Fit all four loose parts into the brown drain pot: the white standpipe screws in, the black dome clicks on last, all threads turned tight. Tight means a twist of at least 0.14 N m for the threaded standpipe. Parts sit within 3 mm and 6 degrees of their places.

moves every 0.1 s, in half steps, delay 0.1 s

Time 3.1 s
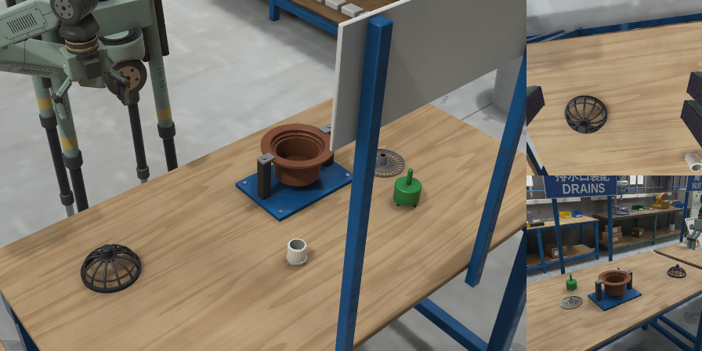C538 R408696556500600500585500553120e337678591

hold
B501502500
B503507500
B505514500
B508522500
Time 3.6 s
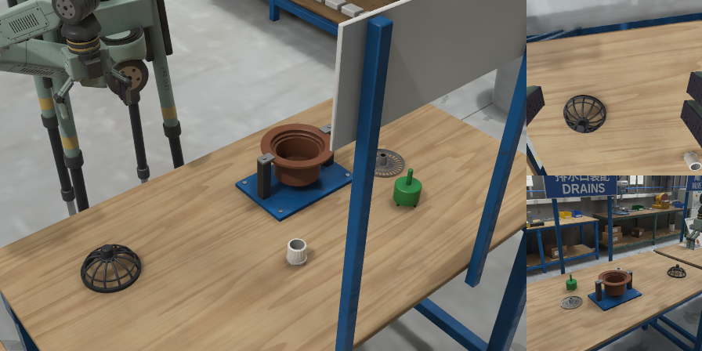C538 R410696557500600500585500553120e338678591

B510528500
B512532500
B514536500
B515539500
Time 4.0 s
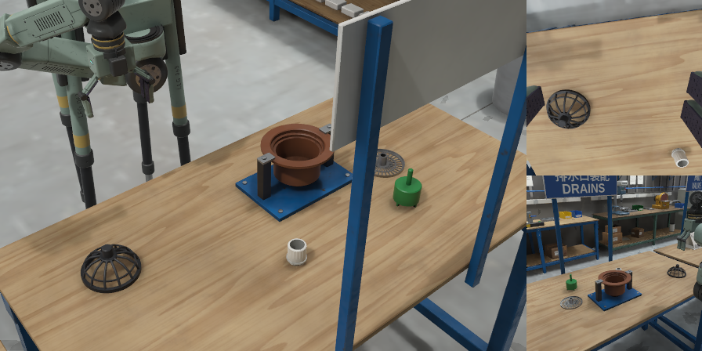C538 R423696559500600500585500553120e350678594

B514539500
B514538500
B514537500
B513535500
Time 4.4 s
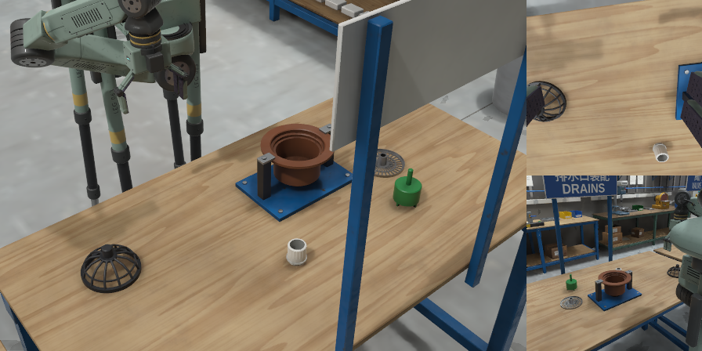C538 R441696563500600500585500553120e368678597

B511530501
B509524501
B507518500
B505512499
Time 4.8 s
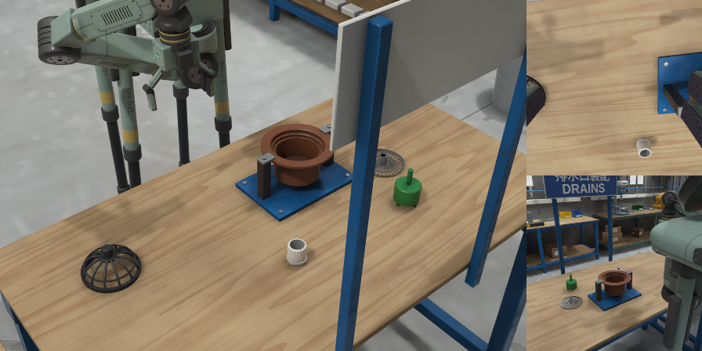C538 R455696566500600500585500553120e382678600

hold
hold
hold
hold
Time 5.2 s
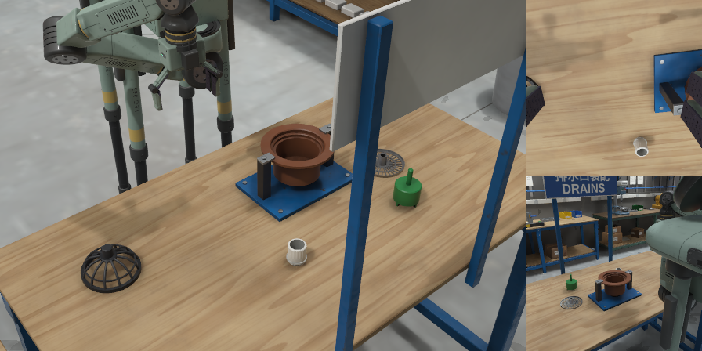C538 R456696566500600500585500553120e385678601

hold
hold
hold
R515508487500516500460
R534516472500532500460e521494474
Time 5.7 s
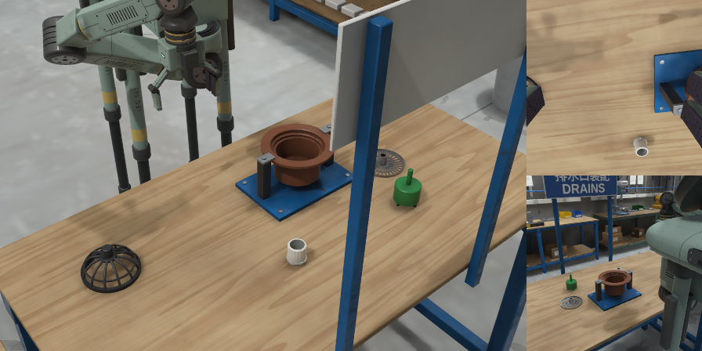C538 R457696566500600500585500553120e385678601

R552526455500538500460e536500452
R565532443500538500460e547504440
R572534439500540500460e554496441
R574534437499540499466e554486452
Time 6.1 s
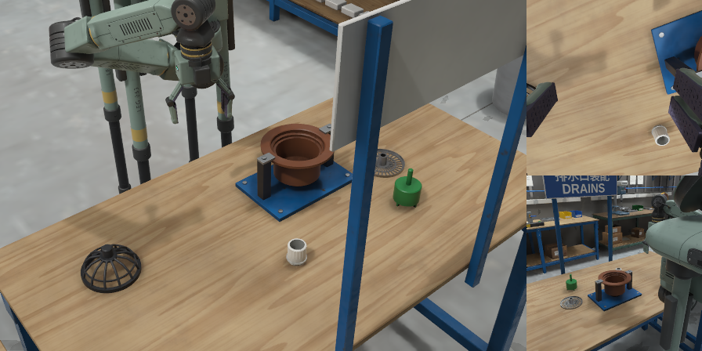C538 R467701557500600501596500529098e393677592

R574536437499540499500e559494451
R572536439497538500500e561502451
R574536437497540500500
R574534437499540499500
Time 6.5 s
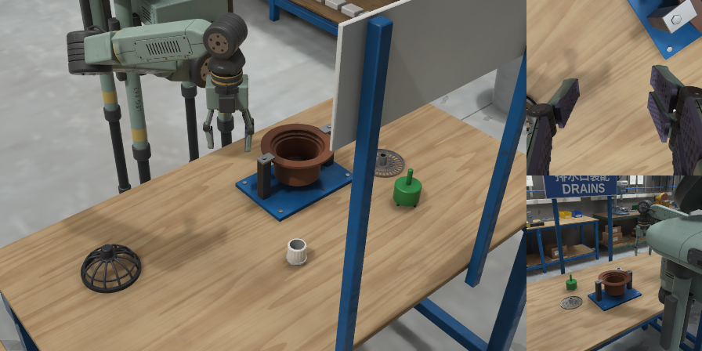C538 R483709543499600501600501499064e406676580

R574534437497540497500
R571536437497540497500
R569540439499540499500
R571546440497540500500
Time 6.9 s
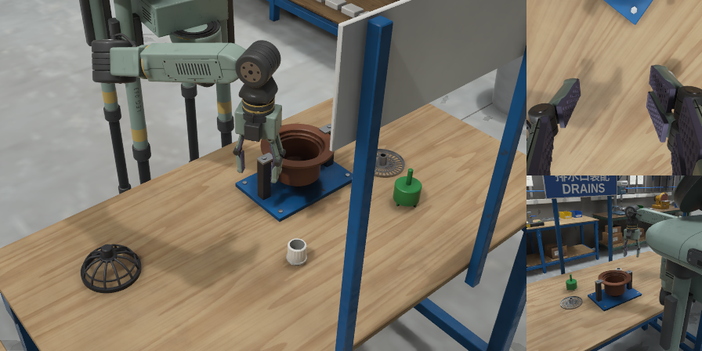C538 R498716530500600501595501469064e421676571

R565552443497540500500
R561554448497540497500
R549552458497540497500
R534544469497538500500
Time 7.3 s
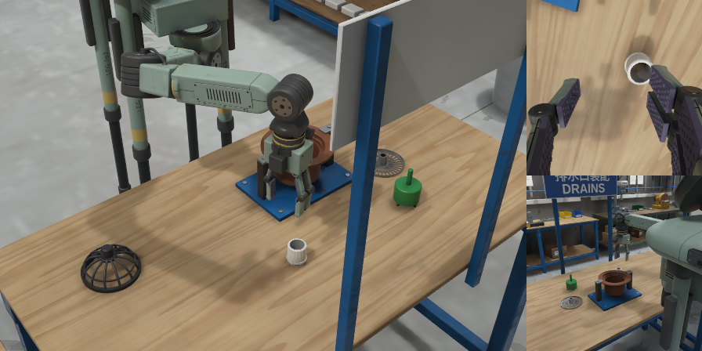C538 R513727517500600501581501441064e437680564

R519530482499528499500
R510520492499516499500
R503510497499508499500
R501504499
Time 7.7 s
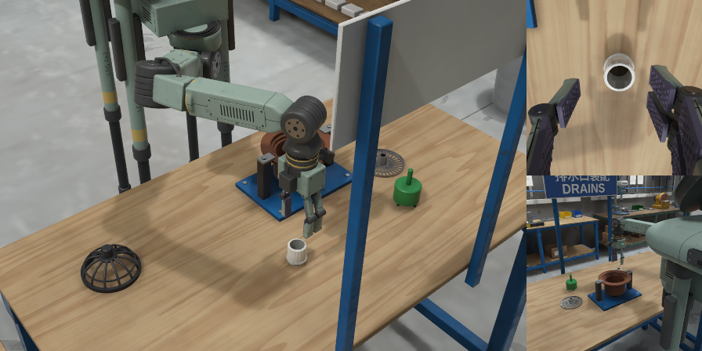C538 R518735513500600501567501426064e443683561

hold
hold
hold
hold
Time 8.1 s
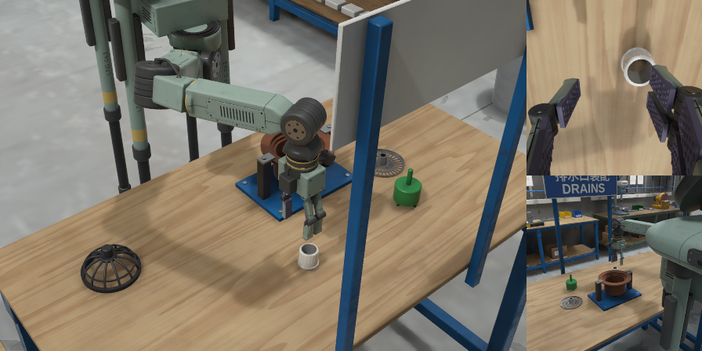C538 R518735512500600500566500425064e442683561

R501502499
R504512493
R508524485
R510536480
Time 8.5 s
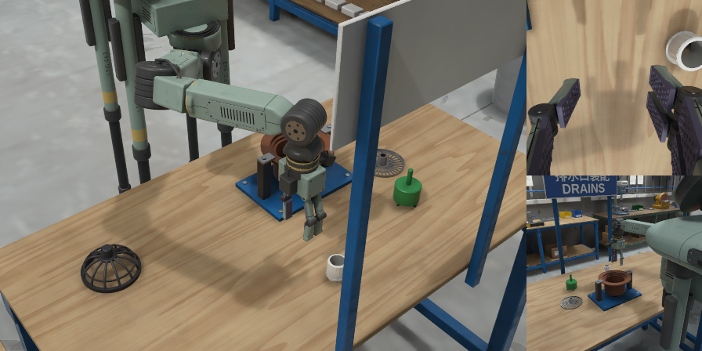C538 R518736512500600500566500425064e443684561

R513542480
R509548487
R504548493
R501542499
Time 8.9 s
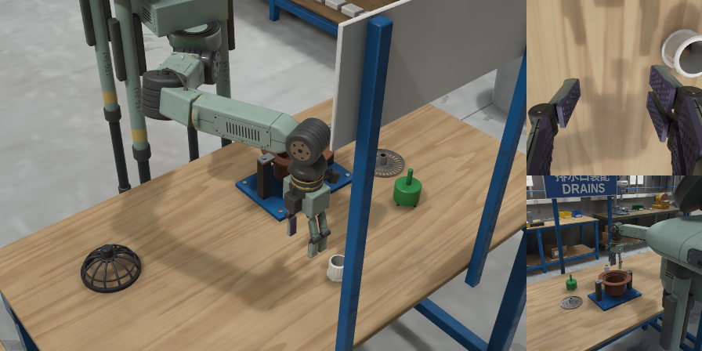C538 R520745508500600500566500425064e446689559

R501530499
R500518500
R500510500
hold
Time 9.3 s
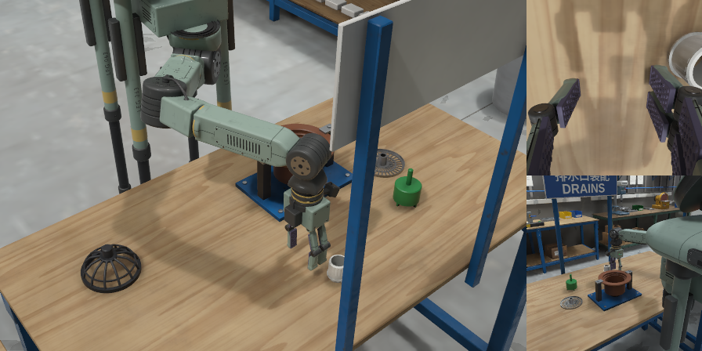C538 R521752507500600500566500425064e446692558

hold
R500498500500502500460
R500498500500502500460
R500500500500500500460
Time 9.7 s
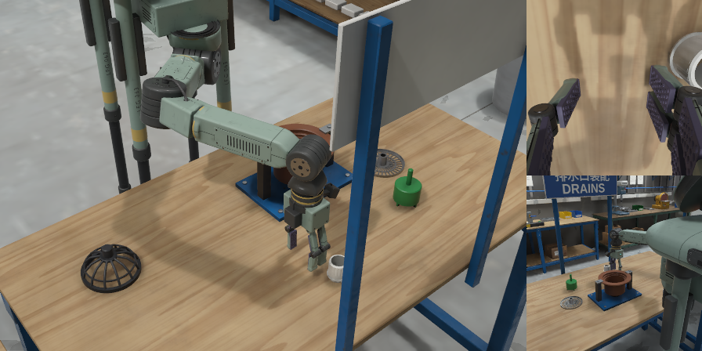C538 R521753507500600500566500424064e445693558

hold
hold
hold
hold
R500500500500500500460
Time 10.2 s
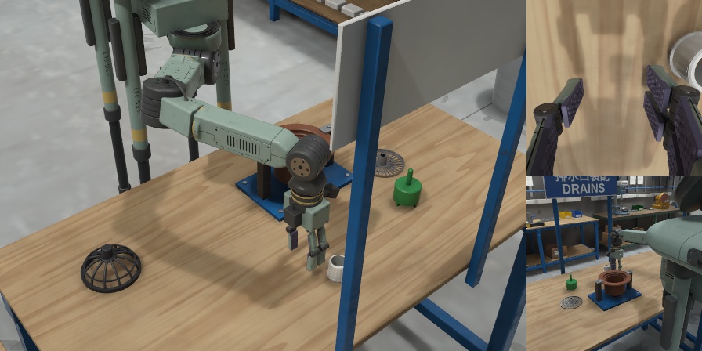C538 R521753507500600500566500424054e445693558

R500500500500500500460
R500500500500500500460
R500500500500500500467
hold
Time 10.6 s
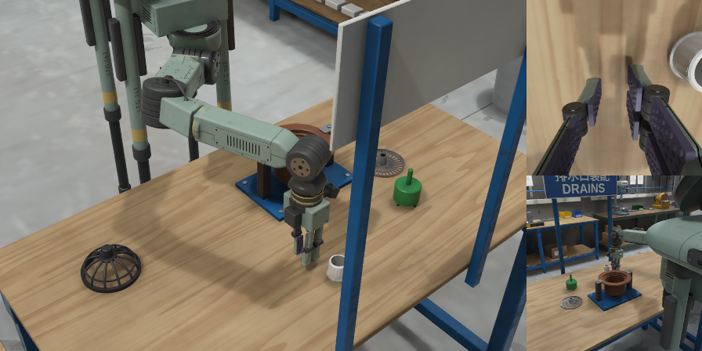C538 R521753507500600500565500424020e445693558

hold
hold
hold
hold
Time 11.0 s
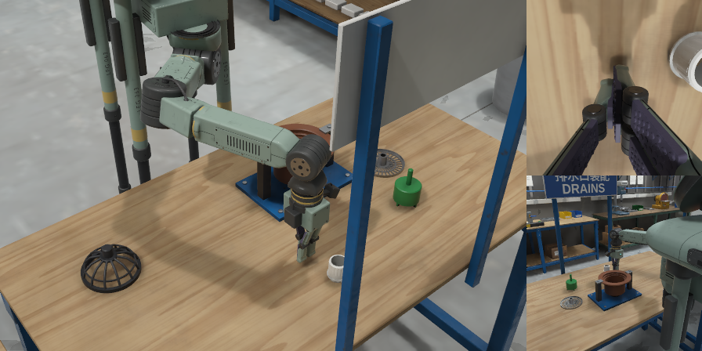C538 R521753507500600500566500424000e445693558

R500482500500500500540
R501460499500500500540
R511442494500500500540
R525440488500500500540
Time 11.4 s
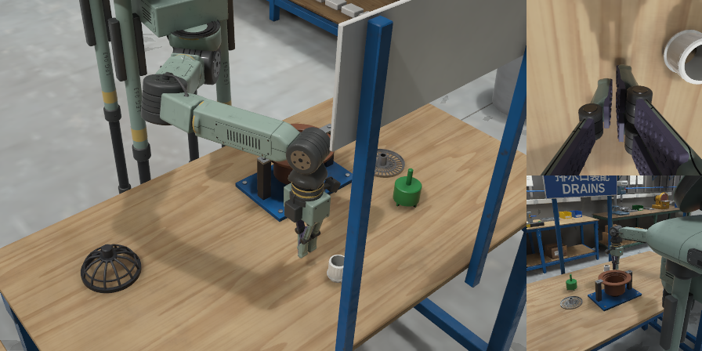C538 R521747507500600500565500424007e446691558

R546462474499500501540
R562488465499500501540
R561502466501500501536
R548502474
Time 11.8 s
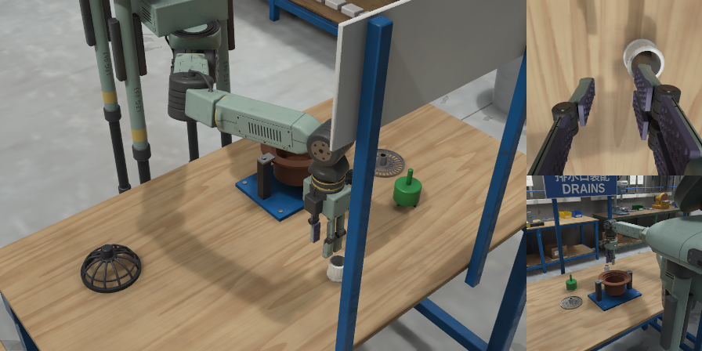C538 R531740501500600500566500424041e460689559

R530500482
R518502489497500500500
hold
R504502498
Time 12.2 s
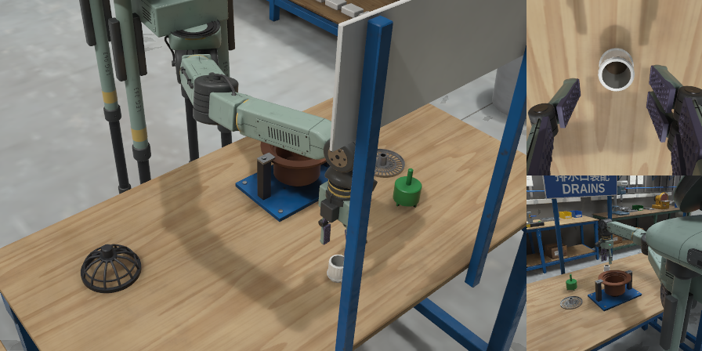C538 R537740498500600500566501425064e473692560

hold
hold
hold
R500514500
R501528499
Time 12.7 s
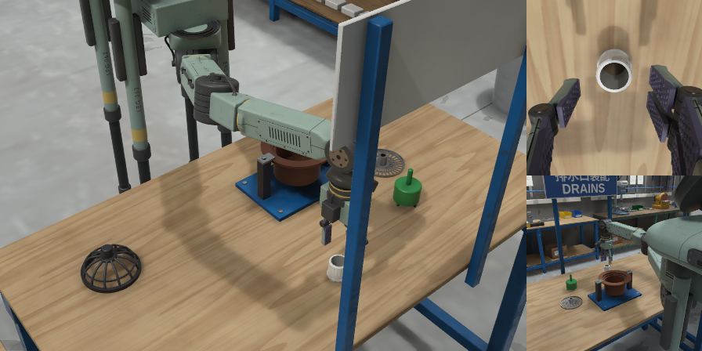C538 R538740497500600500566500425064e474692560

R501542499
R500544500
R499538501
R500528500
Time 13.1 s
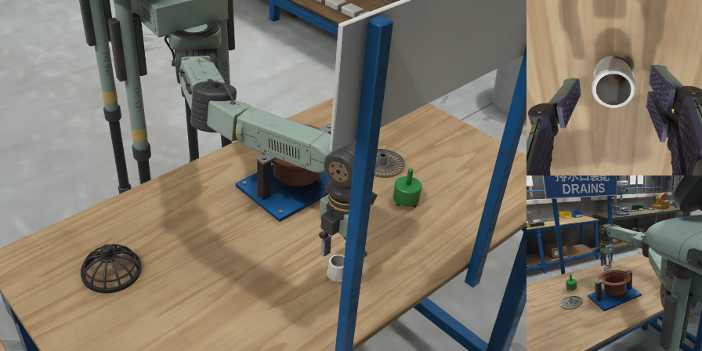C538 R538749498500600500566500425064e472695558

R500516500
R500510500
hold
hold
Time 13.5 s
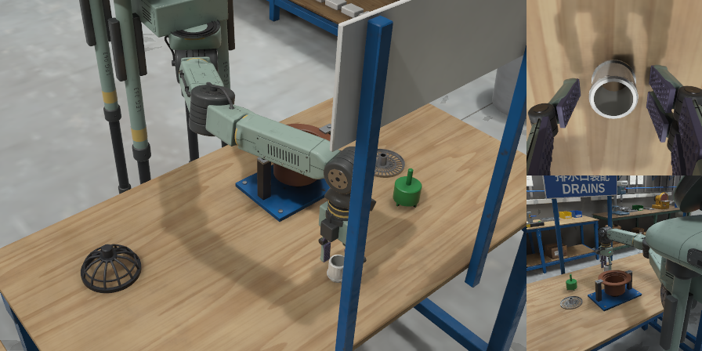C538 R538753497500600500566500425064e471697558

R500500500500500500460
R500500500500500500460
R500500500500500500460
R500500500500500500460
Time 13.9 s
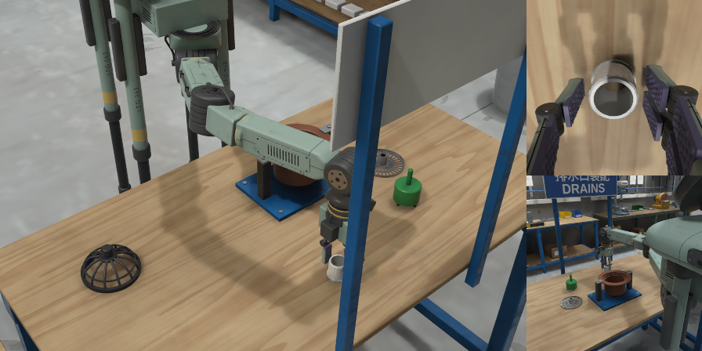C538 R538753497500600500566500425052e471697558

R500500500500500500460
R500500500500500500461
hold
hold
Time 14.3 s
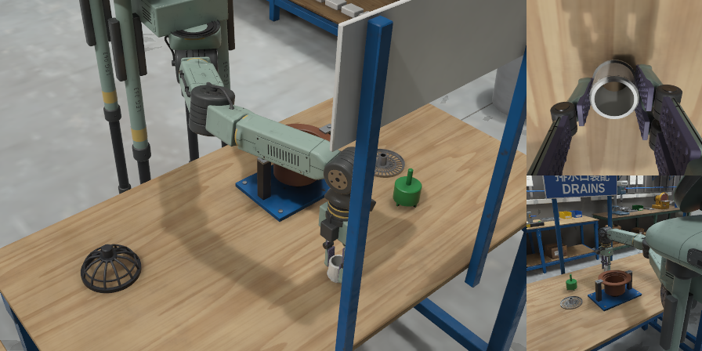C538 R538753497500600500566500424038e471697558

hold
hold
R500482503500484500500
R498464509500466500500
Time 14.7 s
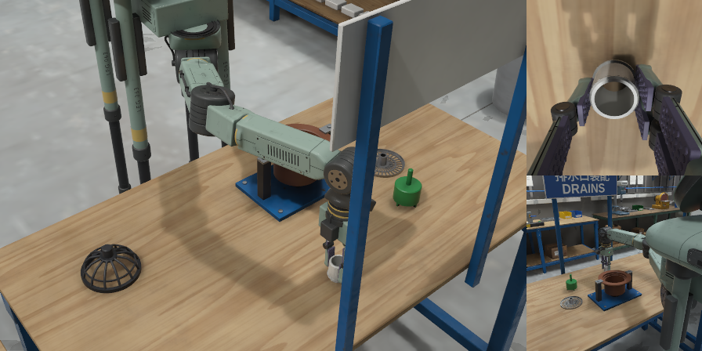C538 R538752497500600500567500425038e471697558

R493446526500456500500
R488438543500452500500
R484436559500450500500
R481436574503448500500
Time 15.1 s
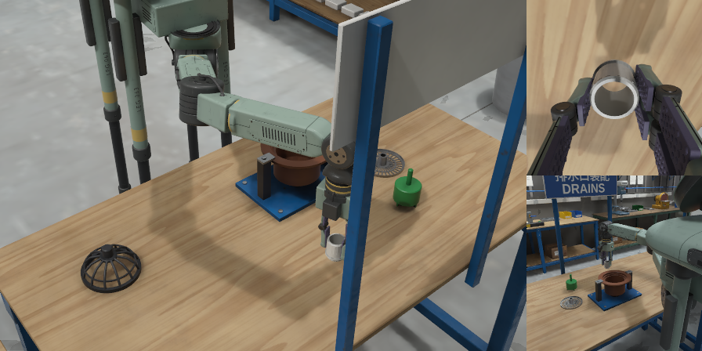C538 R536741504500600499588499452038e466691558

R480438582503446500500e444454511
R478440580501448501500
R478440580501448501500
R478442583503448500500
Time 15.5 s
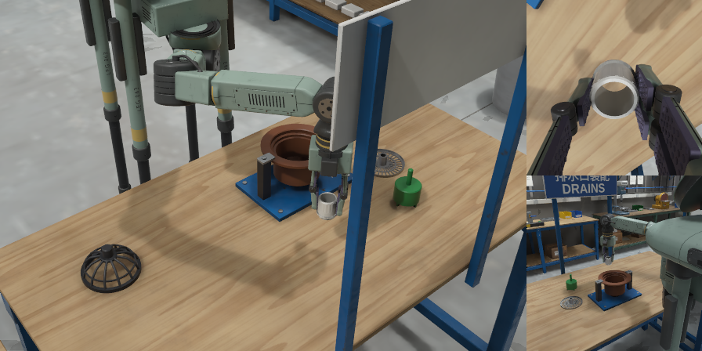C538 R532727522500600499600500490038e453682561

R477450585503450500500
R477460590503448503500
R476472597503446503500
R476486597501448501500
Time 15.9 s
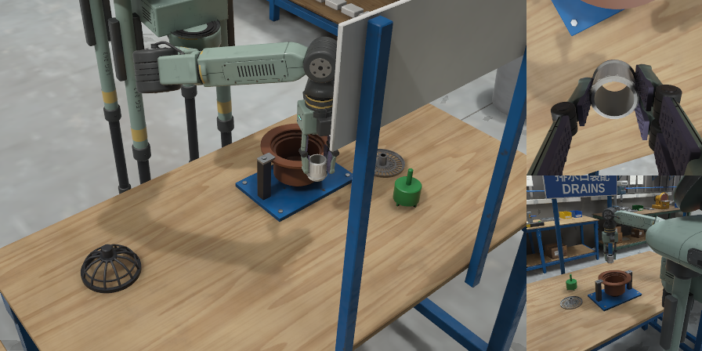C538 R527717541500600499596500529038e443676564

R473496597503450500500
R473500600503448500500
R473506600501448501500
R476516595503448503500
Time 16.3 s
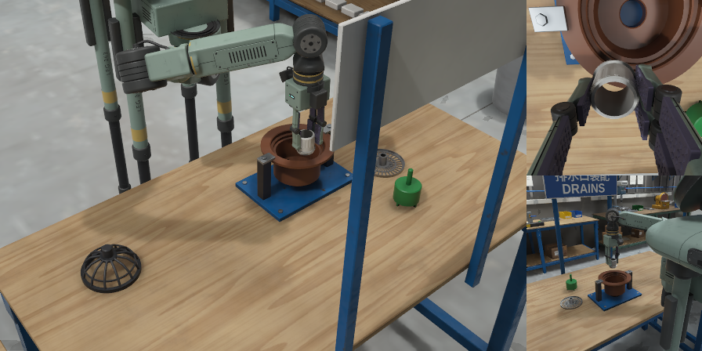C538 R522716563501600499577500563038e435677566

R483530569504448501500e490526491
R492542539503450500500
R497536519503462500500
R500522506501478501500
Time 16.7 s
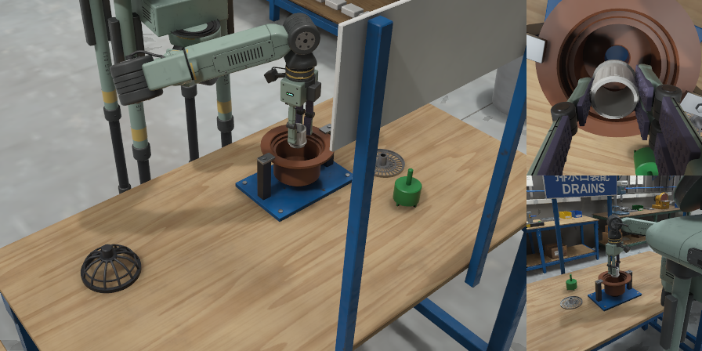C538 R519723575500600500548500588038e431682564

R500512500500490500500
R500506500500496500500
hold
hold
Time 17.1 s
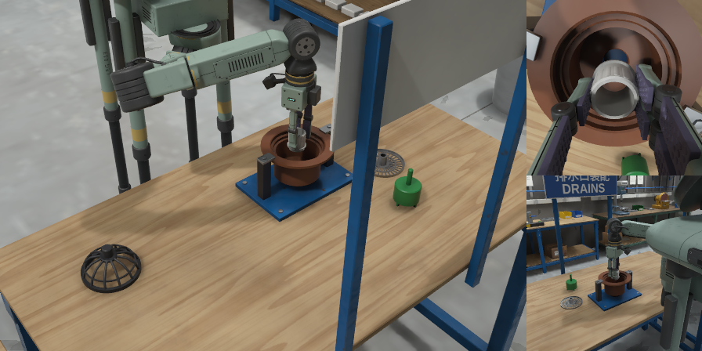C538 R518726576500600500541500591038e432686563

R501516501
R504532501
R503542500
R500546500
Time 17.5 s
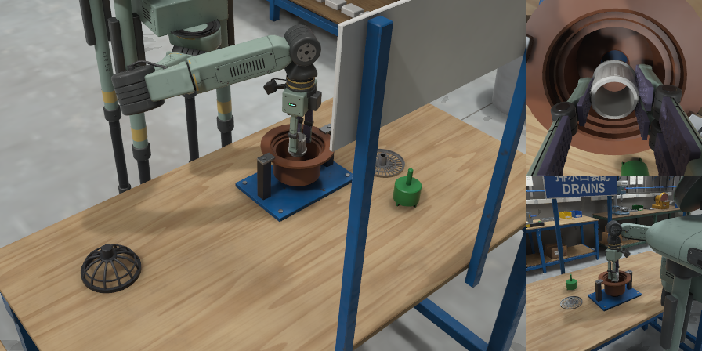C538 R519730576500600500541500591038e432687562

R500544500
R500538500
R500528500
R500518500
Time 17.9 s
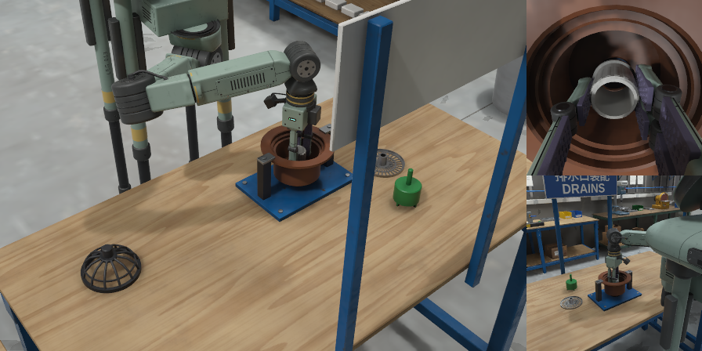C538 R519739576500600500542500591038e431692561

R500512500
R500508500
hold
hold
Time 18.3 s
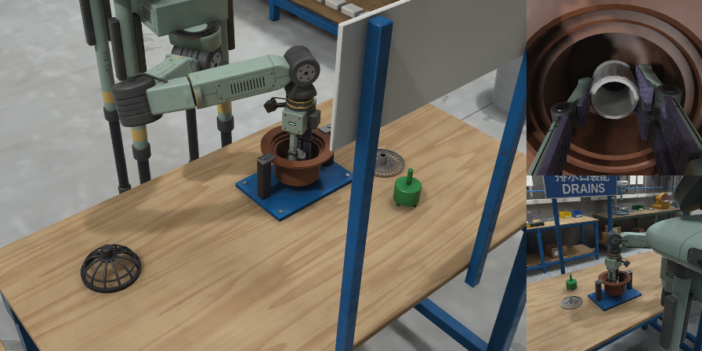C538 R519741576500600500542500591038e431693560

R500502500500542500500
R500502500500584500500e491464513
R500502500500600500500
R500502500500602500500
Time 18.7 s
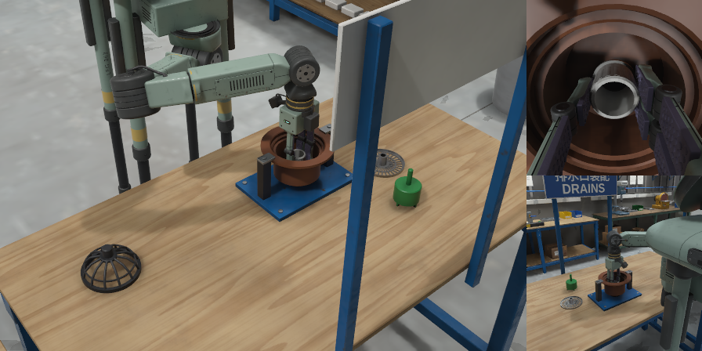C538 R519741576500600500574500567038e430690562

R500502500499600499500e495478509
R500502500499600499500e497492503
R500502500500598500500e499504499
R500502500500600500500e499504499
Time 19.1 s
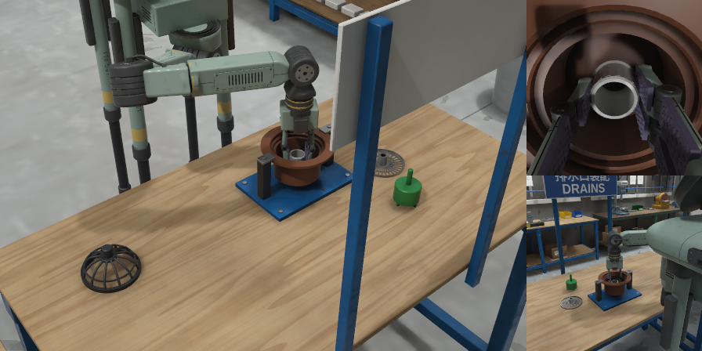C538 R519742576500600500600500498038e429684564

R501502501500602500500e497492503
R501502501500600500500e500500500
R501502501500600500500e499504499
R501502501500600500500e498508496
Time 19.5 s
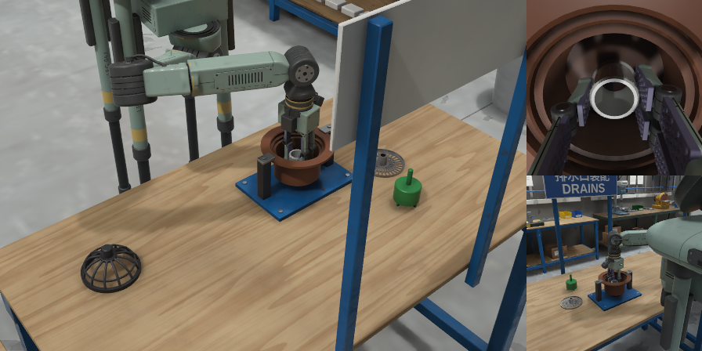C538 R519742576500600500571500429038e429684564

R501502501500600500500
R501502501500602500500e499502499
R501502501499602499500e499504499
R501502501500598500500e501510496
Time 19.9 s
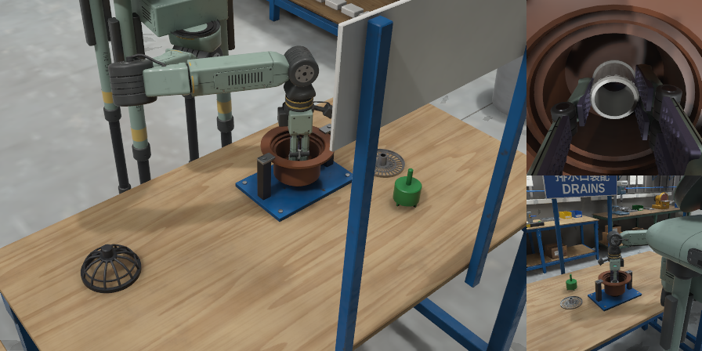C538 R519742576500600500503500400038e429684564

R503502500500602500500e500498500
R503502500499600499500e500500500
R503502500499598499500e500500500
R503502500500600500500e501504499
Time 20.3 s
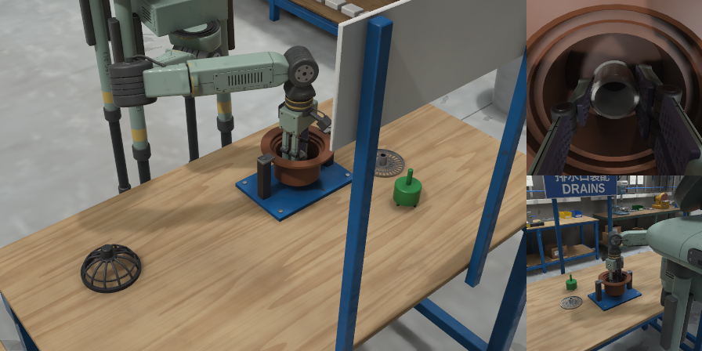C538 R519742576500600500433500426038e429684564

R503502500500600500500e501502499
R501502499500602500500e501504499
R501502499500600500500e501502499
R501502499500600500500e500494503
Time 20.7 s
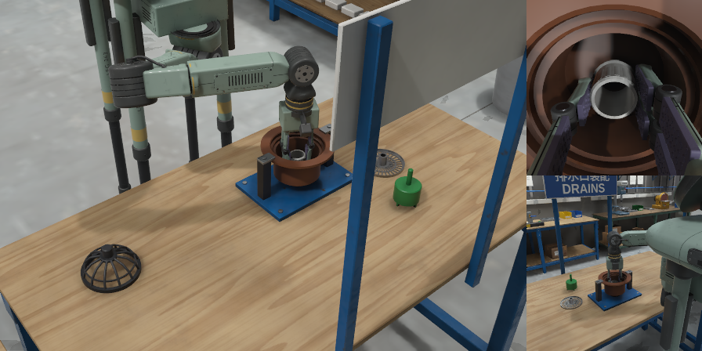C538 R519742576500600500400500492038e429685564

R501502499500602500500e501502499
R501502499500594500512
R501502499500556500500
R500502500500522500500
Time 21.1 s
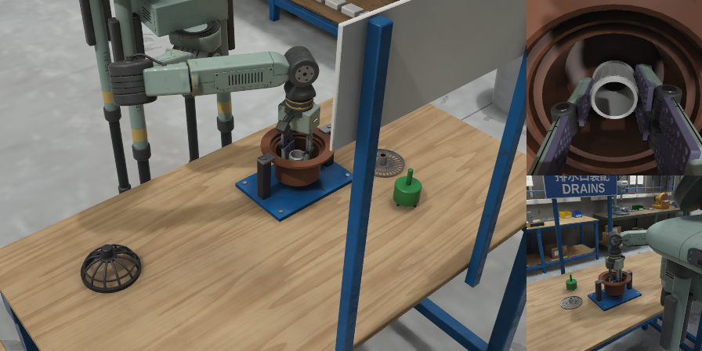C538 R519742576500600500419500558039e429683564

R500500500
hold
hold
R500500500500492500500
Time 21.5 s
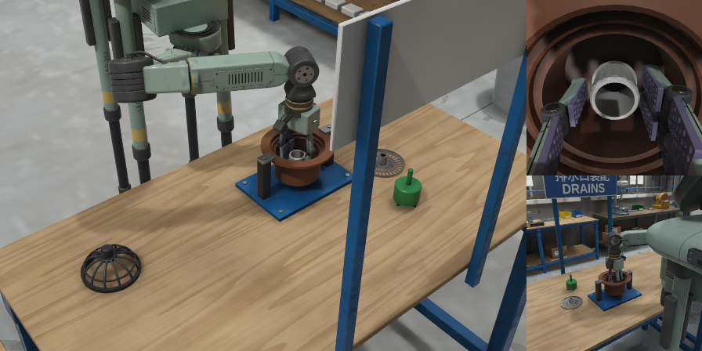C538 R519742576500600500421500562050e429682565

R500500500500456500500e504524490
R500500500500416500500
R500500500500398500500
R500500500500398500500
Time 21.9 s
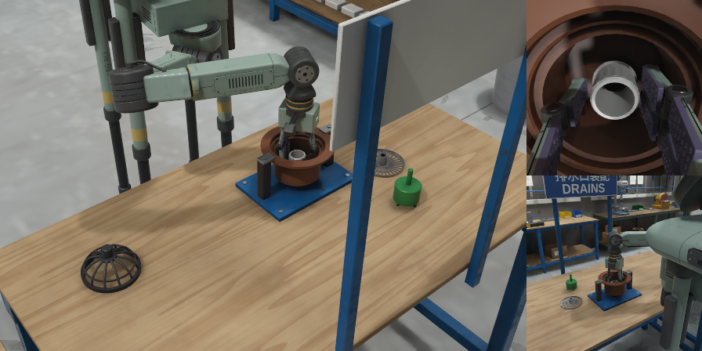C538 R519742576500600500403500524050e430687563

R500500500500396500500e508544485
R500500500500398500500
R500502500500398500500e503508497
R500500500499396499500
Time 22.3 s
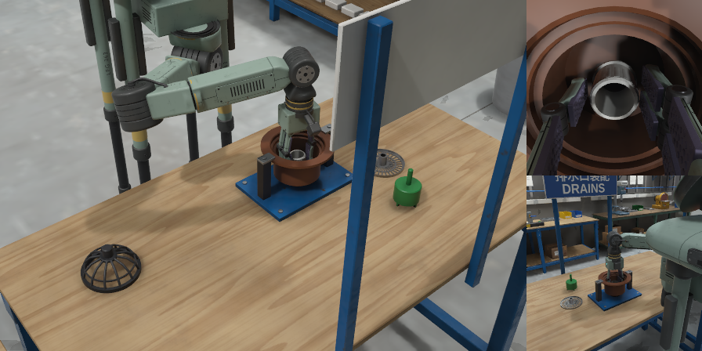C538 R519742576500600501414500449050e431696560

R500500500499394499500e501498501
R500500500500398500500e500492503
R500500500499396501500e503498500
R500500500500396500500e501496501
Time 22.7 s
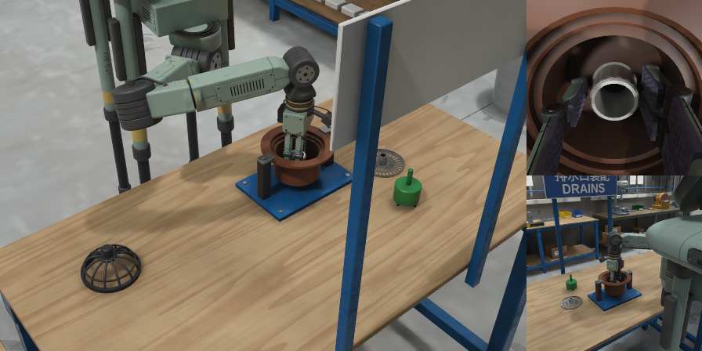C538 R519742576500600500476500403050e431695560

R500500500500394500500
R500500500500394500500e500502500
R500500500500396500500e501496501
R500500500500398500500e501504499
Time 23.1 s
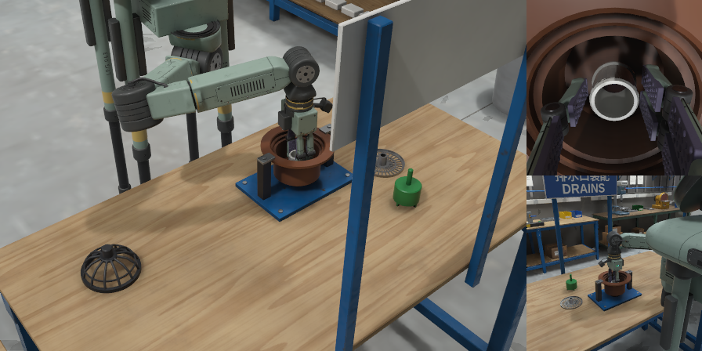C538 R519742576500600500552500415050e431696560

R500500500500394500500e499494501
R500502500500396500500
R500500500500396500500e499494501
R500500500500398500500e501496501
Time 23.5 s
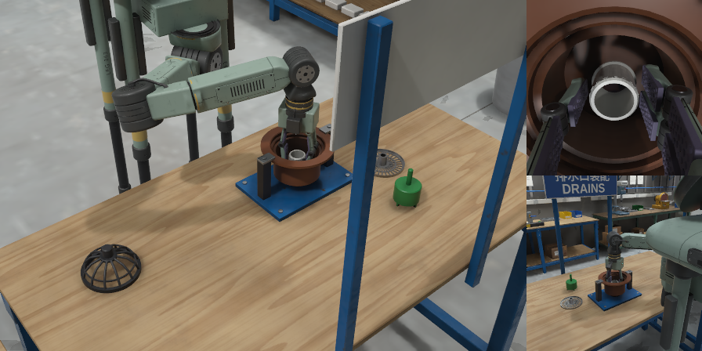C538 R519742576500600500597500478050e431696560

R500500500500398500500e501506499
R500500500500398500500e499496501
R500500500500396500500
R500500500500402500500e499494501
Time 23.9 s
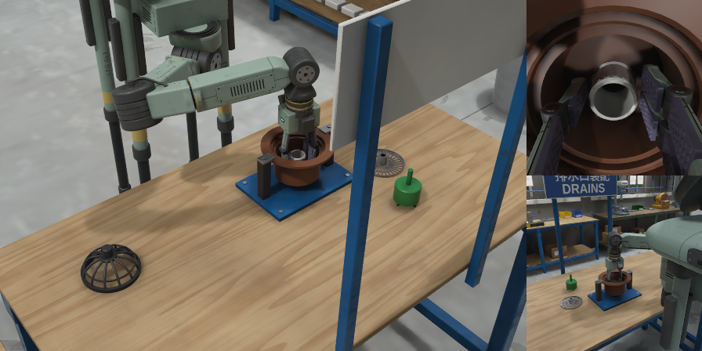C538 R519742576500600500585500553050e431695560

R501500499500440500500e497480506
hold
hold
R500500500500500500460
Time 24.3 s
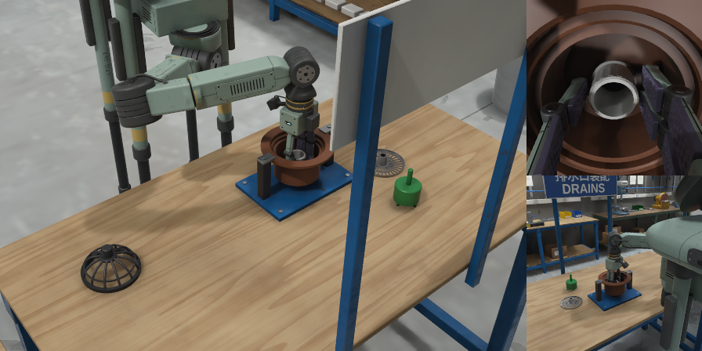C538 R519742576500600500560500580050e431694560

R500500500500500500460
R499500501500500500460
R500500500500500500460
R500500500500500500490
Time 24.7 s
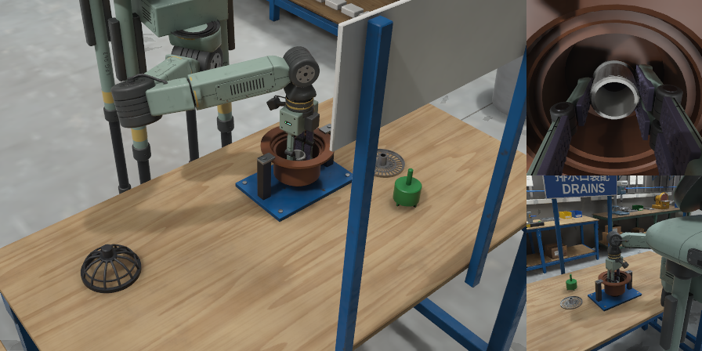C538 R519742576500600500560500580039e431694560

R500500500500500500490
R500500500500500500490
hold
hold
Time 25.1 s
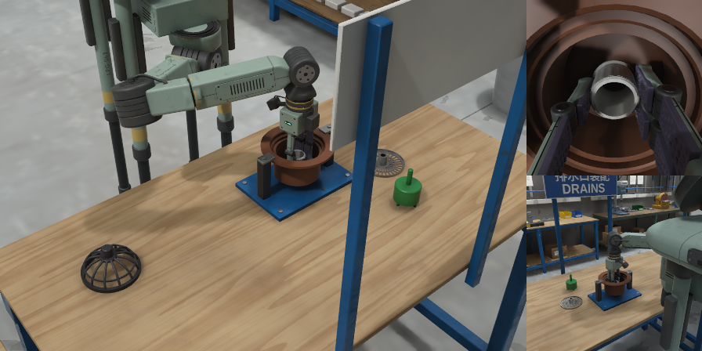C538 R519742576500600500560500580038e431694560

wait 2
R499500501500544500500
R499500501500588500500
R501500501500602500500
R501500501500602500500
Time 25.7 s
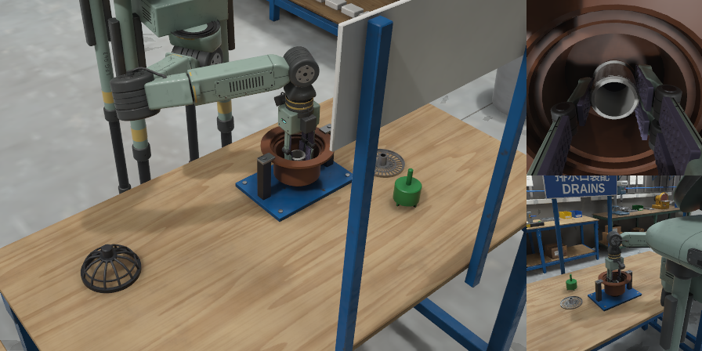C538 R519742576500600500588500548038e430690562

R501500501500604500500e496472510
R501502501500606500500e499486504
R501502501500606500500e499490504
R501502501500604500500e500500500
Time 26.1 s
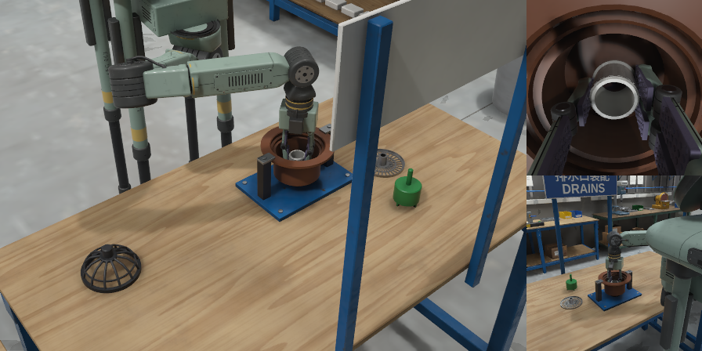C538 R519742576500600500596500471038e429685564

R501502501500602500500e500500500
R501500501500602500500e500504497
R501502501500604500500e501502499
R503502500500604500500e503506497
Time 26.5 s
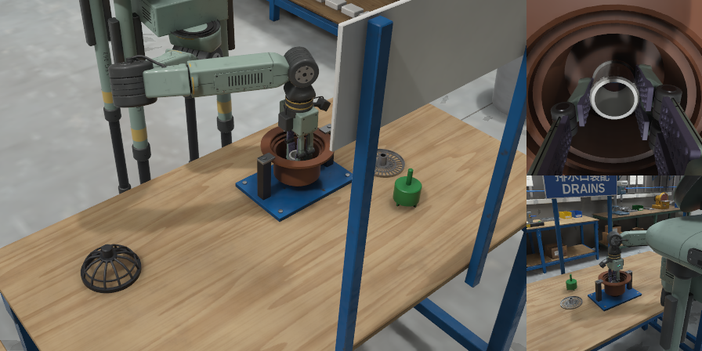C538 R519742576500600500548500413038e429684564

R503502500500606500500
R503502500500604500500e499502499
R503502500500604500500e501502499
R503502500500604500500e501508496
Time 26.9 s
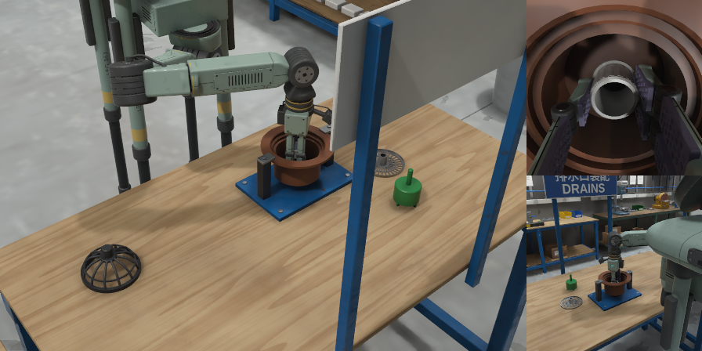C538 R519742576500600500471500404038e429684564

R503502500499602499500e500500500
R501502499500604500500e500508497
R501502499500602500500e500500500
R501502499500602500500e500500500
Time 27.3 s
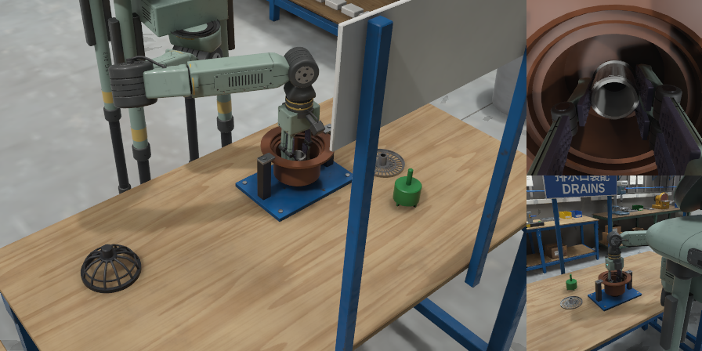C538 R519742576500600500412500453038e429685564

R501502499500604500500e500498500
R501502499500606500500e501504499
R501502499500606500500e500500500
R501502499500594500512
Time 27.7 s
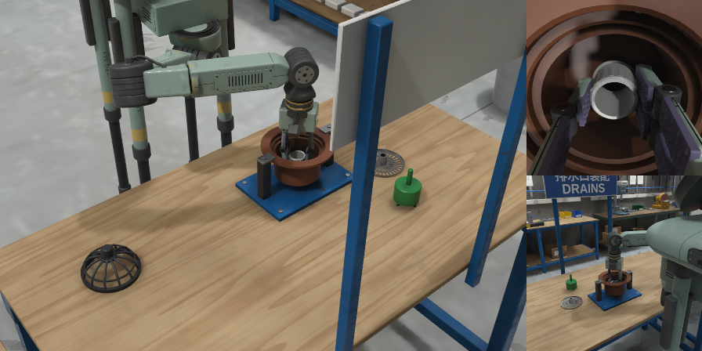C538 R519742576500600500405500530038e429684564

R500502500500558500500
R500500500500522500500
hold
R500500500500492500500e501510496
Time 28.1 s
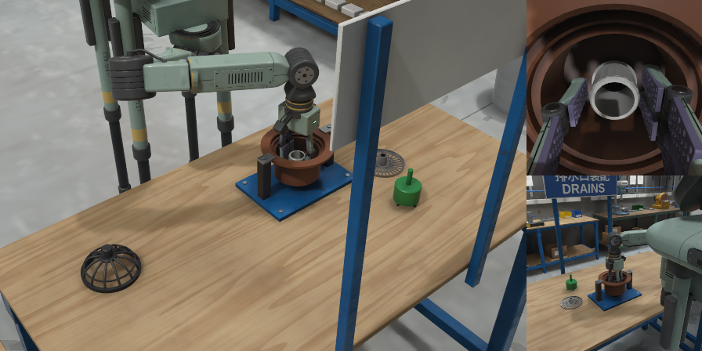C538 R519743576500600500422500562050e429681565

R500500500500454500500e502526489
R500500500500416500500
R500500500500398500500
R500500500500394500500
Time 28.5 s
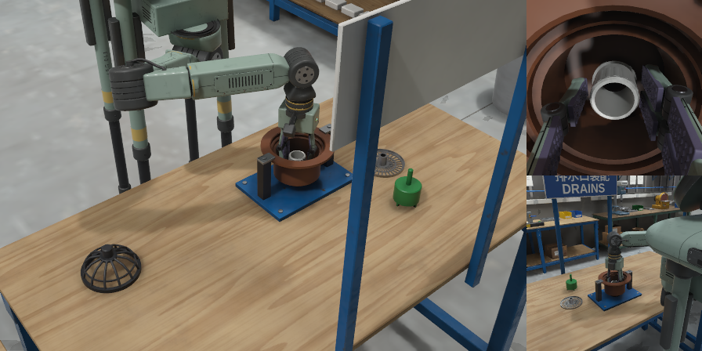C538 R519742576500600500403500524050e429686563

R500502500500394500500e508544485
R500500500499394499500
R500500500500396500500e505518494
R500500500499396501500e504502498
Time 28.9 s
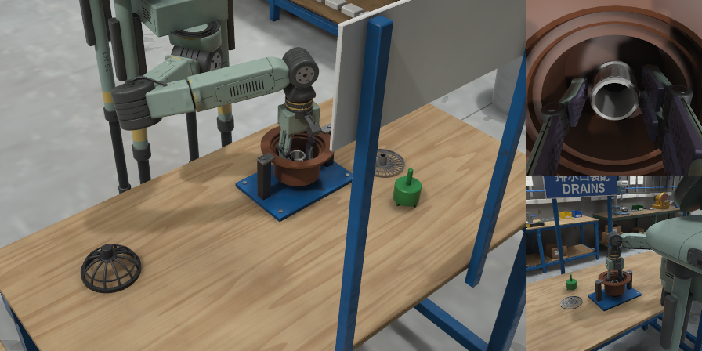C538 R519742576501600500415501447050e431695560

R500500500499396501500
R500500500500394500500e499496501
R500500500500396500500
R500500500500394500500e499494501
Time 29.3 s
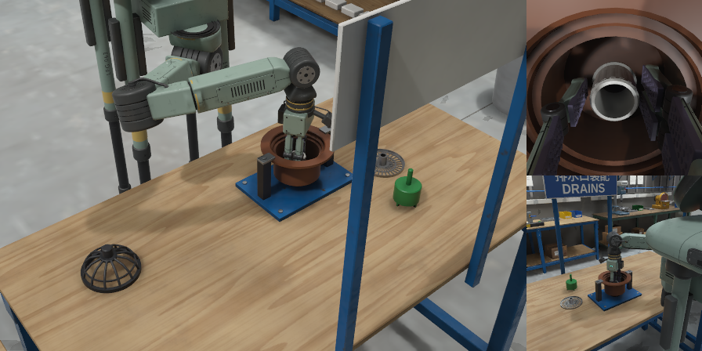C538 R519743576500600500478500402050e431696560

R500502500500396500500e499496501
R500500500500396500500e501506499
R500500500500396500500e499496501
R500500500500394500500
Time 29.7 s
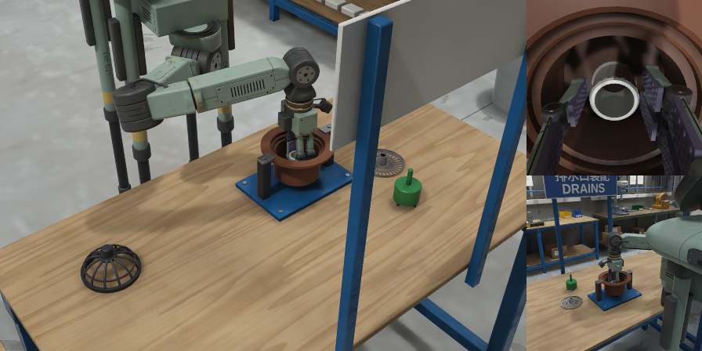C538 R519743576500600500554500416050e431696560

R500500500500392500500e500502500
R500500500500394500500e499496501
R500500500500394500500e500500500
R500500500500394500500e501496501
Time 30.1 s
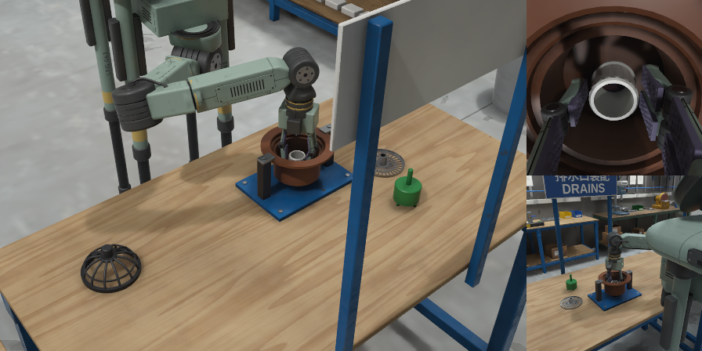C538 R519743576500600500598500480050e431696560

R500500500500394500500
R500500500500394500500e499494501
R500500500500396500500e500490503
R500500500499402501500
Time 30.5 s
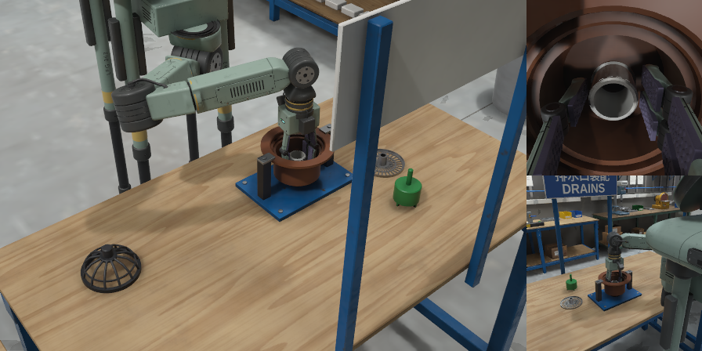C538 R519743576500600500583500556050e431696560

R500500500500438500500
R500500500500478500500
hold
R500500500500500500460
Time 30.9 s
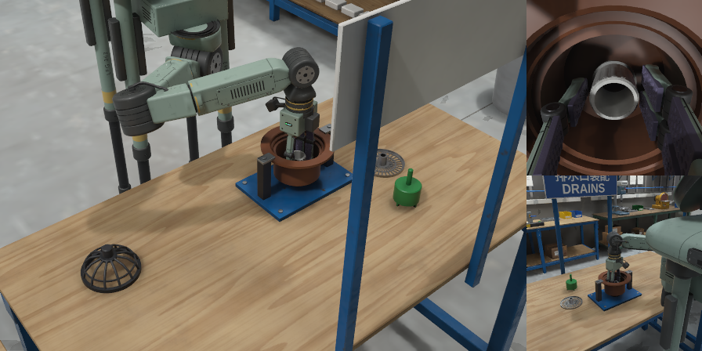C538 R519742576500600500556500583050e431698559

R500500500500502500460
R500500500500502500460
R500500500500500500460
R500500500500500500460
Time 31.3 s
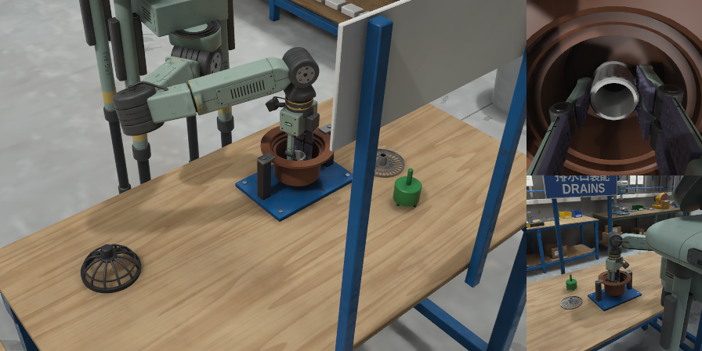C538 R519742576500600500557500582039e431698559

hold
hold
hold
hold
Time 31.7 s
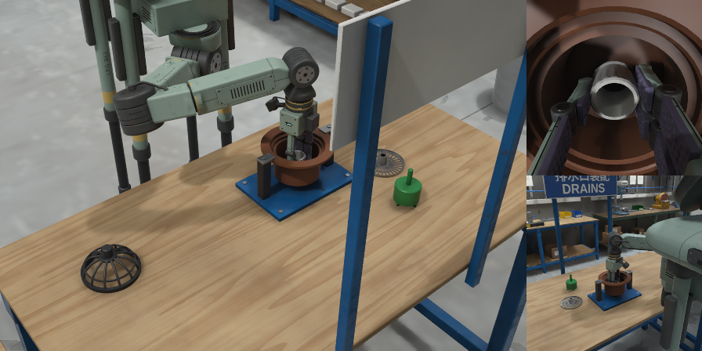C538 R519742576500600500557500582038e431698559

hold
R500502500500544500500
R501502501500588500500
R501502501500602500500
R500502500500604500500
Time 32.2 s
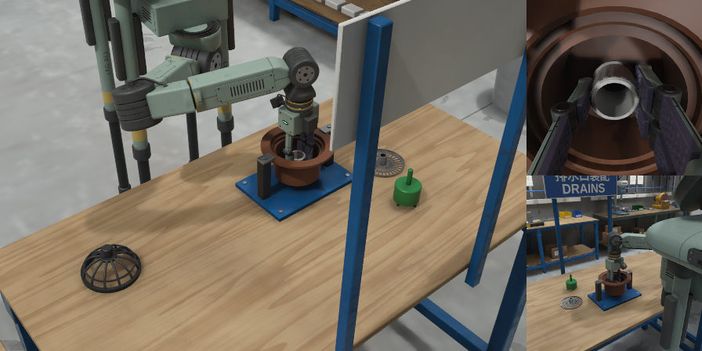C538 R519742576500600500580500560038e431695560

R500502500500606500500
R500502500500606500500
R501502501500604500500e498476509
R501502501500606500500e499490504
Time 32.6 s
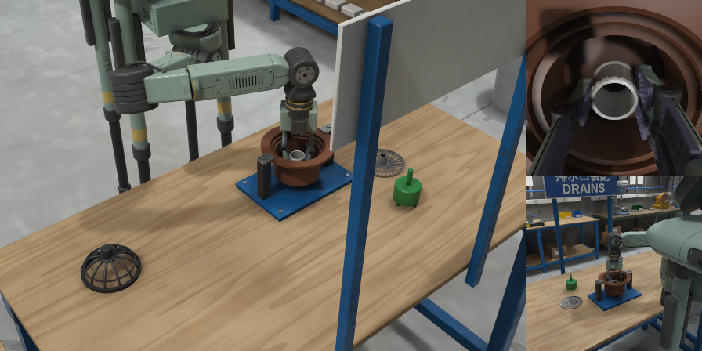C538 R519743576500600500599500486038e430686563

R501502501500604500500e499490504
R500502500500602500500e500500500
R500502500500604500500e499502499
R500502500500604500500e500506497
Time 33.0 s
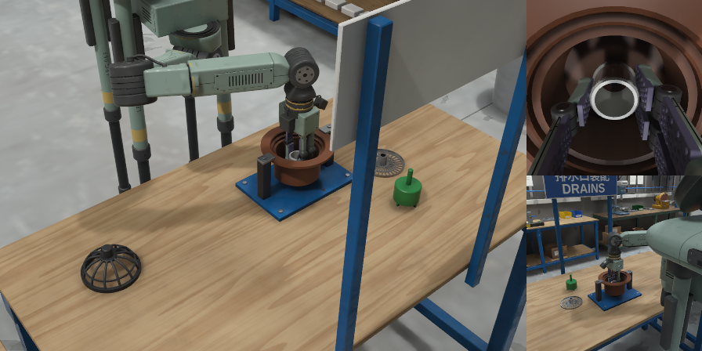C538 R519743576500600500559500419038e429684564

R500502500500606500500e500500500
R500502500500604500500e500506497
R500502500500606500500
R500502500500606500500e500502500
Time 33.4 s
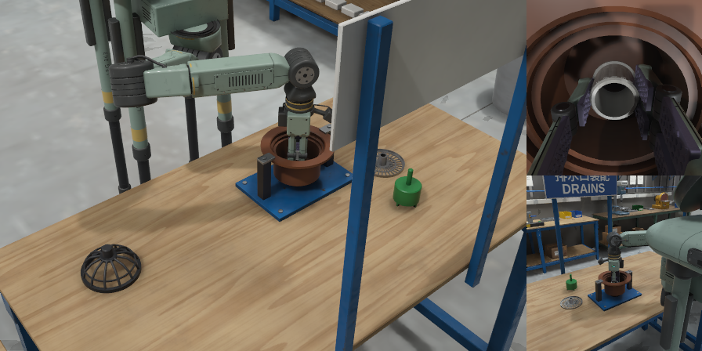C538 R519743576500600500485500401038e430685564

R500502500500604500500e500504500
R500502500500604500500e501510496
R500502500500602500500e500500500
R500502500500604500500e500506497
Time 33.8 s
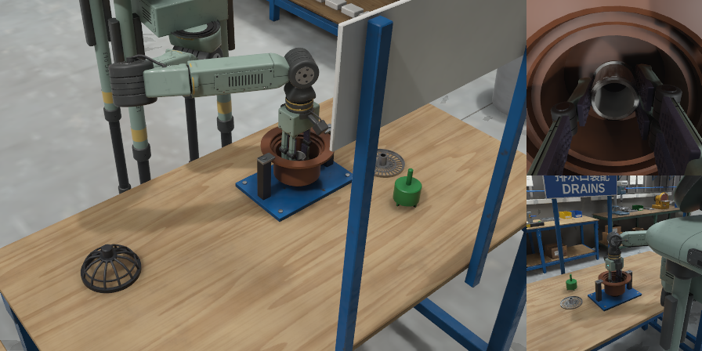C538 R519743576500600500418500442038e429685564

R500502500500606500500e500500500
R500502500500604500500e500500500
R500502500500606500500e501498501
R500502500500598500512
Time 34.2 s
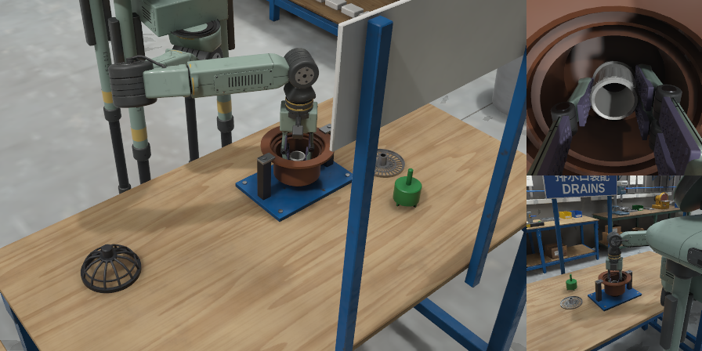C538 R519743576500600500402500517038e429685564

R500502500500562500500
hold
hold
R500498500500492500500
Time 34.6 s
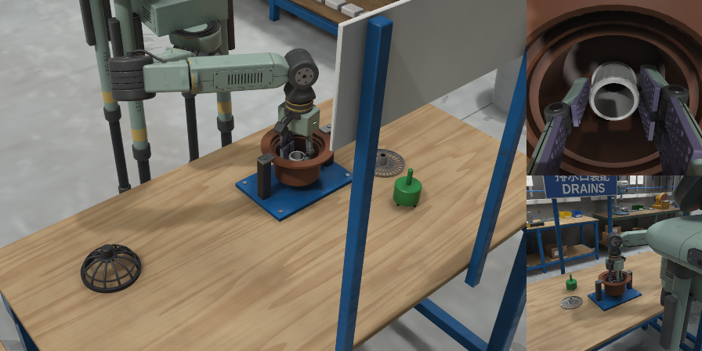C538 R519743576500600500420500560050e429682565

R500498500500454500500e504524490
R500500500500414500500
R500502500500394500500
R500500500500394500500
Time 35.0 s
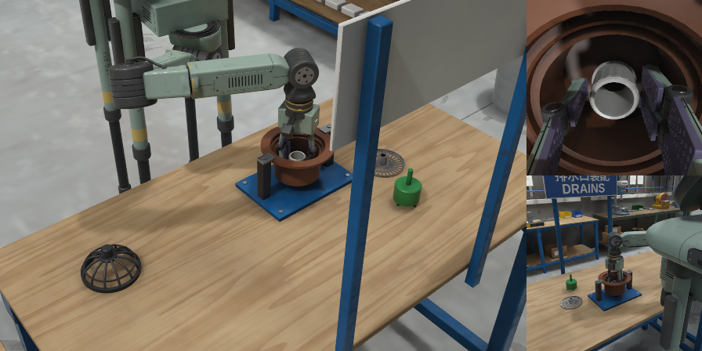C538 R519743576500600500405500530050e429686563

R501500501500392500500e509546484
R501500499499392499500
R500500500500392500500e505518494
R500500500499392501500e504502498
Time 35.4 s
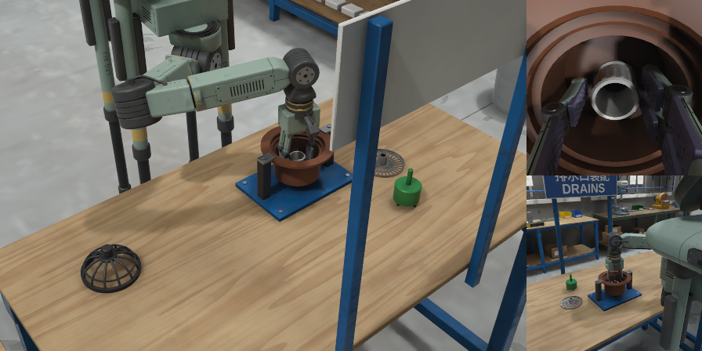C538 R519743576500600500413501451050e431696560

R500500500500390500500
R500502500500392500500e500502500
R500500500500392500500e499494501
R499498501500392500500e500490503
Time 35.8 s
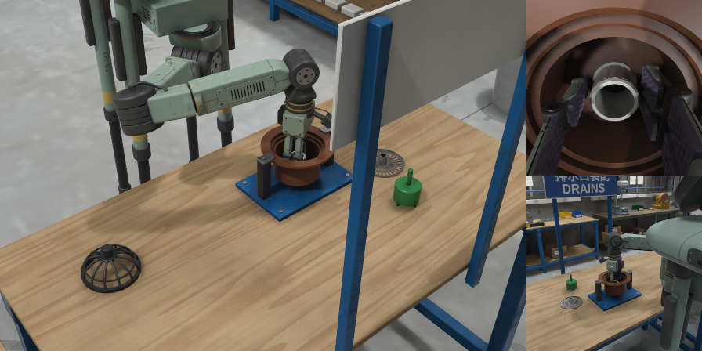C538 R519743576500600500476500403050e431697560

R500500500500392500500e499496501
R500502500500390500500e499504499
R500500500500390500500e500500500
R500500500500394500500e501504499
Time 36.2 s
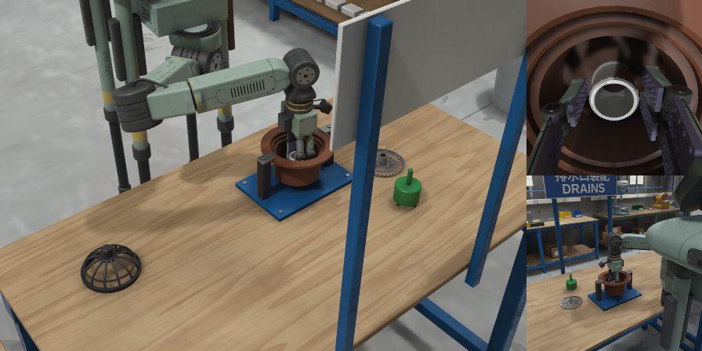C538 R519743576500600500555500416050e431696560

R500500500500394500500e497490503
R500500500500392500500
R500500500500392500500e503510497
R500500500500390500500e501496501
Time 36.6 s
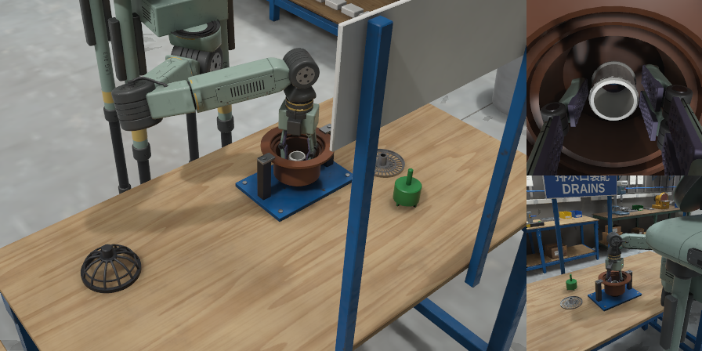C538 R519743576500600500598500481050e431696560

R500500500500394500500
R500500500500394500500e499496501
R501500499500392500500e499494501
R500500500500398500500
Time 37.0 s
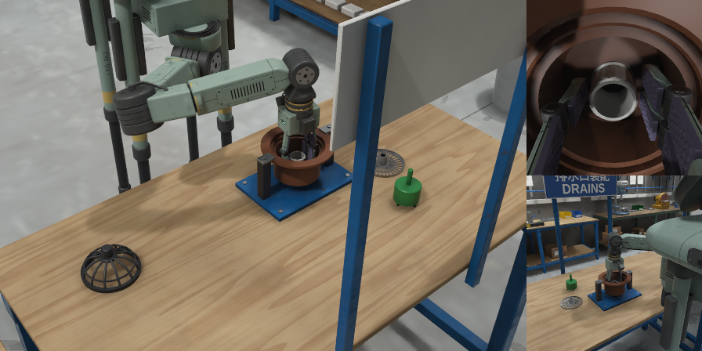C538 R519743576500600500581500559050e431697560

R500500500500436500500
R500500500500478500500
hold
R500500500500500500460
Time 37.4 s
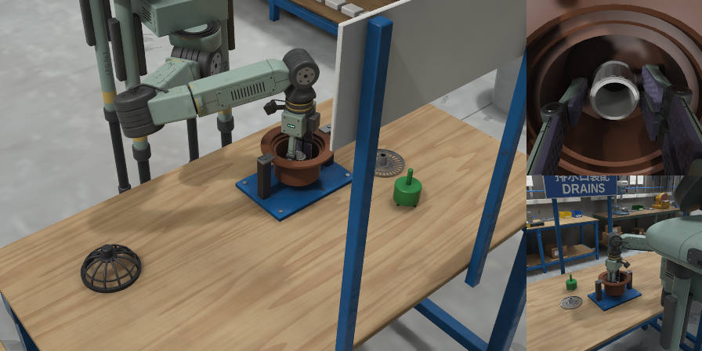C538 R519743576500600500543500590050e432699559

R500502500500500500460
R500500500500500500460
R500500500500500500460
R500500500500500500461
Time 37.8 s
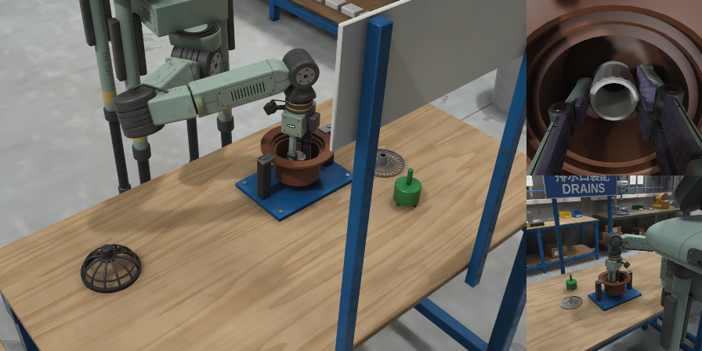C538 R519743576500600500543500590039e432699559

hold
hold
hold
hold
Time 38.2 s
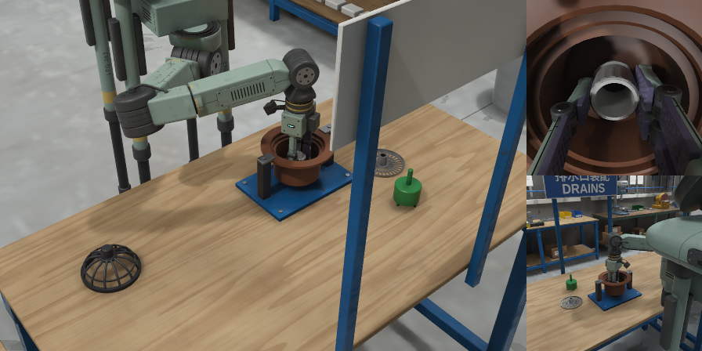C538 R519743576500600500543500590038e432699559

hold
R500500500500544500500
R500500500500586500500
R500500500500600500500
R501500501500602500500
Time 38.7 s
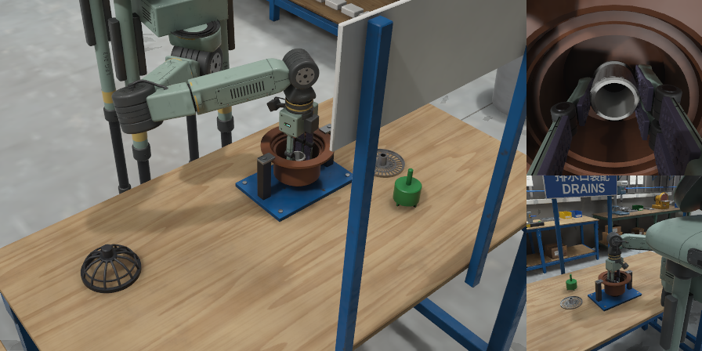C538 R519743576500600500570500572038e431696560

R501500501500604500500
R500500500500602500500
R500500500500604500500
R501500501500602500500e499480507
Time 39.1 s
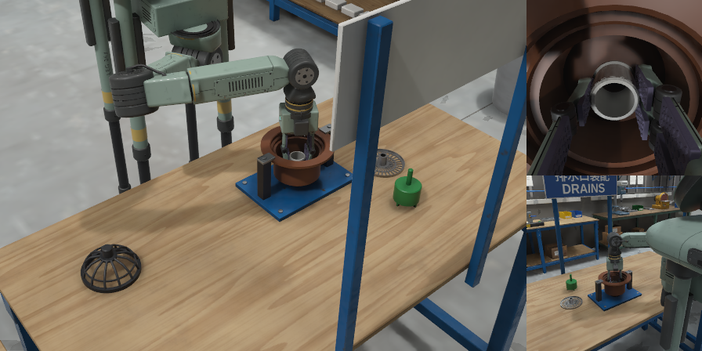C538 R519743576500600500600500503038e430688563

R501500501500600500500e502488504
R501500501500602500500e500498500
R501500501500604500500e500500500
R501500501500604500500e503506497
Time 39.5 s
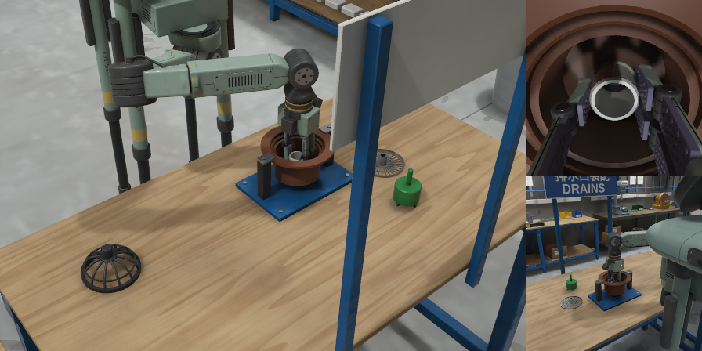C538 R519743576500600500574500432038e429684564

R501500501500604500500e501502499
R501500501500602500500e499494501
R501500499500600500500e499502499
R501500499500602500500e499502499
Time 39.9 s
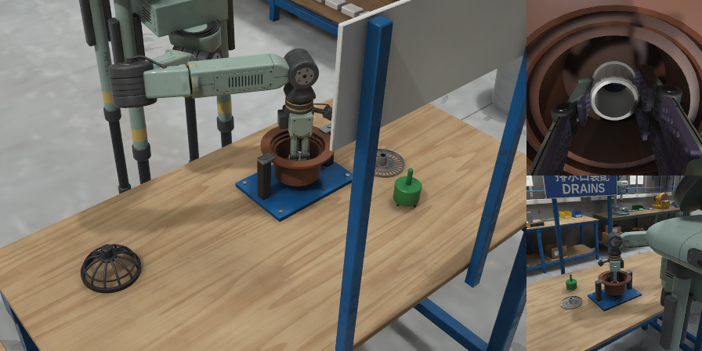C538 R519743576500600500504500400038e429684564

R501500499500604500500e500506497
R501500499500604500500
R500500500500600500500e500500500
R500500500500602500500e499502499
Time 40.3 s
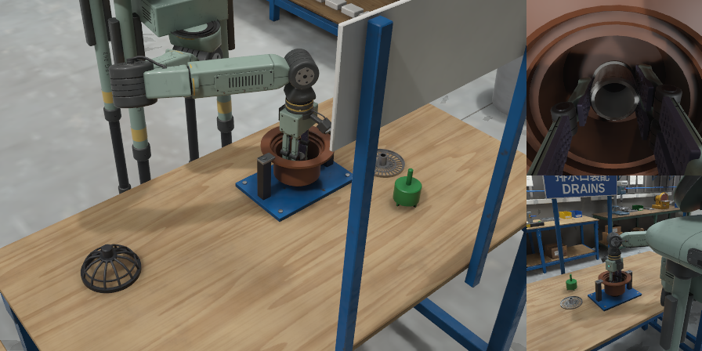C538 R519743576500600500433500426038e429683564

R500500500500604500500e501510496
R500500500500604500500e500502500
R500500500500602500500e500508497
R500500500500596500500e500500500
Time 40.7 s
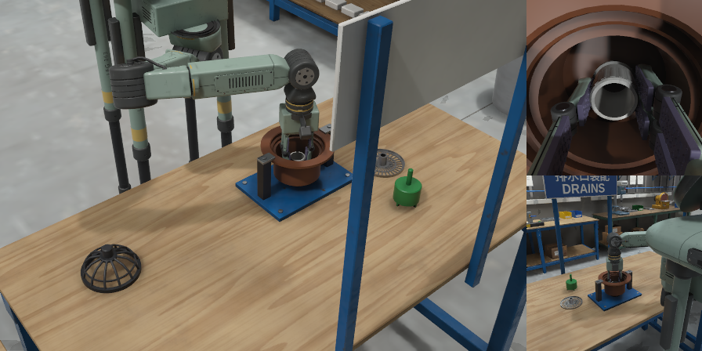C538 R519744576500600500400500494038e430685564

R500500500500562500500
hold
hold
hold
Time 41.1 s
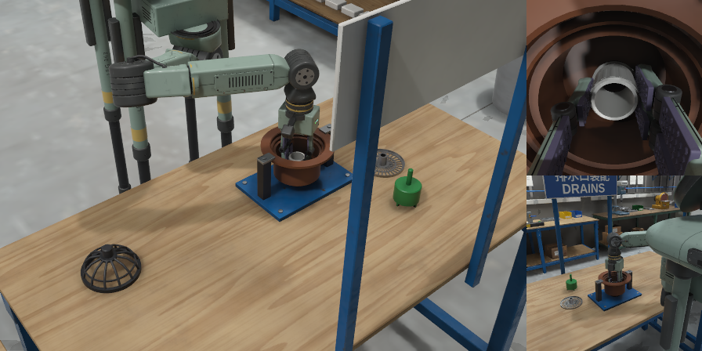C538 R519744576500600500408500539038e429684564

R500500500500502500514
hold
hold
hold
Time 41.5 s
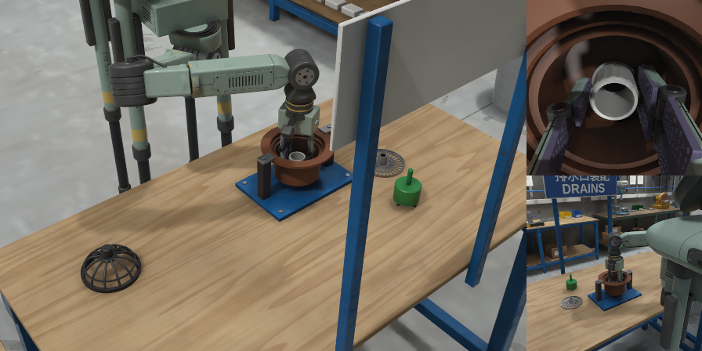C538 R519744576500600500408500539047e429684564

hold
hold
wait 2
R500476500500482500500
R501448499500466500483
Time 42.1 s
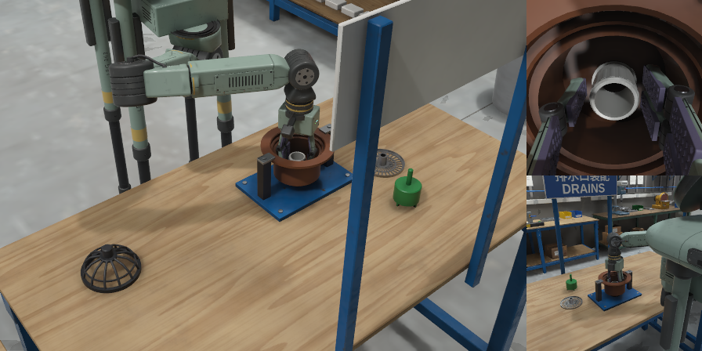C538 R519743576500600500407500538052e429684564

R507422498500460500500e513490501
R517408496500458500500e525484499
R549422488500456500500e558484493
R578446479500456500500e587488488
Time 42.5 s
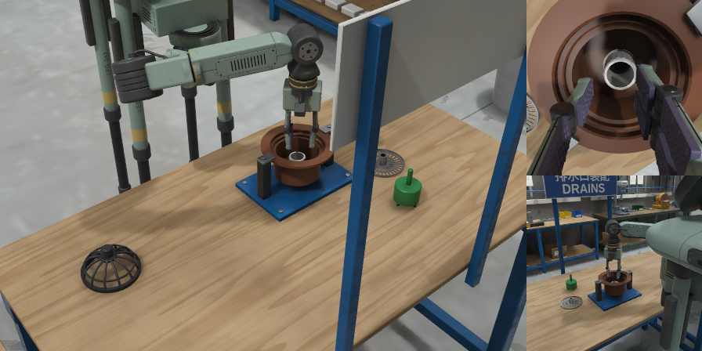C538 R522726575500600500400500508036e432682564

R599476474499456501500e603500485
R605494471500458500500
R608500471499456499500
R608502471499456499500
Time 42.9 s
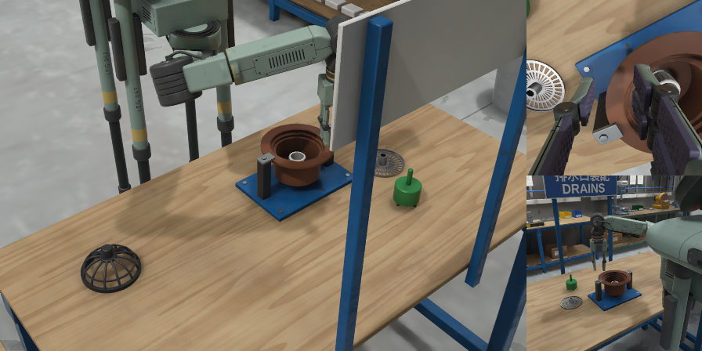C538 R543720569500600501403500475035e453681561

R608506471499458499500
R608510471499458499500
R606514473497458497500
R606518473497456497500
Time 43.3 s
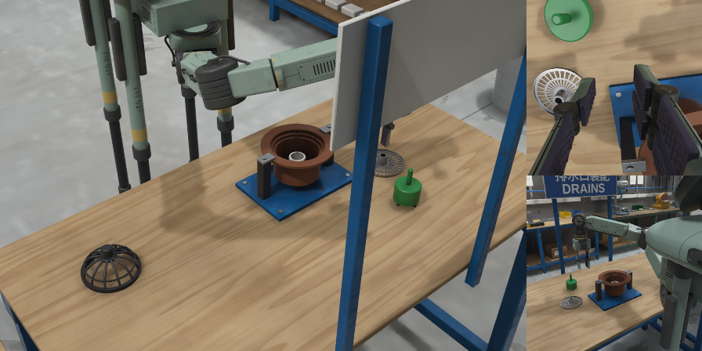C538 R566721562499600501416500445035e476684563

R587520476497456497500
R567522483499458499500
R539520490499470499500
R521516495497480497500
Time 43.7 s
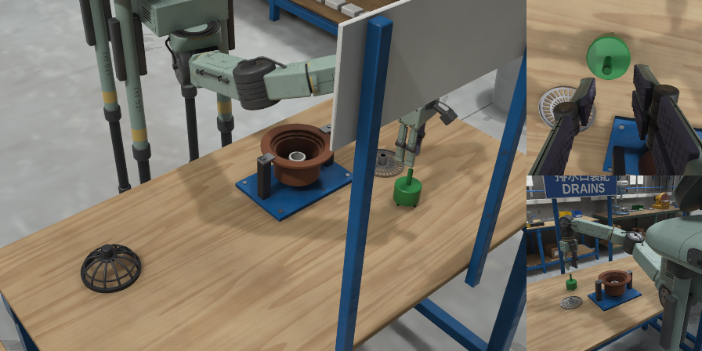C538 R583725558499600501437500422035e496688569

R510512495
R503506497499496499500
hold
hold
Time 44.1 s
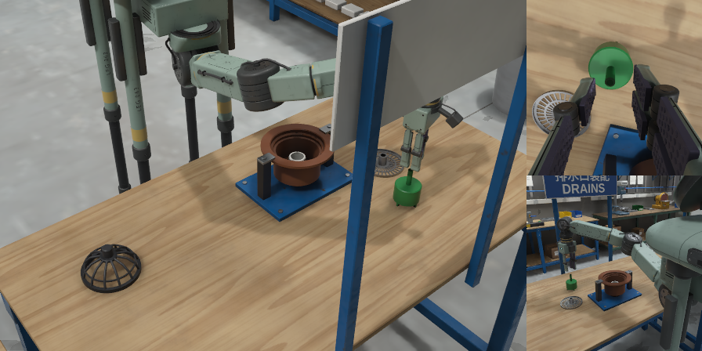C538 R584727557500600500443500418035e498689570

R498516509
R496532513
R496548510
R497552503
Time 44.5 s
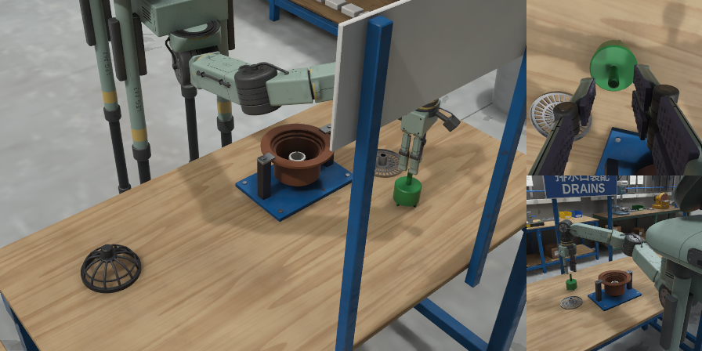C538 R584732559500600500443500418035e496691569

R499548501
R499536501
R500520500
R500512500
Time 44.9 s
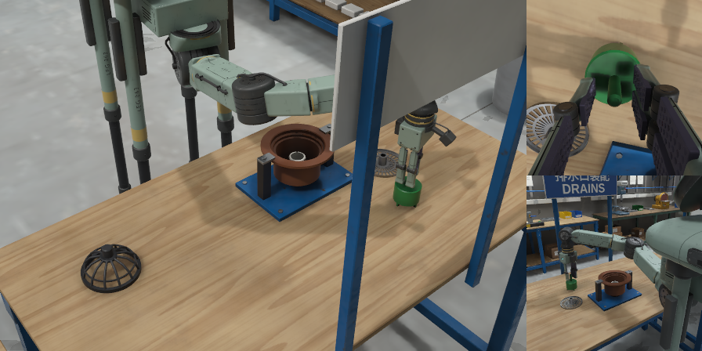C538 R584741559500600500443500418035e495695566

hold
hold
R500498500500500500465
hold
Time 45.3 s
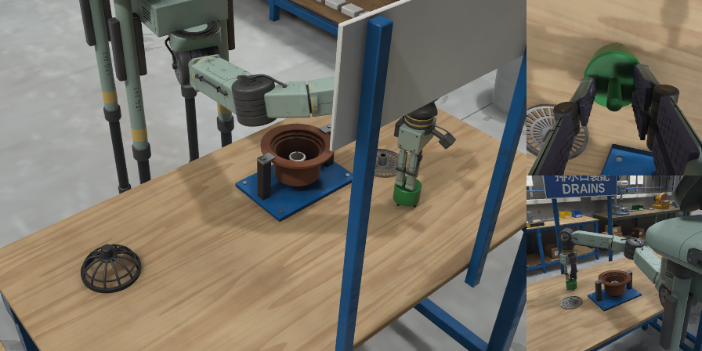C538 R584742559500600500443500418035e494696566

hold
hold
hold
hold
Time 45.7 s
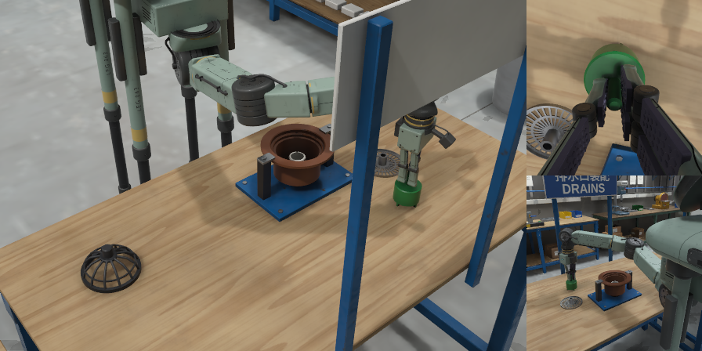C538 R584742559500600500443500418010e494696566

hold
hold
hold
hold
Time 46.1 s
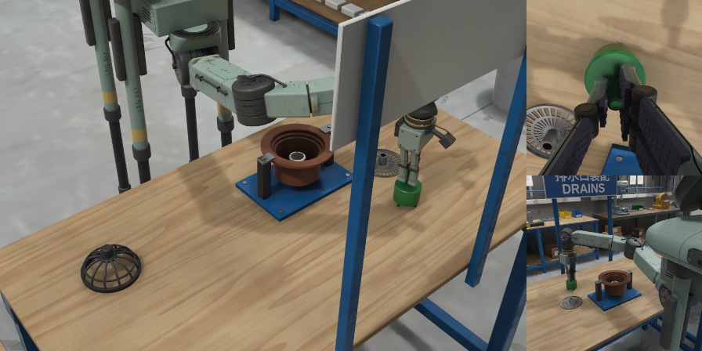C538 R584742559500600500443500418009e494696566

R497482500500496500500
R493462502500490500500
R479440505500486500500
R465428509500484500500
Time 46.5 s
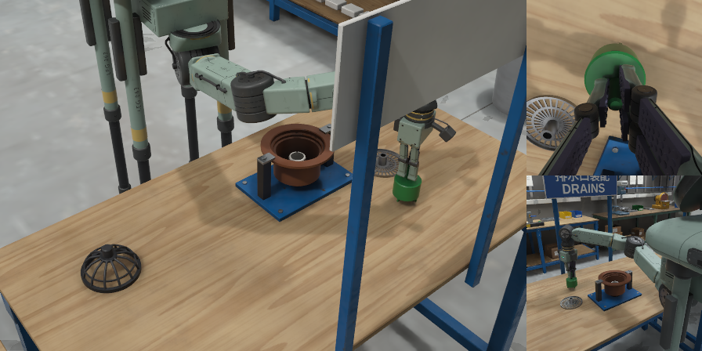C538 R582737560500600500447500415009e494694566

R450420514501484501500
R437418516501484501500
R431420516501484501500
R427422517500482503500e447472492
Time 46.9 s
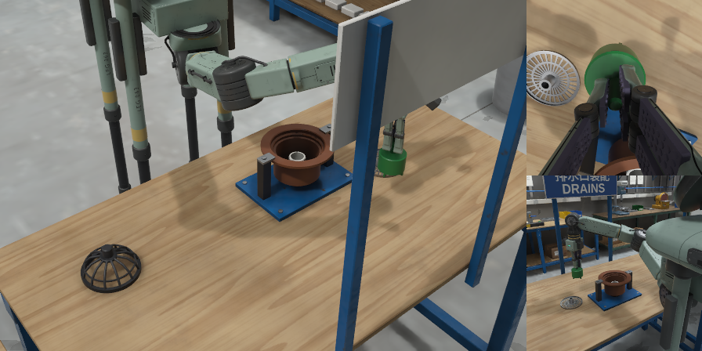C538 R571719563501600500458500409009e485686565

R419434521500482503500
R410452521501484501500
R402472524501484501500
R395488526501484501500e402488492
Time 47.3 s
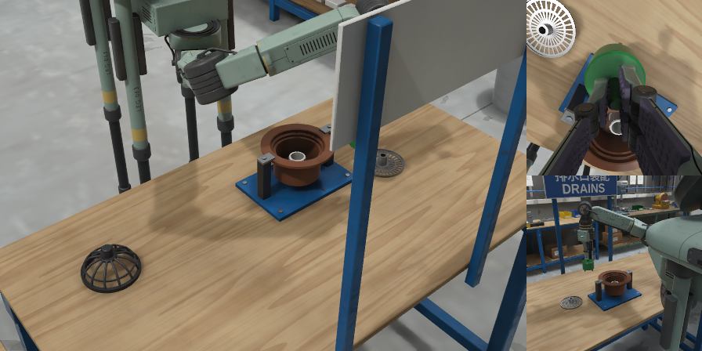C538 R553706568501600499470499405009e471680563

R392498526501484501500e394484501
R395502526503482503500e401496502
R402518524503482503500
R413536521503484503500e412516504
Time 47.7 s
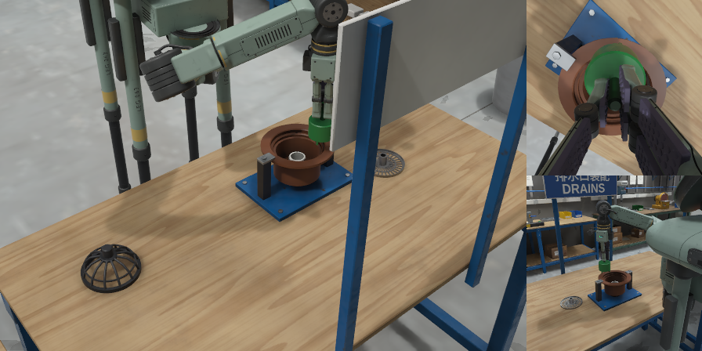C538 R530706574501600499483499402009e449678563

R440550515501484501500e430510509
R471554508501484501500e460516502
R493542502501488501500
R499528499501492501500
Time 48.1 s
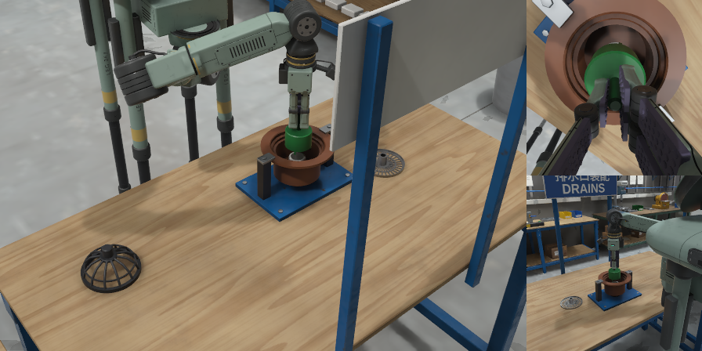C538 R519717577500600500494500400009e434682563

R499514501
hold
hold
hold
R500506497
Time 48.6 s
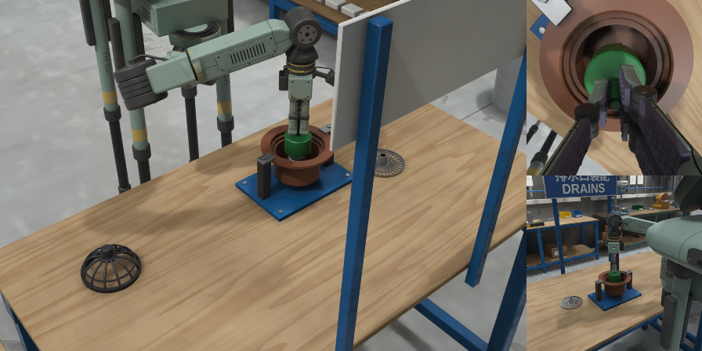C538 R519719577500600500497500400009e434684563

R501514496
R500524497
R499532499
R500536500
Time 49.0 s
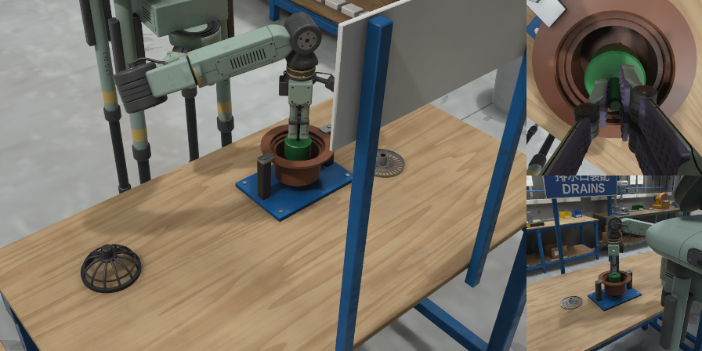C538 R519723576500600500497500400009e433686562

R501536501
R500528500
R500518500
R500510500
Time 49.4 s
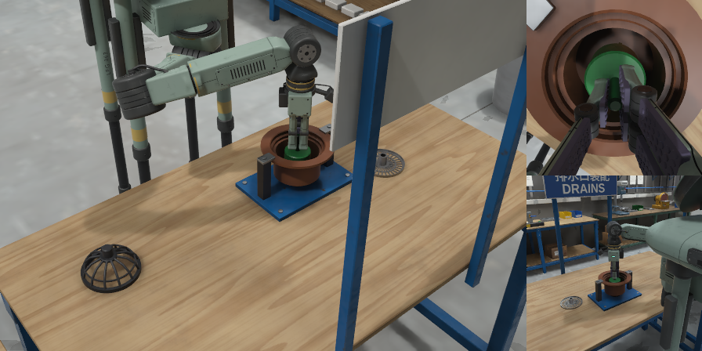C538 R519730576500600500497500400009e432689561

R500506500
hold
hold
R500502500500500500518
hold
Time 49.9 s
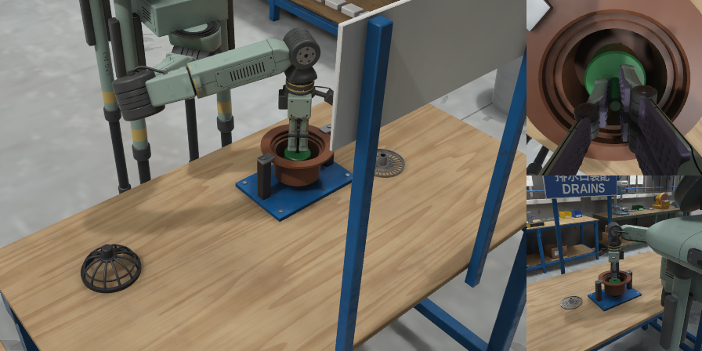C538 R519731576500600500497500400009e432690561

R500500500
hold
hold
hold
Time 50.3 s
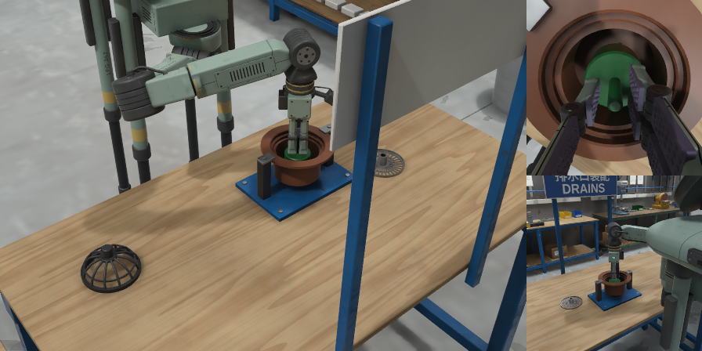C538 R519731576500600500497500400027e432690561

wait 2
R501478501
R506454503
R530442509
R555442517500500500519
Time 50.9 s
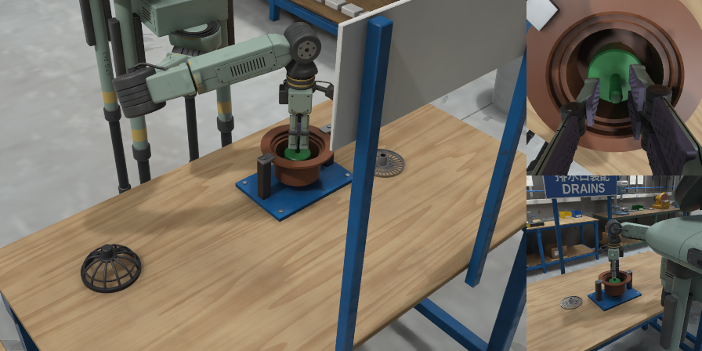C538 R519726576500600500497500400027e433687562

R576464526
R591490531
R598504532
R599510531
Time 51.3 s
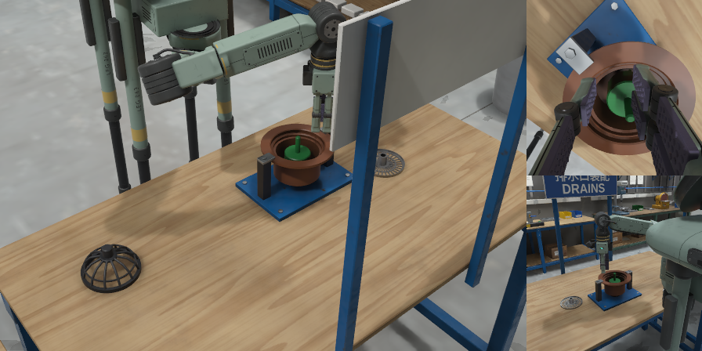C538 R535718581500600500497500400038e450680562

R598514532
R595520533
R589536530
R583552527
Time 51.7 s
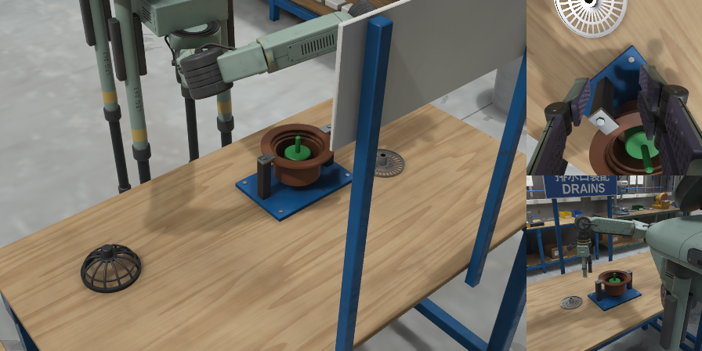C538 R556721588499600500497500400046e471678564

R572570522
R557578517
R544574514
R530558509
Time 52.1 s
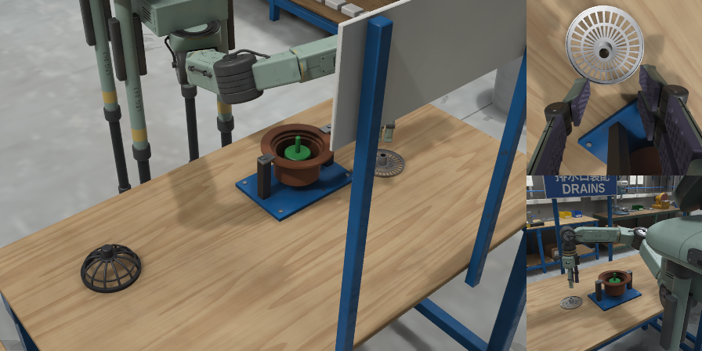C538 R572735593499600500497500400046e487684567

R516540506
R507524501
R501512501e501514496
R501506501
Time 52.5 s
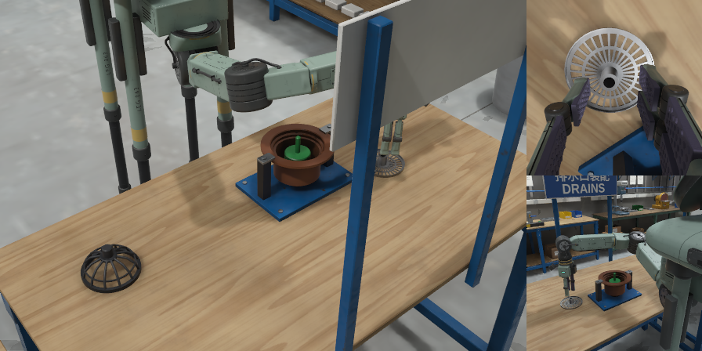C538 R577744594500600500496500400046e491688567

hold
R500500500
hold
hold
R493510505
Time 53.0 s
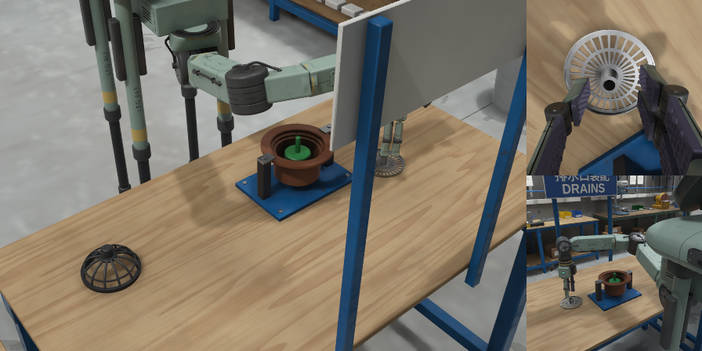C538 R577744594500600500497500400046e491689566

R488522508
R486534506
R490540505
R496536502
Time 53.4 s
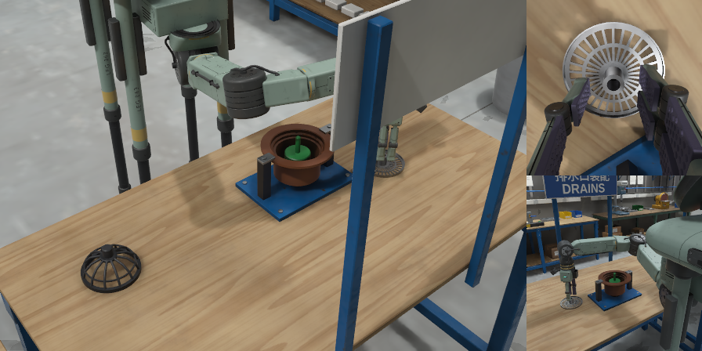C538 R574750596500600500497500400046e490691565

R500526500
R500518500
R500510500
hold
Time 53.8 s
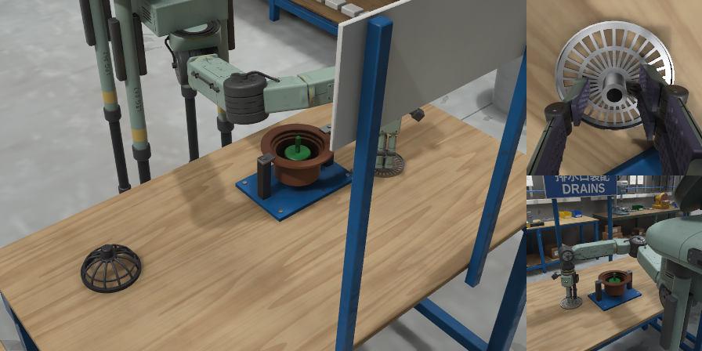C538 R574755596500600500497500400046e490694564

hold
R500500500500500500460
R500500500500500500460
R500500500500500500460
R500500500500500500460
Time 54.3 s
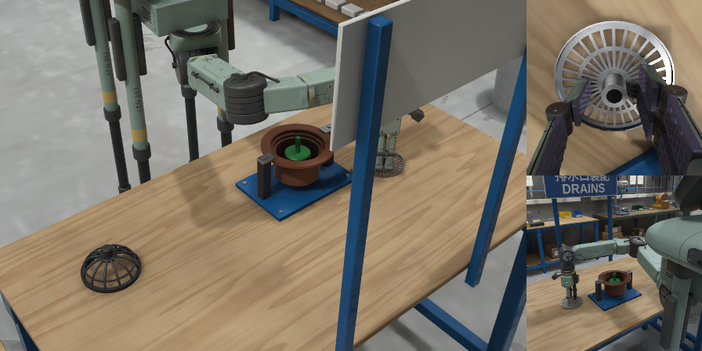C538 R574756596500600500497500400042e489694564

R500500500500500500465
hold
hold
hold
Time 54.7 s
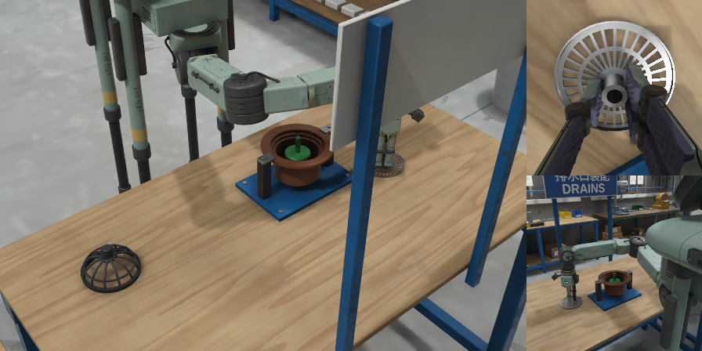C538 R574756596500600500497500400021e489694564

hold
hold
R500482500
R499462499
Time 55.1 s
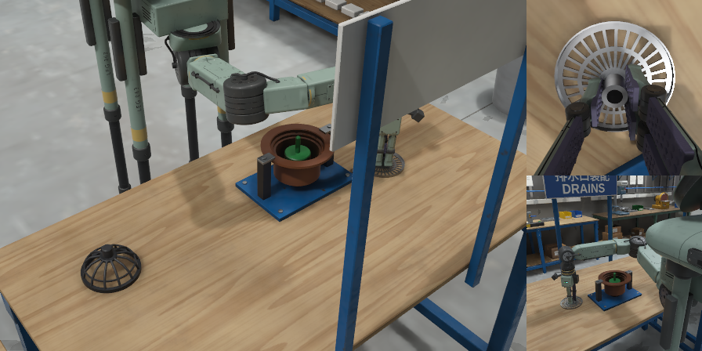C538 R574756596500600500497500400020e489694564

R494442497
R487428496
R480416492
R473410489
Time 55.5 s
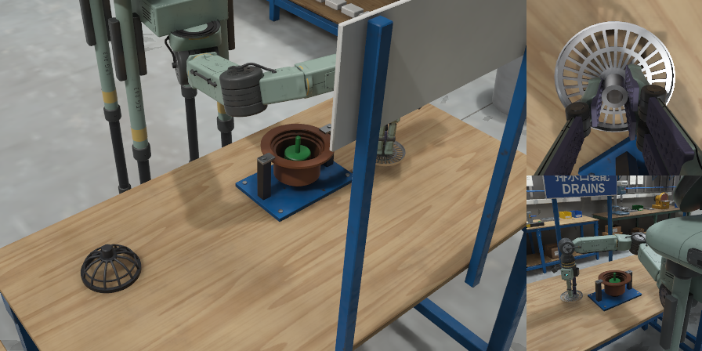C538 R573744595500600500497500400020e488688565

R464408486
R457418485
R441434479
R425450472
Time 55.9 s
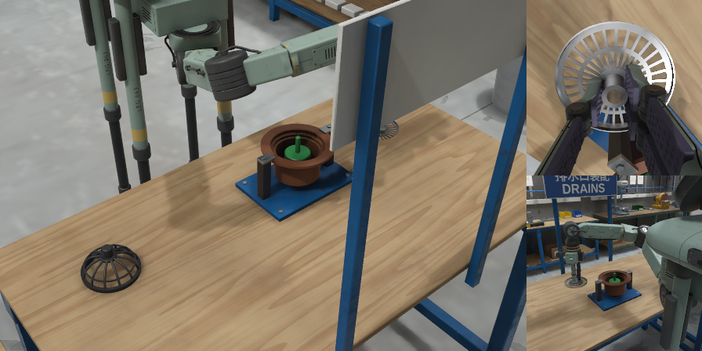C538 R565725593501600500497500400020e480680566

R415470468
R409484466
R409492466
R409494466
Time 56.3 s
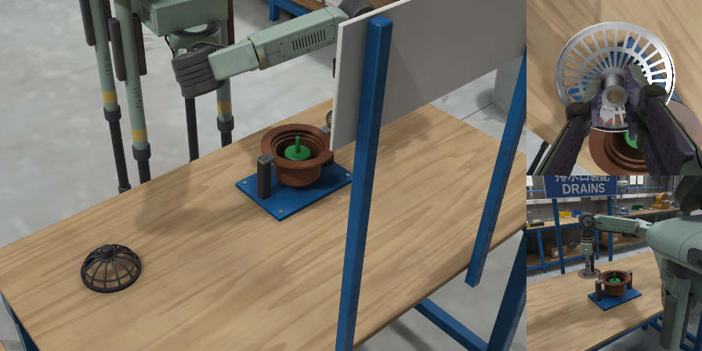C538 R547717586501600500497500400020e462677563

R409496466e412520493
R411498467
R425504472
R444510478
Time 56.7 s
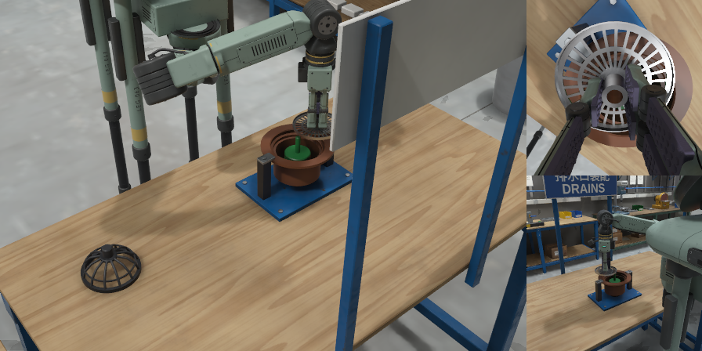C538 R527716579501600500497500400020e442681562

R467514486
R484514494
R496510499
hold
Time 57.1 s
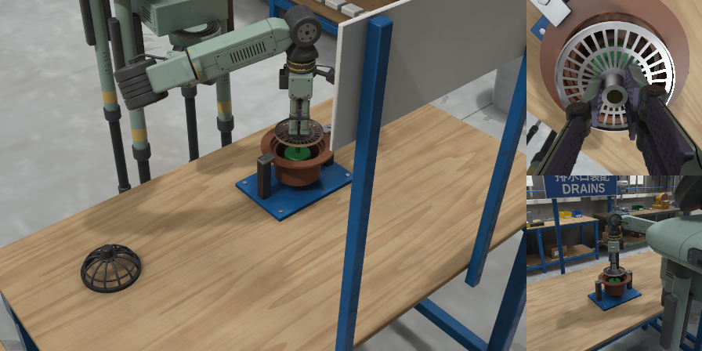C538 R519718576500600500497500400020e434684563

hold
hold
R499504499
R497508500
R499512501
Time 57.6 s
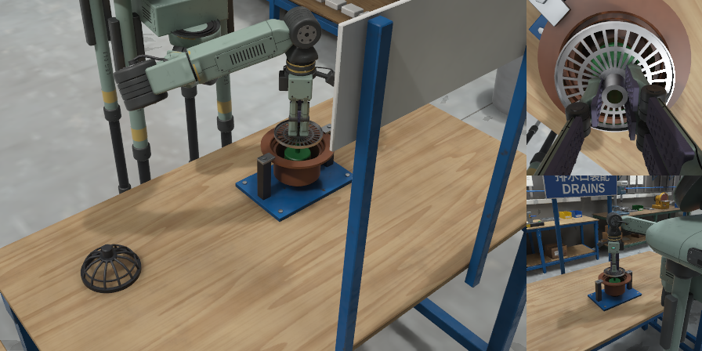C538 R519719576500600500497500400020e434684563

R500514500
R500520500
R500524500
R500524500
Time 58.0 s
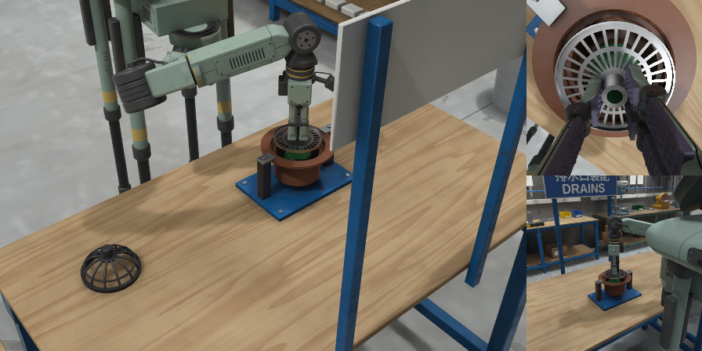C538 R519723576500600500497500400020e433686562

R500522500
R500514500
R500506500
R500502500
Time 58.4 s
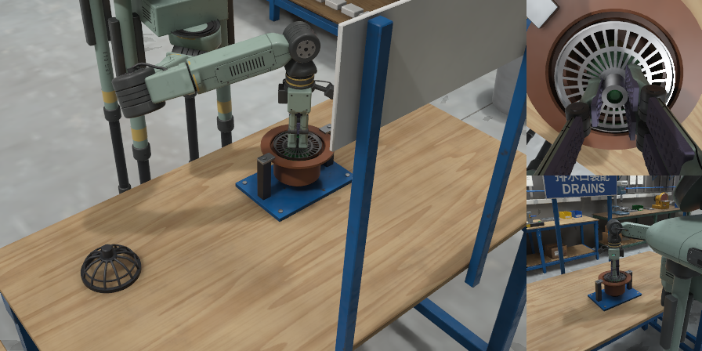C538 R519727576500600500497500400020e432688561

hold
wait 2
R500500500
R501502501
R501506501
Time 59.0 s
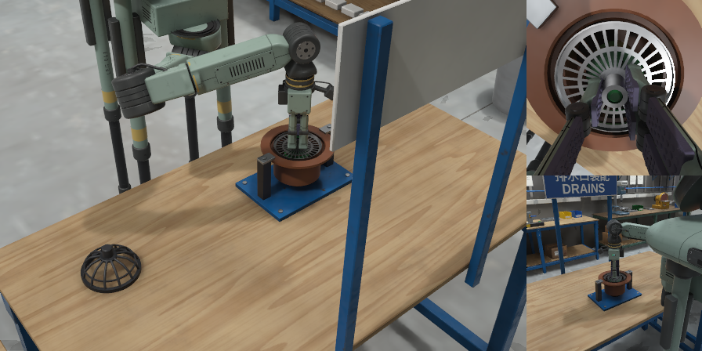C538 R519728576500600500497500400020e432689561

R500510500
R500512500
R500510500
R500510500
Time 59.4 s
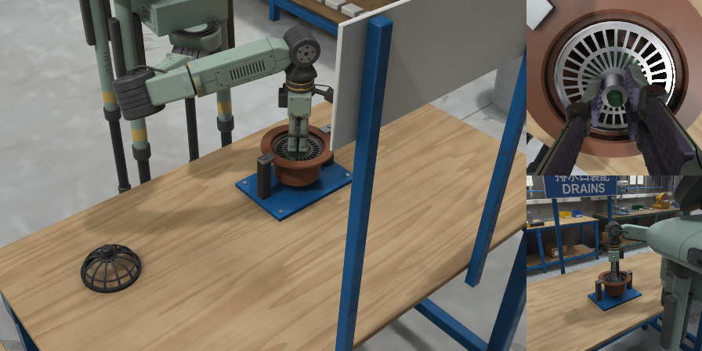C538 R519730576500600500497500400020e432689561

hold
R500498500
hold
hold
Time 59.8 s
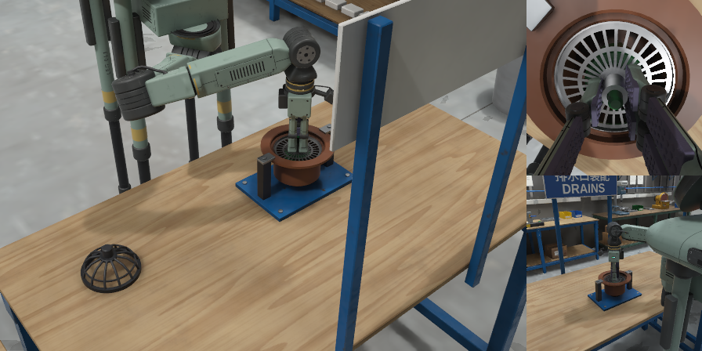C538 R519730576500600500497500400020e432690561

hold
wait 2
R499500501500500500518
hold
hold
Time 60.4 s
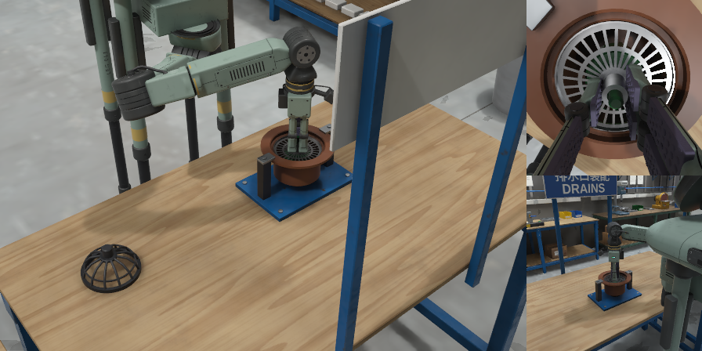C538 R519731576500600500497500400024e432690561

hold
hold
hold
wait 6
R499478499
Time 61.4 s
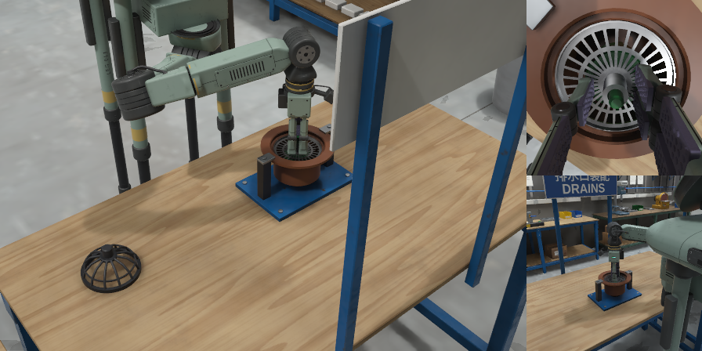C538 R519730576500600500497500400038e432690561

R493454493500500500508
R472442477e470464521
R447444460e443460532
R427466444e429486530
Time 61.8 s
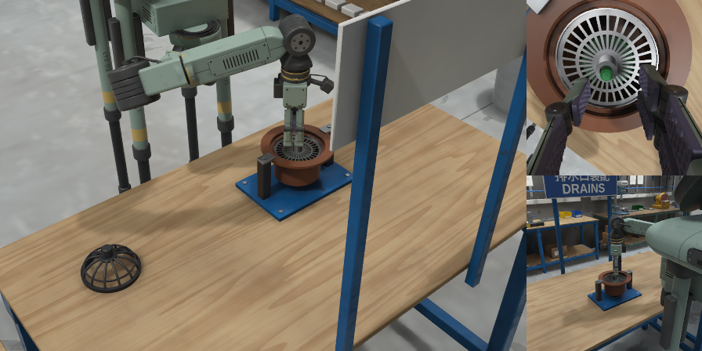C538 R515721573500600500497500400046e430685563

R419492437e421500533
R416508432e421500539
R415510433e429510536
R416512434e435506538
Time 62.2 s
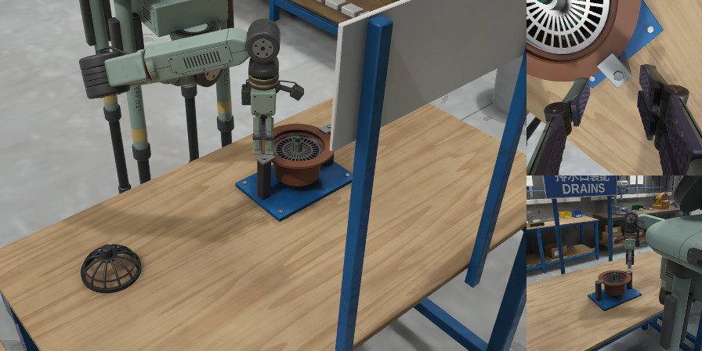C538 R497719559500600500497500400046e413683571

R416512434e440498542
R416512434e449506535
R415514433e455516529
R416516434e462496536
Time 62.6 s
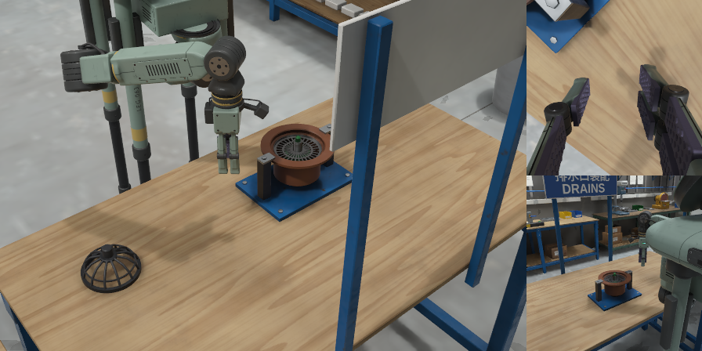C538 R478722545501600500497500400046e400685580

R416514434e467494533
R416512434e474508522
R415514433
R419516434
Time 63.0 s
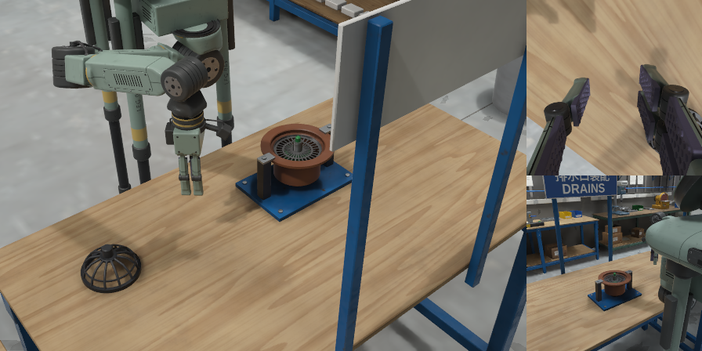C538 R459725531500600501497501400046e392686586

R419516434e489500512
R416516434e494486513
R415512433e499494504
R418514433
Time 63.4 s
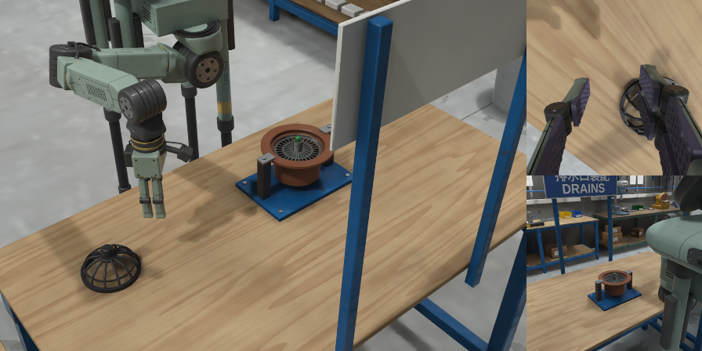C538 R441728517500600501497501400046e390687588

R421516436
R434516445
R450516460
R472514474
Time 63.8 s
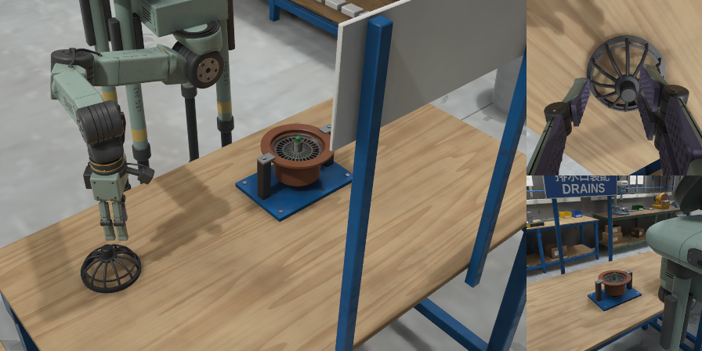C538 R424732504501600501497501400046e391690586

R487514485
hold
R501504499
hold
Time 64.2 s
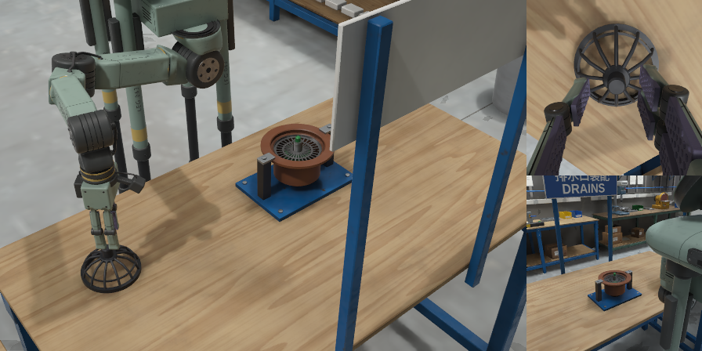C538 R421734502500600500497500400046e391692585

hold
R500500500
hold
R499502499
R491510498
R484520496
R484530499
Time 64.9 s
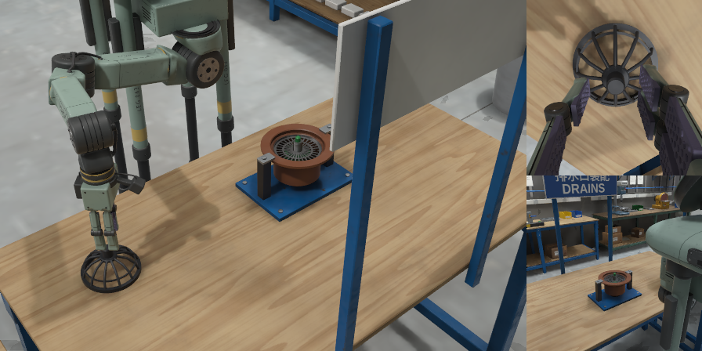C538 R421735502500600500497500400046e391692585

R490538499
R496536499
R499528499
R499516501
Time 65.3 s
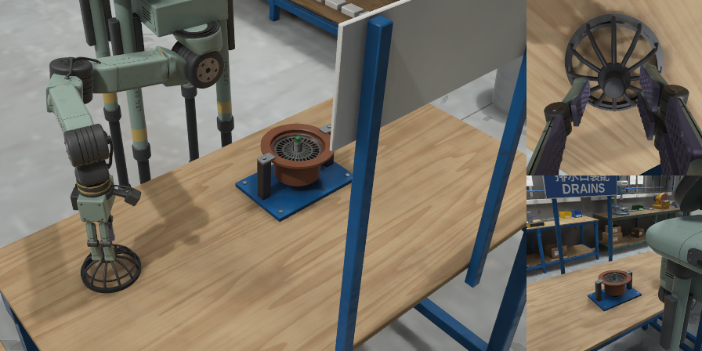C538 R418742501500600500497500400046e389696585

R500508500
hold
hold
R500500500500500500460
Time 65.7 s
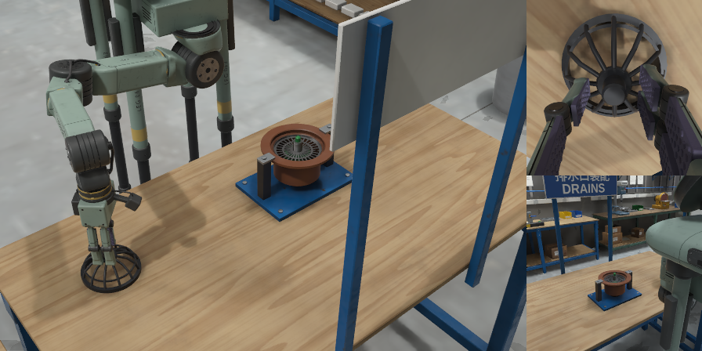C538 R418745501500600500497500400046e389697586

R500500500500500500460
R500500500500500500460
R500500500500500500462
hold
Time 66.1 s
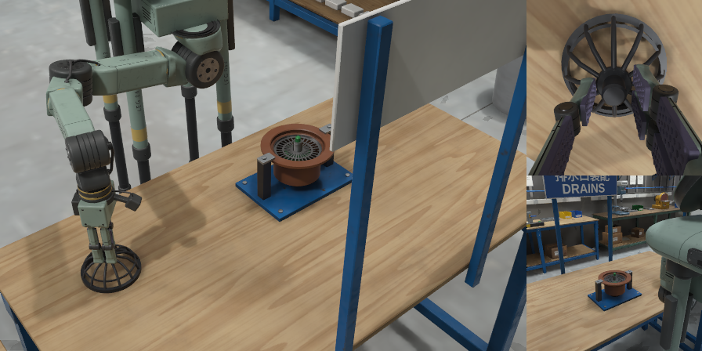C538 R418745501500600500497500400030e389697586

hold
hold
hold
hold
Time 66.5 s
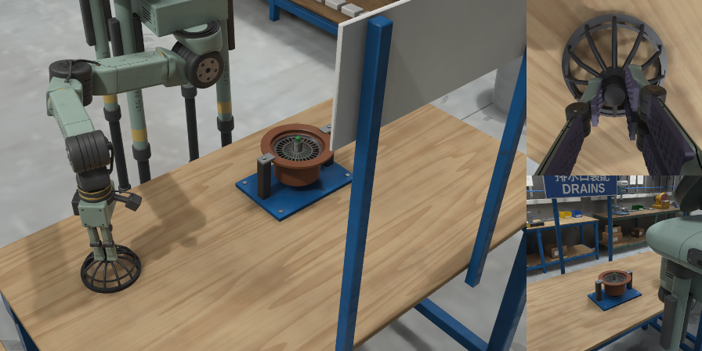C538 R418745501500600500497500400020e389697586

hold
R503482503
R509462508
R526450521
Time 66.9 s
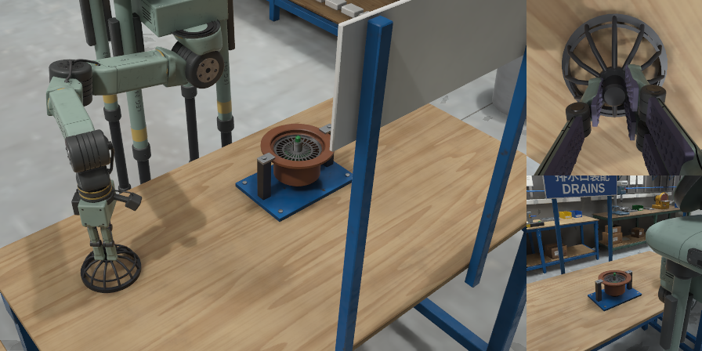C538 R418743501500600500497500400020e389696586

R546448536
R564452548
R575456557
R579460562
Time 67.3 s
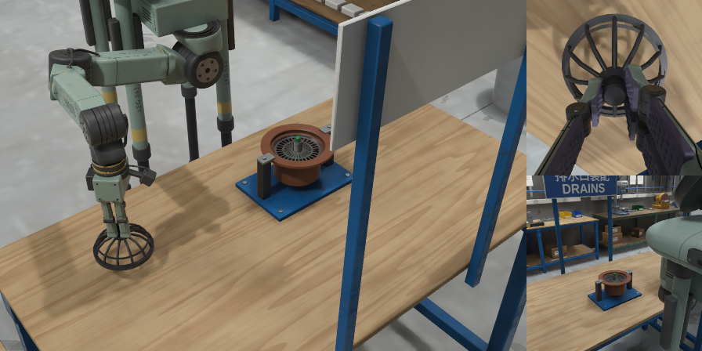C538 R428733508500600499497499400020e389690588

R579462562
R582462561
R581462560
R581462560
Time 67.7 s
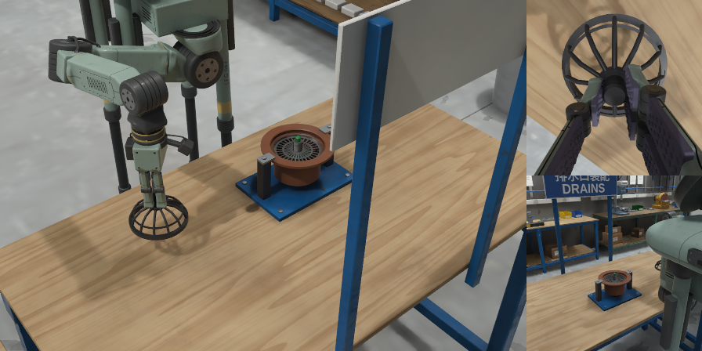C538 R445724522499600499497499400020e390684590

R582460561
R581460563
R579462562e526486480
R584462563e533496470
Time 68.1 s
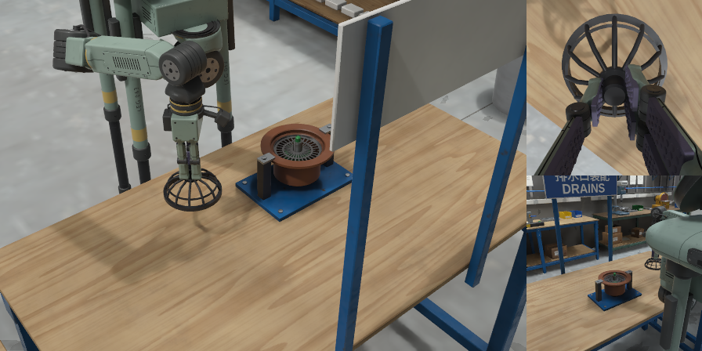C538 R463716535499600499497499400020e394677589

R582468561
R582474561
R585478564
R586484565e551494465
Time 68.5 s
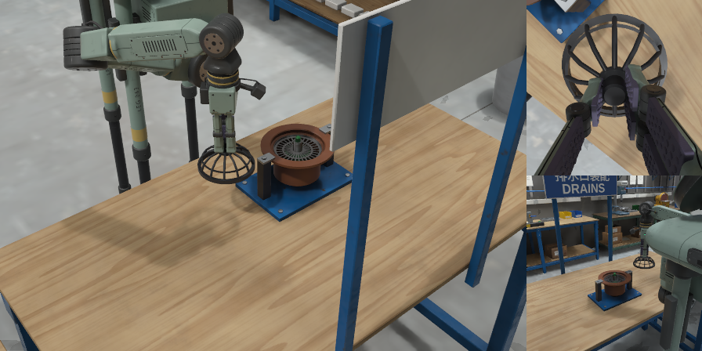C538 R481709548500600500497500400020e402673584

R584488563e555498461
R585492564
R584494566e567486472
R585502567e573502464
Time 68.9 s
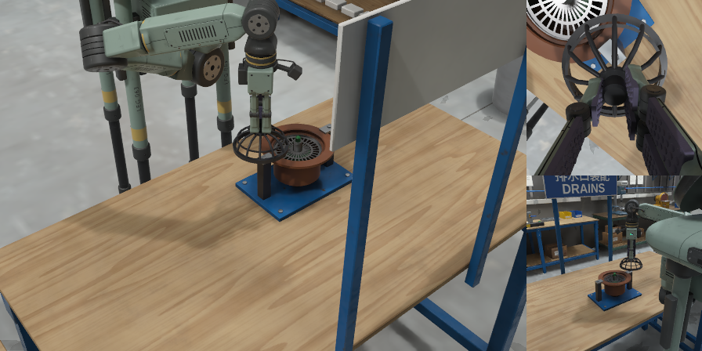C538 R500706562499600500496500400020e415670577

R579512559e573514461
R560526544e559528462
R538538529
R518534513
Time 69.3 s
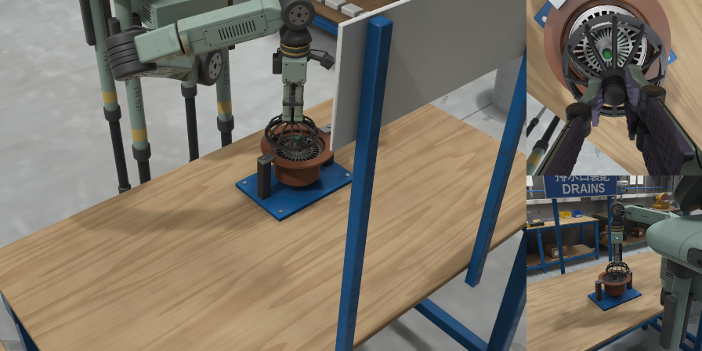C538 R516708575499600500497500400020e430672569

R504522504
R500512500
R500506497
hold
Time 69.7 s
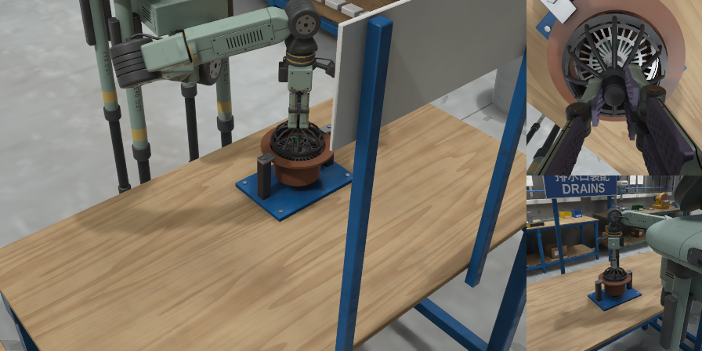C538 R519714577500600500497500400020e431674568

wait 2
R500500500
R500502500
R501504499
R501508499
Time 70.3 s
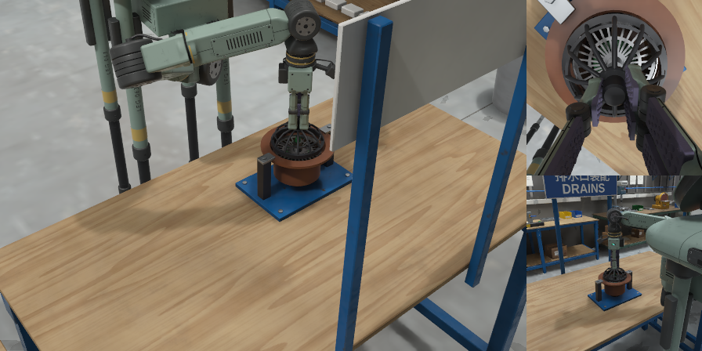C538 R519714576500600500497500400020e431675568

R500510500
R499512501
R500512500
R500512500
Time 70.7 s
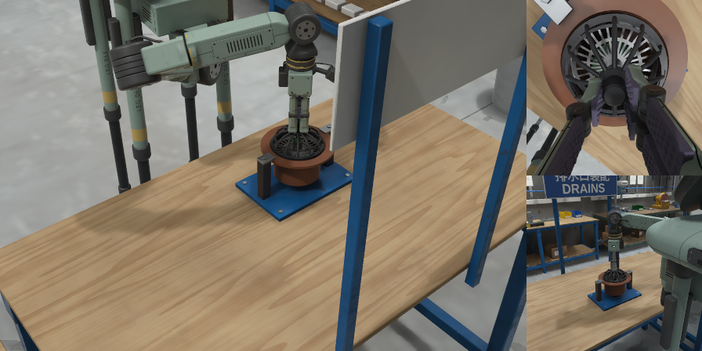C538 R519717576500600500497500400020e431675567

R500508500
R500500500
hold
hold
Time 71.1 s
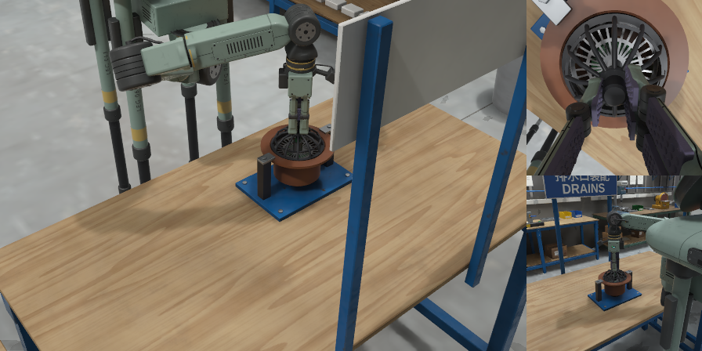C538 R519717576500600500497500400020e431676567

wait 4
R500504500
R500508500
R500514500
R500518500
R500522500
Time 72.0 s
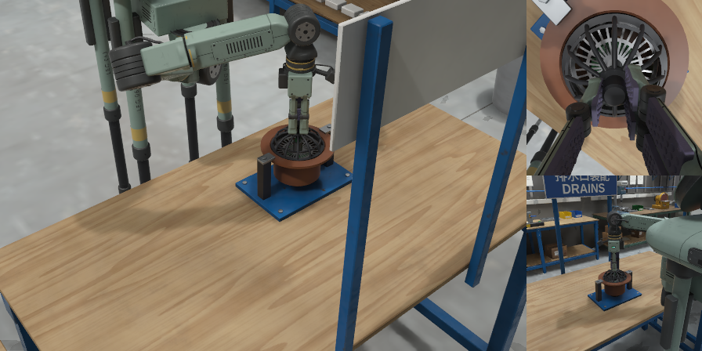C538 R519717576500600500497500400020e431676567

R500528500
R500530500
R501502499500500500500
R501500499501500501500
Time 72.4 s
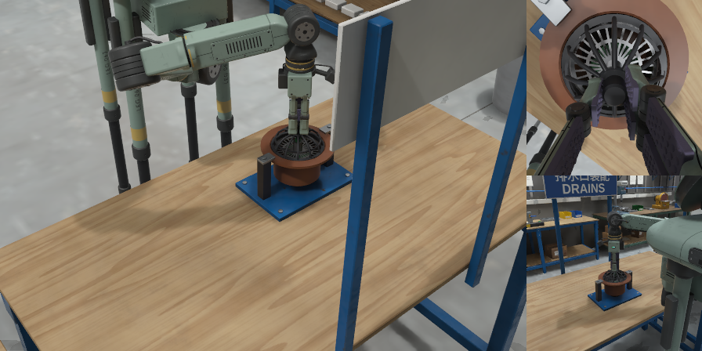C538 R519718576501600499497499400020e431676567

hold
hold
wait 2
R500496500
R500494500
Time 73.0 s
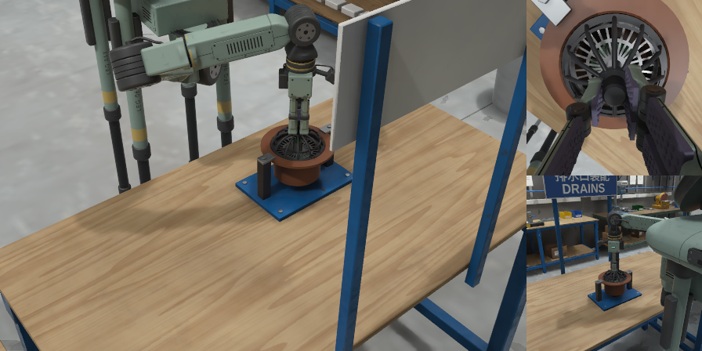C538 R519718576500600500497500400020e431676567

hold
hold
R500500500
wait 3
R500500500500500500520
hold
hold
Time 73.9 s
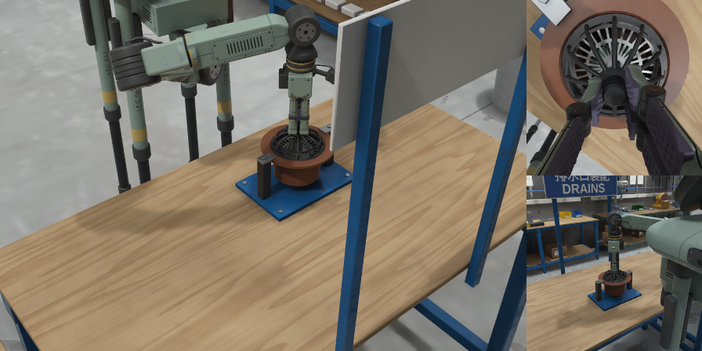C538 R519718576500600500497500400020e431676567

hold
hold
hold
R500492500500500500530
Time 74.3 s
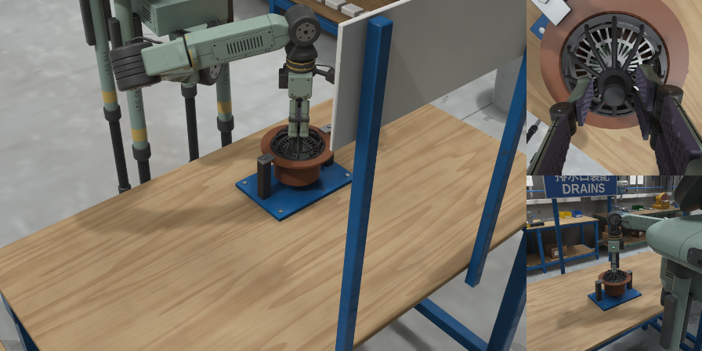C538 R519718576500600500497500400040e431676567

R500472500
R503452506
R511436515
R523440532
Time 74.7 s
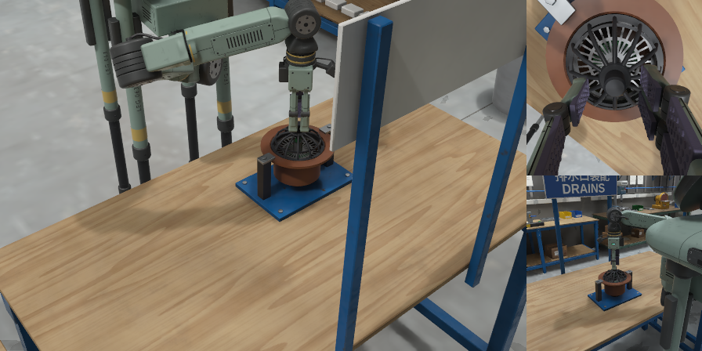C538 R519712576500600500497500400052e432673568

R539460552501500501500e556488495
R551480568e573498488
R554490571e575496492
R550488567e575502492
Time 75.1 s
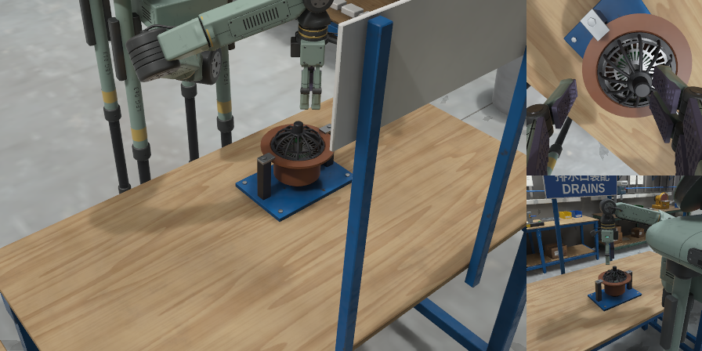C538 R527703587500600500497500400070e443669568

R536492552e556504495
R521496530
hold
R501500501
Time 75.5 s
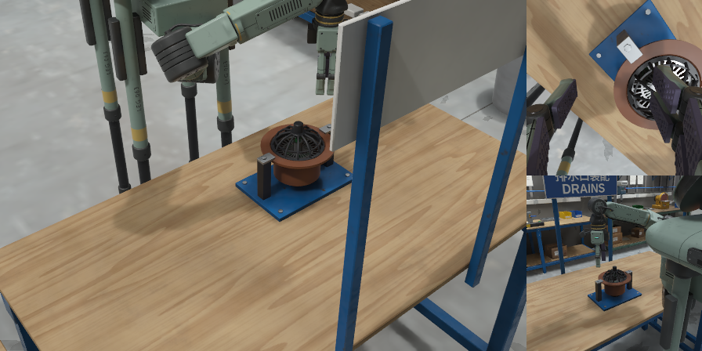C538 R535701598499600500497500400070e455669567

hold
hold
hold
hold
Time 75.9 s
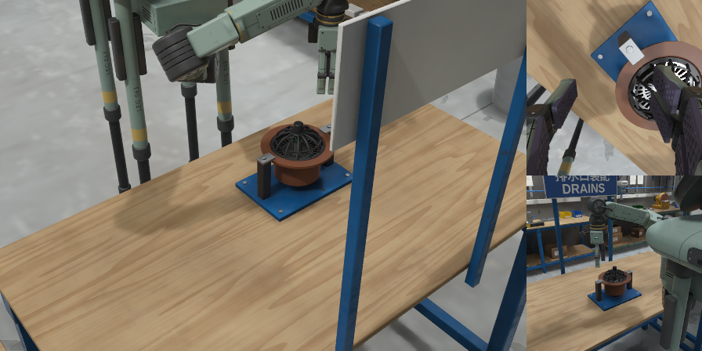C538 R535701598500600500497500400070e456669567

hold
hold
hold
hold
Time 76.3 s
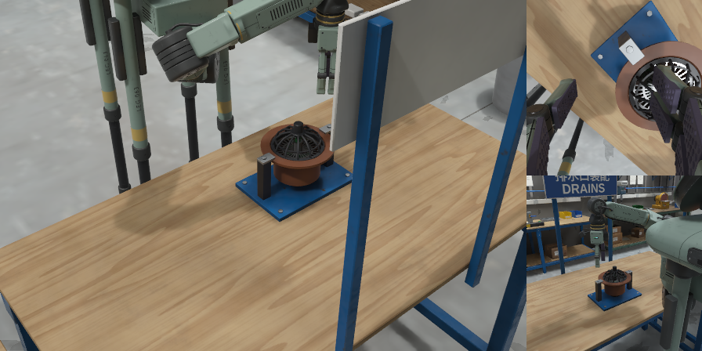C538 R535701598500600500497500400070e455669567

hold
hold
hold
hold
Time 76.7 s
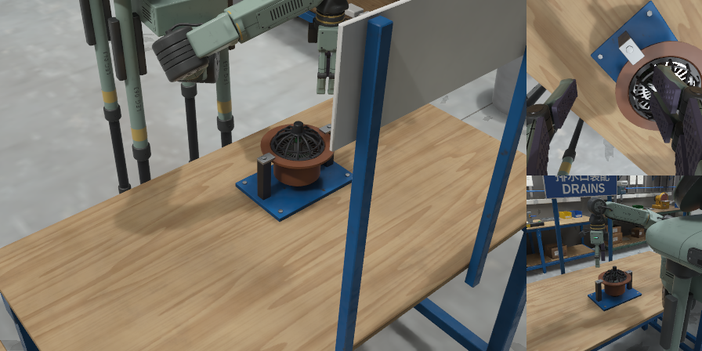C538 R535701598500600500497500400070e455669567

done
